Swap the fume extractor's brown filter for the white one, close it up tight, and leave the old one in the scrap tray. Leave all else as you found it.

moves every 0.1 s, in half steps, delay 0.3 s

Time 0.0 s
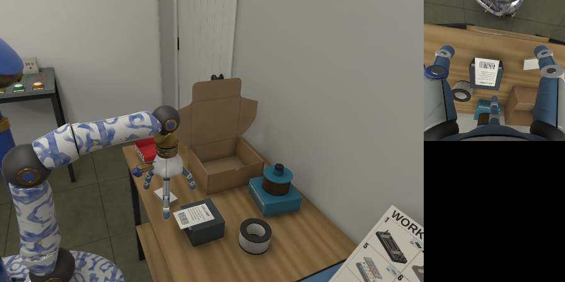C531 R470650426500600500494500600142t500418647i571541647m429541647e400600387

hold
R500498500
R500492500e500492500
R500482500e500482500
R500476500e500474500
R500468500e500466500
R500460500e500460500
R500454500e500458500
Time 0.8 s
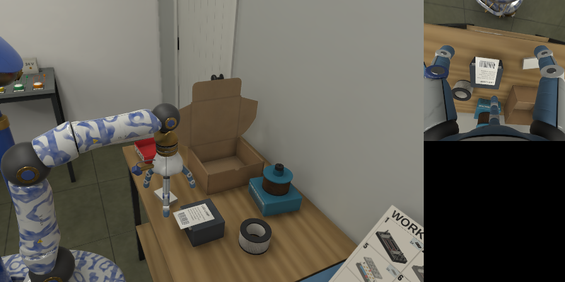C531 R470648427500600500494500600142t500418647i571541647m429541647e400597387

R500448500e502460500
R500450500e502460500
R500458500e500460500
R500460498e500460500
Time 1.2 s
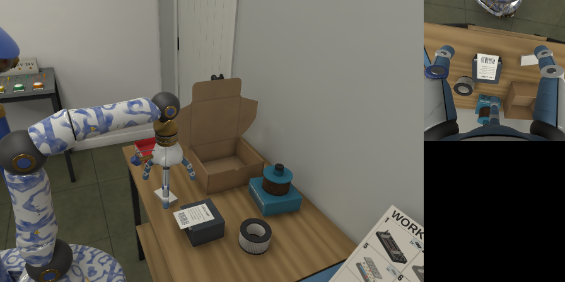C531 R470640427500600500494500600142t500418647i571541647m429541647e400591387

R500462500e500460500
R500462500e500460500
R500460500e500460500
R500458500e500460500
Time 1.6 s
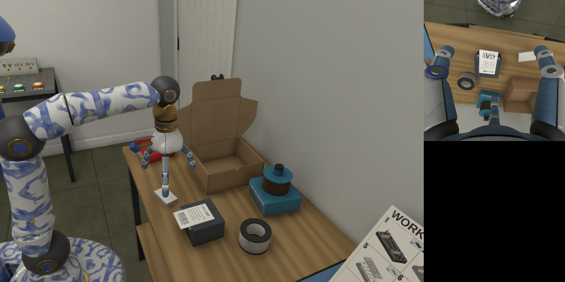C531 R470630426500600500494500600142t500418647i571541647m429541647e400582387

R500462500e500460500
R500458500e500460500
R500458500e500460500
R500462500e500460500
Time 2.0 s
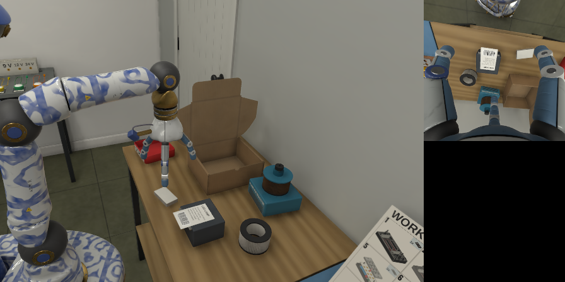C531 R470621427500600500494500600142t500418647i571541647m429541647e400573387

R500464500e500460500
R500460500e500460500
R500458500e500460500
R500458498e500460500
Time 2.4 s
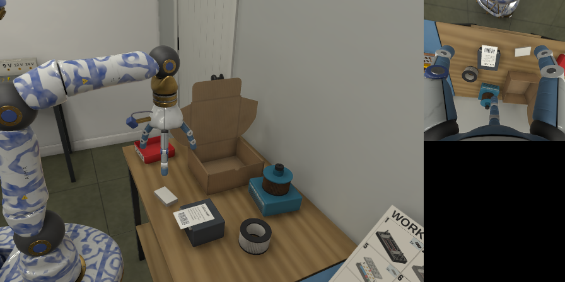C531 R470611427500600500494500600142t500418647i571541647m429541647e400562387

R500462498e500460500
R500460500e500460500
R500458500e500460500
R500462500e500460500
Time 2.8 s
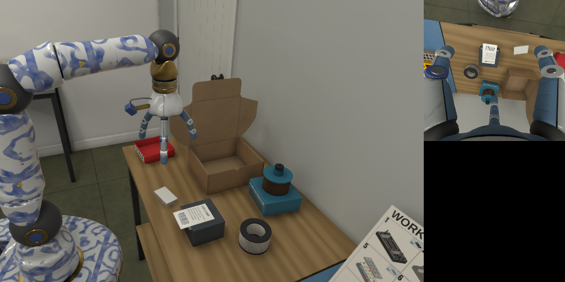C531 R470602426500600500494500600142t500418647i571541647m429541647e400553387

R500460500e500460500
R500460500e500460500
R500458500e500458500
R500460500e500458500
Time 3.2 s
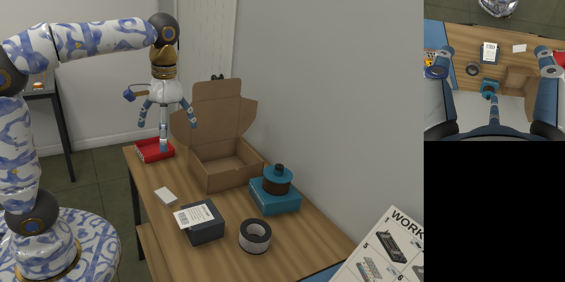C531 R470595426500600500494500600142t500418647i571541647m429541647e400546387

R500460500e500458500
R500458500e500458500
R500458500e500458500
R500464500e498458500
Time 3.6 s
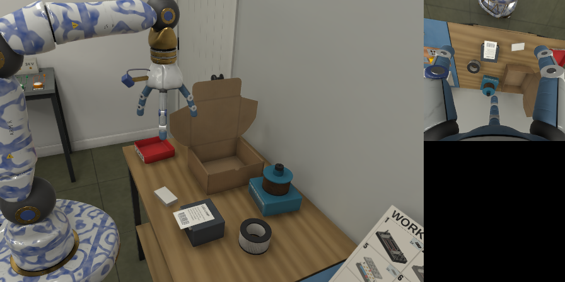C531 R470585427500600500494500600142t500418647i571541647m429541647e400535387

R500472500e498460500
R500482500e498474500
R500490500e500488500
hold
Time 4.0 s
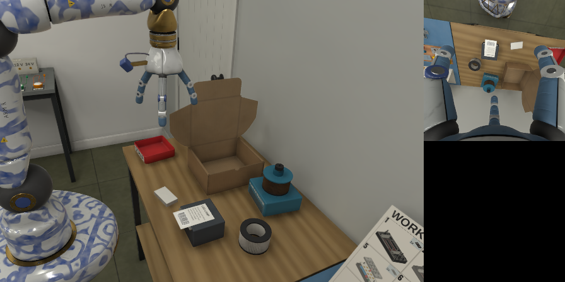C531 R470577427500600500494500600142t500418647i571541647m429541647e400528387

hold
hold
B502501503
B508503513
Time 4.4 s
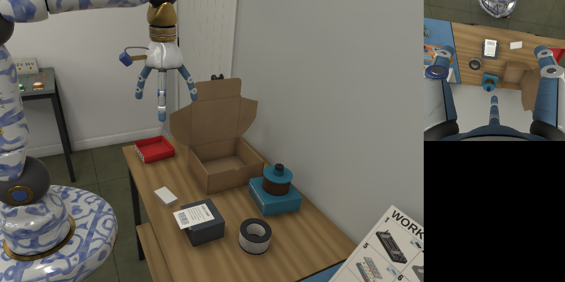C531 R470575427500600500494500600142t500418647i571541647m429541647e400525387

B517507527
B526511542
B533515553
B538517561
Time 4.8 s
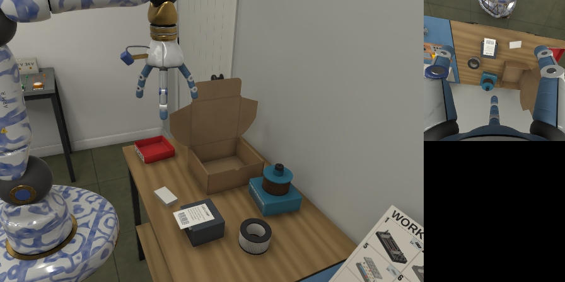C531 R471575431500600500490500600142t500418647i571541647m429541647e403525389

B539518564
B539518563
B536517559
B531514550
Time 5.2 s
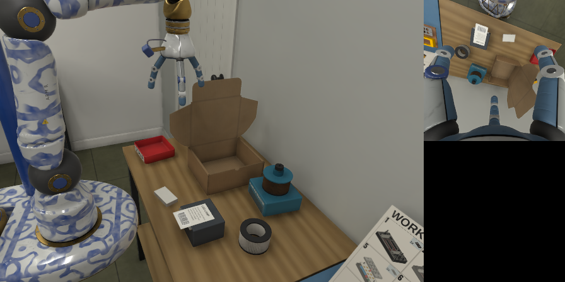C531 R476575452500600500475500597142t500418647i571541647m429541647e413525398

B523511538
B515507524
hold
hold
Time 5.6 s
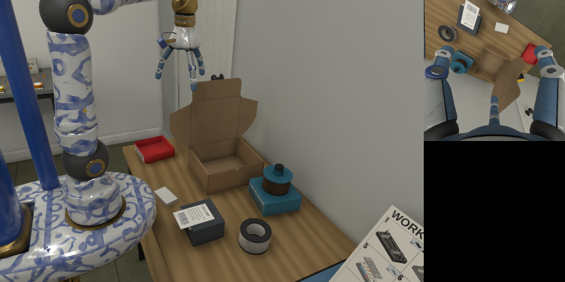C531 R478575475500600500459500591142t500418647i571541647m429541647e425525412

hold
hold
hold
hold
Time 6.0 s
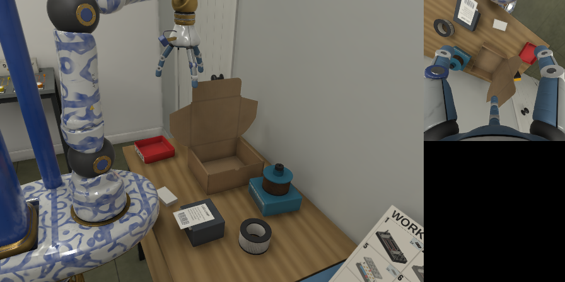C531 R477575478500600500457500590142t500418647i571541647m429541647e428525416

R500500498500502500500
R508506500500512500500t500506500i495497500m505497500
R518514498500528500500t500512500i490494500m510494500
R530524498500548500500t500511500i490494500m510494500
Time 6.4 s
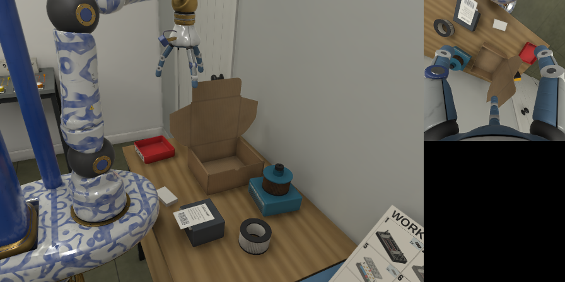C531 R477575479500600500457500590142t500418647i571541647m429541647e428525416

R542532496500566500500t500509499i491495499m509495499
R552538496500582500500t500506500i491495500m509495500
R556544497500592498500t500505500i490495500m510495500
R558544495500594498500t500506500i490494500m510494500
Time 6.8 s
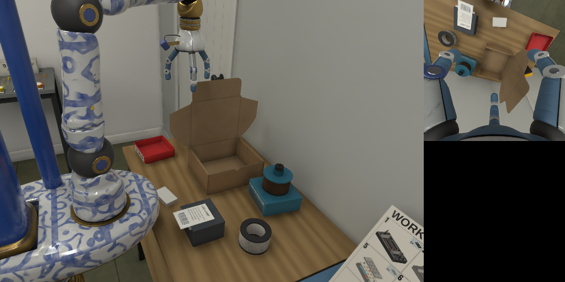C531 R482579478500600500483500599123t500430647i560535647m440535647e429525417

R558544495500594498500t500507500i490494500m510494500
R558544495500594500500t500508500i490494500m510494500
R558544497500594500500t500508500i490494500m510494500
R558546497500594498500t500508500i490494500m510494500
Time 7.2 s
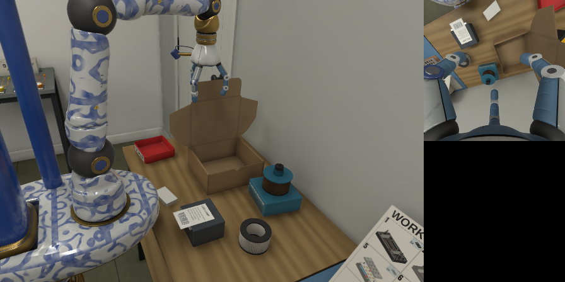C531 R496590477500600500558500582096t500439647i547527647m453527647e437526422

R558546495500594498500t500508500i496497500m504497500
R558544495502596498500t500508500i495497500m505497500
R558544497502594498500t500511500
R558546495500596498500t500504500i493496499m507497499
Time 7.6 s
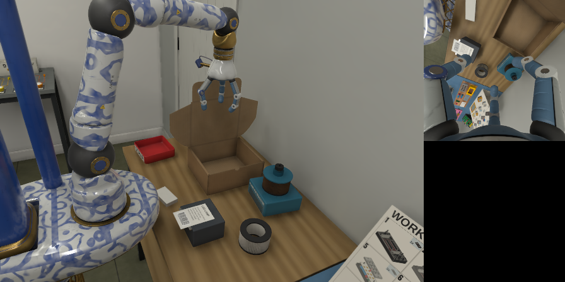C531 R508599477499600499595501532075t500448647i537521647m463521647e443528426

R560546495500596498500t500514497i480489493m520489493
R558544495500594498500t500504500i501501500m499500500
R558544495500594498500
R558546497500596498500i510506503m490506503
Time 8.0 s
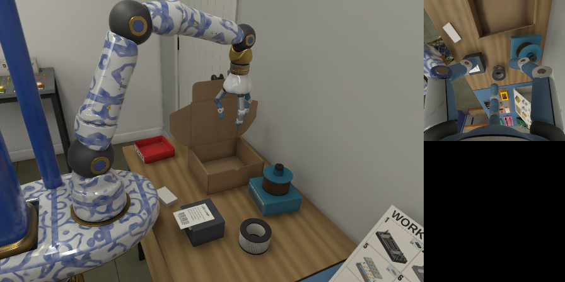C531 R522610476499600500588501453052t500460646i527515645m473516645e454533434

R558546497500596498500
R558544495500594498500
R558544495500594498500
R558546497500596498500
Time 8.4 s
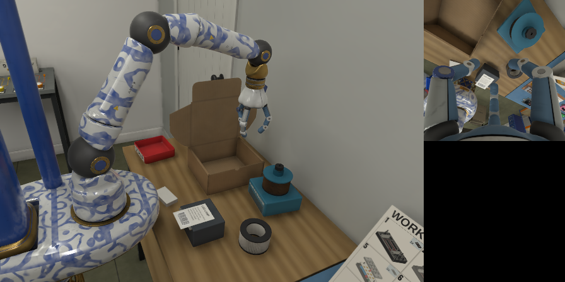C531 R534619475499600500544500410059t500462647i533519647m468519647e461538439

R558544497500594498500
R558544495500594498500
R558544495500592498500
R554542497500586496500
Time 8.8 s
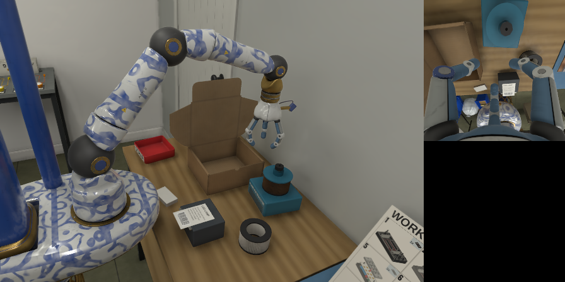C531 R548630474499600500465500406060t500462647i533519647m467519647e473550448

R546536496500576498500
R534526498500556498500
R524518498500536498500
R510508500500518498500
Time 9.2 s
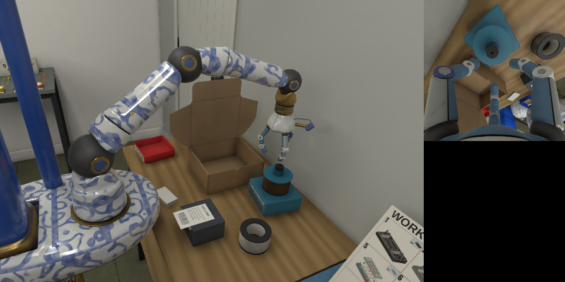C531 R559638473500600500419500441060t500462647i533519647m467519647e481560452

hold
R500498500
hold
hold
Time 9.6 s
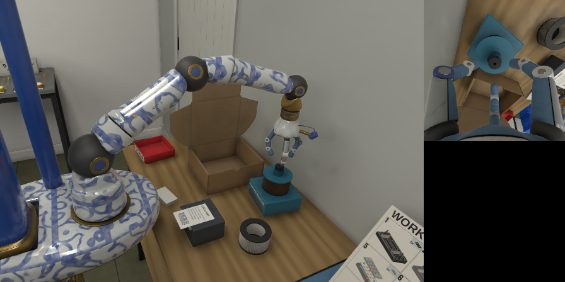C531 R563642473500600500408500462060t500462647i533519647m467519647e485566453

hold
R500508498t500506500i495497500m505497500
R500520498t500512500i490494500m510494500
R500532498t500512500i489494500m511494500
R498538498t500513500i489494500m511494500
R498534498t500502499i498499499m502498499
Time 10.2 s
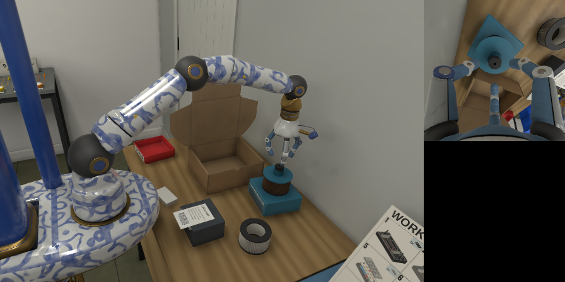C531 R563642473500600500408500461058t500463647i532519647m468519647e485566453

R498524500t500506498i492495497m508495497
R500512500t500504500i496497500m504497500
R500504500t500499501i497498501m499501501
Rt500501499i499499499m502499499
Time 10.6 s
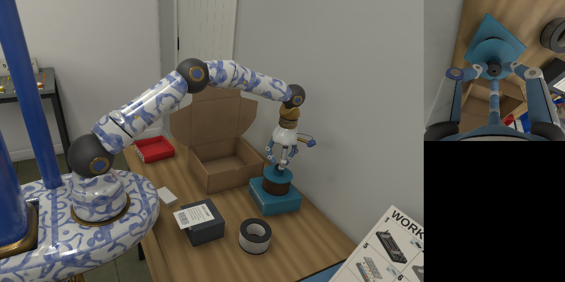C531 R563650472500600500408500461031t500478647i521512647m479512647e486568454

Rt500506496i493496495m509495495
Rt500512495i487493493m515491492
Rt500510496i489494495m513492494
Rt500507498i492495497m510494496
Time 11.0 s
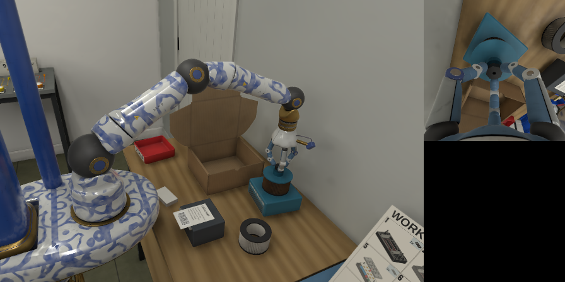C531 R563651473500600500408500461027t500478646i518510646m480511646e486569454

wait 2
Rt500507497i491495496
Rt500509496i489494494m512493494
R500504500500496500500t500513494i485492492m516491491
R500506500500492500500i484491491m517490491
R500506500500482500500t500514494i483490491m518490490
R500506498500472502500t500516493i481489489m521489489
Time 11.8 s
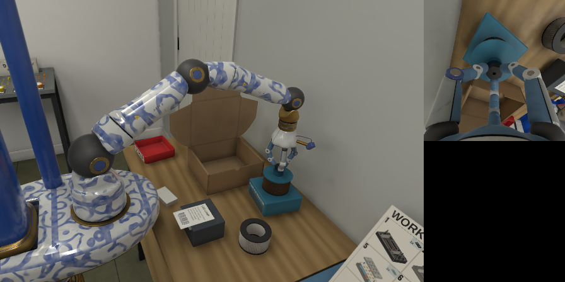C531 R563651473500600500408500461025t500479646i517510645m481510646e486569454

R500506500500462502500t500517491i479487487m524488486
R500506500500456500500t500518490i480485486m526489485
R498506500500454500500t500518491i481484487m528491485
R498506502500454500500i483483488m528493486
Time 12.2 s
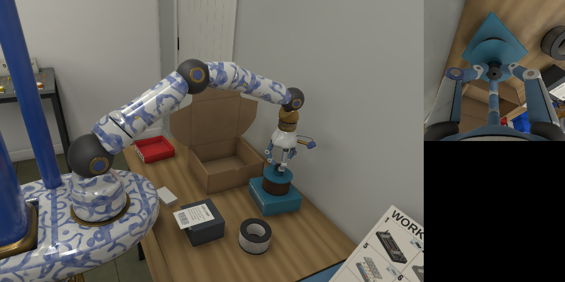C531 R563651472500600500413500450024t500480645i515511645m480508645e486569453

R498506500500460502500m529494485
R498506500500472502500
R498506500498484500500
Ri480484486
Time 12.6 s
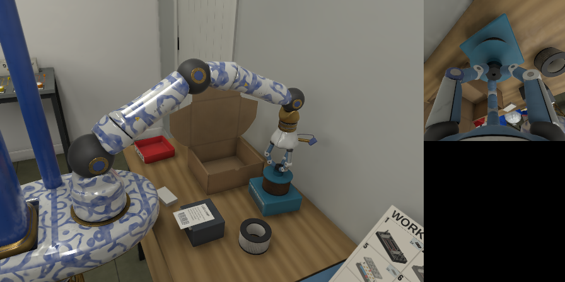C531 R563652472501600500434501425023t500480645i514512644m480507645e487568452

Ri478485486m524490486
hold
R500506498500496502500t500516492i479487487m521490488
R500504498500476502500t500514494i482489490m519492490
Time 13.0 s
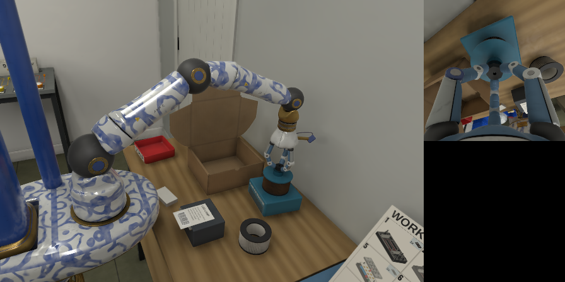C531 R562651473501600500445500417024t500480645i518509645m483510645e487567451

R500502498500450500500t500512495i484490491m517493492
R500502498500422500500t500511496i485491493m515494493
R502502498500402502500t500510496i486492493m514494494
R502500498500392502500i487492494m513495494
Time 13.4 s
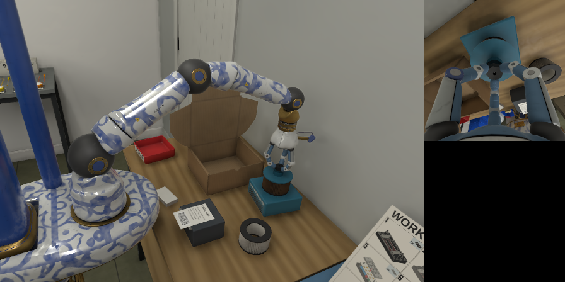C531 R562651473500600500456500410024t500480645i518509645m483510645e487567450

R500500500500388502500t500509496
R500500500500388500500i488493494
R500502500500388500500m512495494
R500502500498390500500
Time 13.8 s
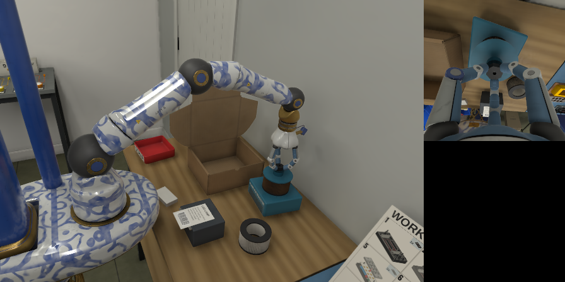C531 R562651473500600500517500401025t500479646i518510645m483510645e488566447

R500500500498390502500
R500502500500390502500t500508497
R500502500500388502500
R500500500500390502500i489493495m512496495
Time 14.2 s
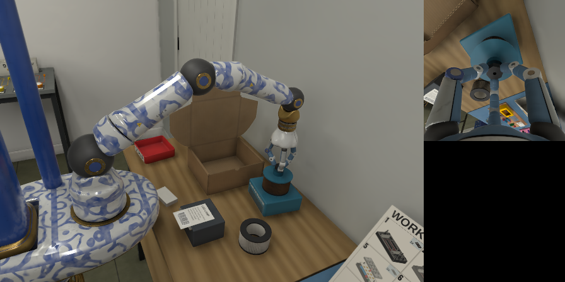C531 R562651472501600500585499447025t500480645i518510645m482510645e490565443

R500502502500390502500
R500502502500390500500
R500502502500388500500
R500502502500390500500
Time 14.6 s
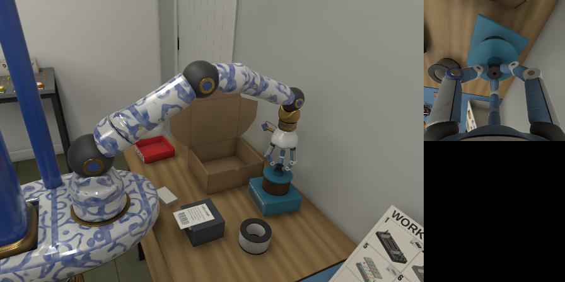C531 R563651472500600500596500527025t500479645i518510645m482510645e492565439

R500502502500388502500
R498502502500390502500
R498502502500388500500
R498502502500390500500
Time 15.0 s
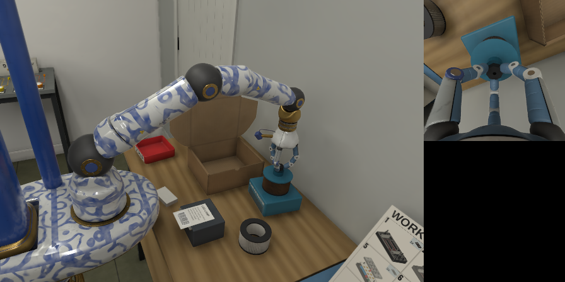C531 R563651472500600500535500594025t500479646i518510645m482510645e494566434

R498502502500390500500
R498502502500390500500
R498502502500388500500
R498502502498390502500
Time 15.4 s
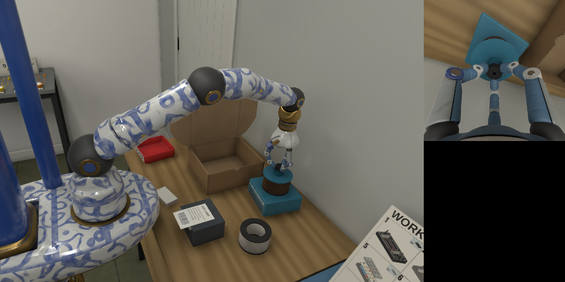C531 R563651472500600500463500593025t500479646i518510645m482510645e496567431

R498502502498390502500
R498502502500390500500
R498502502502394500500
R498502502500412502500i488495494
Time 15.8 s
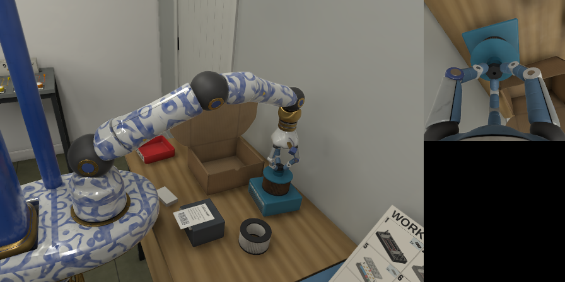C531 R563651472500600500403500525025t500479646i518510645m482510645e498569427

R498502502500434502500
R498502502500464500500
hold
hold
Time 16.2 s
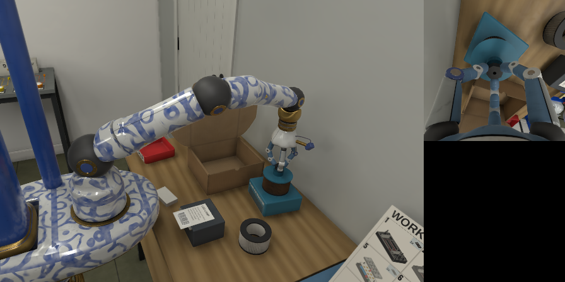C531 R563651472500600500408500461025t500479646i519510645m483511645e499570425

Rt500506497i490495496m508496496
Rt500502499i497498499m503499499
Rt500499500i501500500m499500500
Rt500499500i501501500m499501500
Rt500498500i501501500m498501500
Rt500498500i501501500m498501500
Rt500496500i503502500m497502500
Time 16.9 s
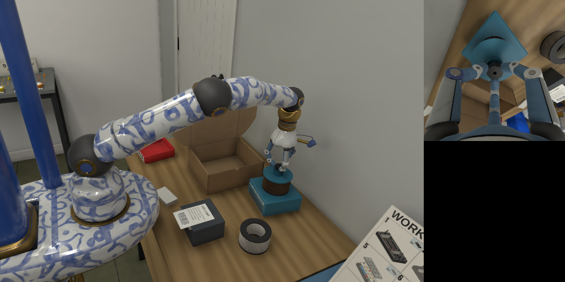C531 R563651472500600500415500447028t500478646i520511646m482511645e499571424

Ri503502500m497502500
Ri502502500
Rt500498500m497501500
R500500500500504500500t500498501i501501501m497501501
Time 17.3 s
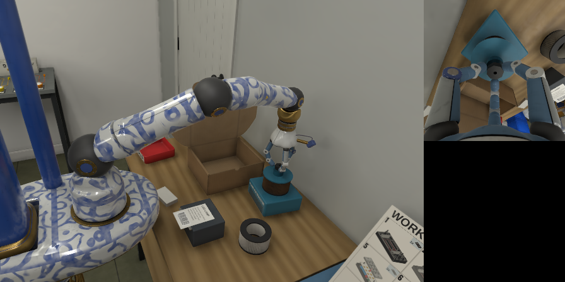C531 R562651473500600500415500447035t500474646i523512646m479513645e499571424

R500500500500522500500
R500500498500546500500
R500498498500576500500t500499500
R500498500500596500500
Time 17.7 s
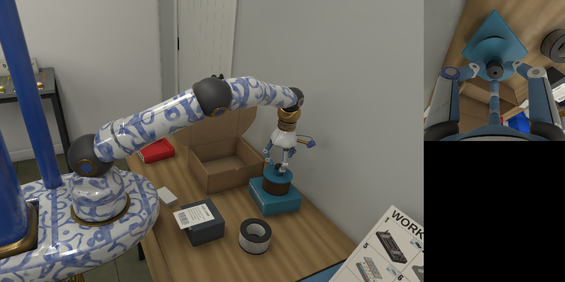C531 R562651473500600500414500450039t500472646i525514646m476514646e499571424

R502498500500604498500m499500500
R502500500500608498500
R500500498500610500500
R500498498500606500500
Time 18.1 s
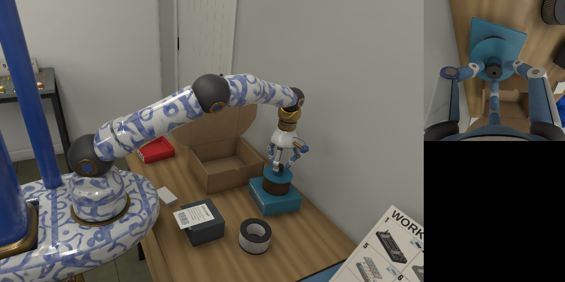C531 R563651473500600500400500507041t500471647i525514647m476514646e498569426

R500498500500608500500
R500500500500608498500
R500500500500608498500
R498500498500608500500
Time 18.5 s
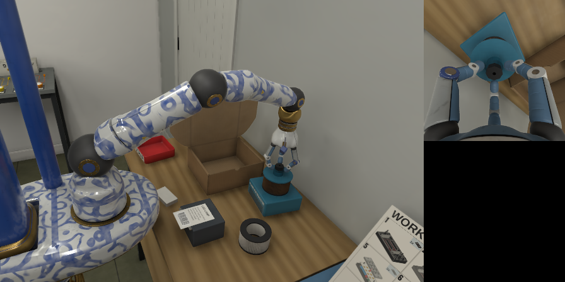C531 R563651472500600500445500584041t500471647i525514647m475514646e496567431

R500498498500606500500
R500498500500608500500
R500500500500606498500
R500500500500606498500
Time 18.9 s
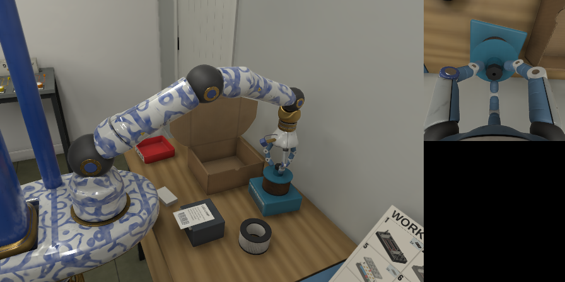C531 R563651472500600500523500597041t500471646i525514647m475514646e494566435

R500500498500606500500
R500500498502608500500
R500500500500608498500
R500498500500608498500
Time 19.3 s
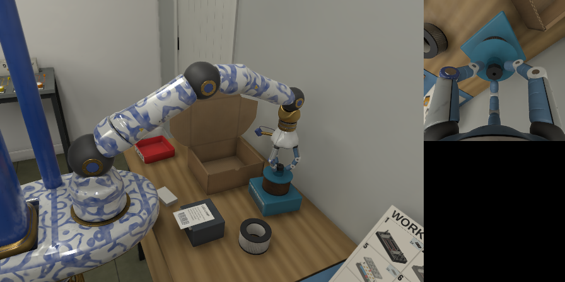C531 R563651472500600500586500550041t500471646i525514647m475514646e492566439

R500498500500608500500
R500500498500608500500
R500500498500608498500
R500500500500606498500
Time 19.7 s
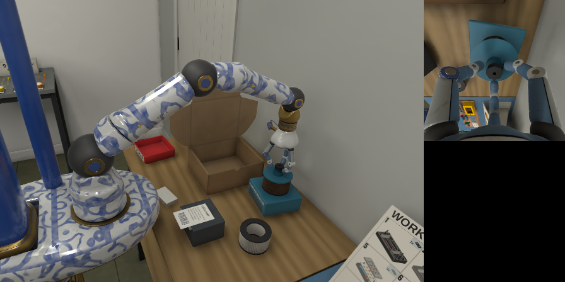C531 R563651472500600500598500482041t500471646i525514647m475514646e491565442

R500498500500608498500
R502500498500608498500
R500500500500606500500
R500498500502608500500
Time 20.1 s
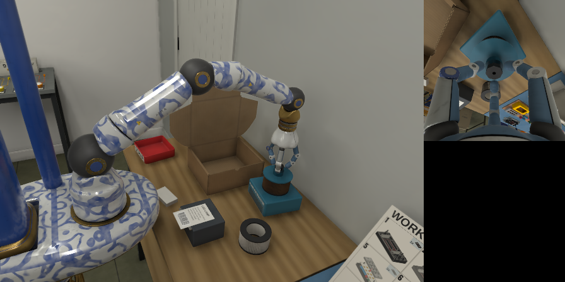C531 R563651472500600500554500416041t500471646i525514647m475514646e489566446

R500498498500608498500
R500500498500608498500
R500500500500606498500
R500500500500602500500
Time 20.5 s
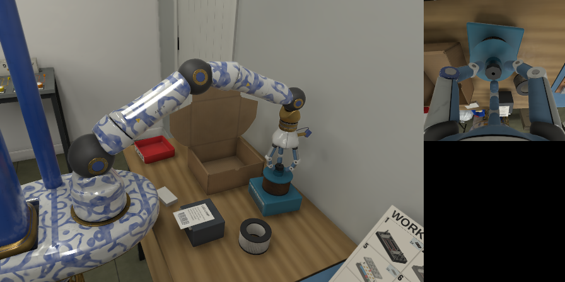C531 R563651472500600500476500403041t500471646i525514647m475514646e488567450

R500498500500586500500
R500498500500562500500
R500500498500534500500
hold
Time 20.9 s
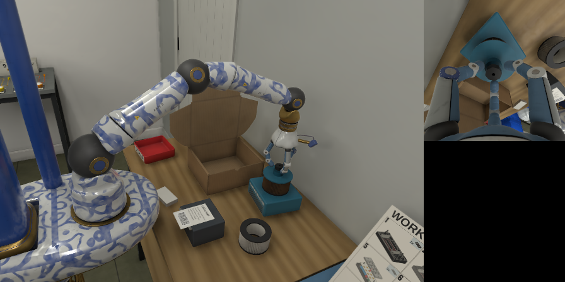C531 R563651472500600500412500453041t500471646i525514647m475514646e486569454

R500500500
hold
Rt500503500i497499500m502499500
Rt500508500i493496500m507496500
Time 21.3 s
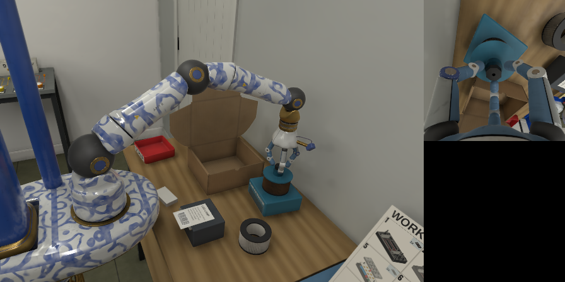C531 R563651472500600500406500467041t500471646i525514647m475514646e486569455

Rt500501500i498499500m501499500
Rt500504499i494496498m506497498
Rt500504500i496498500m503498500
hold
Rt500504501i498499501m498501501
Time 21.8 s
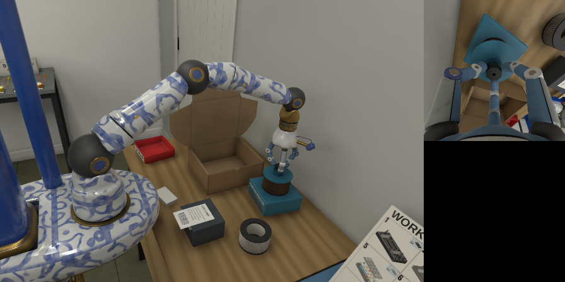C531 R563651472500600500406500466033t500475646i521512647m478512646e486569455

Rt500502499i497499498m504498498
Rt500505497i493496496m509495496
Rt500505497i492496496m510494496
R500500500500496500500i493496497
R500498500500478500500
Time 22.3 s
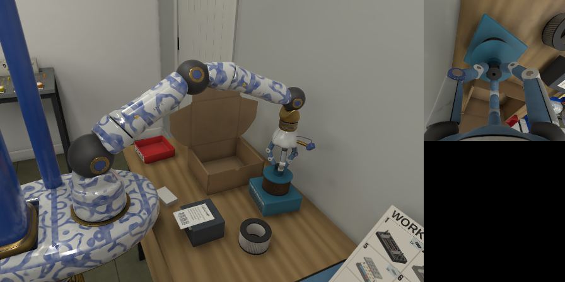C531 R563651472500600500406500466027t500479647i517510647m479512647e486569455

R500498500500454500500m508496497
R500500500500426500500
R500500498500404500500
R498498498500394500500t500506498i492496497m510495496
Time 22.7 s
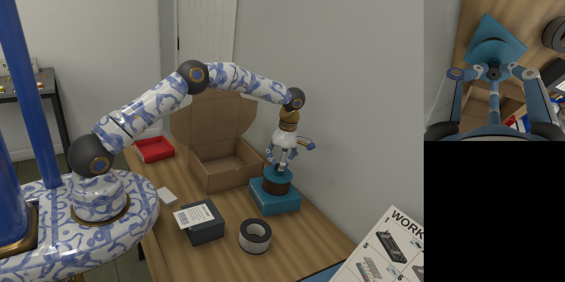C531 R563651472500600500408500460025t500480646i516509646m480511646e486569455

R498500500500394500500t500508497i491496496m511495495
R498500500498394502500t500509496i490496495m512495495
R498500498498392502500
R498500498500392502500m511495495
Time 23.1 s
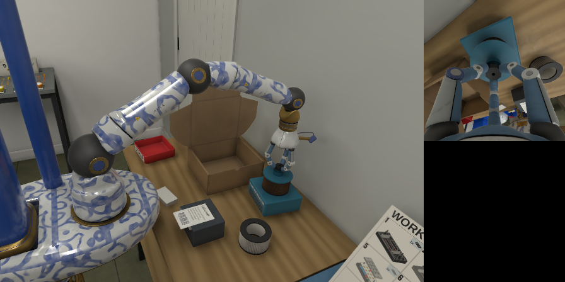C531 R563651472500600500453500412025t500479646i517509646m480510646e487567451

R498498496500394502500
R498500496500394502500
R498500496500392500500
R498500496500394500500
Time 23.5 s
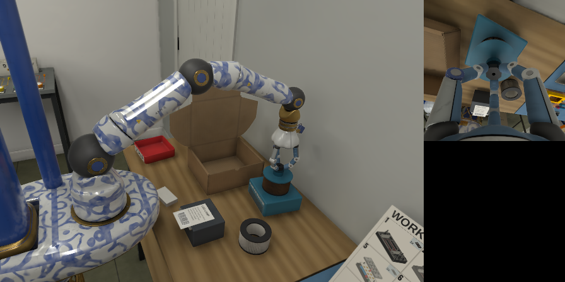C531 R563651473500600500540500409025t500479646i517508646m481511646e489566447

R498500496498392502500
R500500496498394502500
R500500494500394502500i488496495m509493495
R500500494500394502500
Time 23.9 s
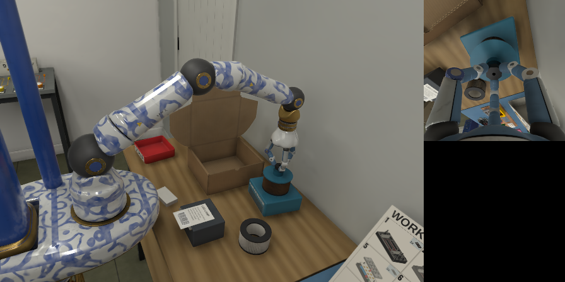C531 R563651473501600500590500457025t500479646i517508646m482511646e490565444

R502500496500392500500
R502500496500392500500
R502500496498394500500
R502500496498394500500
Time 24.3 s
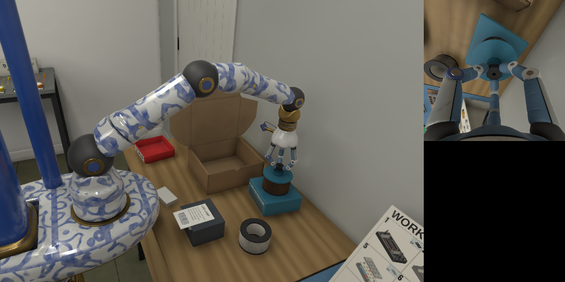C531 R563651473500600500594500535024t500480646i517509646m482511646e492565440

R502500496500392502500
R504500496500392502500
R504500498500394500500
R502500498500394500500
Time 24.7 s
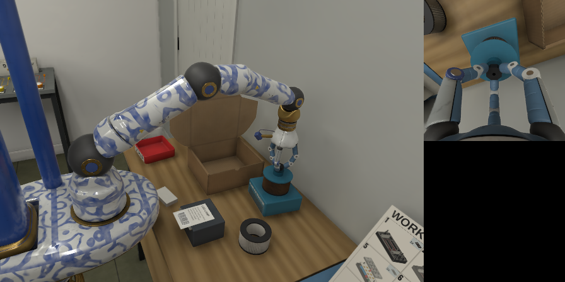C531 R562651473500600500539500592025t500480646i517509646m481511646e493565436

R502500500500394500500
R502500500500392500500
R502500500500392500500
R502500502500392500500
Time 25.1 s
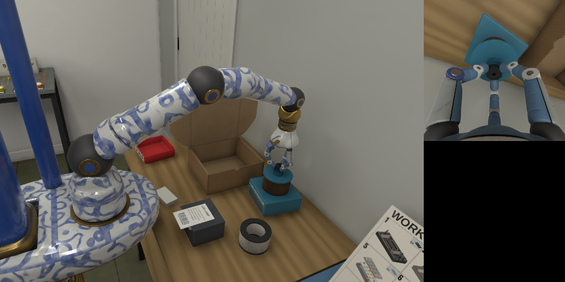C531 R562651472500600500460500592025t500480646i517509646m481511646e495567432

R502500502500394500500
R500500502500394500500
R500500504500398500500
R500500504500414500500
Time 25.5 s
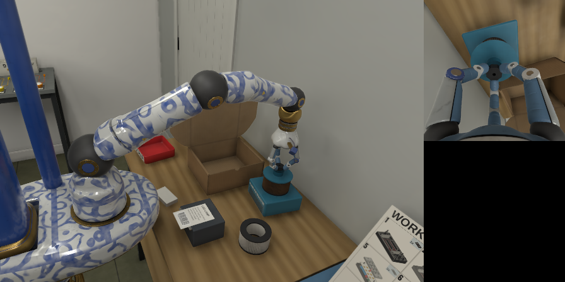C531 R563651472500600500406500534025t500480646i517509646m481511646e497568428

R498500502500438500500
R498500502500468500500
hold
hold
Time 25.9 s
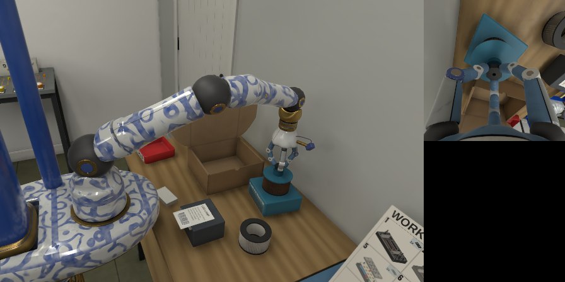C531 R563650472500600500407500462025t500480646i517509646m481511646e499570425

Rt500506498i491497497m508495497
Rt500502499i497499499m503498499
Rt500499500i501500500m499500500
Rt500499500i501501500m499501500
Rt500498500i501501500m498501500
Rt500498500i501501500m498501500
Rt500495500i505503500m496502500
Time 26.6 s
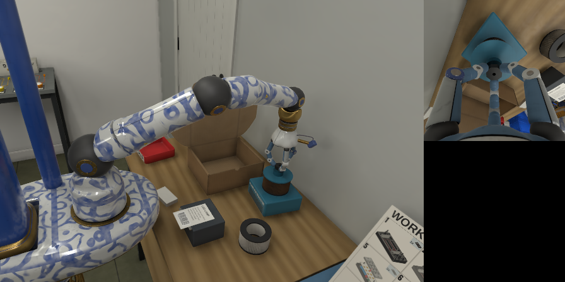C531 R563650472501600500414500449027t500478646i518510646m480511646e499570425

Rt500495500i506504500
Ri505504500
Ri502502500
R500500500500502500500t500499500
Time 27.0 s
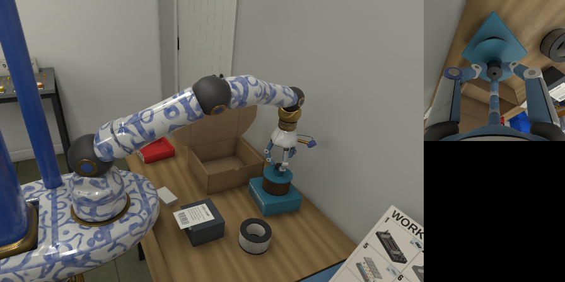C531 R563651472500600500414500450033t500476646i521511646m478513646e499570425

R500500500500522500500e502504496
R500500500500546500500
R500498500502574500500
R500498500502596500500
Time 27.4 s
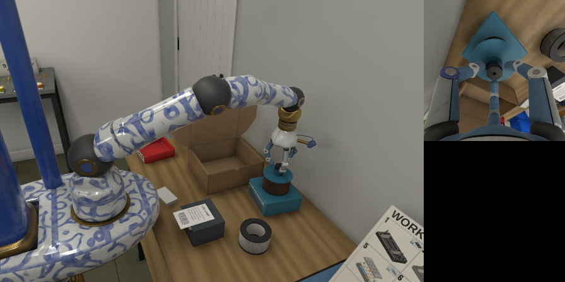C531 R563651472500600500412500452040t500472646i525514646m476514646e499570424

R500500498500606500500
R500500500500606500500
R500498500500608500500
R498498500500608500500
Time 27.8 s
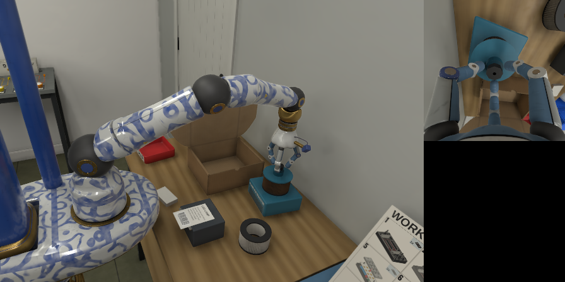C531 R563651472500600500401500510041t500472646i525514646m476514646e498569427

R500500500500606500500
R500500500500606500500
R500498500500608498500
R500498498500608498500
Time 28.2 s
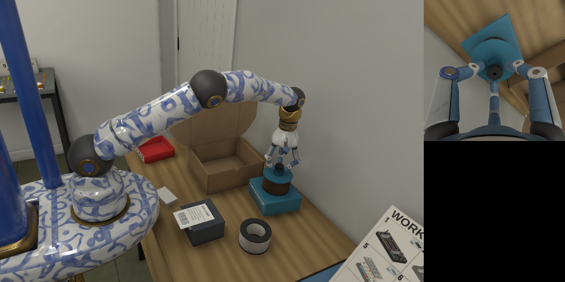C531 R563650472500600500432500573041t500471646i525514646m476514646e496567429

R500500500500608500500
R500500500500606500500
R500500500500606500500
R500500500500606500500
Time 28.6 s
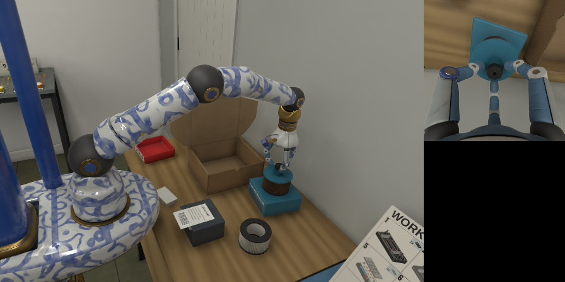C531 R563650472501600500506500600041t500471646i525514646m476514646e494566433

R500500498500606500500
R500500498500608500500
R500498500500606498500
R500498500500608498500
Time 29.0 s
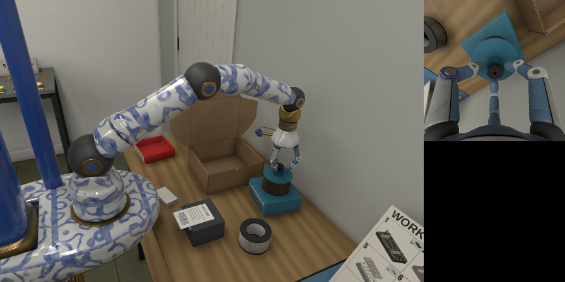C531 R563651472500600500576500565041t500471646i525514646m476514646e493566438

R500500500500608498500
R500500500500608500500
R500500498500606500500
R500500498500606498500
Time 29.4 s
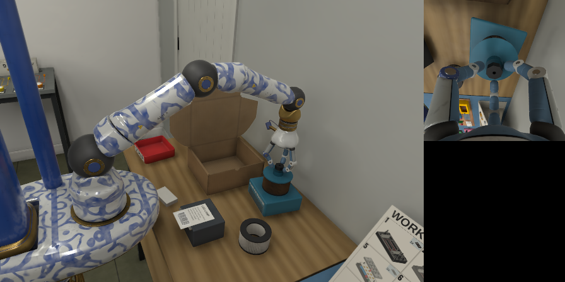C531 R563651472500600500599500490041t500471646i525514646m476514646e491565442

R498498500500606498500
R498498500500608498500
R500500500500608498500
R500500500502606500500
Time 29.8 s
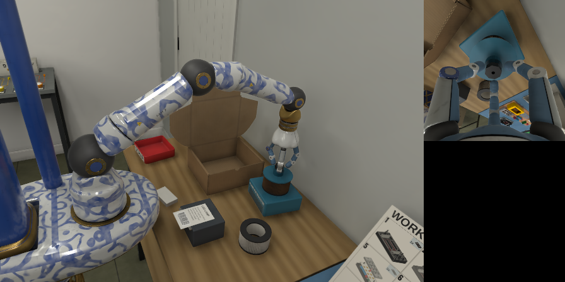C531 R563651472500600500561500421041t500471646i525514646m476514646e489566446

R500498500502606500500
R500498500500608498500
R500500498498608498500
R500500500500602500500
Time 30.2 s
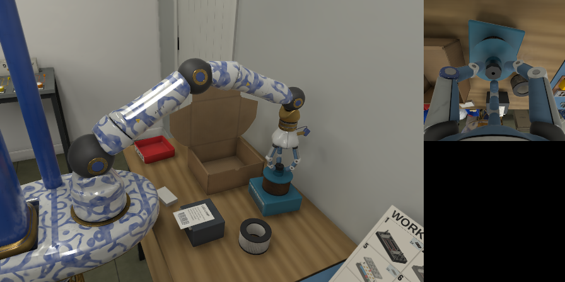C531 R563651472500600501475500403041t500471646i525514646m476514646e487567450

R502500500500584500500
R500498500500562500500
R500498500500532500500
R500500500500510500500
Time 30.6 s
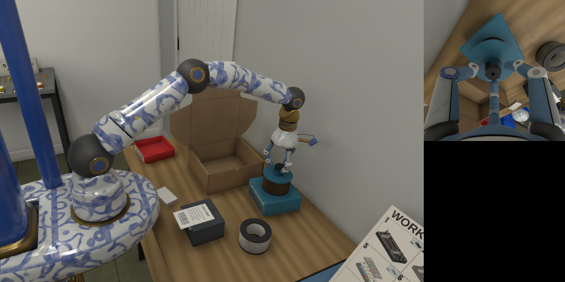C531 R563651472500600500418500442041t500471646i525514646m476514646e486568453

hold
hold
Rt500502500i498499500m501500500
Rt500507500i494496500m506497500
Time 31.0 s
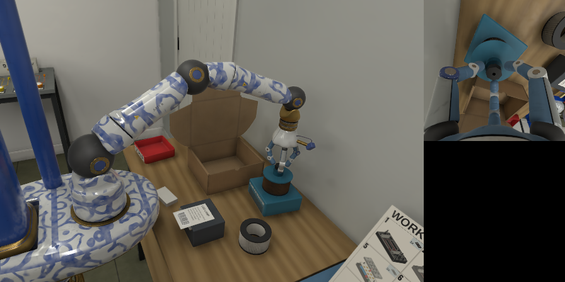C531 R563650472500600500405500468041t500471646i525514646m476514646e486569455

Rt500501500i499499500m501500500
Rt500503499i495497498m506497498
Rt500503500i497498500m503499500
Rt500503501m500500501
Rt500503501i498499501m498501501
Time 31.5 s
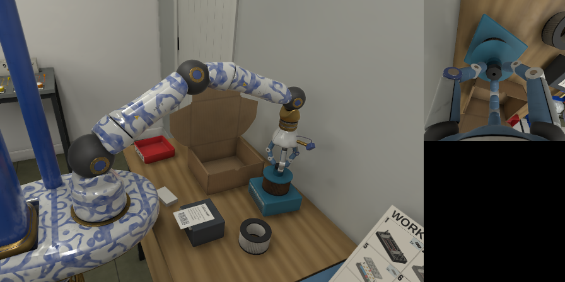C531 R563651472500600500405500468033t500476646i522512646m478513646e486569455

Rt500504500i497498500
Rt500502499i497498499m505497499
Rt500504498i494497497m508495497
R498500500500496500500t500502498i496498498m506496498
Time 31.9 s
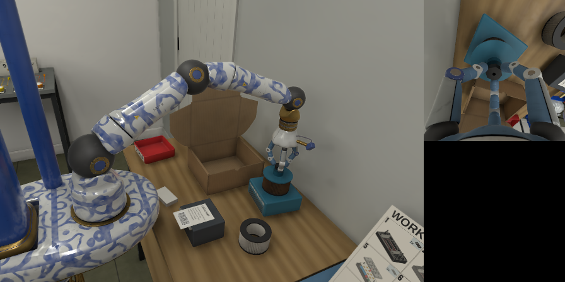C531 R563651472500600500405500468029t500479647i519511646m478513647e486569455

R500500500500478500500t500503498i495497497m506496497
R500498500500454500500t500505498i494497497m507496497
R500498500500426500500i494496497
R500498500500404500500t500506498m508497497
R500498498500394500500t500507497i492495496m509496496
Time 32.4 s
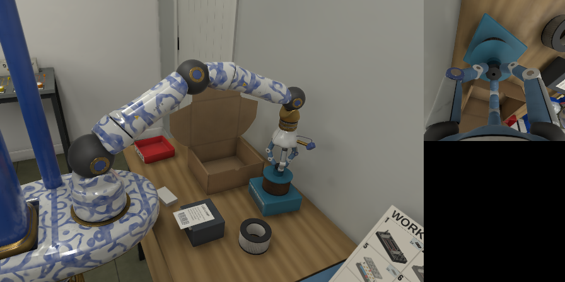C531 R563651472500600500410500457026t500479646i517510646m480511646e486569454

R498498498500392500500t500508497i491495496m511495496
R498498498500392502500
R498498498498394502500
R498500498500392500500t500509496
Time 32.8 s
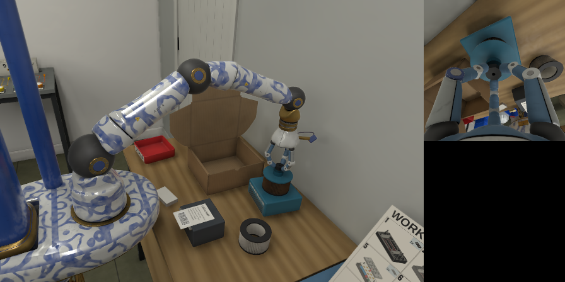C531 R563651472500600500451500413026t500479646i517509645m480511646e487567451

R498500498500392500500
R498500496500392502500
R498500496498394502500i490495495
R498500496498392502500
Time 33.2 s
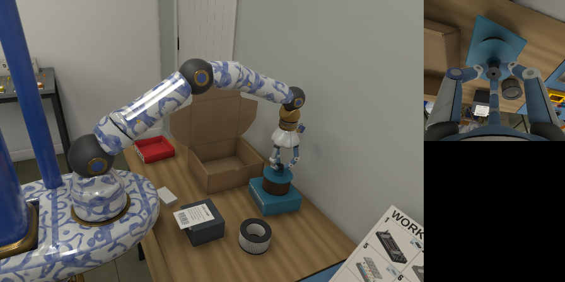C531 R563650473501600500540500408025t500479646i518509646m481511646e489566446

R498500496500392502500
R500500494500394502500
R500500494500392500500
R500500496500392500500i489495495m508494496
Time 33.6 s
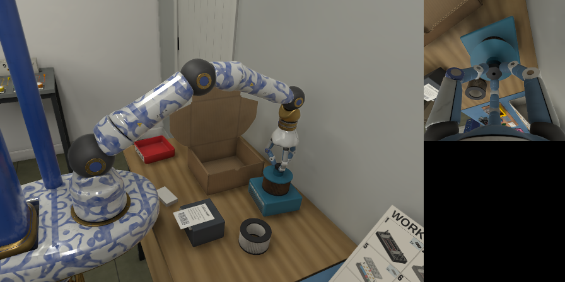C531 R563650473500600500590500456025t500480646i518509646m482511646e490566444

R500500496498394500500
R502500496498392502500
R502500496500394502500
R502500496500394500500
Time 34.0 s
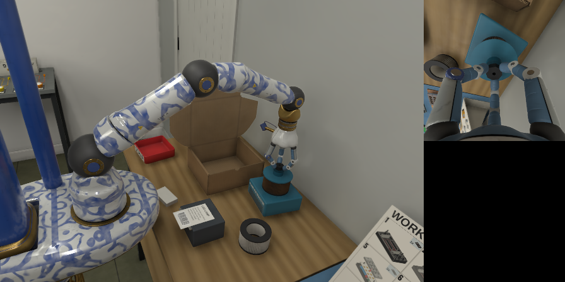C531 R563650473500600501594500535025t500480646i518509646m482511646e491565439

R502500496500394500500
R502500498500394500500
R502500498500392500500
R502500498498392500500
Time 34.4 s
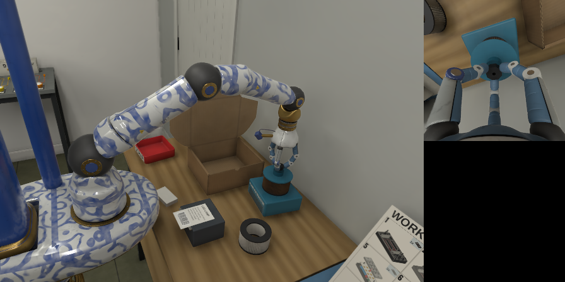C531 R562650472500600500539500592025t500480646i518509645m482511646e493565435

R504500498498392500500t501508497m509493495
R502500500500394500500
R502500500500392500500
R502500500500392500500
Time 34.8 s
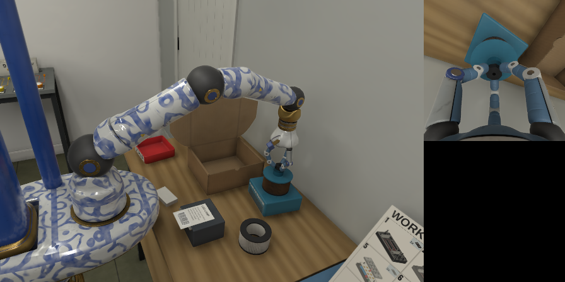C531 R562650472500600500451500587025t500480646i518509645m481511646e496567431

R502500502500394502500
R500500502500392502500
R500500502500396500500
R500500502500416500500
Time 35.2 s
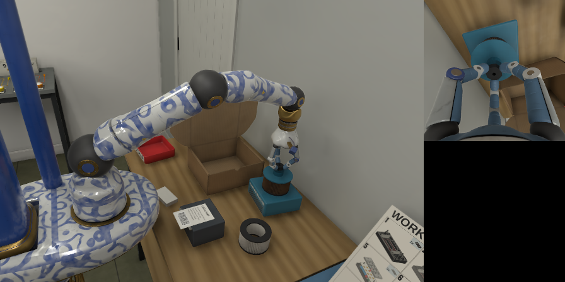C531 R563650472500600500406500535025t500480646i518509645m481511646e497568428

R498500502500440500500
R498500502500468500500
hold
hold
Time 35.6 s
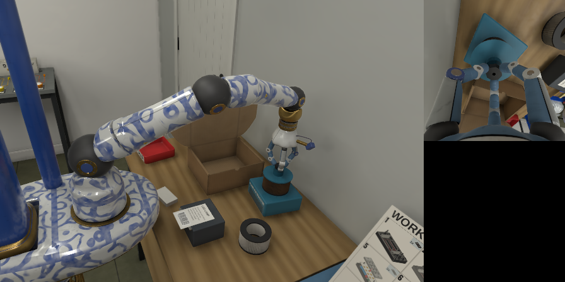C531 R563650472500600500408500462025t500480646i518509645m481511646e499570425

Rt501506498i492495497m506495497
Rt500502499i497498499m502498499
Rt500499500i501500500m499500500
Rt500499500i501501500m499501500
Rt500498500i501501500m499501500
Rt500498500i501501500m498501500
Rt500495500i504503500m496502500
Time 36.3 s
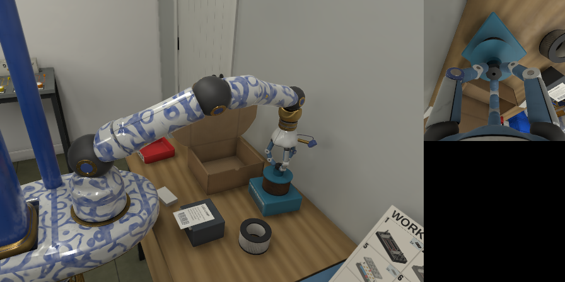C531 R563650472500600500414500449027t500479646i519509646m480511646e499570424

Rt500495500i505504500
hold
Rt500498500i502502500
R500500500500504500500
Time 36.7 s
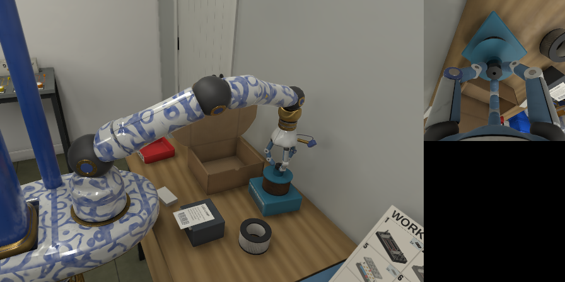C531 R563650472500600500414500449033t500476646i521511646m478513646e499570424

R500500500500522500500
R500498500500546500500
R500498500500574500500m499501500
R500500500500596500500
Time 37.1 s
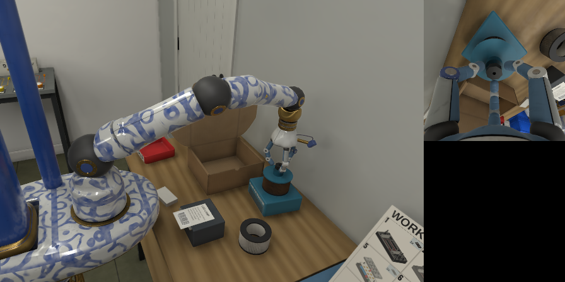C531 R563650472500600500412500452040t500472646i525514646m476514646e499570425

R500500500500606500500
R500500500500608498500e494492508
R500498500500608498500
R500498498500608500500
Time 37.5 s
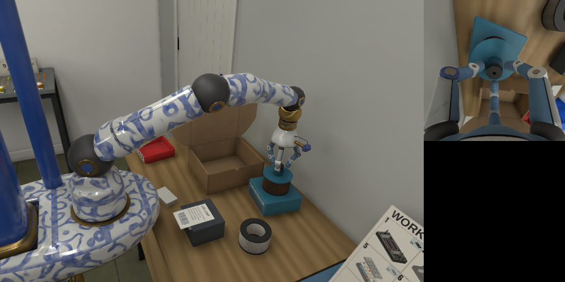C531 R563650472500600500400500510041t500472646i525514646m475514646e497569428

R500500498500606500500
R500500500500608500500
R500500500500608498500
R500498500500606498500
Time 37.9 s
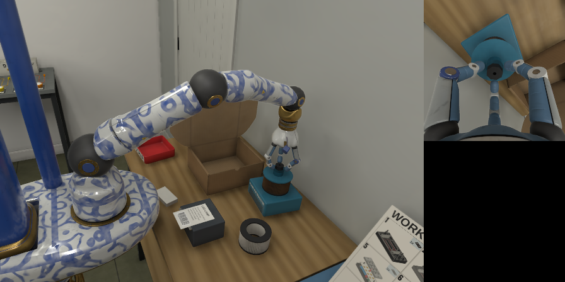C531 R563650472500600500431500572041t500472646i525514646m475515646e496567429

R500498500500606500500
R500500498500608500500
R500500500500606500500
R500500500500608498500
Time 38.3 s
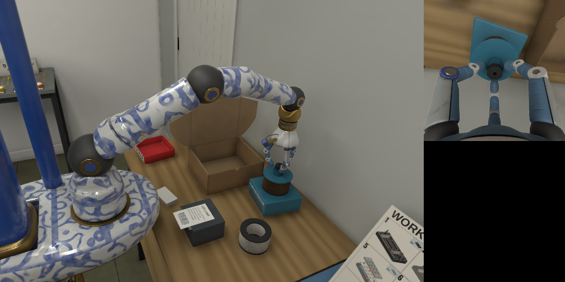C531 R563650472500600500505500600041t500472646i525514646m475515646e494566433

R500500498500608498500
R500500500502606500500
R500498500502608500500
R500498498500606500500
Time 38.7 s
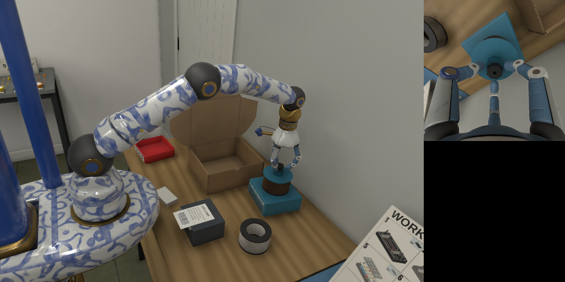C531 R563650472500600500576500565041t500472646i525514646m475515646e493565437

R500498500500606498500
R500500500500606498500
R500500500500608500500
R500500500500608500500
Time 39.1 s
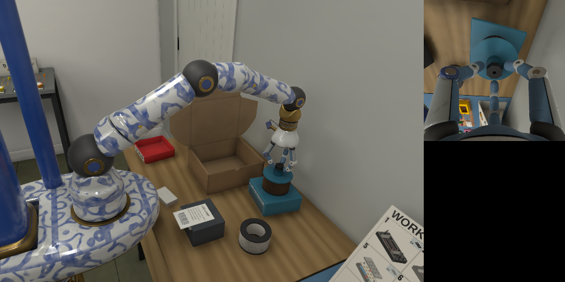C531 R563650472500600500599500490041t500472646i525514646m475515646e491565441

R500500498500606498500
R498500498500606498500
R500498500500606500500
R500498500500608500500
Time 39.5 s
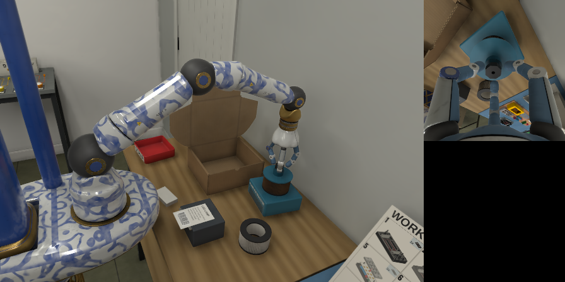C531 R563650472500600500561500421041t500472646i525514646m475515646e489566445

R500498500500608498500
R500500500500608498500
R500500500500606500500
R500500500500602500500
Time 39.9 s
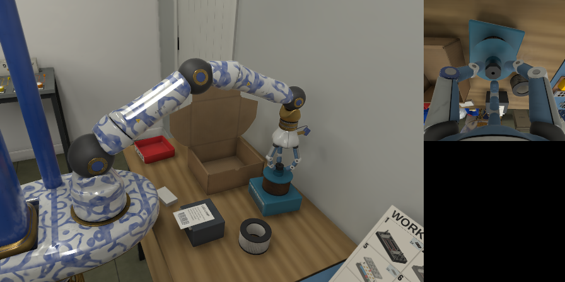C531 R563650472500600500475500403041t500472646i525514646m475515646e487567450

R500498498500586498500
R500498500500560498500
R500500500500532500500
hold
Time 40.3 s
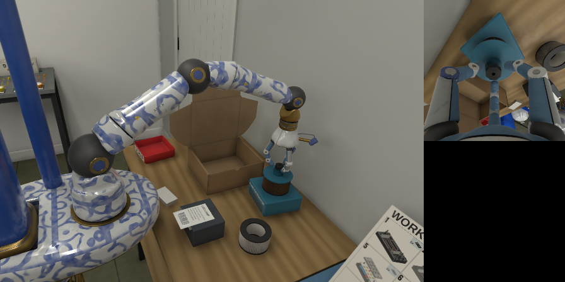C531 R563650472500600500418500442041t500472646i525514646m475515646e486568453

hold
hold
Rt500505500i496498500m504498500
Rt500510500i491495500m509495500
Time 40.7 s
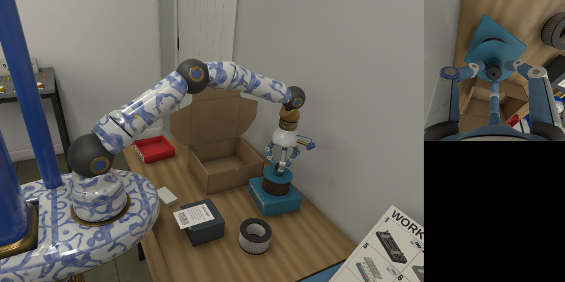C531 R563650472500600500405500468041t500472646i525514646m475515646e486569455

Rt500502499i497499499m503498499
Rt500504498i494497497m507496497
Rt500504498i494497497m507495496
Rt500503499i496498499m506496498
Rt500501500i499500500m504497499
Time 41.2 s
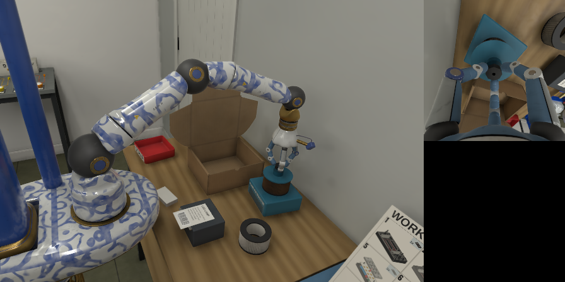C531 R563650472500600500405500467030t500478646i519511646m479513647e486569455

Ri499499500m505496498
R500498500500488500500t500503499i497498499m507496497
R500498500500466500500m508495497
R500500498500440500500m507496497
R500500498500414500500
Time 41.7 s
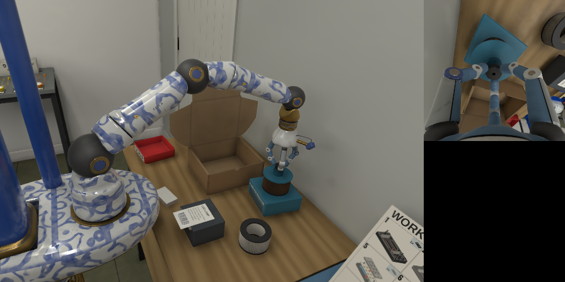C531 R563650472500600500406500467028t500478645i517510645m479512646e486569455

R500498498500398502500
R500498500500394502500t500505498i496497498m508497497
R500500500500392502500t500506497i495497497m509496496
R498500498500394500500t500507497i494496497m510496496
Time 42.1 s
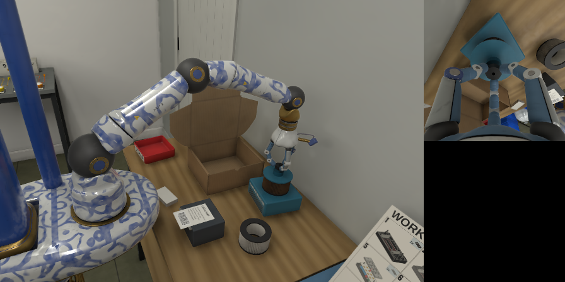C531 R563650472500600500428500431026t500478645i517510645m480511646e486567453

R498500498500392500500
R498498498500392502500m509496496
R500498498500392502500m508496496
R498500498500394502500i493497497
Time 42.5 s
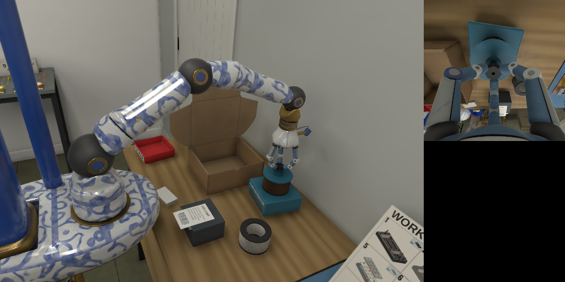C531 R563650472500600500510500401025t500478645i517509644m481511645e488566448

R498500498500394500500
R498500498500392500500
R500500498498394502500m507495497
R500500498498392502500
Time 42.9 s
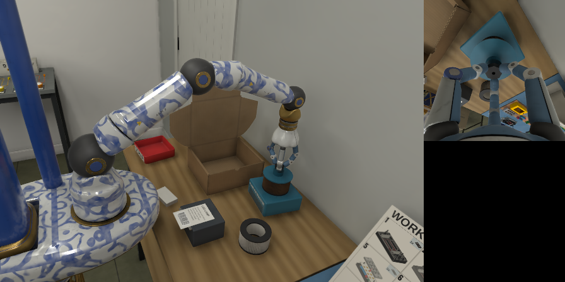C531 R563650472500600500572500431026t500478645i517509644m482511645e489565445

R500500496500392500500
R498500496500392500500
R500500498498392502500t500506498i492497497m506494497
R500500498498392502500
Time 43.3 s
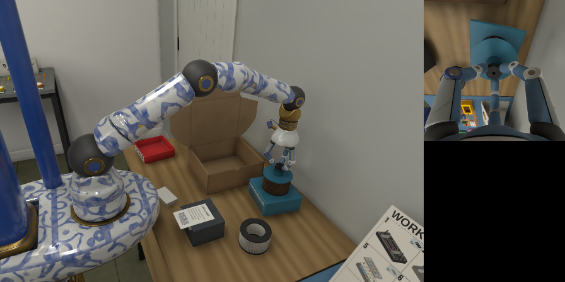C531 R563650473500600500600500505026t500479645i518509644m482512645e491565441

R500500498500392500500
R500500498500392500500
R502500498500394502500
R502500498500394502500
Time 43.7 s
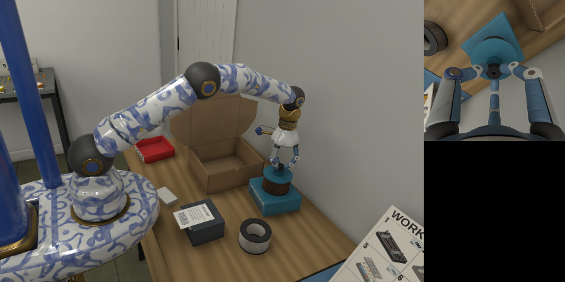C531 R563650472500600500557500582026t500479645i517510644m481511646e493565436

R500500498500392500500
R500500498500392500500
R502500500500392500500m507493496
R502500500500394500500
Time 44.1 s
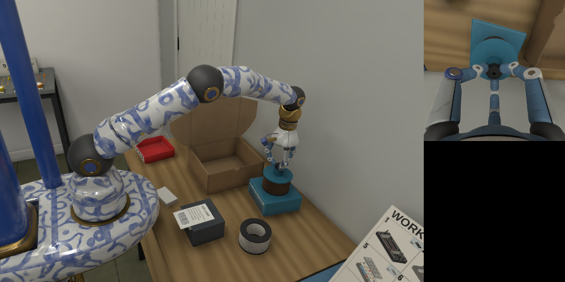C531 R563650472500600500490500599026t500479645i517510644m481511646e495566433

R500500500500392500500
R500498500500392500500
R500498502500394500500
R500498502500394500500i494496497m508494496
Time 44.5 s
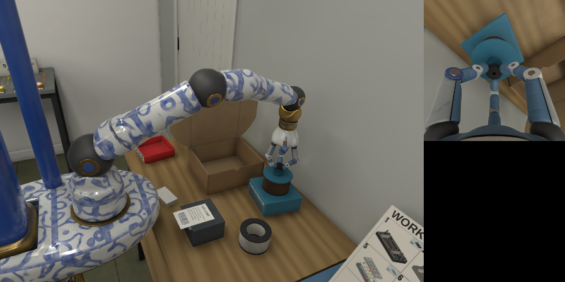C531 R563650472500600500421500561026t500479645i517510644m481511646e496567429

R500496502500406500500
R500496502500426500500
R500498500500454500500
R500500500500480500500
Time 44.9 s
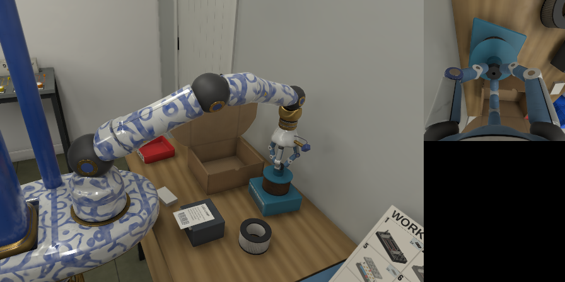C531 R563649472500600500401500484026t500479645i517510644m481511646e498569426

Rt500504498i496497498m506496497
Rt500503499i498498499m504497498
hold
hold
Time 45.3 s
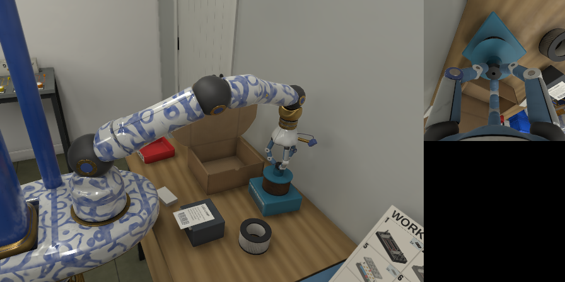C531 R563649472500600500414500449026t500479645i517510644m481511646e499570424

R500494500500502500500
R500488500500506500500t500504498
R500484500500508500500
R498478500500510500500
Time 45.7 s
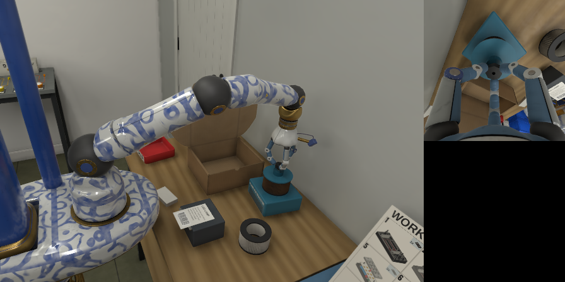C531 R563649472500600500414500449026t500478646i517510644m481511646e499570424

R486468494500518500500
R470464486500524500500
R442474471500526500500
R416490459500526500500e450426448
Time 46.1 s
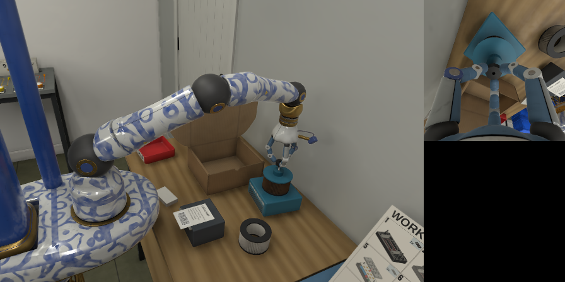C531 R562645472500600500411500455026t500478645i517510644m481511646e497566424

R406508455500524502500e446430449
R410526457500522502500t500505498i495497498m506495497e448444466
R422550465500518502500t500506497i494496497m507495496
R434570471500516502500t500507497i493496497m508494496
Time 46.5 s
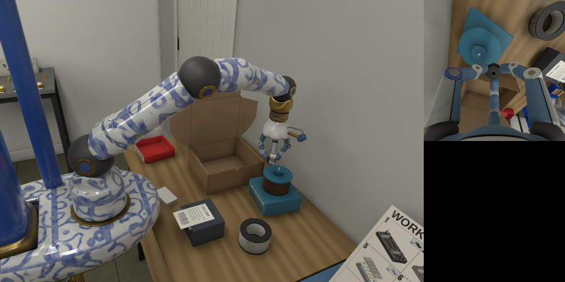C531 R551641467501600500404501471026t500478645i517510644m481511646e490555417

R452586478500512502500m507495497
R464596484500508502500i494496497
R472598486500506500500
R476598490500504500500
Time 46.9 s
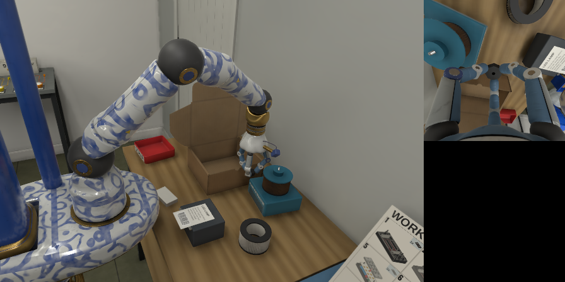C531 R533653458501600500401501487025t500479645i517509644m481511645e482547412

R482590494500504500500
R490578496
R496556498
R498538500
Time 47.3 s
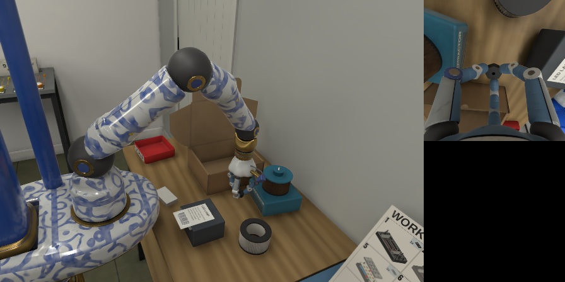C531 R527675456500600500400500491026t500479645i517509644m481511645e489555415

R500522500t500505498i496496498m505496497
R500514500t500503499i498497499m504497498
hold
R500502498
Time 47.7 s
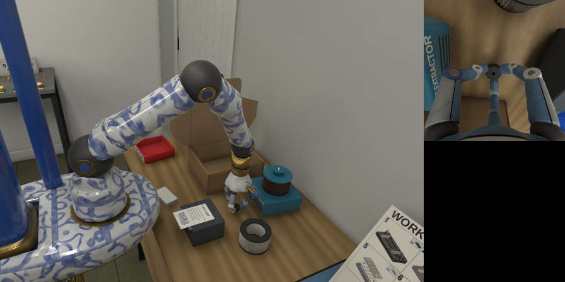C531 R526686455500600500400500492026t500479645i517509644m481511645e493559418

Ri497498499m503497499
R500500500
Rt500503499i498499499m503498499
Rt500501500i499499500m501499500
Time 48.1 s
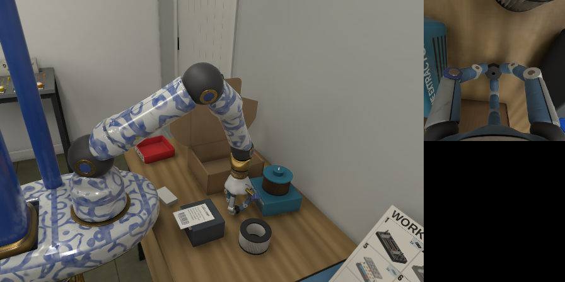C531 R526688455500600500400500492026t500478645i517509644m481511645e494560418

Rt500499500i501500500m500500499
Rt500499500m499501500
Rt500498500i502501500m498501500
Rt500497500i503501500m498501500
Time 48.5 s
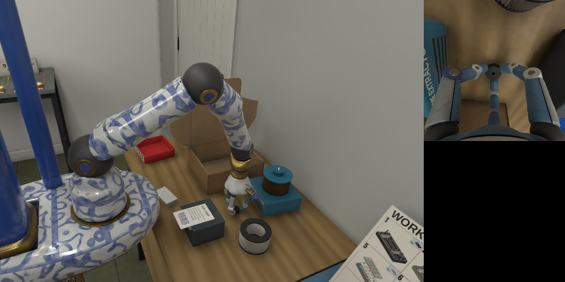C531 R526688455500600500400500492027t500478645i518509645m480511646e494560418

Rt500494500i507504500m495503500
Rt500493500i508505501m494504500
Rt500494501i507505502m494503501
Rm496502501
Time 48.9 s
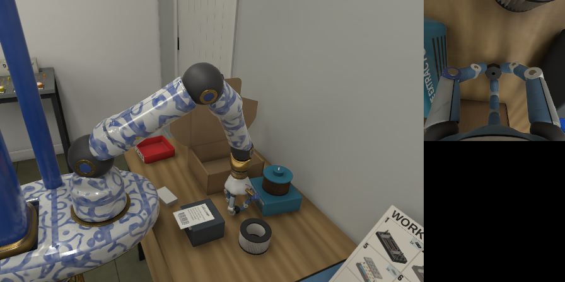C531 R526688455500600500400500492033t500474646i520510645m478512645e494560418

Rt500498501
Ri501501500
Ri501501500
hold
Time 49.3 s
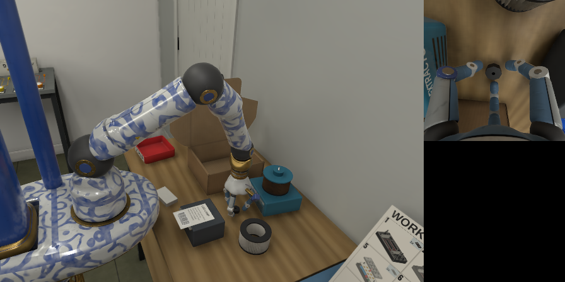C531 R526688455500600500400500492048t500468646i528516646m472516646e494560418

hold
R500484500t500495500i505503500m495503500
R500466500t500491500i508504500m492505500
R504440500
R508420504
R516406506
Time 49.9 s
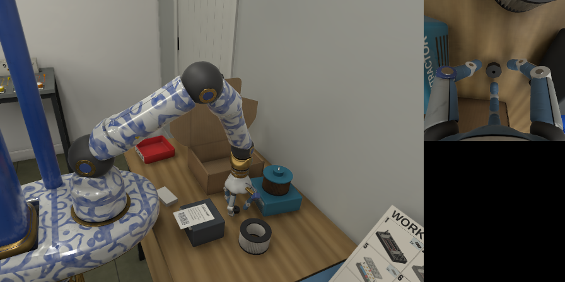C531 R526685455500600500400500492059t500462647i532519647m468518647e492558417

R522400510
R530398514
R538402516
R552412524
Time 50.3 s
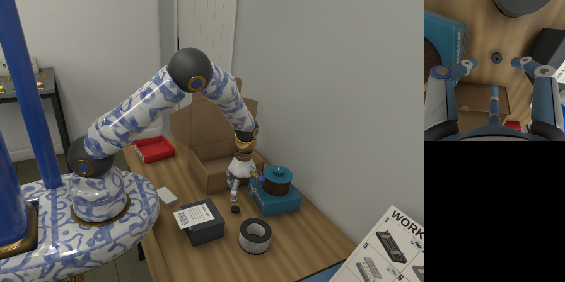C531 R529668456501600500400501492067t500458647i536520646m464521646e487551414

R568428531
R584452539
R592476543
R592496543
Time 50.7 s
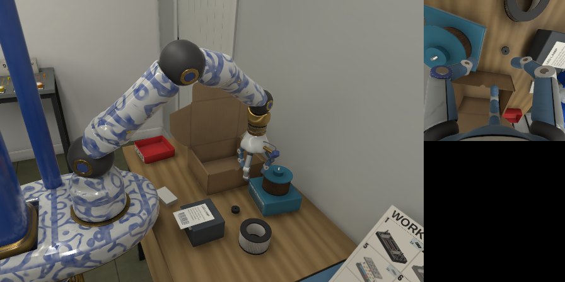C531 R538647461500600500400500491067t500458647i536520646m464521646e482547413

R582508539
R556518527
R530526514
R512518506
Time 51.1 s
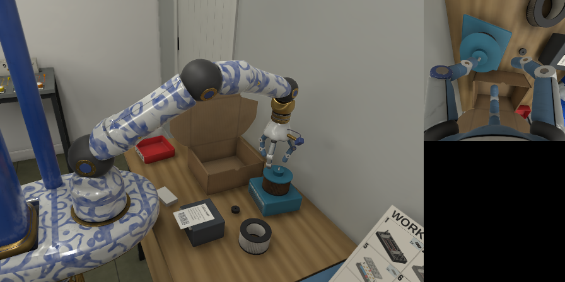C531 R557642469499600500400499491067t500458647i536520646m464521646e492559420

hold
hold
hold
hold
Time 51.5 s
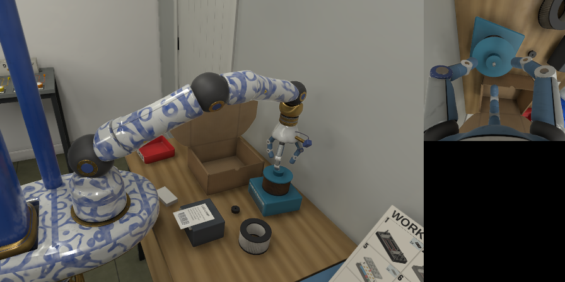C531 R563646472499600500400499491067t500458647i536520646m464521646e498568426

R500510498t500506500i495498500m505497500
R500522498t500511500i490495500m510494500
R502534500t500512500i490494500m510494500
R500540500t500513500i490494500m510494500
R500536500t500508500i493496500m507496500
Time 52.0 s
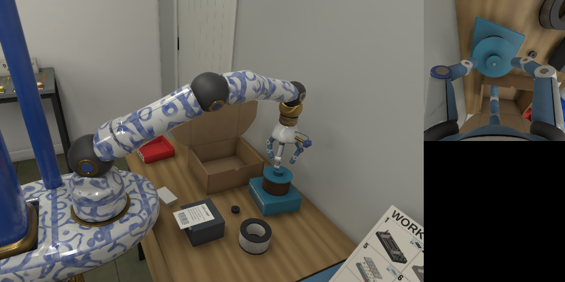C531 R563647472500600500400500492065t500459647i536520647m464520646e498568426

R500526500t500504499i495497499m505497499
R500514500t500502500i499499500m501499500
Rt500501500i499500500m501500500
Rt500505498i494497498m506497498
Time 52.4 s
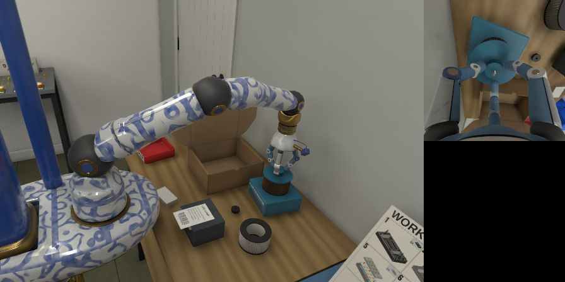C531 R563654472500600500400500492037t500475647i524514647m476514647e499571426

Rt500509496i489494495m511493495
Rt500511496i486492494m514492494
hold
Ri488493495
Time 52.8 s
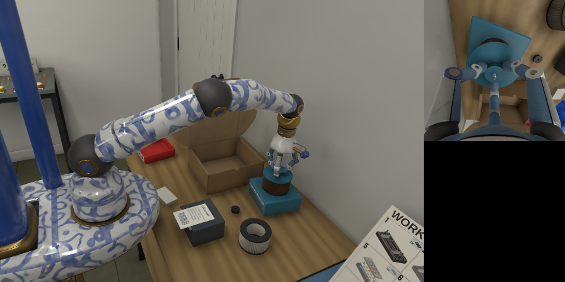C531 R563656472500600500400500492032t500477646i521512646m479512646e499572426

Ri488494495
Rt500509496
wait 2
R500492500
R500486500
R500484500
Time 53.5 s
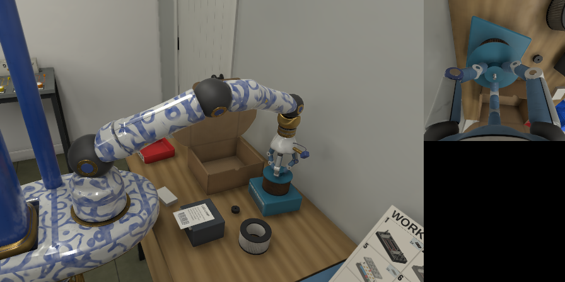C531 R563656472500600500400500492030t500478646i521512646m479512646e499572426

R500484500
R500484500
R498482500
R498482500
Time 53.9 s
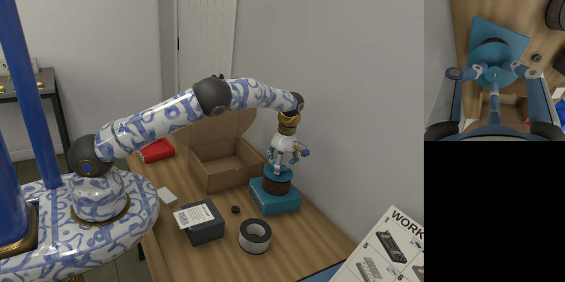C531 R563654472500600500400500492030t500478646i520512646m479512646e499571426

R500484500
R500484500
R500482498
R500470494
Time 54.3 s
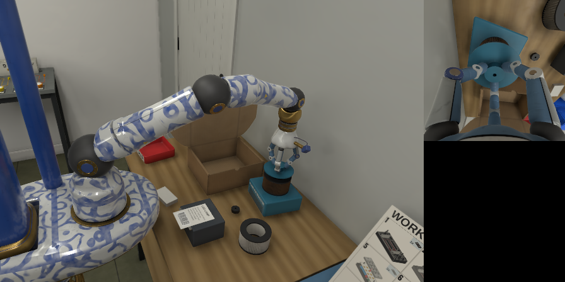C531 R563651472500600500400500492030t500478646i520512646m479512646e498570426

R504462486500502500500
R512468454500504500500
R521482422500506500500
R525494402500508500500
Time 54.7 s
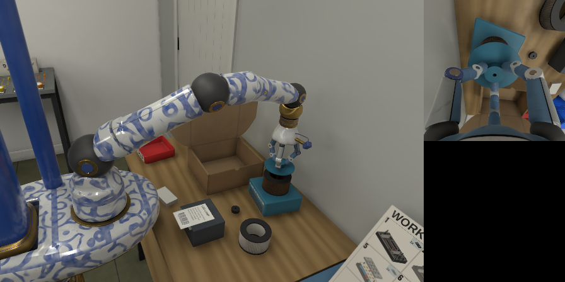C531 R563646472500600500400500492030t500478646i520512646m479512646e497568425

R523500400500508500500
R523514402500508500500
R523530406498508500500
R521552416498508500500
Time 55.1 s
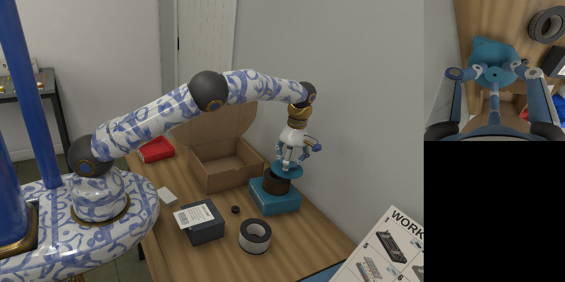C531 R567642457500600500400500496030t500478646i520512646m479512646e497565417

R517570430500506500500
R515584446500504500500
R510592460
R508596468500502500500
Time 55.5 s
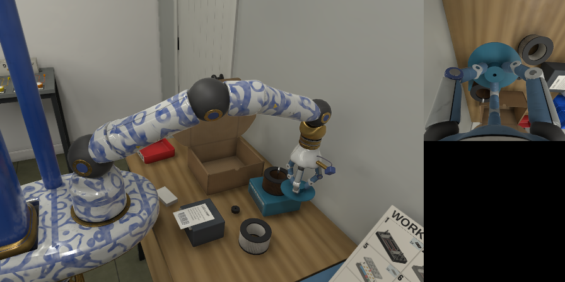C531 R572648437500600500400500502030t500478646i520512646m479512646e498567408

R506598472
R504590480500502498500
R502576488
R500556496
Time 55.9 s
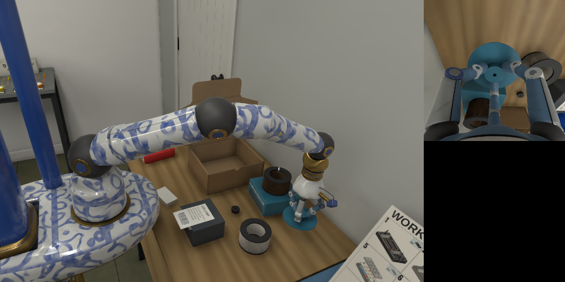C531 R574668427499600500400499504030t500478646i520512646m479512646e502576403

R500536500
R500522500
R500516500
hold
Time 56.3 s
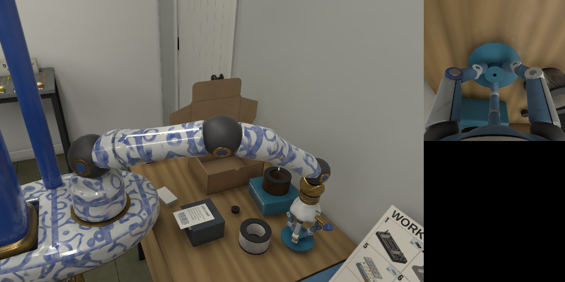C531 R575685424500600500400500505030t500478646i520512646m479512646e506586402

hold
Ri488495496m513491494
hold
Rt500507498i491496497m510494496
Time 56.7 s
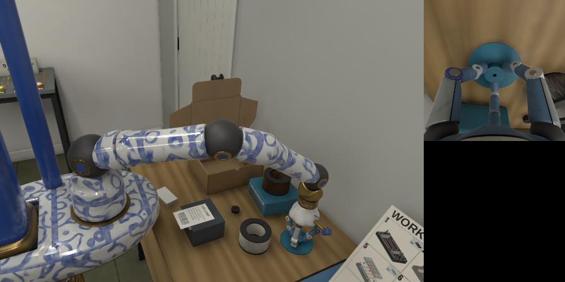C531 R575689424500600500400500505030t500478646i520512646m479512646e506588402

Rt500502499i497498499m504498499
Rt500499500i501500500m500501500
Rt500499500i501500500m499501500
Rt500499500i502501500m499501500
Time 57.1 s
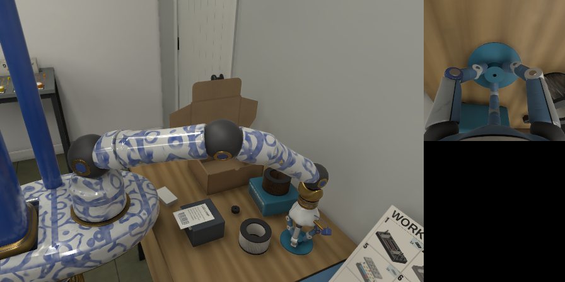C531 R575689424500600500400500505030t500478646i520512646m479512646e506588402

Rt500498500i502501500m498501500
Rt500493500i505503500m495503500
Rt500488500i509505500m489506500
Ri509505500m488507500
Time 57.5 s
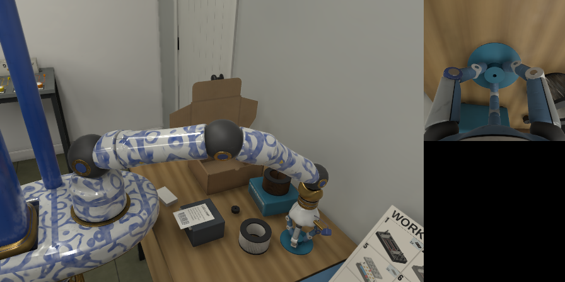C531 R575689424500600500400500505034t500476646i522513646m477513646e506588402

Ri508505500m489506500
Ri504503500m493504500
Ri501501501m496503501
Rm498501501
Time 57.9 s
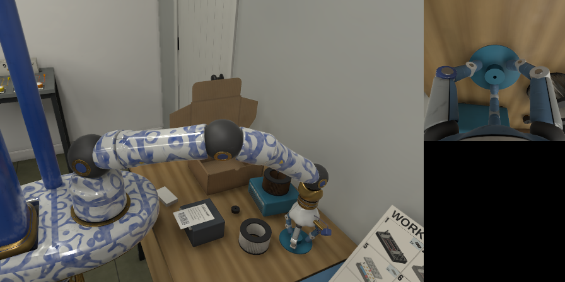C531 R575689424500600500400500505056t500465646i530517646m467519646e506588402

Rm500500501
R500502500
Ri500499500m502499501
Rm503499501
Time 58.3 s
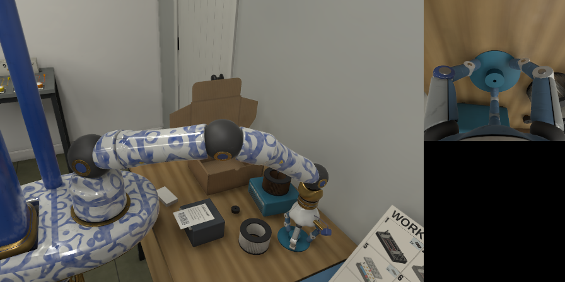C531 R575689424500600500400500505062t500464646i532519647m463522646e506588402

R500500500t500495501i504502500m499501501
R500492498t500489501i509505500m492504500
R500482500t500485500i513508500m485508499
R500464502t500483500i515509500m485508499
R498450504t500483500i516509500m486508500
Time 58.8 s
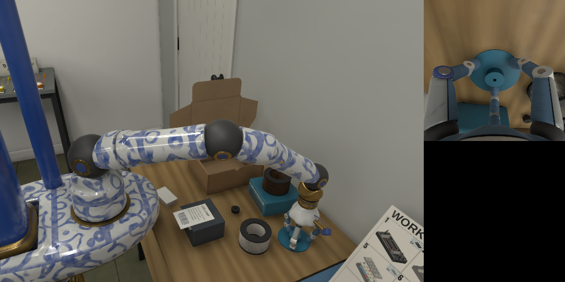C531 R575688424500600500400500505068t500459647i536520647m462522647e506587402

R498434510t500483500i516509500m487508500
R496426520t500485500i516509500m486508500
R492424530500498502500t500488499i510506499m491505499
R490426536500496502500
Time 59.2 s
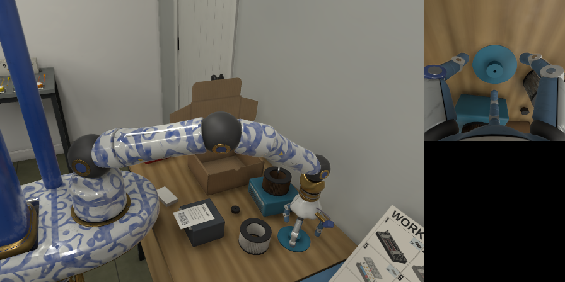C531 R575680425500600500400500505106t500439647i552530647m446531647e505583402

R492428538500496500500t500497500
R490430540t500499500
R488432544500496500500
R488434552
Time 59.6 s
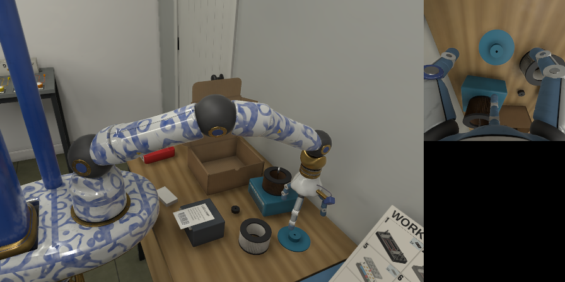C531 R573662432500600500400500503133t500425646i565537647m435537646e501572405

R487444558500496502500
R483454566500494502500
R481466572500494500500
R481480576500494500500
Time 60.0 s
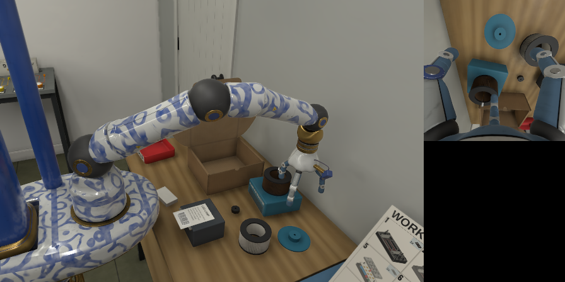C531 R570649442501600500400501501134t500425647i565537646m435537646e498567409

R481492578500492500500
R481500578500492500500
R483506566
R486512552500496500500
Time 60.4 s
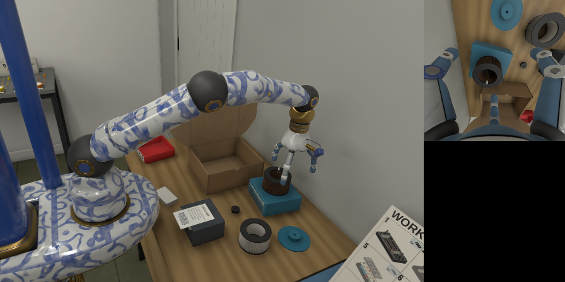C531 R566643458500600500400500496134t500425647i565537646m435537646e497565417

R492516532
R496516516
R498510504
R500504500
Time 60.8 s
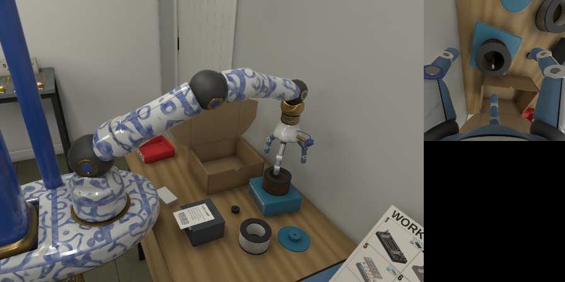C531 R563644471500600499400500492134t500425647i565537646m435537646e497567425

hold
hold
hold
R500508500t500506500i495497500m506497500
R498520500t500512500i490494500m511494500
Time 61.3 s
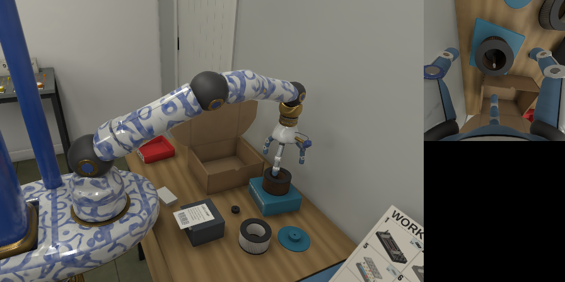C531 R563646472500600500400500492134t500425647i565537646m435537646e497568426

R498536500t500511500i489494500m511494500
R500546498t500508500i489494500m511494500
R500550500t500505500i489494500m510494500
R498548500t500504500i495497500m505497500
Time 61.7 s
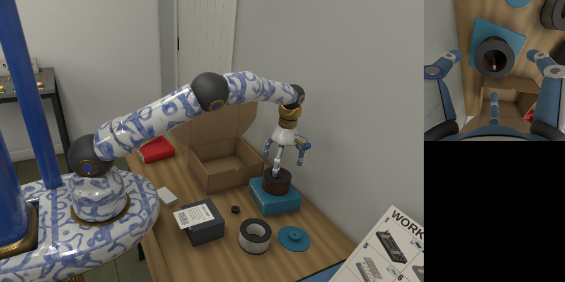C531 R563650472500600500400500492116t500434647i558533647m443533646e497568426

R498538500t500506500i495497500m504498500
R500526500t500508500
R500514500t500499500i494497500m506496500
Rt500501501i490494500m511494500
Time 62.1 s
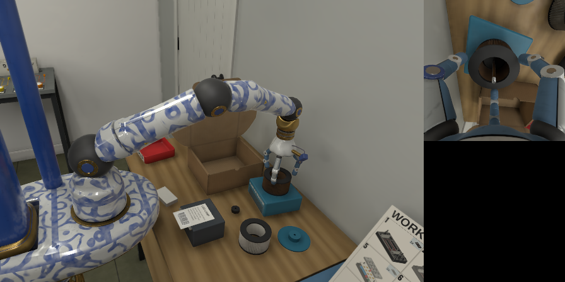C531 R563660472500600500400500492097t500441647i548527646m453527646e499572427

Rt500504500i487492499m514492499
Rt500506500
Ri487494499
hold
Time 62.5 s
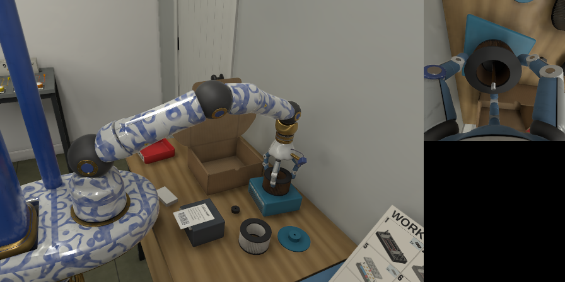C531 R562663472500600500400500492091t500443647i546525646m455526646e500574427

hold
R502492500
R502482500
R502466500
R502450500
R500428500
R498408500
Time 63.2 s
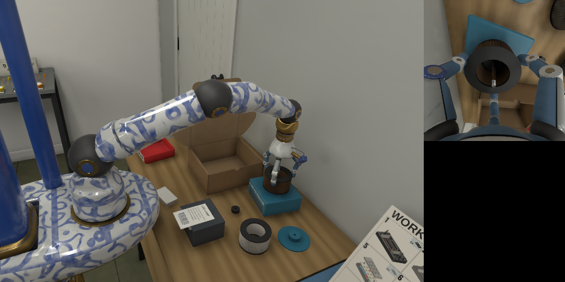C531 R563659472500600500400500492091t500443647i545525647m455525646e499572427

R488400500500498502500
R472404500500496502500
R440438499500494500500e462436472
R408474499500492500500
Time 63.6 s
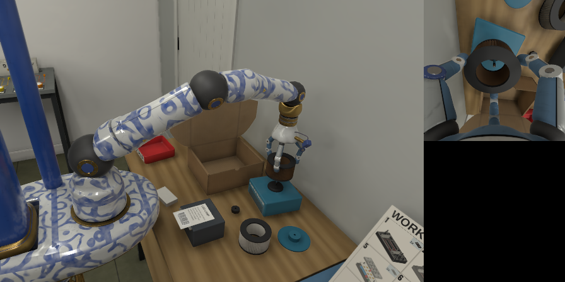C531 R562640472500600500400500491091t500443647i545525647m455525646e495565426

R392492499500490500500
R392498501500490502500
R390500501500490502500i488496499m513495499
R390502503500488502500
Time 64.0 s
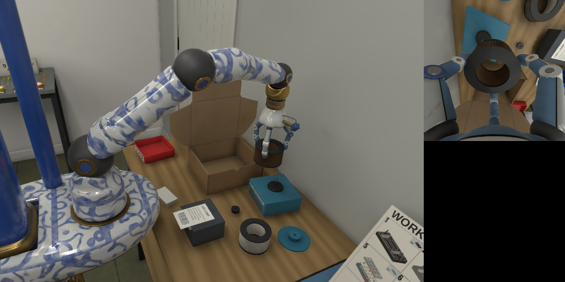C531 R547632472501600500401501487091t500443647i545525647m455525646e488554421

R390504505500488504500
R390506507500488502500
R390508511500488502500
R392508513500486502500
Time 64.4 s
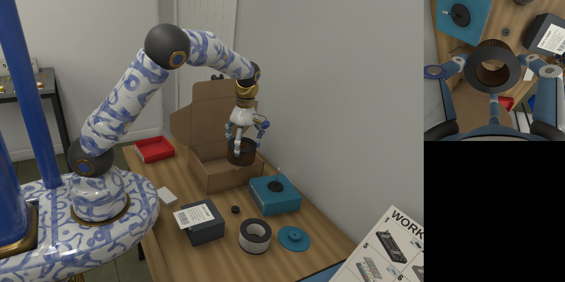C531 R524632473501600500402501478091t500443647i545525647m455525646e474540417

R394510515500486502500
R394512515500486502500
R392512515500486502500
R392510515500486502500
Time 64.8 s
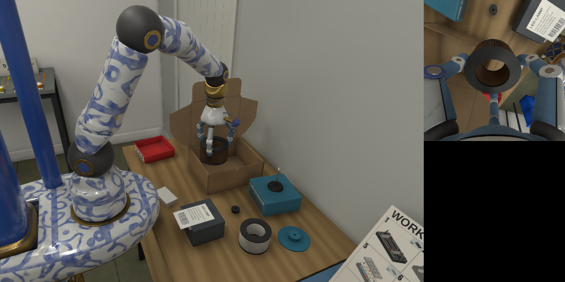C531 R497635476501600500405501468091t500443647i545525647m455525646e457531417

R392510515500486502500
R392512517502486502500
R396512521502486502500
R398512525500484502500
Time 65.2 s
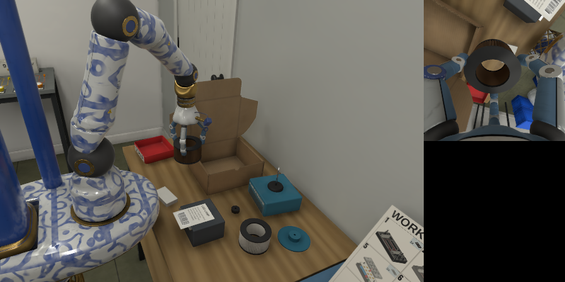C531 R474637479501600499409501458091t500443647i545525647m455525646e444527419

R400514535500484502500
R404516549500482504500
R413516563500480504500
R421518575500480502500
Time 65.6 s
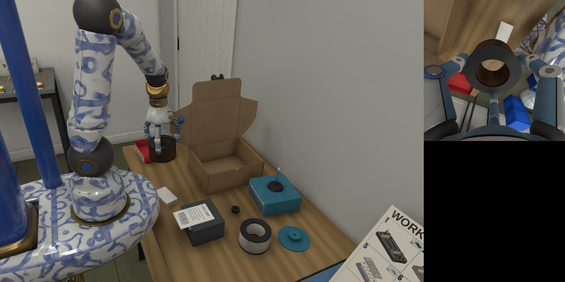C531 R451640484501600500415501448091t500443647i545525647m455525646e438526422

R433520583502480502500
R441522589502480502500
R455522596502482500500
R469524602502484500500
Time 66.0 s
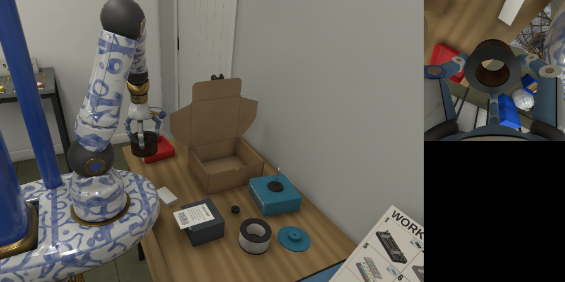C531 R435644497501600499422500437091t500443647i545525647m455525646e448530432

R489528604502486500500
R507530604502488500500
R525530602502492500500
R537532596502494500500
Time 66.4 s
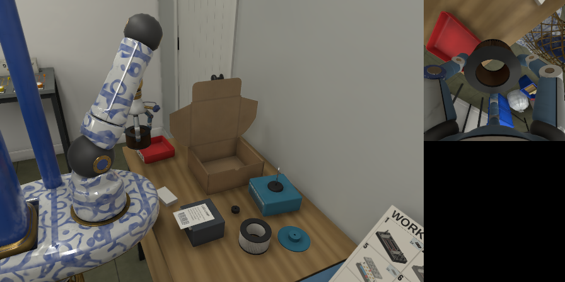C531 R427649518500600499431499427091t500443647i545525647m455525646e454541453

R539548584504494500500
R535564570
R524578546
R512584522
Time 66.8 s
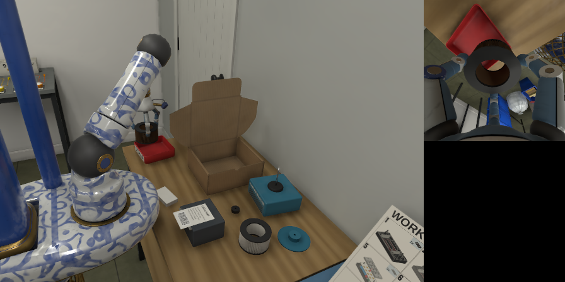C531 R433658541500600499436499423091t500443647i545525647m455525646e458560472

R506566506
R504546500502498500500
R502530498
R502520498
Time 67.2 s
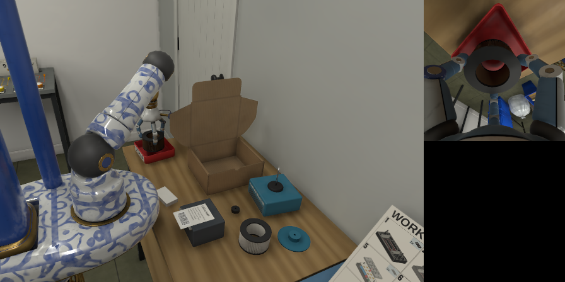C531 R435673547500600499437499423091t500443647i545525647m455525646e458571479

R502510500
hold
hold
Rt500503500i494498500m507497500
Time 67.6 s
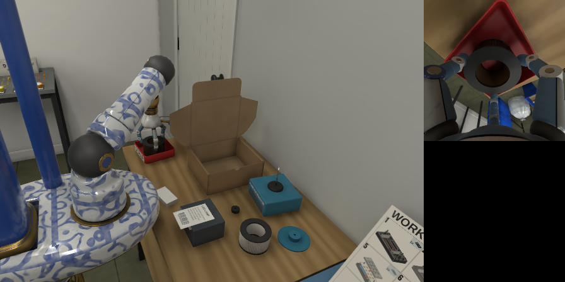C531 R436679547500600500437500422091t500443647i545525646m455525646e458575481

Rt500501500i500500501m500500501
Rt500499500i501500500m499500500
Rt500498500i501501500m499501500
Rt500497500i501501500m498501500
Rt500497500i502501500m498501500
Rt500494500i508505500m492505500
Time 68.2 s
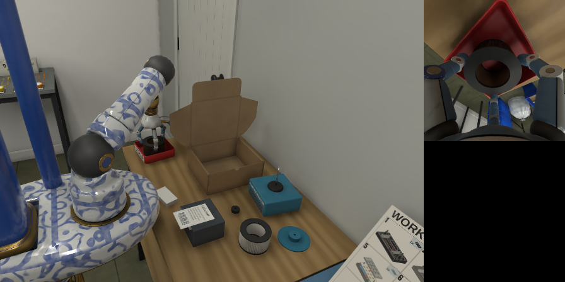C531 R436679547500600500437500422094t500442647i547526647m453526647e458575481

Rt500497500m493505500
Rt500499500
hold
hold
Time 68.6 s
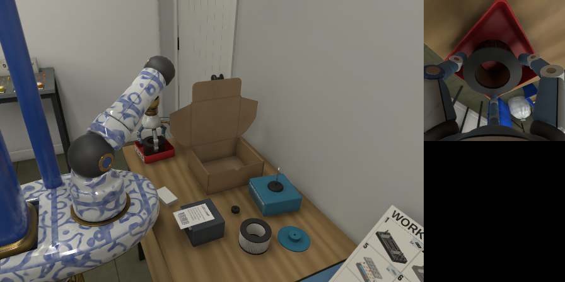C531 R436680547500600500437500422101t500437647i550528647m450528647e459575481

hold
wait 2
R500484500t500495500i504503500m496503500
R500466498t500489500i509506500m491506500
R498440496t500489500i509506500m490506500
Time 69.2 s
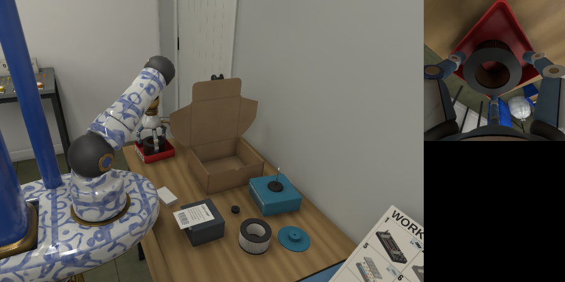C531 R436680547500600500437500422110t500437647i555531647m445531647e459575481

R494424492500502500500
R482428464t500498500
R471442434498504500500
R465458414498504500500
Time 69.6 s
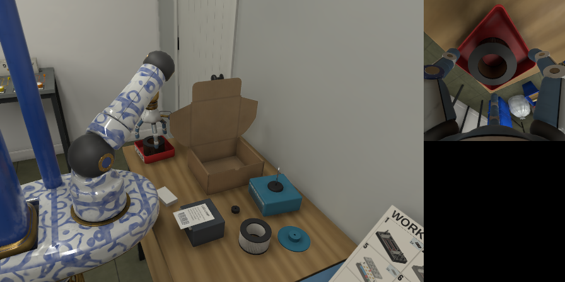C531 R436670547500600500437500422131t500425647i563537647m436537647e459571479

R463474404498506500500
R473480396498508502500
R489482394498510502500
R509486394498514502500
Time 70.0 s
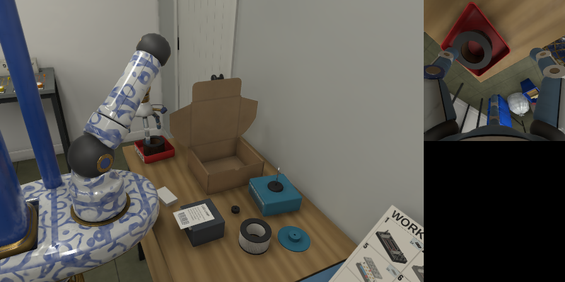C531 R429659532501600501435501424134t500425647i565537647m434538647e457556469

R527490396498516500500
R543490400498516500500
R551492404498518502500
R559496407498518502500
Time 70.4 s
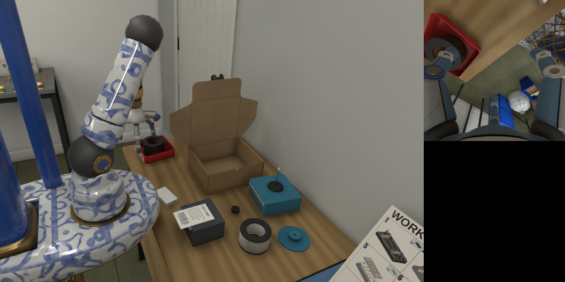C531 R428655510500600501428501430134t500425647i565537647m434538647e454542454

R563496411498518500500
R569498417498518500500
R575500423498518500500
R581504429498518500500
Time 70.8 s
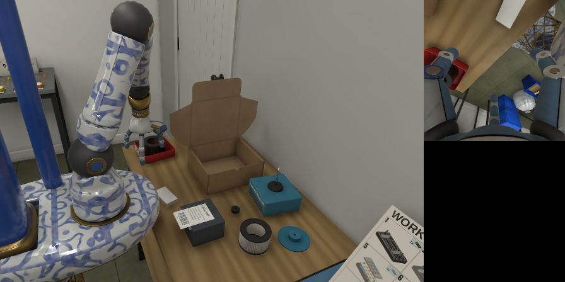C531 R440654489500600501420501440134t500425647i565537647m434538647e452533436

R583504435498518500500
R589506439498518500500
R591508441498518498500
R593508443498518498500
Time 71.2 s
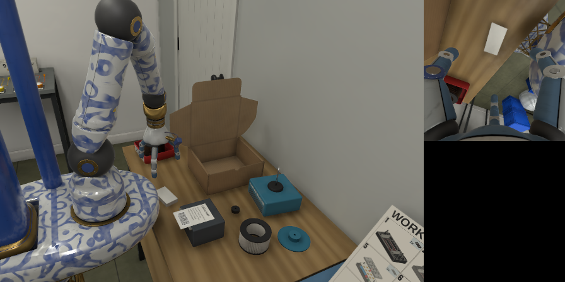C531 R459655471500600501412500453134t500425647i565537647m434538647e448528421

R593508445500518498500
R593508445500518498500
R593508445498518498500
R595508445498518498500
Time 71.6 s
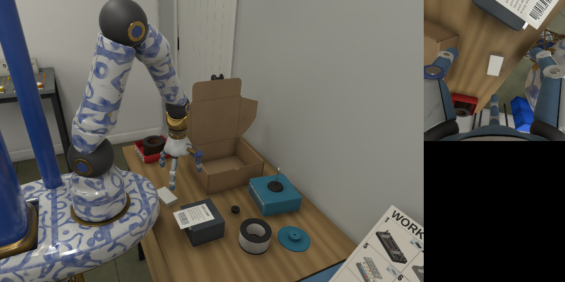C531 R477656460499600500407499464134t500425647i565537647m434538647e452529416

R595508445498518498500
R595508445500518498500
R595510445500518498500
R595510445498516498500
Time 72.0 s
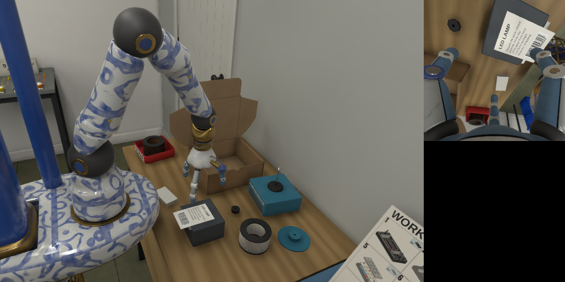C531 R497658447499600500403500477134t500425647i565537647m434538647e461532409

R595510443498516498500
R595510445498518498500
R591512447498518498500
R580526453498514498500
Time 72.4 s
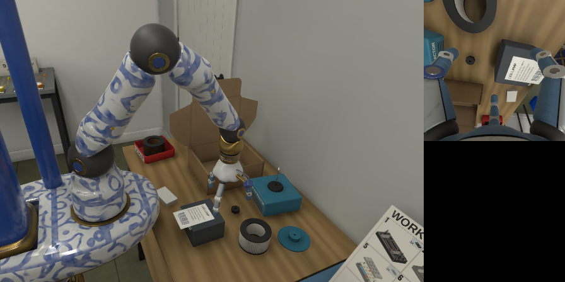C531 R517660435499600501401499490134t500425647i565537647m434538647e470538402

R564542463500512498500
R538544480500508498500
R516536494
R504520500
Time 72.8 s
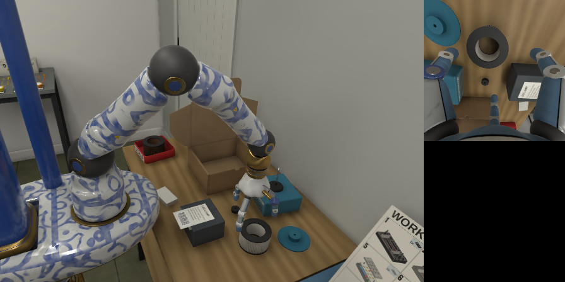C531 R535665424499600500400499502134t500425647i565537647m434538647e480546396

hold
hold
hold
hold
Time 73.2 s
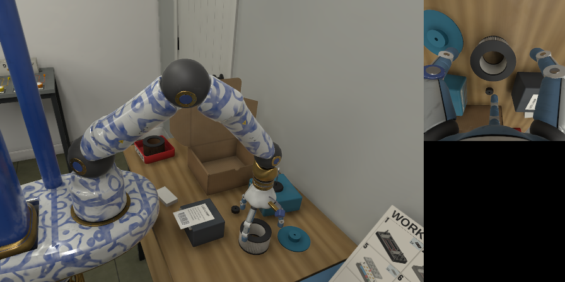C531 R539671422500600500400500505134t500425647i565537647m434538647e486552395

R500508500t500506500i495497500m504497500
R500520500t500511500i491494500m509495500
R502530500t500511500i490494500m510494500
R504536498t500507500i490494500m510495500
R502532498t500505500i490494500m510494500
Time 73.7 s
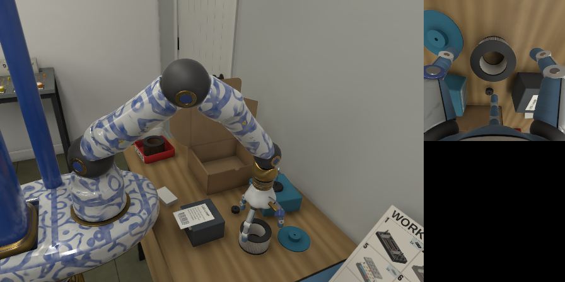C531 R539672422500600500400500504131t500426647i563537647m436537647e486553395

R502522498t500504500i491495500m510494500
R500512498t500506500i496498500m504498500
Rt500507500i498499500m503498500
Rt500497500i497499500m503499500
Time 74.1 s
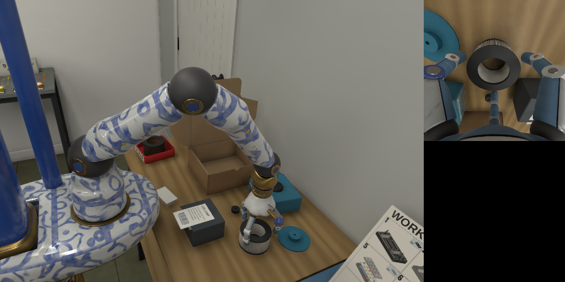C531 R539679422500600500400500505104t500438647i551529647m448530647e489557396

Rt500499500i492496500m508496500
Rt500503500i488493499m512493499
Rt500506500i488493499m512493499
hold
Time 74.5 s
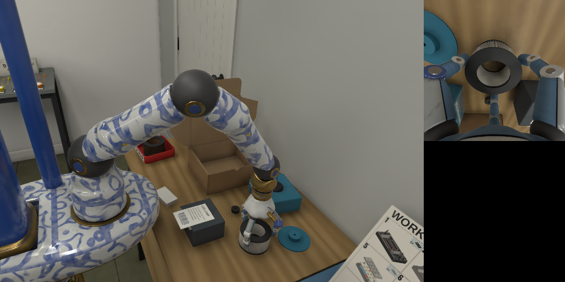C531 R539680422500600500400500504094t500443647i547527647m453527647e490558396

hold
Ri489496499m511496499
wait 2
R502484500
R502466502
R502440506
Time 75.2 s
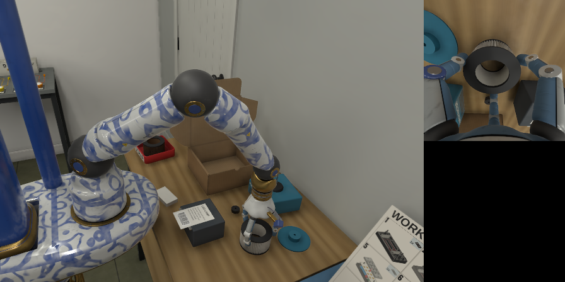C531 R539680422500600500400500505091t500442647i545525647m454525647e490558396

R504420512
R510408522500498500500
R516404534
R520404542500496502500
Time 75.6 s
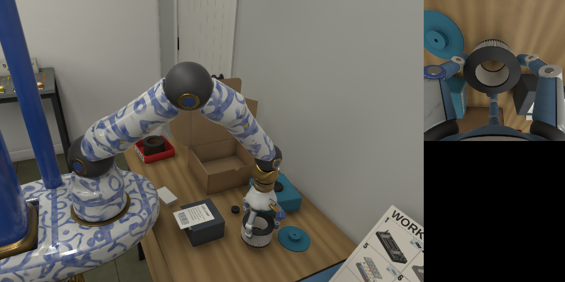C531 R540670422500600500400500504091t500442647i545525647m454525647e487554396

R522406548
R527414558500496500500m512496499
R531426568500494500500
R537444582500494500500
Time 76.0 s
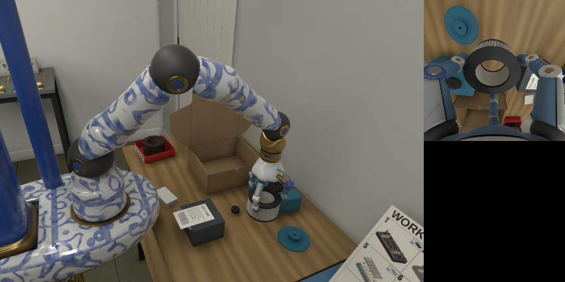C531 R543649430500600500400500502091t500442647i545525647m454525647e480546398

R541464590500494500500
R543482596500494500500
R543494598500492500500
R541502592500492498500
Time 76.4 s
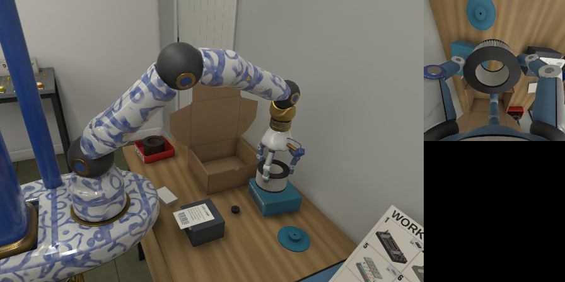C531 R551634449500600500400500498091t500442647i545525647m454525647e484549408

R535508580500494498500i488496499
R524514552
R514520528
R506514510
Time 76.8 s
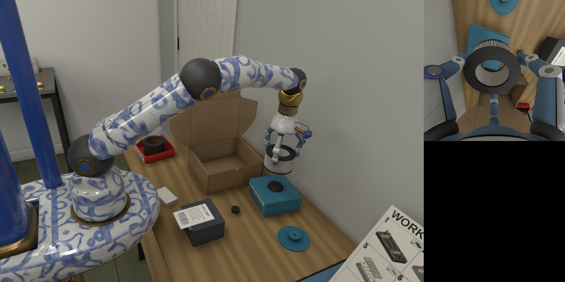C531 R559634467500600500400500493091t500442647i545525647m454525647e492558419

hold
hold
hold
hold
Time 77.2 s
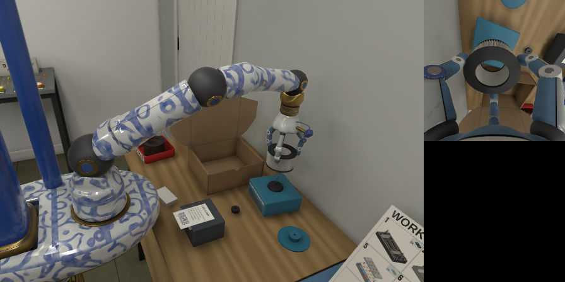C531 R562637472500600500400500492091t500442647i545525647m454525647e496565426

R500512500
R500526498500498500500
R500546498
R500560500
R500568500
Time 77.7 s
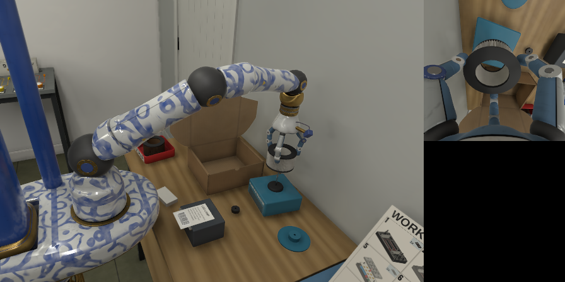C531 R562638472500600500400500492091t500442647i545525647m454525647e496565426

R500568498
R500554498
R500540500
R498528500
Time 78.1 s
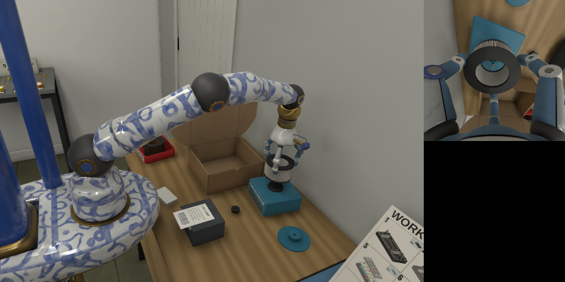C531 R562652472500600500400500491091t500442647i545525647m454525647e499570425

R498518500
R500514500m512497499
R500514500
hold
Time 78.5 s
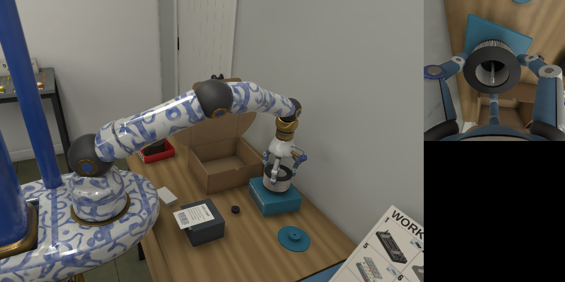C531 R562660472500600500400500491091t500442647i545525647m454525647e500573425

hold
Rt500504500i491497499m509497499
R500502500t500501500i497499500m503499500
Rt500499500i501500500m499500500
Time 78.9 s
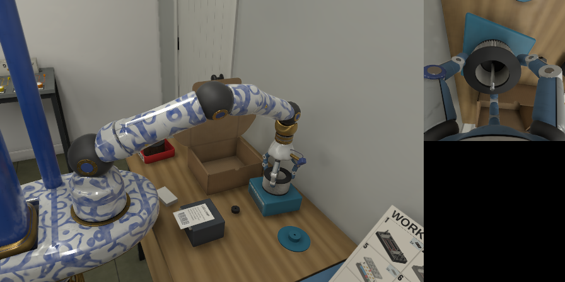C531 R562663472500600500400500491091t500442647i545525647m455525647e500574426

Rt500498500i501501500m499501500
Rt500498500i501501500m499501500
Rt500497500i502501500m498501500
Rt500495500i506504500m494504500
Ri507505500m493505500
Rt500499500
Rt500501500
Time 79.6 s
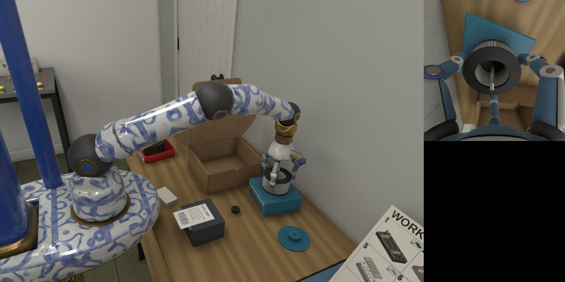C531 R562663472500600500400500491096t500439647i547526647m453526646e500574426

hold
Ri501501500
R500498500
R500490500
R500478500
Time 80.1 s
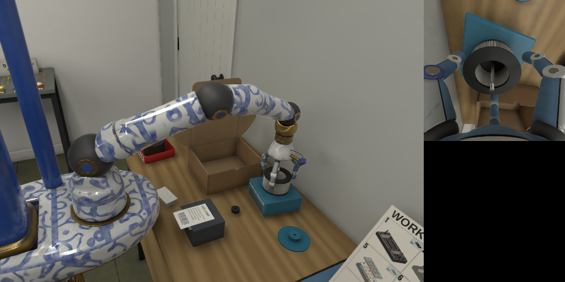C531 R562663472500600500400500491109t500437647i554531647m446531646e500574426

R500462500
R500450500
R500446500
R500446500
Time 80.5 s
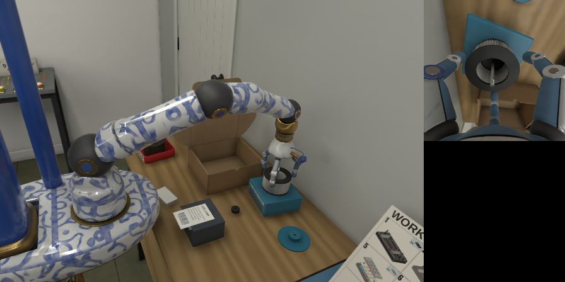C531 R562660472500600500400500491109t500437647i554531647m446531646e500573425

R500458500
R500472500
R500486500
hold
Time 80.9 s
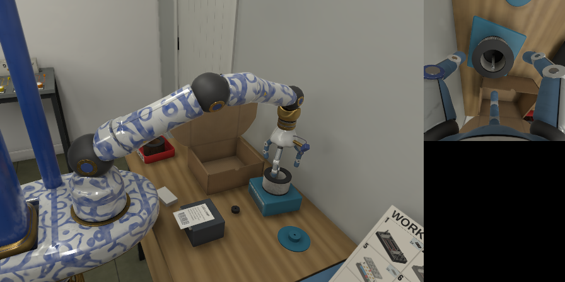C531 R562648472500600500400500491109t500437647i554531647m446531646e498568425

hold
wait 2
R504500486500502500500t500506500i495498500m505497500
R508500470t500512500i490495500m510494500
R512500450500504500500t500511500i490494500m511494500
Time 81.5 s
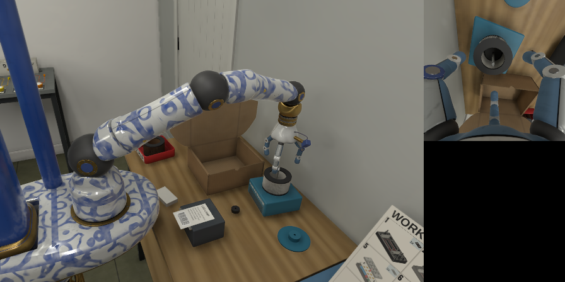C531 R562646472500600500400500491109t500437647i554531647m446531646e497567425

R517500432500506500500t500507500i490494500m511494500
R521504416500508500500t500504500i490494500m510494500
R525510408500508500500t500504500i496497500m504497500
R525524408500506500500t500505500i496497500m504498500
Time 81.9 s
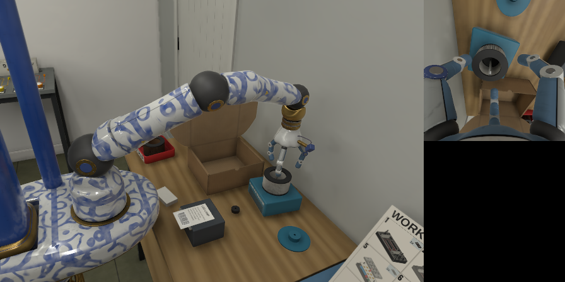C531 R564646464500600500400500494087t500448647i545526647m456526646e497566422

R523540410500506500500t500504500i497498500m502499500
R519554420500508500500t500505500i497499500
R517568430500506500500t500502500i497499500m503498500
R517578440500504500500t500506499i492496499m508496499
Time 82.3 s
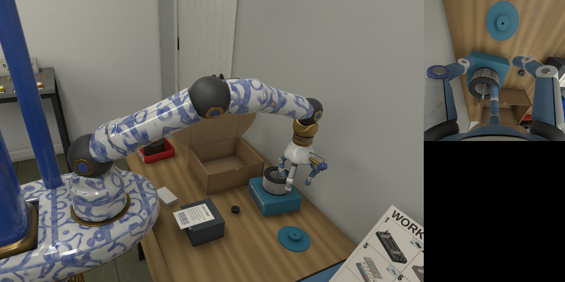C531 R569650445500600500400500499073t500453647i538522647m462522646e498566412

R514580448498504500500t500502500i500500499m500501500
R510576458498504500500t500501500i502501500m498501500
R506570470500502498500
R504554484500502498500
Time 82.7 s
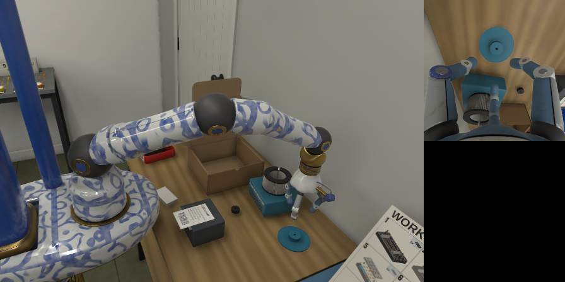C531 R573666430499600500400499503062t500459646i533519646m468519646e501573404

R502538492
R500518498
hold
hold
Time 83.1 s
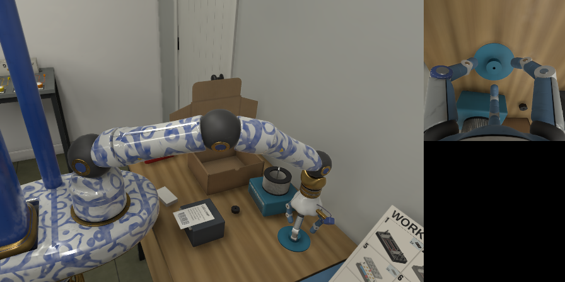C531 R575679424500600500400500506066t500459647i536521647m465520646e504581402

hold
hold
R498504506t500506500i495497500m504497500
R494512512t500511500i490494500m509495500
R494522514t500512500i490494500m510494500
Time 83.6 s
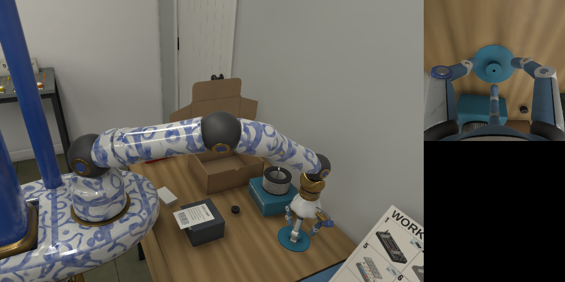C531 R575681424500600500400500506066t500459647i536521647m464520646e505582402

R494530512t500512500i490494500m510494500
R496528508t500505500i491495500m510495500
R498522502t500505500i496497500m504498500
R500510500t500504500i496498500m504498500
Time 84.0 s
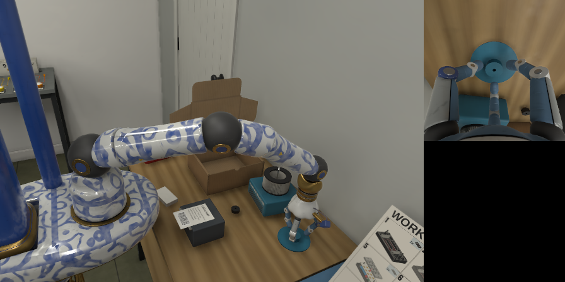C531 R574684426500600500400500506045t500470647i527515647m473515646e505583403

Rt500504498i496498498m504498498
Rt500507497i490495496m509494496
Rt500510495i486492493m514492493
R500500498m513492494
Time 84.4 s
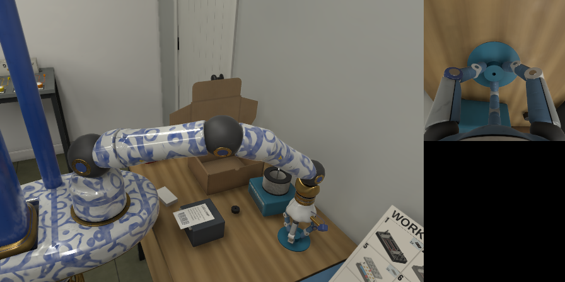C531 R573688427500600500400500506032t500476647i521512647m479513646e506586404

Ri488493494
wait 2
R500484500
R500464500
R500440500
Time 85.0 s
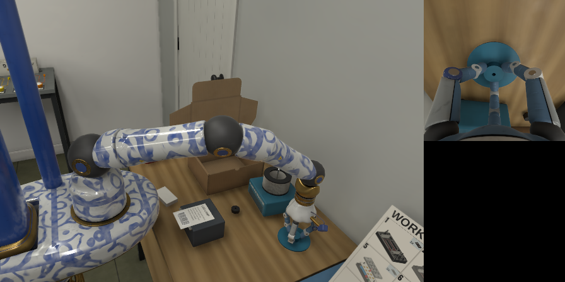C531 R573688427500600500400500506030t500477646i520511646m479512646e506586403

R500420500
R500400502e480452490
R500394502
R498392506
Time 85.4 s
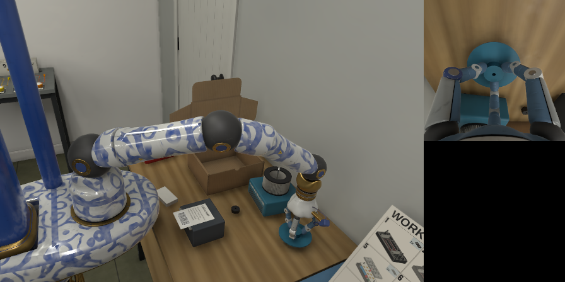C531 R573681427500600500400500506030t500477646i520511646m479512646e504581403

R496396518
R492410542500496500500
R485430568500492500500
R479458590500492502500
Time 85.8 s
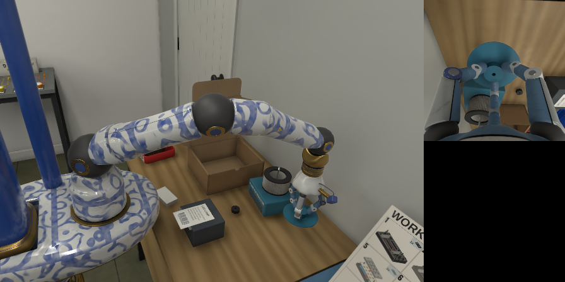C531 R573658427500600500400500506030t500477646i520511646m479512646e500570402

R475480602500492502500
R475496606500490500500t500509497i488494495
R477500604500490500500
R477502600500492500500
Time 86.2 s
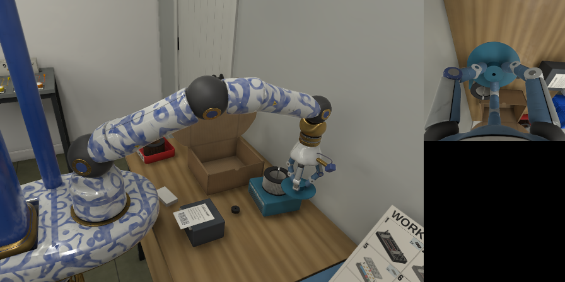C531 R570643441500600500400500501030t500477646i520511646m479512646e497564409

R479508588500492500500
R485514558
R492522530502498500500
R498516510
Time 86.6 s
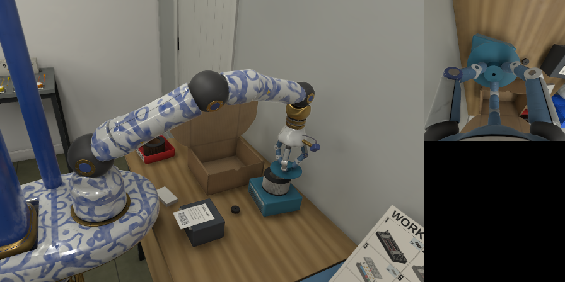C531 R565643464500600500400500494030t500476646i520512646m479512646e497566421

hold
hold
hold
hold
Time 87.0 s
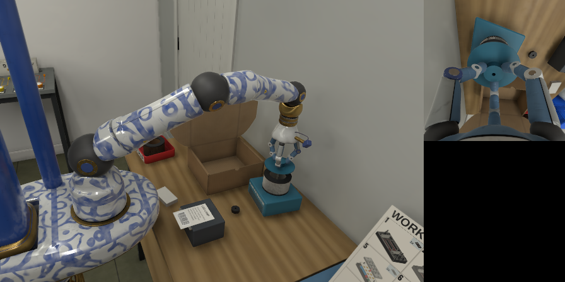C531 R563646472500600500400500492030t500476646i520512646m479512646e498568425

R500502500
R498504498
R498506498
R500506500i488495495m514493494
R500506500
R500506500
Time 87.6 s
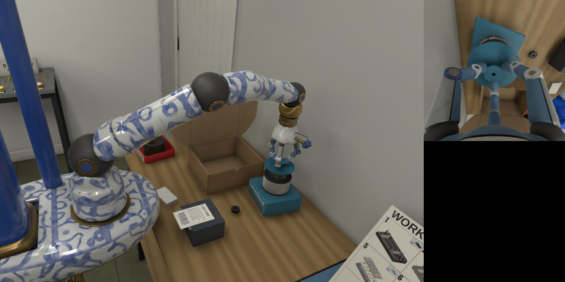C531 R563647472500600500400500492030t500476646i520512646m479512646e498568425

R500506498
R500506500
hold
hold
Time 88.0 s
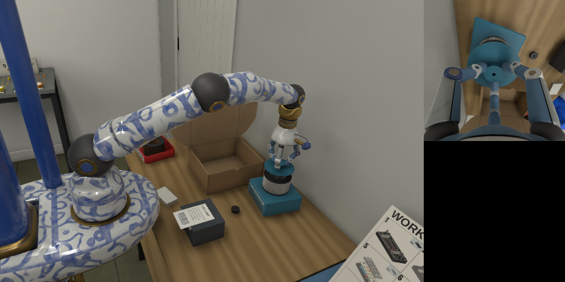C531 R563648472500600500400500492030t500477646i519512646m479512646e498568425

hold
R500508500
R500516500
R500522500
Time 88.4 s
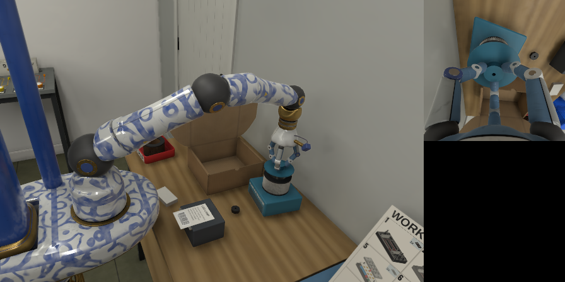C531 R563649472500600500400500492030t500477646i519512646m479512646e498569425

R498522500
R498522500
R500518500
R500512500
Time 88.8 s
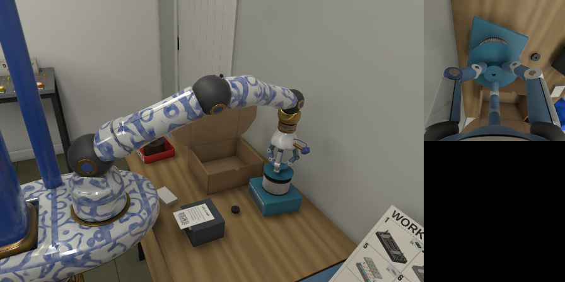C531 R563654472500600500400500492030t500477646i520512646m479512646e499570425

hold
hold
hold
Rt500505498i494497497m507497497
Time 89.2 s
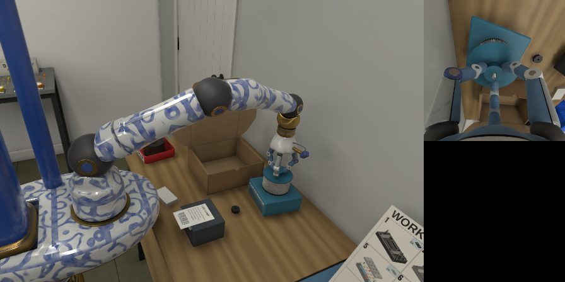C531 R563656472500600500400500492030t500477646i519512646m479512646e499571425

Rt500499500i499500500m501500500
Ri501500500m499500500
Rt500498500i501501500m499500500
Rt500498500i502501500m498501500
Rt500497500i502502500m498501500
Rt500493500i507504500m493504500
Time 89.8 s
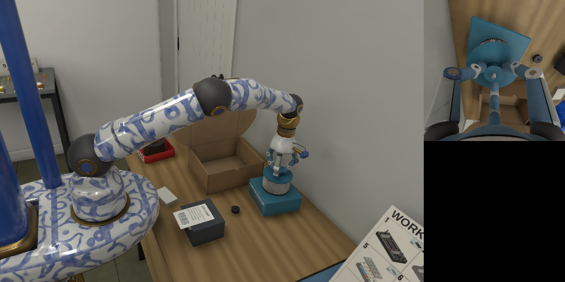C531 R563656472500600500400500492033t500475646i521512646m478513646e499571425

Rt500493500i507504500
hold
hold
hold
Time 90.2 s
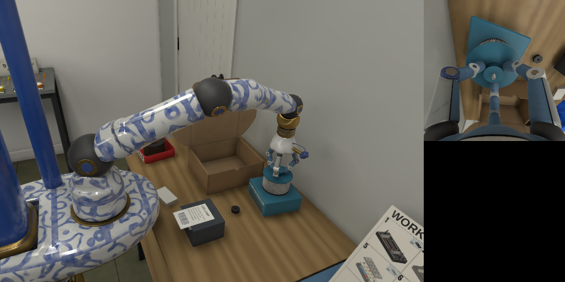C531 R563656472500600500400500492044t500469646i525515646m474515646e499571425

hold
R500484500t500496500i503501500m497502500
R498466500t500495500i504502500m496502500
R488446496
R472438488
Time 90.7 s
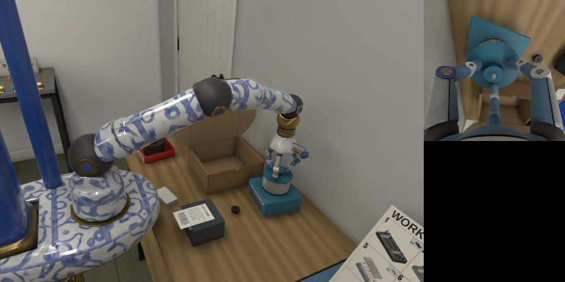C531 R563656472500600500400500492052t500466646i529517646m471517646e499571425

R442456471
R414484459
R402508455
R404524457
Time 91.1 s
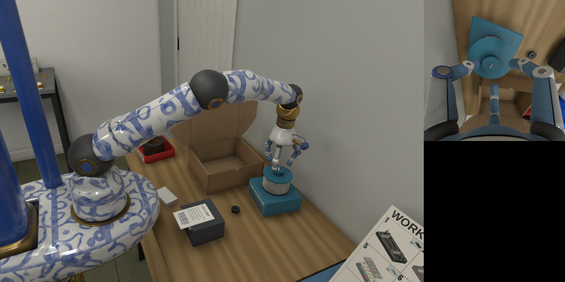C531 R560646471501600500400501492060t500461646i533519646m467519646e496564423

R418550463
R432574469
R450588478
R464596482
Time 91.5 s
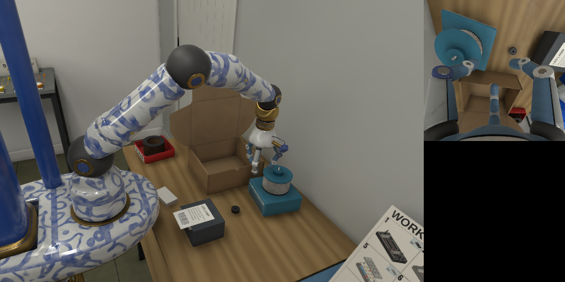C531 R538648461501600500400501492060t500461646i533519646m467519646e483547413

R474594488
R480584494
R488564496
R496542498
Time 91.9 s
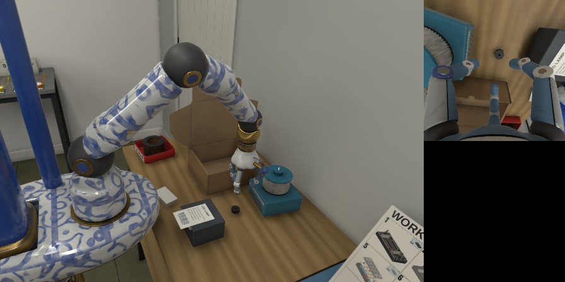C531 R529665457501600500400501492060t500461646i533519646m467519646e485549413

R498520498
R500504500
hold
hold
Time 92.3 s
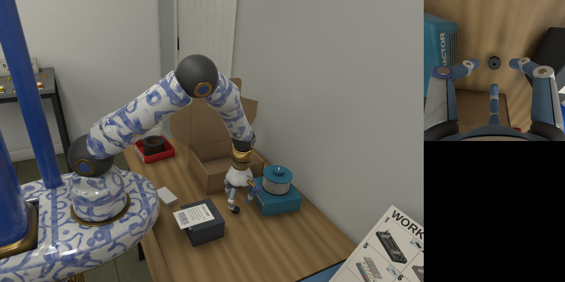C531 R526680455500600500400500492060t500461646i533519646m467519646e491556416

hold
R500514500t500505500i496497500m504498500
R500530500t500511500i491495500m509495500
R500536500t500511500i490494500m510494500
R500532502t500511500i490494500m510494500
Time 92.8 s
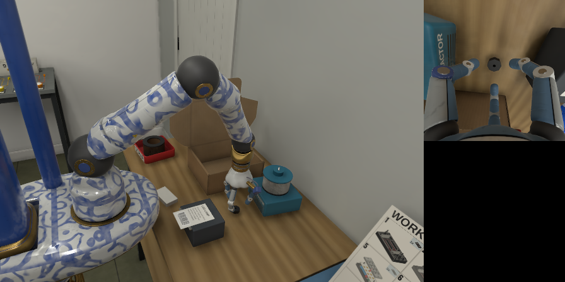C531 R526681455500600500400500492060t500461646i533519646m467519646e491556416

R500518502t500511500i490494500m510494500
R500506498t500502499i497498499m503498499
R498500498t500506498i492496497m508496497
Rt500509496i488493494m512493494
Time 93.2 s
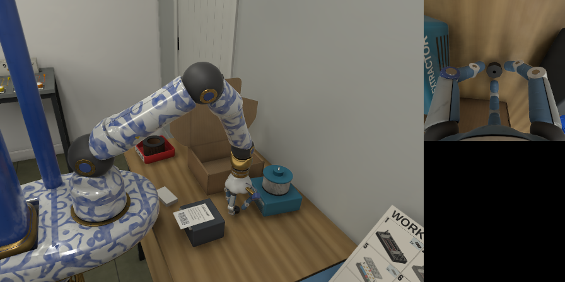C531 R526688456500600500400500492034t500475646i522513646m478513646e494561418

Rt500510496i487493494m513493494
hold
hold
hold
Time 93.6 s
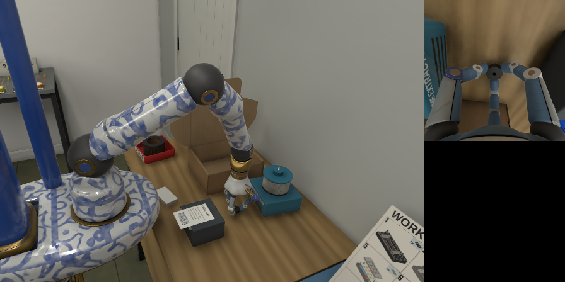C531 R526689456500600500400500492025t500479645i518510646m482510646e494561418

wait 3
R500484500
R502466500
R504442500
R508420504
R514404506
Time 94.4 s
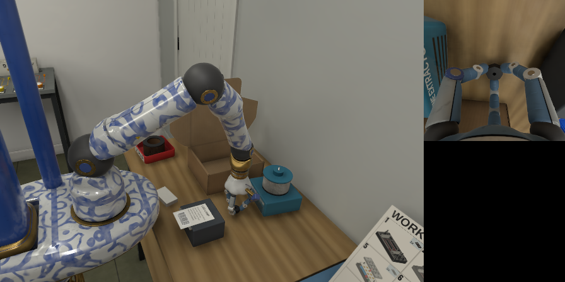C531 R526687456501600500400501492025t500479645i518510645m482510646e494560418

R522398510
R530398512
R538400516
R552410524
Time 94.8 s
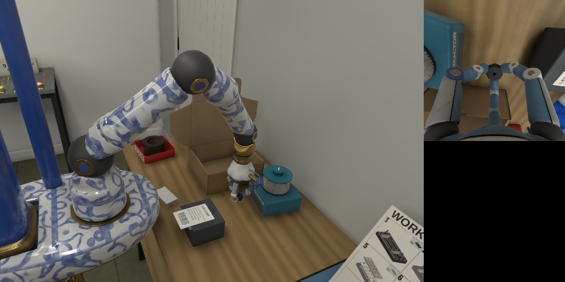C531 R528671456501600500400501492025t500480645i518510645m482510646e487552414

R566426531
R584452539
R594478543
R594496543
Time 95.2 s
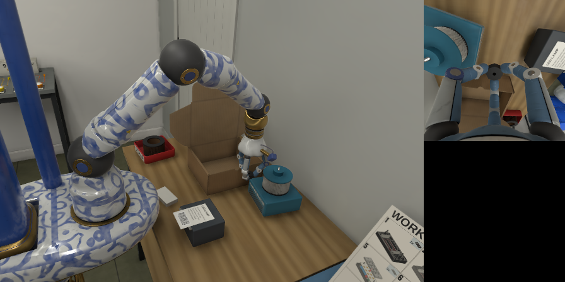C531 R536650460501600500400501492025t500480645i518510645m482510646e483547413

R580506537
R556518527
R530524514
R512518506
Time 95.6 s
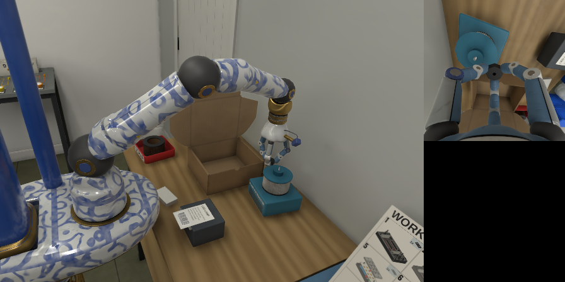C531 R557642470499600500400499492025t500480645i518510645m482510646e495563423

hold
hold
hold
hold
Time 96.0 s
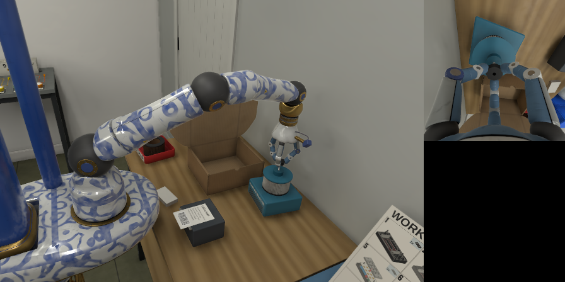C531 R563646472500600500400500492025t500480645i518510645m482510646e498568425

R502504500
R502508500
R500508500
R500506498
R500506498
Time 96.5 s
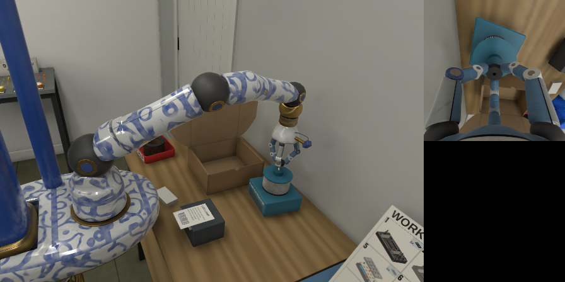C531 R563647472500600500400500492025t500480645i518510645m482510646e498569426

R500508500
R500506500
R500506500
hold
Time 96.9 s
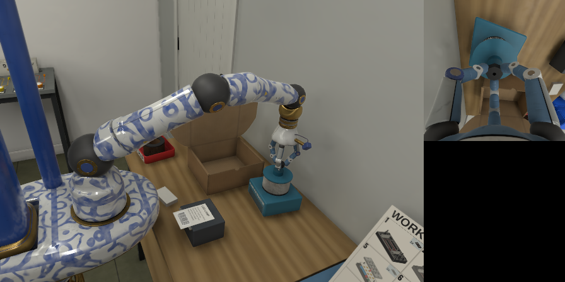C531 R563648472500600500400500492025t500480645i518510645m482510646e498569425

hold
hold
hold
R500502500
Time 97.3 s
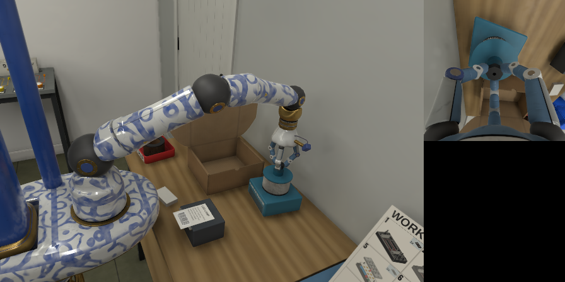C531 R563650472500600500400500492025t500480645i518510645m482510645e498569426

R500506500
R500508500
R500506500500504500500
R502502500500522500500
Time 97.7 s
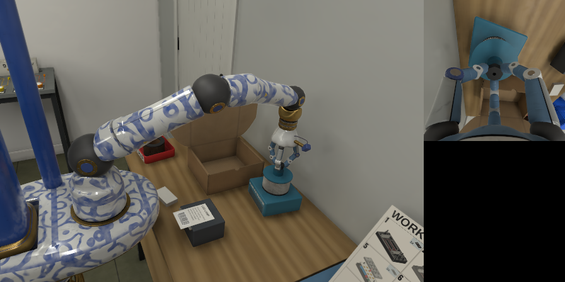C531 R563650472500600500400500492025t500480645i518510645m482510645e498569426

R502502500500544500500
R500502500500574500500
R500502498500596500500
R500502498500606500500
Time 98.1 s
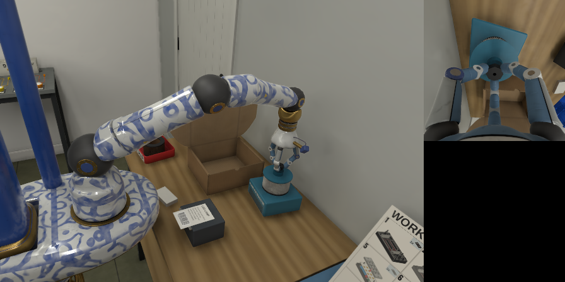C531 R563651472500600500400500503025t500480645i518510645m482511645e498570426

R500502498500608500500
R500502498500608498500
R500502498500606500500
R500502498500606500500
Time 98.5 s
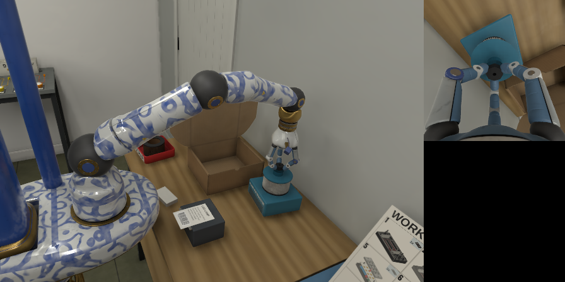C531 R563651472500600500426500567025t500480645i518510645m482511645e497568429

R500502498500608500500
R500502500500608500500
R500502498500608500500
R500502498500606500500
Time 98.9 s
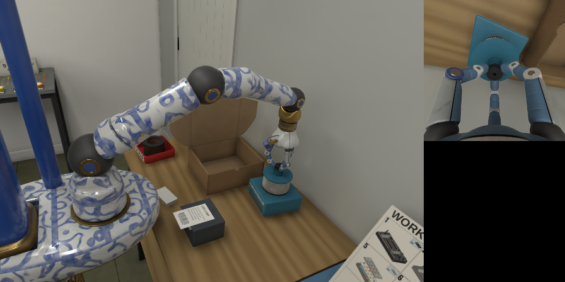C531 R563651472500600500497500600025t500480645i518510645m482511645e495566432

R500502500500608500500
R500502498500606500500
R500502498500606498500e494498512
R500502500500608498500t500508497m510492495
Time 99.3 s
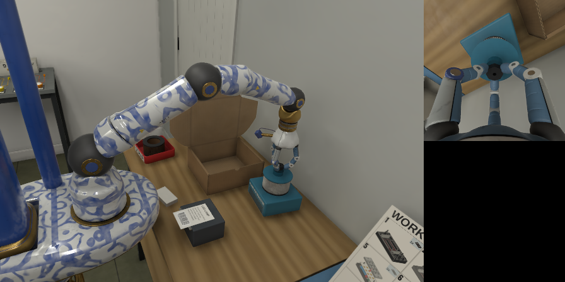C531 R563651472500600500577500564025t500480645i518510645m482511645e493566438

R502502500500606500500
R502502500500606500500
R500502498500608500500
R500502498500608498500
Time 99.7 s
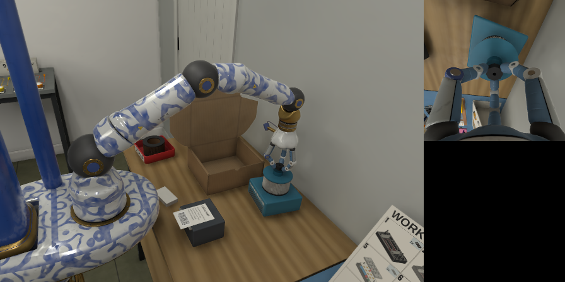C531 R563651472500600500600500499025t500479645i518510645m482510645e492565440

R502502498500606498500
R502502500500606498500
R502502500500606500500
R502502498500606500500
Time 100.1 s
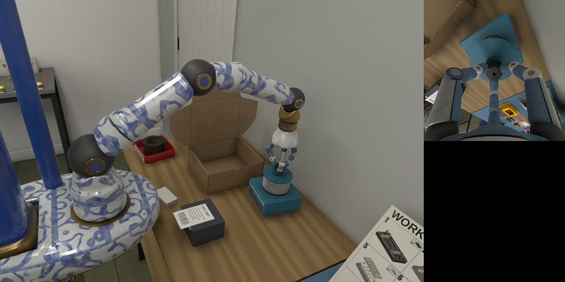C531 R563651472500600500569500427025t500479646i518510645m482510645e490566444

R502502498500608498500
R502502498500606498500i490494495m512495494
R502500498500606500500
R502500498500606500500
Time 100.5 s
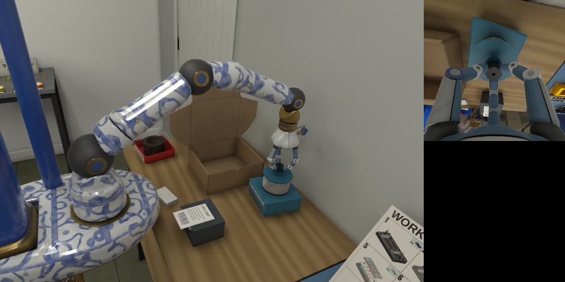C531 R563651472500600500496500400025t500479646i517510645m481509646e489567448

R502502498500602498500
R502500498498584498500
R502500498498562500500
R504500498500534500500t500509496i491493495m513494494
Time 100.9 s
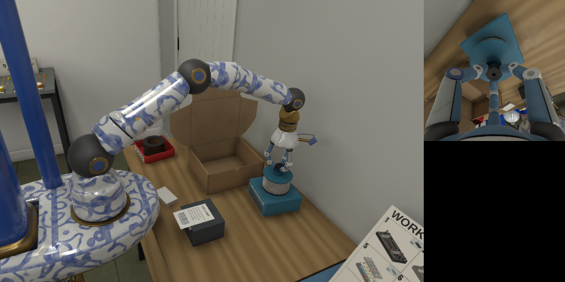C531 R563651472500600501426500433025t500479646i517510645m481510645e487568452

hold
hold
R502500496t500506498i493494497m510494496
Rt500502499i497498499m503498499
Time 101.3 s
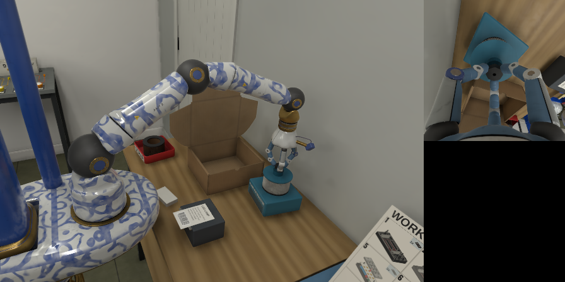C531 R563651473500600500406500466025t500480645i517511645m481511645e486569454

Rt500499500i501500500m499500500
Rt500499500i501501500m499501500
Rt500498500i502501500m499501500
Rt500498500i502501500m499501500
Rt500496500i503502500m498501500
Rt500497500m498501499
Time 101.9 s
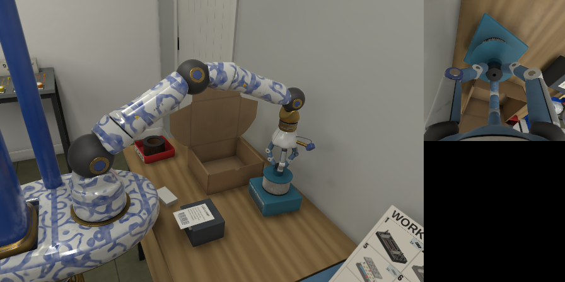C531 R563651472500600500406500466030t500478646i518512646m478512646e486569454

Ri502501500m499501499
hold
R500500500500496500500t500498500i502500500m500500501
R500500500500478500500t500498501i503500501m499500501
R500500500500454500500t500498501m499501501
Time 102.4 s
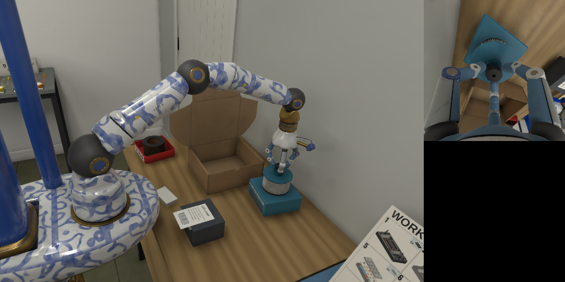C531 R563651472500600500406500466036t500475646i521514646m476514645e486569454

R498498500500426500500t500498501
R500498502500404500500
R500498502500394502500i501501500
R500500500498392502500
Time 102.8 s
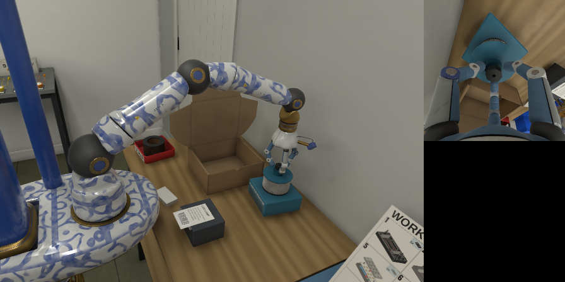C531 R563652472500600500413500450039t500472646i524514646m476514646e486569453

R500500500500394500500
R498500500500394500500
R500500500500394500500
R500498502500392502500
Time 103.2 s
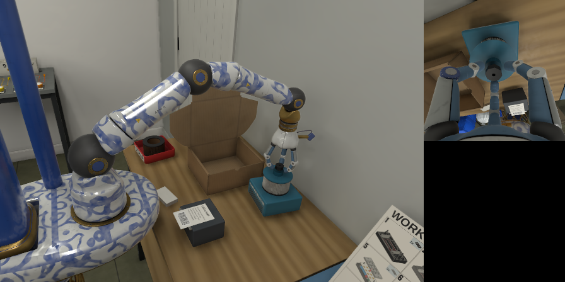C531 R563651472500600500472500404041t500471647i525514647m475515646e488567450

R500498500500392502500
R500500500500394500500
R500500500500394500500
R500500500500394502500
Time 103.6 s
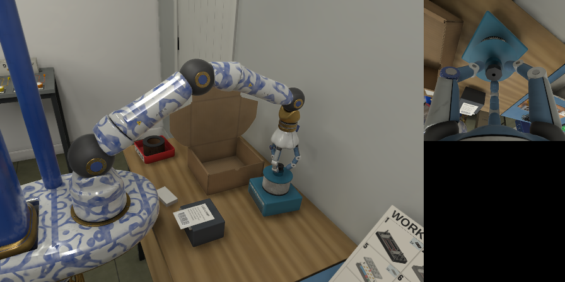C531 R563651472500600500550500414041t500471647i525515647m475515646e489566446

R498500500500392502500
R498500500500392500500
R500498500500394500500
R500498500500394502500
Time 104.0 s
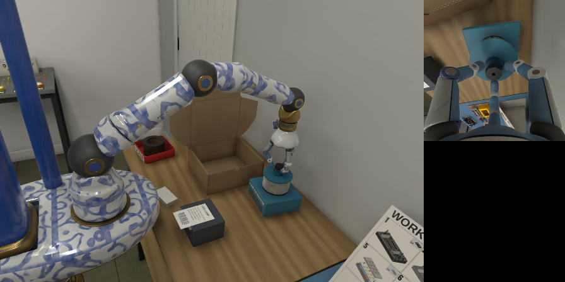C531 R563651473500600500597500476041t500471647i525515647m475515646e491566442

R500500500498394502500
R500500502500394500500
R498500502500392500500
R500500500500392502500
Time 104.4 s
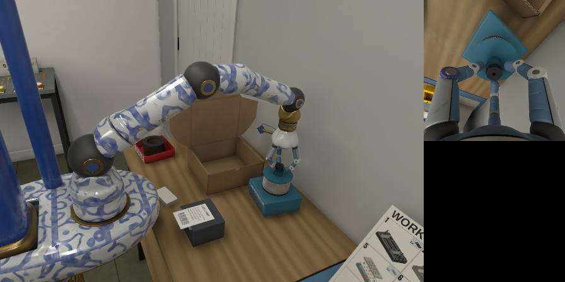C531 R563651472500600500584500554041t500471647i525515647m475515646e493566438

R500500500500394502500
R500500500500394500500
R498498500500394500500
R498498502500396500500
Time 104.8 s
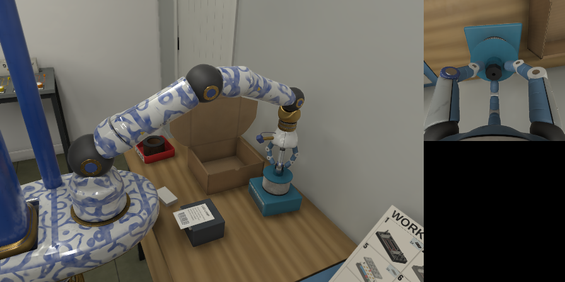C531 R563651473500600500519500598041t500471647i525515647m475515646e494567434

R500500500500416500500
R500500500500438500500
R500500500500466500500
hold
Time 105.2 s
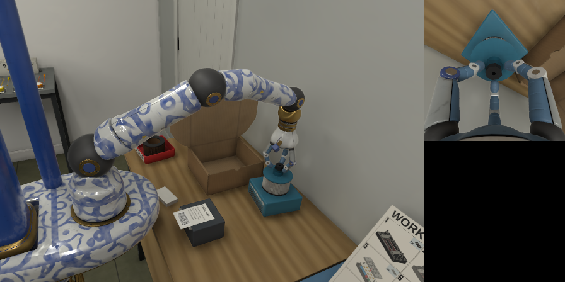C531 R563651473500600500437500577041t500471647i525515647m475515646e496568430

R500498500
hold
hold
R500500500
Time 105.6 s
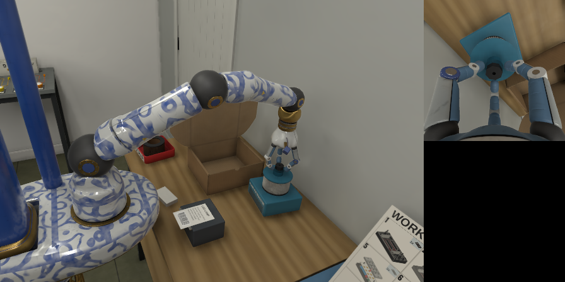C531 R563651473500600500422500562041t500471647i525515647m475515646e497568429

Rt500505500i495497500m504497500
Ri491494500m509495500
Rt500505500i496497500m504497500
Rt500505500i495497500m504497500
Rt500501500i499499500m501499500
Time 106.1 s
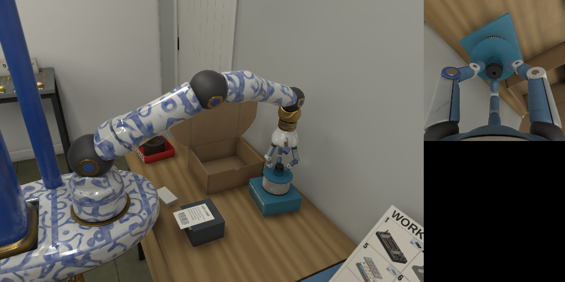C531 R563651473500600500422500562036t500474647i523513647m477513647e497568429

Rt500503498i494497497m505497498
Rt500506497i491495495m508496496
hold
R500498500500512500500
R500498500500534500500i492495497m506497498
R500498500500560500500
R500498500500586500500
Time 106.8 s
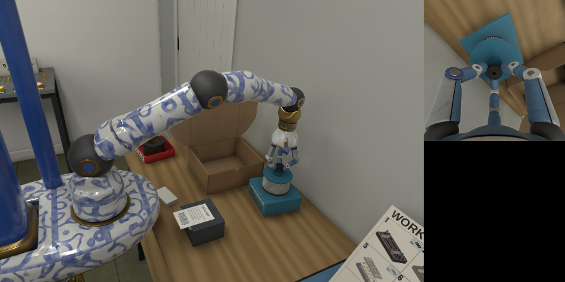C531 R563651473500600500422500562026t500477646i518511646m483509646e497568429

R500500500500602500500
R498500500500606500500t500507497i490495495m508496496
R498498500500606500500t500508497i489494495m509496496
R498498500500608500500
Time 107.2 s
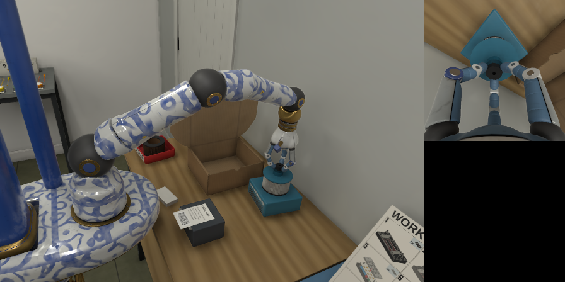C531 R563651473500600500464500593026t500477646i518510647m483509646e495567432

R498498500500608498500m510496495
R498498500500606500500
R498498500500608500500t500508497i490493495
R498498502500608500500
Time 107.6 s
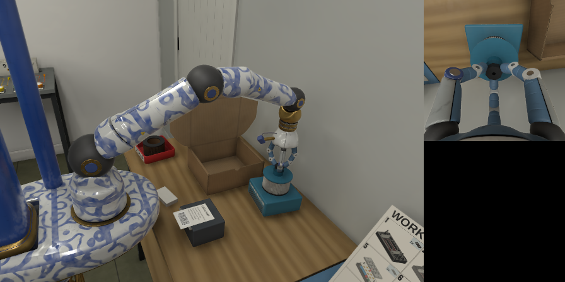C531 R563651473500600500534500594025t500478646i517510646m483509646e494566435

R498498502500606500500
R498498502500608498500
R498498502500606498500e494498512
R498498502500608500500
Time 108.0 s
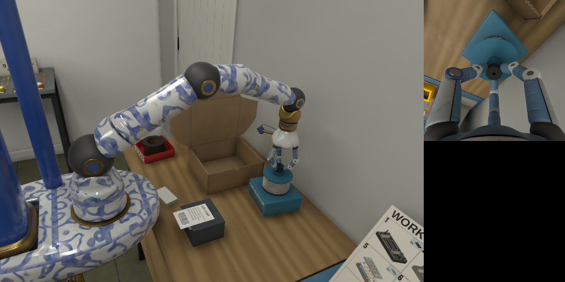C531 R563651472500600500591500541025t500478646i517511646m483509646e492566439

R500498502502608500500
R500498502500606498500
R500498502500608498500
R500498502500606498500
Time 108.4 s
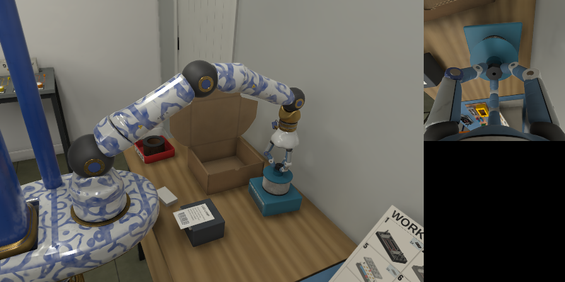C531 R563651472500600500592500462025t500478646i517511646m483510646e491566442

R500498502500608498500
R502498502500608498500
R502498502500606498500
R502498502500606498500
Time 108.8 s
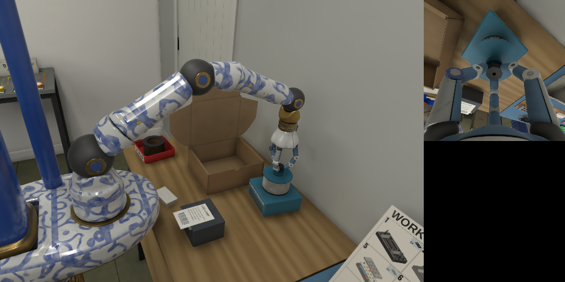C531 R562651472500600500527500404025t500478646i517511646m483510646e488566447

R502498500500606498500i491491495m511495495
R502498500500606498500
R502498500500594500500
R504496500500574500500
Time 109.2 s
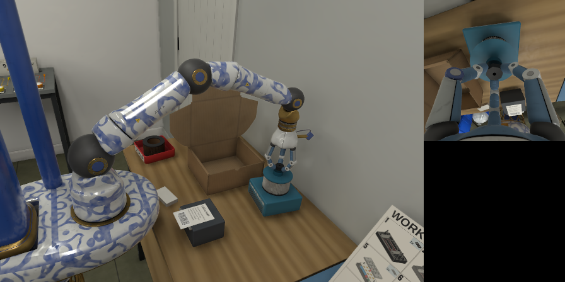C531 R562651473500600500458500409025t500479646i517511646m483510646e487567451

R502496498500548498500
R502498498500520498500
Ri489491494
hold
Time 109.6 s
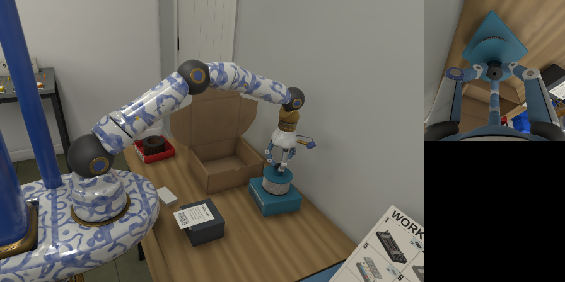C531 R562651473499600500410499457025t500479646i518511647m483511646e486569454

hold
Rt500503499i494496497m505497498
Rt500501500i499500500m501500500
Rt500499500i501500500m499500500
Rt500498500i501500500m499501500
Rt500497499i502500499m499501499
Rt500497500i503501500m498501500
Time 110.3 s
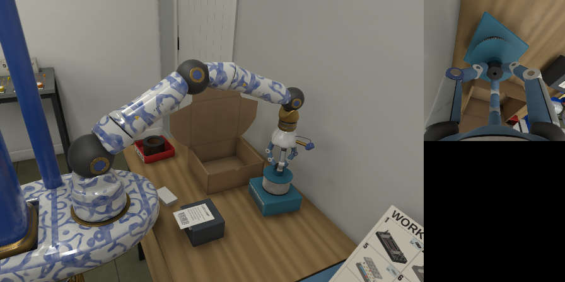C531 R563651473500600500406500466027t500478646i519512647m483512647e486569454

Rt500496500i505503500m495502499
Rt500496501m494502500
Rm496501500
hold
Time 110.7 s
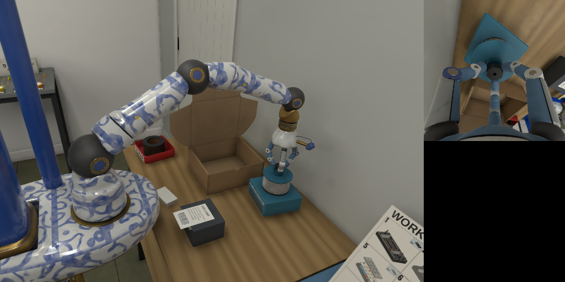C531 R563651473500600500406500466033t500475646i521512647m480513646e486569454

R500500500500488500500
R500500500500466500500
R500498500500440500500
R500498498500414502500
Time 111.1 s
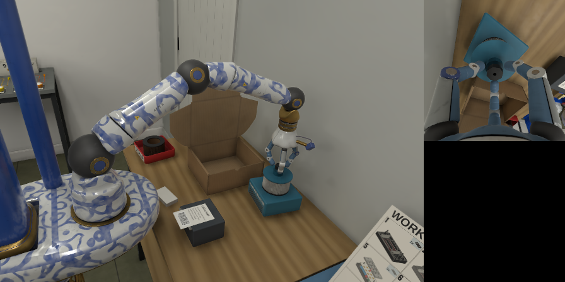C531 R563651473500600500407500464041t500472647i525515647m475514646e486569454

R498500500500398502500
R500500500500394500500
R500500500500392500500
R500500500500392500500
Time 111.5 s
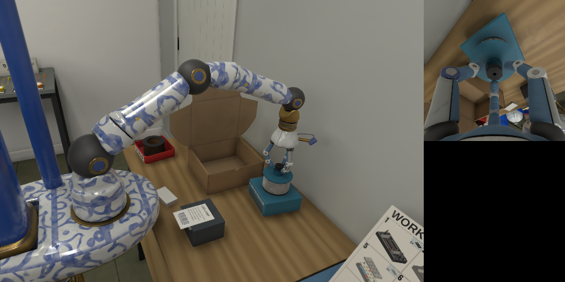C531 R563651473500600500436500423041t500472647i525515647m475514646e487568452

R500500500500392502500
R498498500500394502500
R500500500500392500500
R500500500500394500500
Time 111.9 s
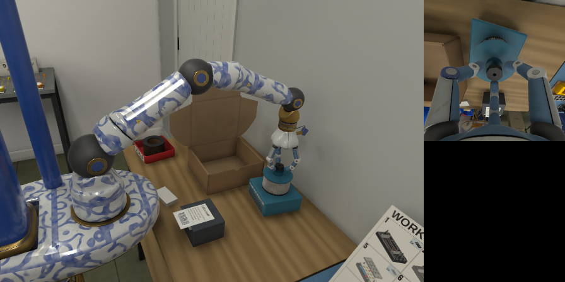C531 R563651473500600500512500401041t500472647i525515647m475514646e488567448

R500500500500394502500
R498500500500392502500
R498500500500392500500
R500498500500392500500
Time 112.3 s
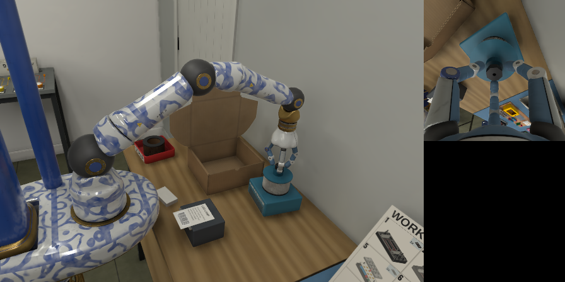C531 R563651473500600500586500449041t500472647i525515647m475514646e490566443

R500498500500392502500
R500500500500392502500
R500500500500394500500
R498500500500394500500
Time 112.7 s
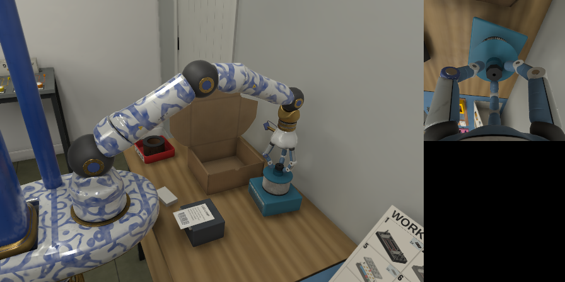C531 R563651473500600500598500518041t500472647i525515647m475514646e491565440

R500500500500394500500
R500500500500394502500
R500500502498394502500
R500500500500392500500
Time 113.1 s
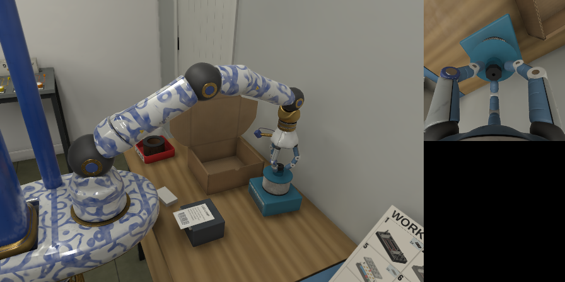C531 R562651473500600500555500584041t500472647i525515647m475514646e493566436

R498500500500392500500
R498500500500392500500
R500500500500406500500
R500500500500428500500
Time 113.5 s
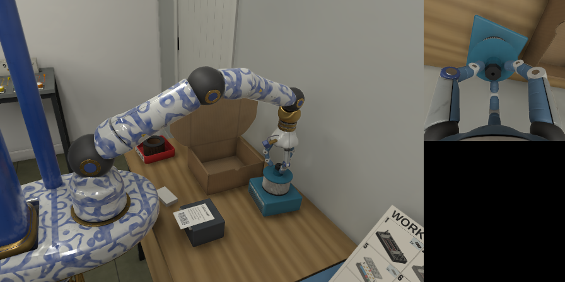C531 R563651473500600500477500597041t500472647i525515647m475514646e495567433

R500500500500454500500
hold
R500500500500496500500
hold
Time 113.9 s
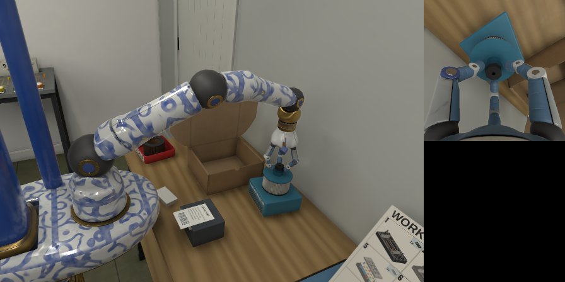C531 R562651473500600500424500565041t500472647i525515647m475514646e496568429

hold
Rt500506500i495497500m504498501
Rm509495501
Rt500506500i495497500m504497500
Rt500501500i495497500m505497500
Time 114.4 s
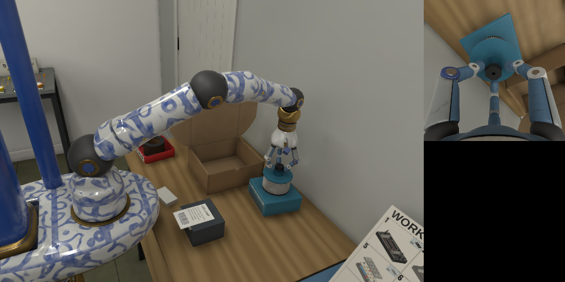C531 R562651473500600500421500561041t500472647i525515647m475514646e497568429

Rt500502499i498499499m503499499
Rt500506497i495497497m507496497
Rt500506498
Rt500506498i495497498
R498498500500512500500t500507497i494496497m506496497
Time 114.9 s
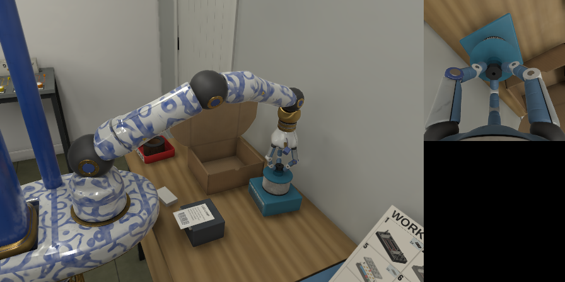C531 R563651473500600500421500561027t500477647i519511646m483510646e497568429

R498498500500534500500
R498498500500560500500i493496497
R498498500500586500500t500508497i492496497m507495496
R498498500500602500500t500509497m508494496
R498498500500608500500t500510496i491495496m510494495
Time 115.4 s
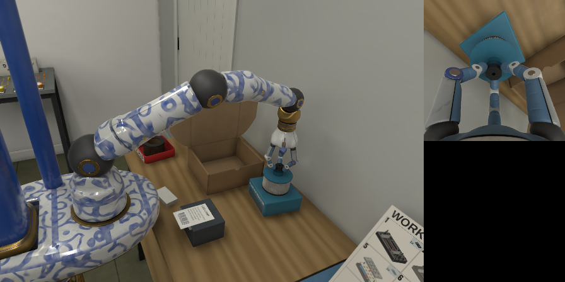C531 R563651473500600500433500574026t500477646i519511646m484510646e496568429

R498498500500608500500
R498498500500608500500
R498498500500608500500t500509497i492494496
R496498500500608500500
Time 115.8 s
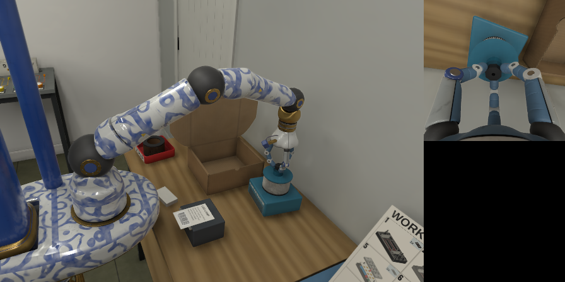C531 R563652473500600500502500600025t500477646i518511646m483509646e495567433

R496496500500610498500
R496498500500608498500
R496498500502608500500
R496498502502608500500
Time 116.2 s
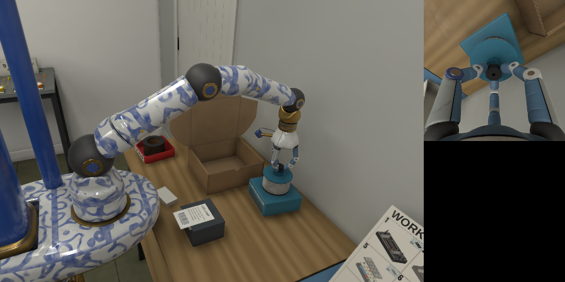C531 R563652473500600500574500567025t500478646i518511646m483510646e493566437

R498498502500606500500m510491495
R498496502500606500500
R498496502500608498500e494498512
R498498502500608498500
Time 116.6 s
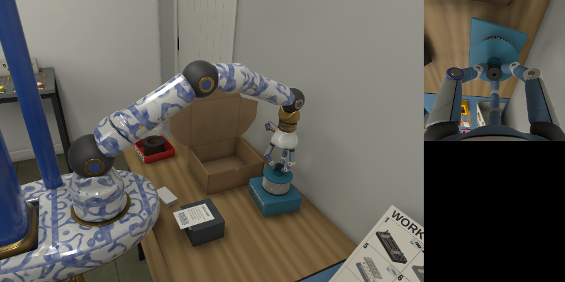C531 R563652472500600500600500492025t500479646i518512646m483511646e491566441

R498498502500608500500
R498496502500608500500
R498496502500606498500
R498498502500606498500
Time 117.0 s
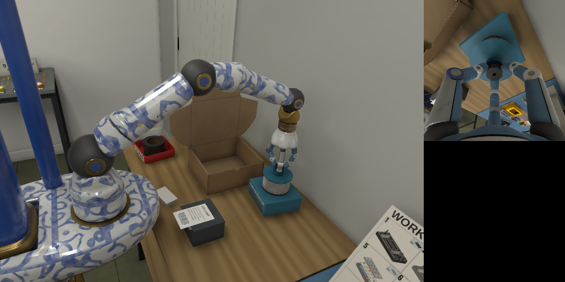C531 R563652472500600500563500423025t500479646i518512646m483510646e490566444

R500496502502610498500
R500496502502608498500
R500496502500608498500
R500496502500608500500
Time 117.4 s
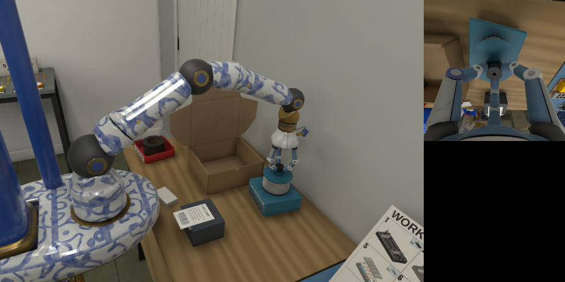C531 R562652473500600500488500401025t500479646i519511646m484510646e488567448

R500496500500596500500
R500496500500574498500
R500496500500548498500
Ri489494495
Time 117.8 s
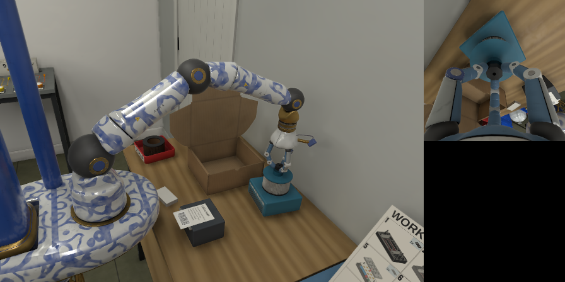C531 R562652473500600500421500439025t500478646i519511646m484510646e487568452

R502496500500504500500t500507497i491495496m507492496
Rt500506498i493496497m505493497
Rm506492496
Rt500503499i496497498m503496498
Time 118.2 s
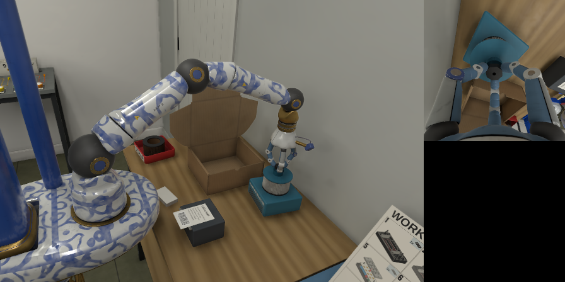C531 R562652473500600500406500465026t500478647i519511646m484510647e486569454

Rt500500499i500499500m501500500
Rt500499500i501500500m500501500
R500498500t500499500i501501500m499500500
Rt500498500i502501499m498500499
Rt500497500m498501500
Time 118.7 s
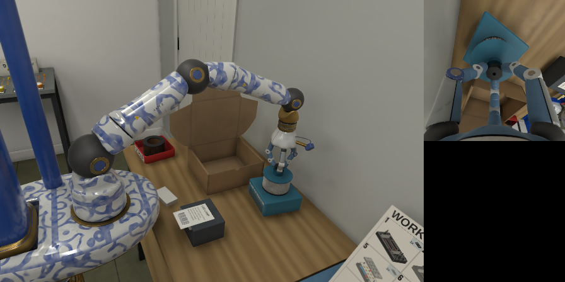C531 R562652473500600500406500465028t500477647i520512647m483511647e486569454

Rt500495500i505502500m493503500
Ri504502501m494503500
hold
Ri501500500
R500500500500488500500m499500500
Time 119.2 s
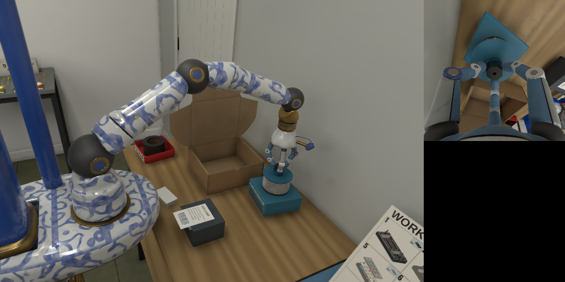C531 R562652473500600500406500465037t500473647i523514646m478513647e486569454

R500500500500466500500
R500498498500440500500
R500498498498414500500
R500500500498398502500
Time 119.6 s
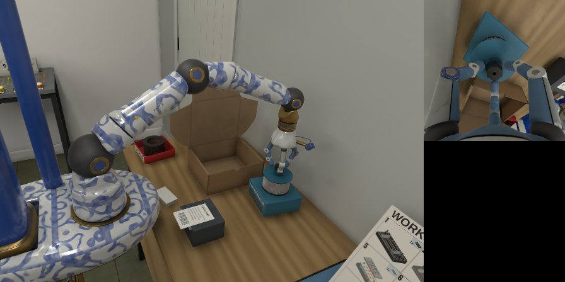C531 R562652473500600500409500458041t500471647i525514647m475515647e486568454

R500500500500392502500
R500500500500392502500
R498500500500392500500
R498500500500394500500
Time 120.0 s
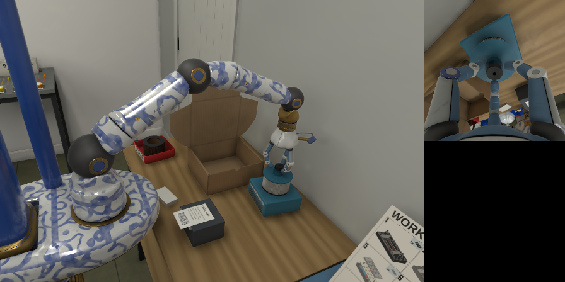C531 R562651473500600500445500416041t500471647i525514647m475514647e487568451

R500498500500394500500
R500498500500394502500
R500500500500392502500
R500500500500394502500
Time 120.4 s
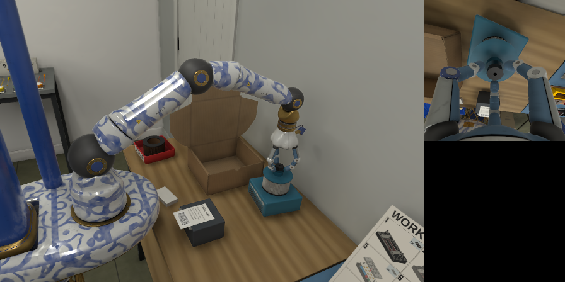C531 R562652473500600500523500403041t500471647i525514647m475514647e488566447

R500500500500394502500
R500500500500392500500
R500500500500392500500
R498498500500392502500
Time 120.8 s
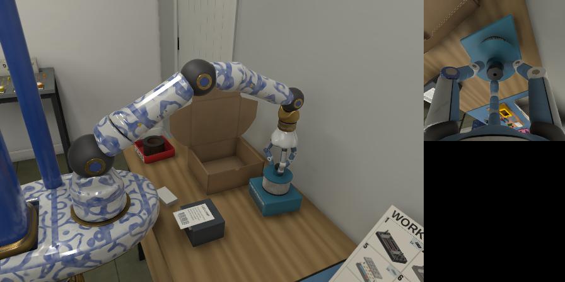C531 R562651473500600500591500458041t500471647i525514647m475514647e491566442

R500500500500394502500
R500500500500396500500
R500500500500394500500
R500498500500394502500
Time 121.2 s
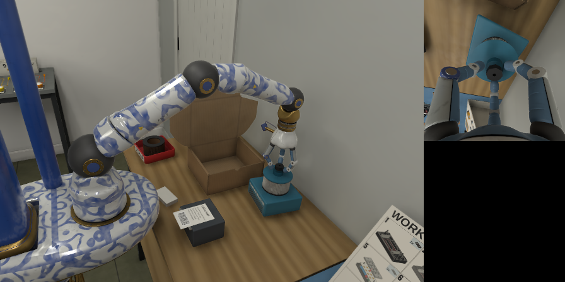C531 R562651473500600500596500528041t500471647i525514647m475514647e492565439

R500500500500392502500
R500500502500392500500
R498500500500394500500
R498500500500394500500
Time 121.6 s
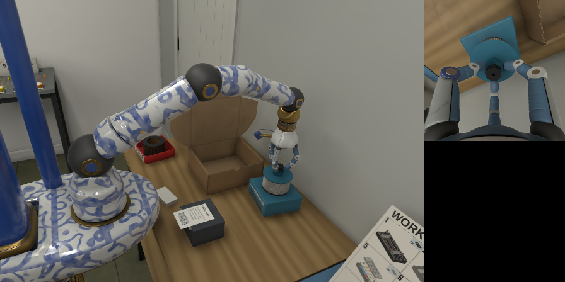C531 R562651473500600500547500588041t500471647i525514647m475514647e494566435

R500500500500392500500
R500498500500404500500
R500498500500426500500
R500500500500454500500
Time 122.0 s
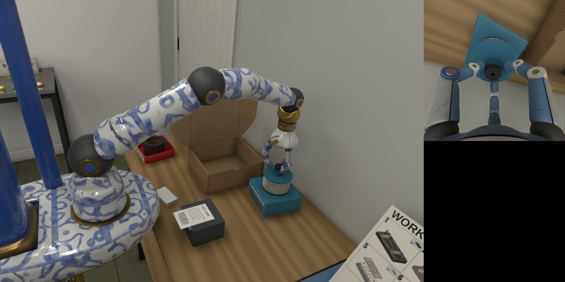C531 R562651473500600500469500595041t500471647i525514647m475514647e495567431

R500500500500480500500
hold
hold
Rt500503500i498499500m503498500
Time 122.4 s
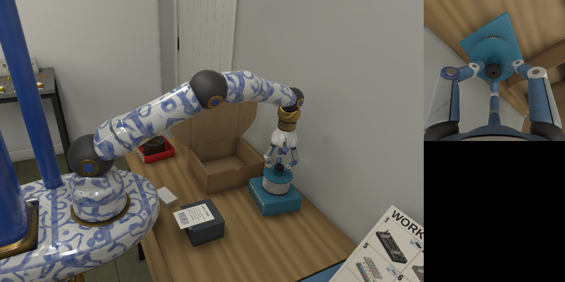C531 R562651473500600500422500562041t500471647i525514647m475514647e497568429

Rt500505500i493496500m505497500
Rt500505500i491495500
Rt500505500i495498500m505497500
Rt500503500i496498500m505497500
Rt500503498i497498498m503498498
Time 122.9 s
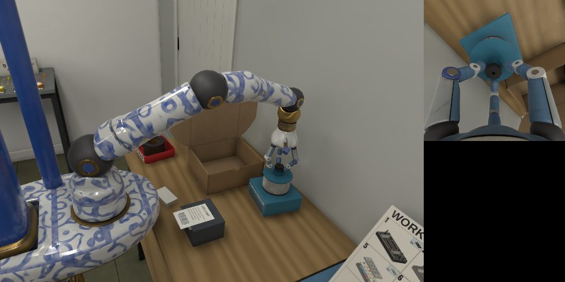C531 R562651473500600500422500562033t500475647i521512647m478513647e497568429

R500500502500504500500t500504498i495497498m504498498
R500500500500526500500t500503498i496497498m502499498
R500500500500552500500
R498500500500578500500
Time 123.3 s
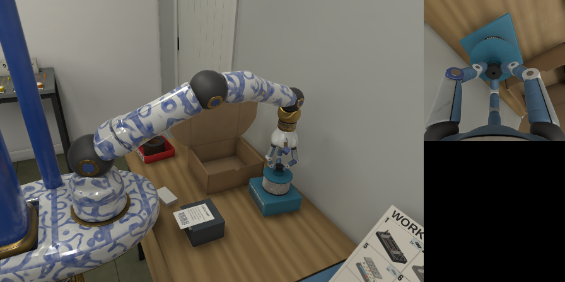C531 R562651473500600500422500562027t500477647i518511647m482510647e497568429

R498498500500600500500
R498498500500608500500t500504499i496498498m502498499
R500498500500610500500t500505499m503498499
R500498500500612500500i497497498m504498498
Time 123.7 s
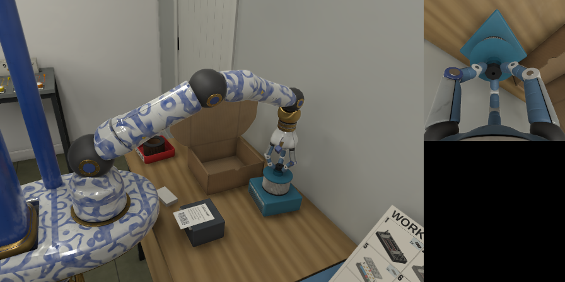C531 R563651473500600500449500586026t500477646i518510646m482511646e496567430

R498498500500610500500
R498498498500610498500
R498498500500610498500
R498498500500612500500
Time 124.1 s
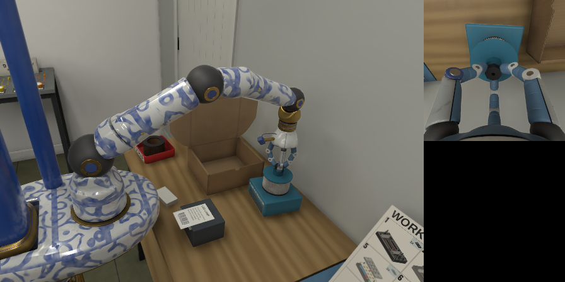C531 R563651473500600500529500596026t500477647i517510646m482510646e494566435

R498498500500612500500
R498498500500610500500
R496498500500610498500
R498498500500610498500
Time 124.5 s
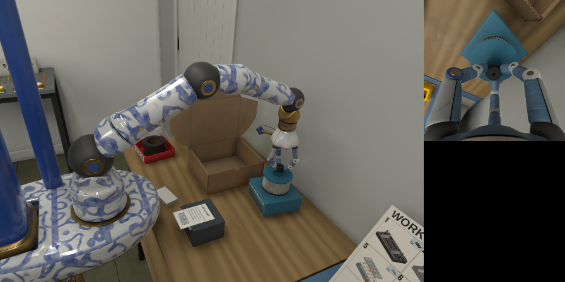C531 R563651473500600500590500543026t500478646i517511646m482512646e492566439

R498498502500608498500
R498498502502610500500i495495498m504495499
R498498500502608500500
R498498502500590498500m503495498
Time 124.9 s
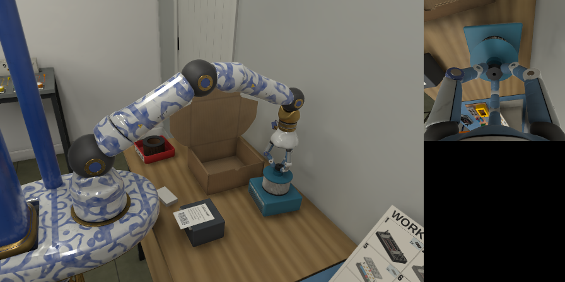C531 R563651473500600500593500462026t500479646i518511646m482512646e490566443

R498498502500566498500
R498498502500538500500
hold
hold
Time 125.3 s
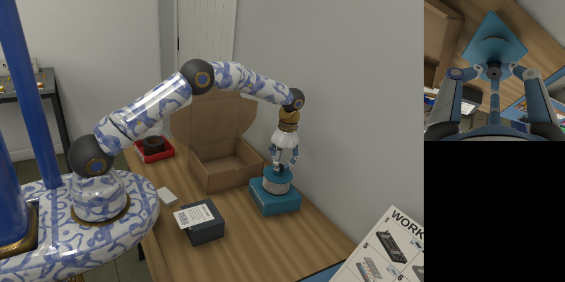C531 R563651473500600500535500406026t500479646i518511647m482512646e488566447

hold
R498502502t500507497i488492494m508492496
R498504502500500500500t500514493i481488488m516487490
R498504502500510500500t500517491i477486485m520485487
R498504502500522500500
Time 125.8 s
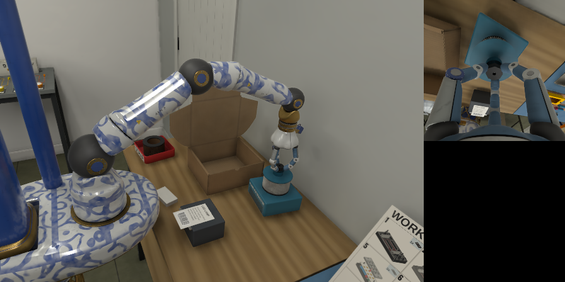C531 R563652472500600500524500403026t500479646i518511647m482512646e488567448

R498504502500534500500
R498504502500544500500i478485486
R498504502500548500500
R498502502500544500500
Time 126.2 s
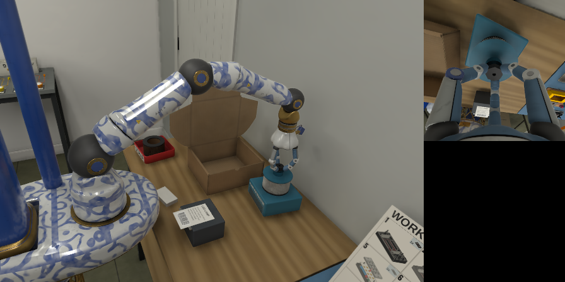C531 R563652472500600500515500401023t500480645i516511646m484511645e488567448

R498502502500536500500
R498504502500526500500
R498504502500514500500
hold
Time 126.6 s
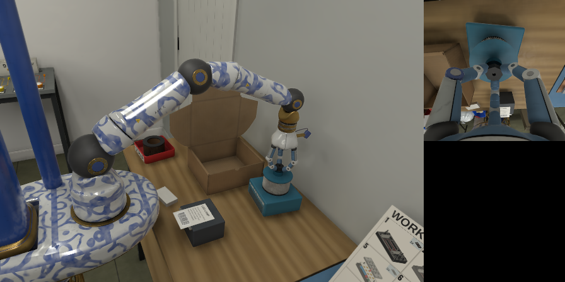C531 R562652472500600500478500402023t500480645i516511645m484511645e487567450

hold
R500504502500512500500
R500504502500526500500
R500504502500540500500
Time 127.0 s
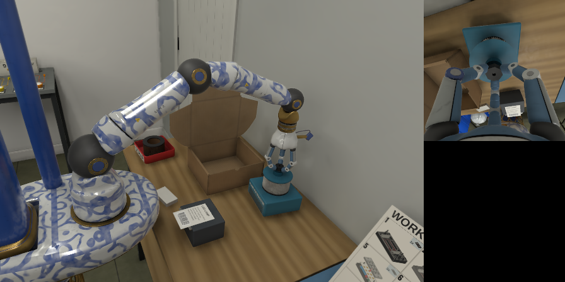C531 R562652472500600500469500405023t500480645i516511645m484511645e487567451

R500504502500548500500
R500504502500542500500
R500504502500532500500
R500504502500516500500
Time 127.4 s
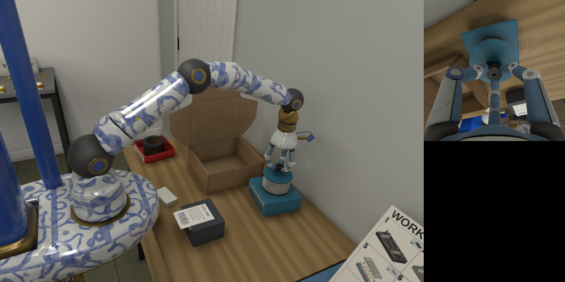C531 R562652473500600500452500412023t500480645i516511645m484511645e487568452

hold
hold
R500504502500512500500
R500504502500528500500
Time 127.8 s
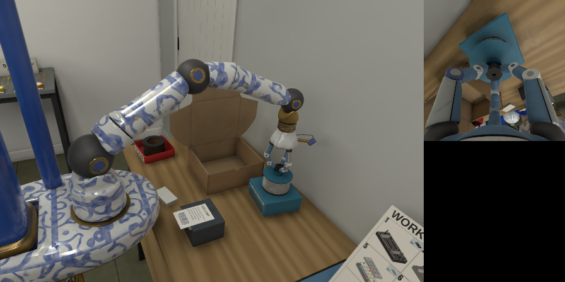C531 R562652473500600500432500427023t500480645i516511645m484511645e486568453

R500504502500542500500
R500504502502548500500
R500504500500542500500m518485489
R500504500500530500500
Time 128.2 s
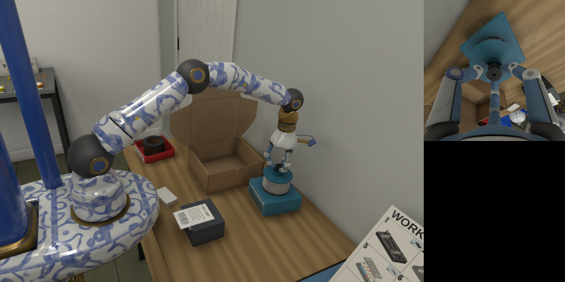C531 R562652473500600500425500434023t500480645i516511645m484511645e486569454

R500504502500516500500
hold
hold
Rt500513494i483488490m514489492
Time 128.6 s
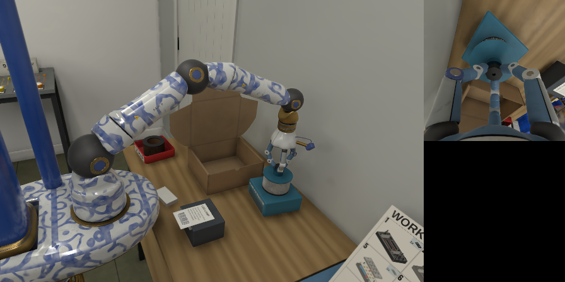C531 R562652473500600500408500460023t500479645i516510645m484511645e485569455

Rt500504498i494496497m505496498
Rt500499500i501500500m499500500
Rt500499500i501501500m499501500
Rt500498500i501501500m498501500
Rt500498500i501501500
Rt500495500i505502500m495502500
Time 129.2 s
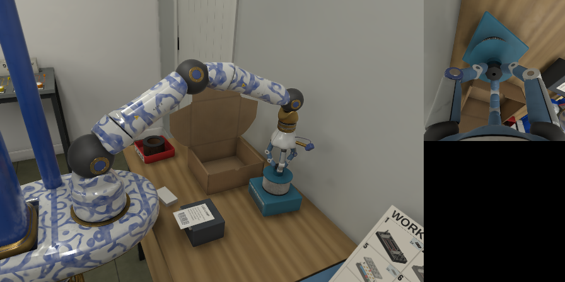C531 R562652473500600500407500463026t500478646i518511646m483511645e485569455

Ri506503500m495502500
Rt500497501m495502501
Rt500498501i503501501
R500500498500496500500
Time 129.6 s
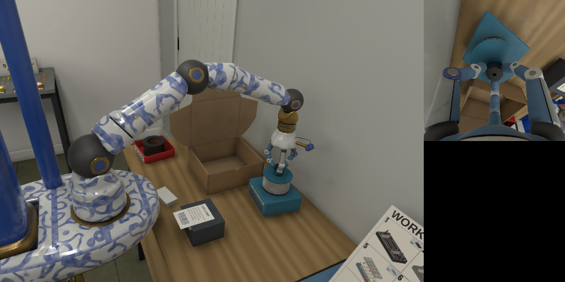C531 R562653473500600500407500462034t500474646i521513646m479513645e486569455

R500500498500478500500
R500498500500456500500m499500500
R500498500500430502500
R500496500500410502500
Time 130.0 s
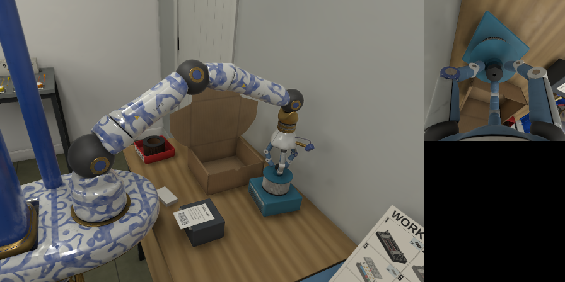C531 R562653473500600500408500461041t500471647i525515647m476514646e486569455

R500496500500402500500
R500496500500398500500
R500498500500398500500
R500498500500398500500
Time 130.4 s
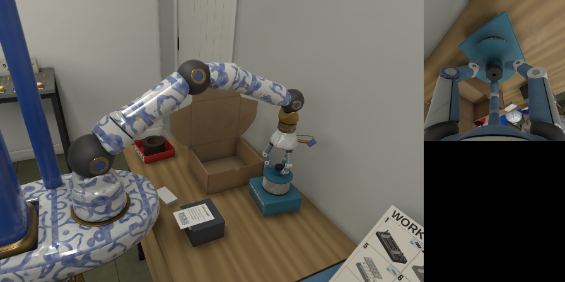C531 R562653473500600500437500422042t500471647i525515647m475514646e487568452

R500498500500400502500
R500498500500402502500
R500498500500420500500
R500498500500442500500
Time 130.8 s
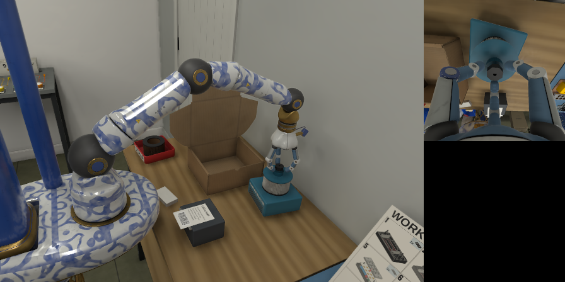C531 R562652473500600500509500400042t500471647i525515647m475514646e488567449

R498498500500470500500
R500500500
hold
hold
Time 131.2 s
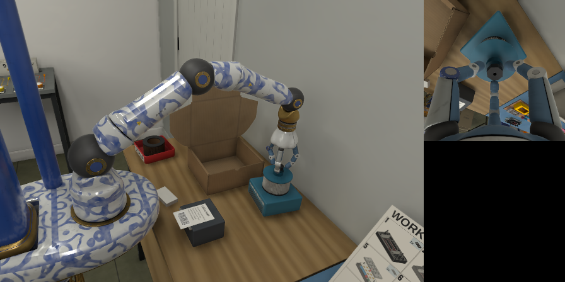C531 R562651473500600500564500424042t500471647i525515647m475514646e489566446

Rt500506500i495497500m504497500
Rt500511500i490494500m509495500
Rt500508500i492496500m507496500
Rt500505498i492495497m507496498
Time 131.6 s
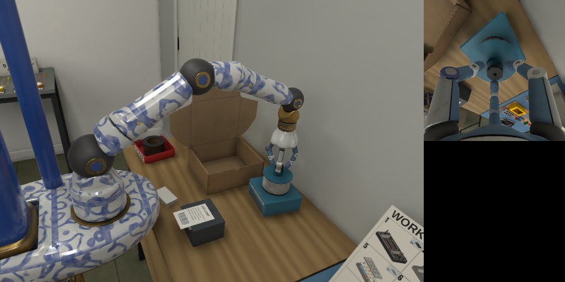C531 R562651473500600500567500426041t500472647i525515647m475514646e489566445

Rt500511495i485491492m514492493
Rt500518491i477487486m522487487
Rt500518491i477487485m523487486
R498502498
R500504498500506500500i478488486
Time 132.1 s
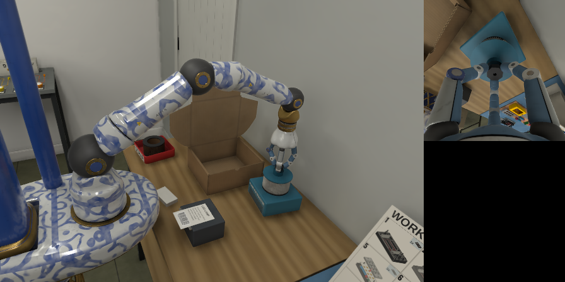C531 R562652473500600500567500426025t500480646i518510647m481511646e489566445

R500504498500516500500
R498504500500530500500
R498504500500542500500
R500504500500548500500
R500504500500548500500
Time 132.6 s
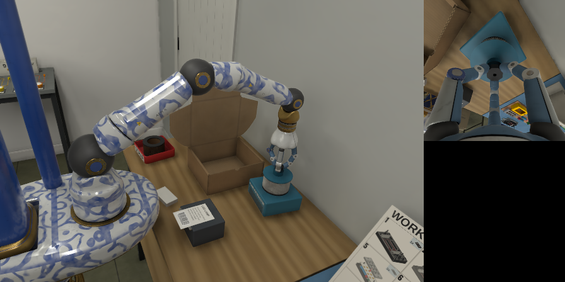C531 R562652473500600500563500422023t500481646i518509646m482511646e489566446

R500504498500542500500i476490486m520485487
R500504498500534500500
R500504498500522500500
R498504500
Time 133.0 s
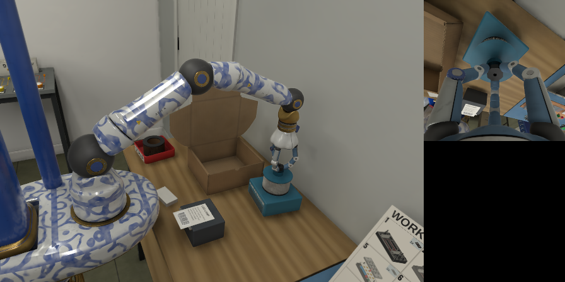C531 R562652473500600500534500406023t500481646i518508646m483511645e488566447

Ri475491487
hold
hold
R498504498500514500500
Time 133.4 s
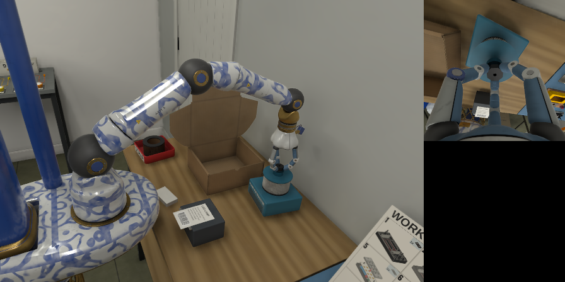C531 R563652473500600501518500402023t500481646i518508646m483511645e488567448

R498504498500530500500
R498504498500544502500i475492486m520485487
R498504498500550502500
R498504498498544500500
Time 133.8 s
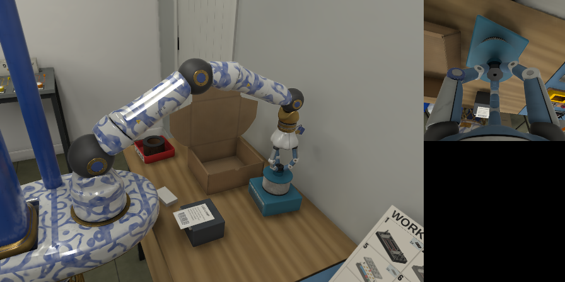C531 R563652473501600501515501401023t500481646i518509646m483511645e488566448

R498504500498532500500
R498504500500518500500
Ri474493486m519484487
hold
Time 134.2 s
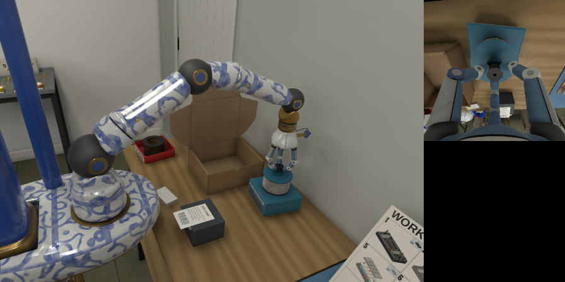C531 R563652473500600500483500402023t500481646i518509646m483511645e487567450

hold
R498504498500516500500
R498504498500530500500
R498504500500544500500
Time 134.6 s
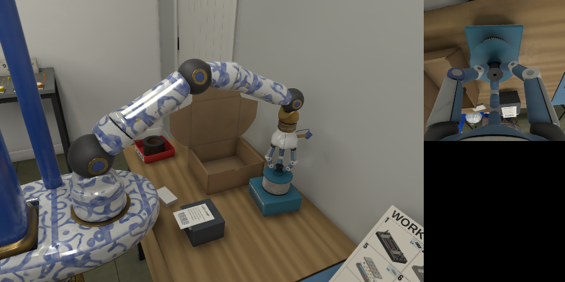C531 R563652473500600500475500403023t500481646i518509646m483511645e487567450

R498504500500550502500
R498504500500544502500
R498504498500534500500
R498504500500520500500i474494486m519483487
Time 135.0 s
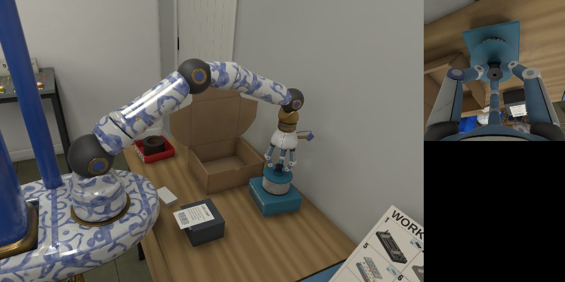C531 R563652473501600500457501410023t500481646i518509646m483510645e487568451

hold
Ri473496486m518482487
hold
R498504500500504500500
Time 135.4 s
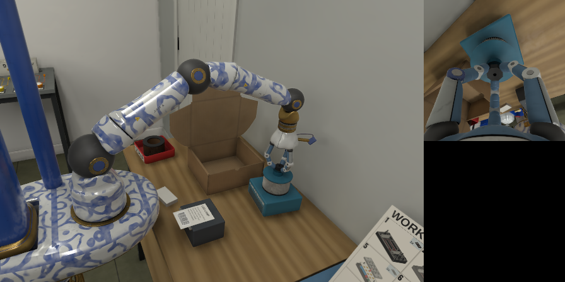C531 R563652473500600501437501422023t500481646i519508646m483511645e487568452

R498504500500516500500
R498504500500530500500
R498504500500542500500
R498504500500550500500
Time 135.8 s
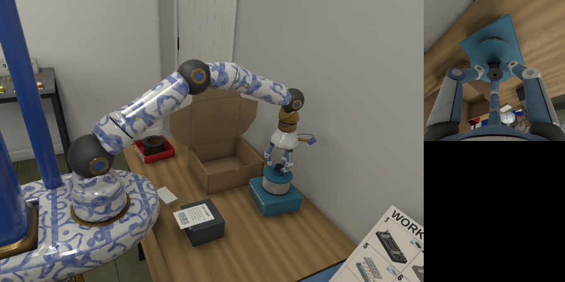C531 R563652473500600501435501424023t500481646i518509646m483511645e486568453

R498504500500546500500
R498504500500534502500i472497486m517481487
R498504500500520502500
hold
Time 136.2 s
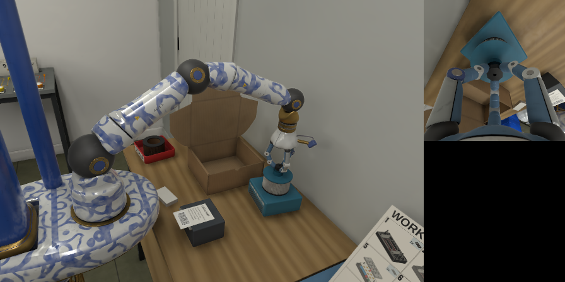C531 R563652473501600500415501447023t500481646i518508646m483511645e486569454

hold
Rt500513494i478495490m515488491
Rt500504498i492499497m505494497
Rt500499500i500501500m499500500
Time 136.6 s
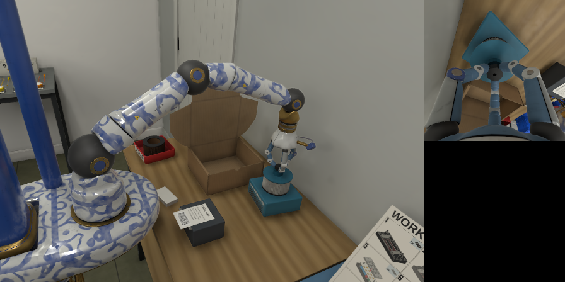C531 R563652473500600500410500456023t500481646i519508646m483511645e486569454

Rt500499500i500501500
Rt500499500i501502500m498500500
R498504500t500498500i501502500m498501500
Rt500494500i504505500m494502500
Rt500493500i504506500m494502501
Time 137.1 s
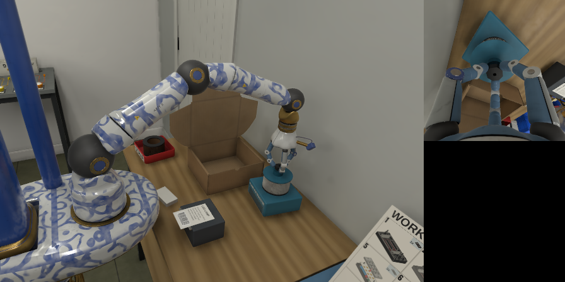C531 R563652473500600500410500457027t500479646i521507646m482512645e486569454

hold
hold
R500500500500496500500
R500498500500480500500
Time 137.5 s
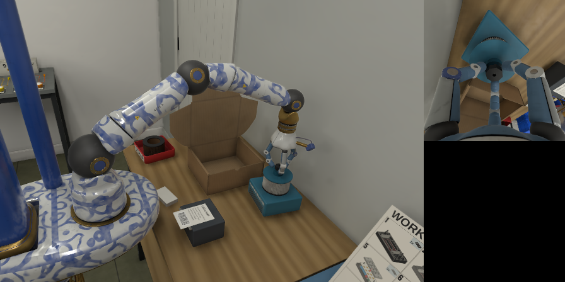C531 R562653473500600500410500457037t500473646i524512646m478514646e486570455

R500498500500458500500
R500498500500430500500
R500496498500408500500
R500496500500400500500
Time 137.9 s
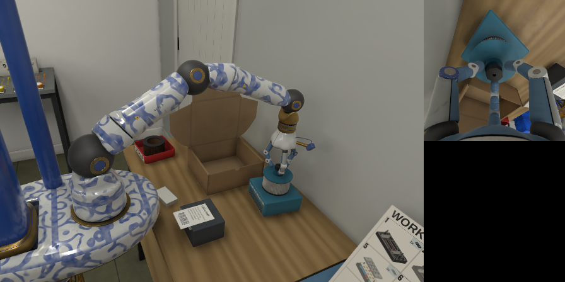C531 R562653473500600500413500451041t500471646i526514646m476514646e486569454

R500498500500398500500
R500498500500398500500
R500498500500400502500
R498496500500400502500
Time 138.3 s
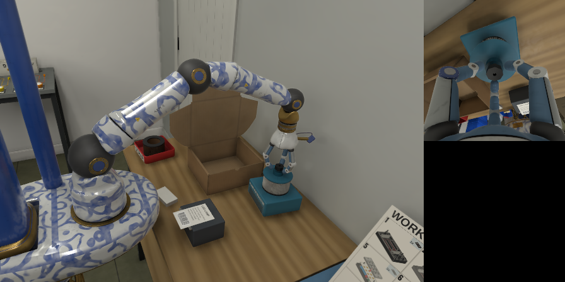C531 R562652473500600500458500409041t500471646i526514646m476514646e487568451

R500498498500404500500
R500498500500420500500
R500498500500442500500
R500498500500470500500
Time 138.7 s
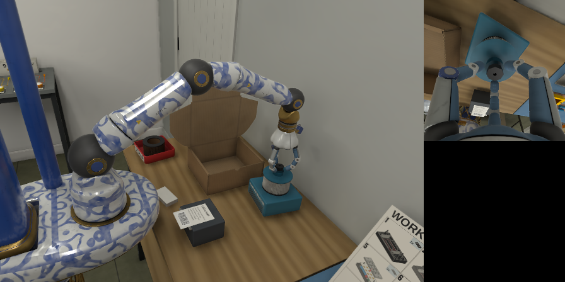C531 R562652473500600500533500406041t500471646i526514646m476514646e488566447

R500498498500490500500
hold
hold
Rt500501500i498499500m502499500
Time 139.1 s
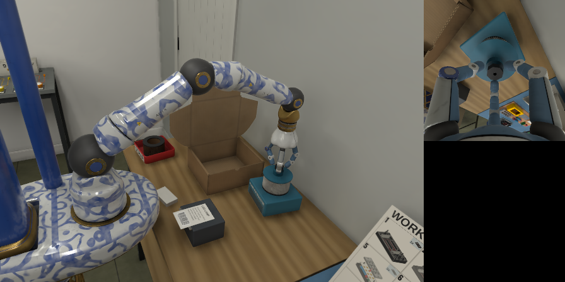C531 R562651473500600500571500429041t500471646i526514646m476514646e489566445

Rt500507500i493497500m506496500
Rt500511500i490495500m509494500
Rt500508500i493496500m503498500
Rt500503499i494496498m506496498
Rt500509495i486492492m515491492
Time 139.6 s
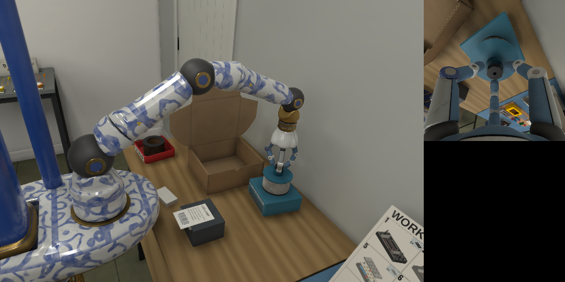C531 R562651473500600500571500430037t500473646i523513646m478513646e489566445

Rt500511494i484491491m517490491
R498502500
R498504502500502500500m515492492
R500506500500512500500t500511495m516492491
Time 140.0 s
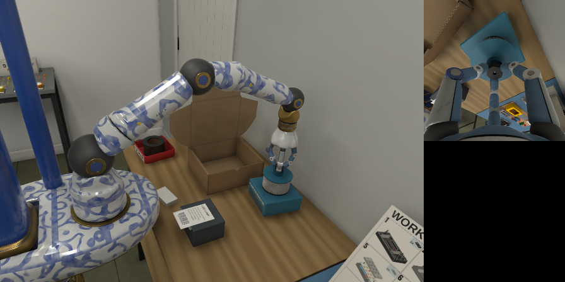C531 R562651473500600500571500430025t500479646i518510646m482510646e489566445

R500506500500524500500t500512494i482490490m518490490
R500506500500536500500t500514493i480489488m519489488
R500506500500546500500t500516493i477489487m520487488
R500504500500550500500i476491487m519486488
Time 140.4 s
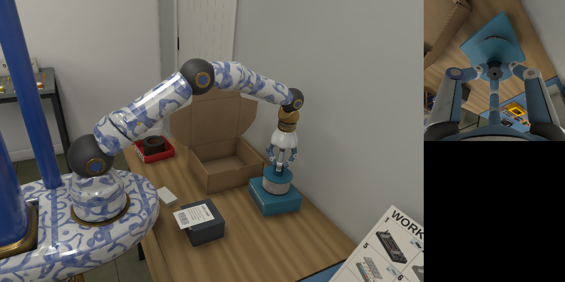C531 R562652472500600500567500426024t500480645i519510646m483510645e489566445

R500504502500546500500i475494487m517484488
R500504500500538500500i474496487m516482488
R500504500500528500500t500514493i473498487m515480488
R500504500500518500500i472500487m513478488
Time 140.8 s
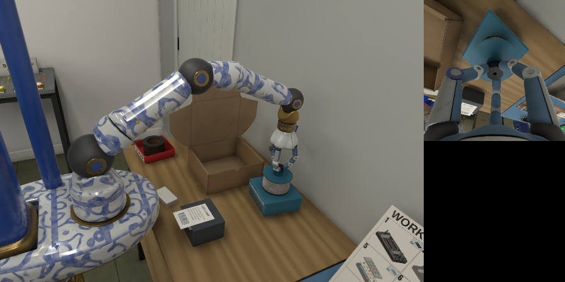C531 R562652473500600500540500408023t500481645i521505645m487514645e488566447

hold
Ri471502487m512476488
hold
Rt500511495i477499490m512482491
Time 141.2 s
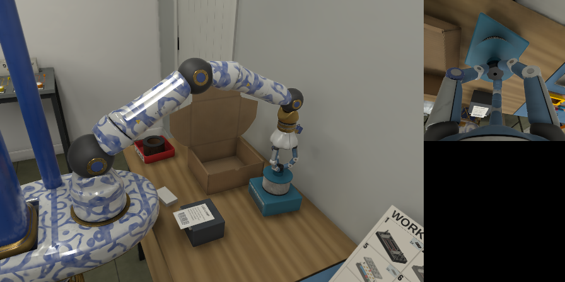C531 R562652473501600500524500403023t500481645i521504645m488515644e488566448

Rt500504499i493500498m504494498
Rt500499500i500501500m499500500
Rt500499500i501501500m499500500
Rt500498500i501502500m498500500
R500502500t500498500i501502500m497500500
Rt500494500i504505501m492502501
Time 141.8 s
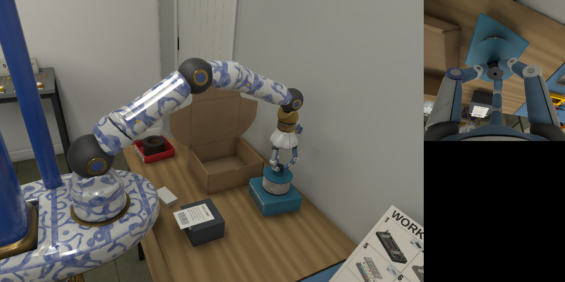C531 R562652473501600500524500403027t500480645i523503645m487516645e488566448

Rt500490500i508509501m486502501
Rt500491501i505510501m488501501
Rm492500501
Rt500497501i500504501m497499501
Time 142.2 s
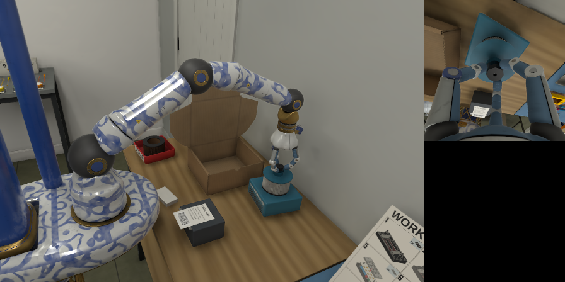C531 R562652473500600500523500403035t500475645i525507645m482517645e488566448

hold
Ri500501500m499499500
hold
Ri500501500
R500498500
R500488500
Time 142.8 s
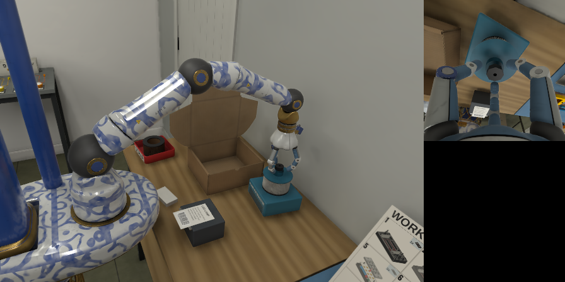C531 R562652473500600500523500403050t500467647i529516646m471517647e488566448

R500474500
R500454498
R496438498500498500500
R480428492500488500500
R462428484500480502500
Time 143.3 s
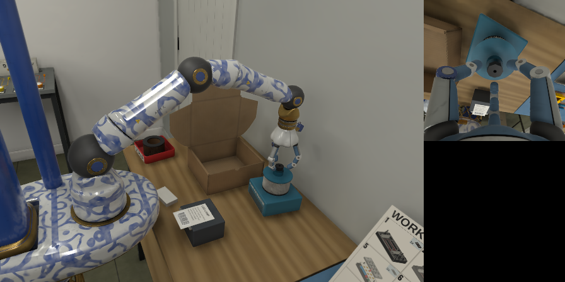C531 R562648473500600500523500403051t500467647i529517647m471517647e488565448

R450442476500474502500
R446462473500470502500
R446474475498470502500e458448470
R454480478498474500500
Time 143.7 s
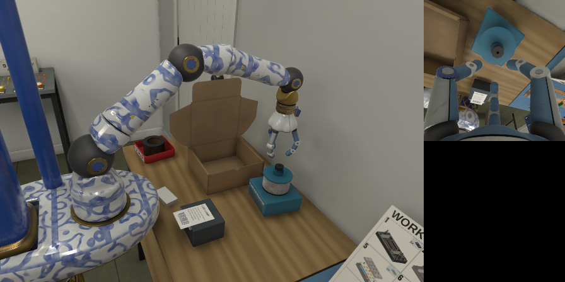C531 R557633470501600501533500406051t500467647i529517647m471517646e482557445

R468486484500482500500
R478492490500488502500
R490496496
hold
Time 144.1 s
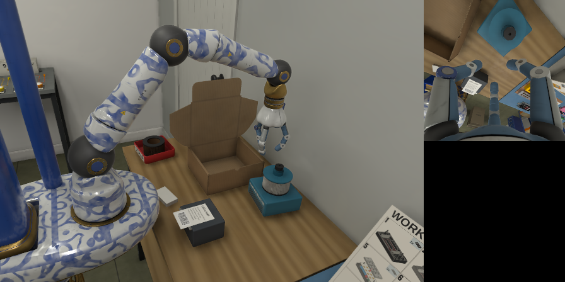C531 R546628465501600500552500414051t500467647i529517647m471517646e472545439

hold
hold
hold
hold
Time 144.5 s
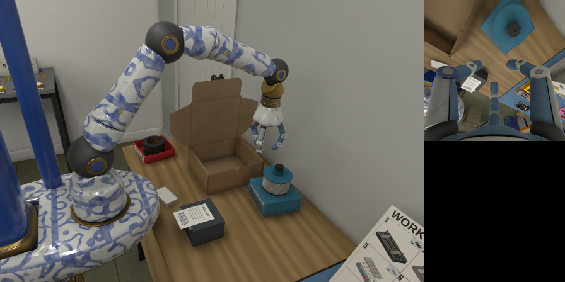C531 R544627464500600500555500416051t500467647i529517647m471517646e470543438

hold
hold
hold
hold
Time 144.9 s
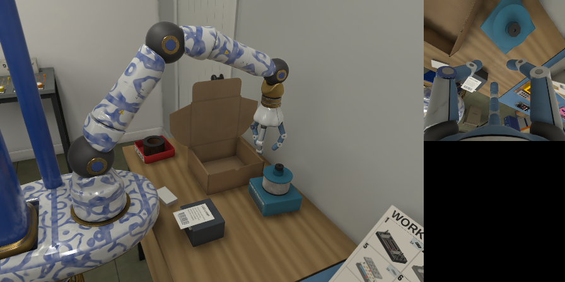C531 R544627464500600500555500416051t500467647i529517647m471517646e470543438

hold
hold
hold
hold
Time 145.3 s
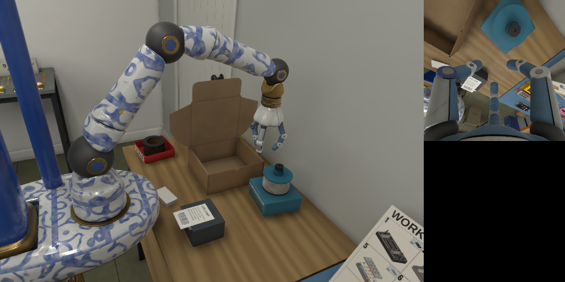C531 R544627464500600500555500416051t500467647i529517647m471517646e470543438

done
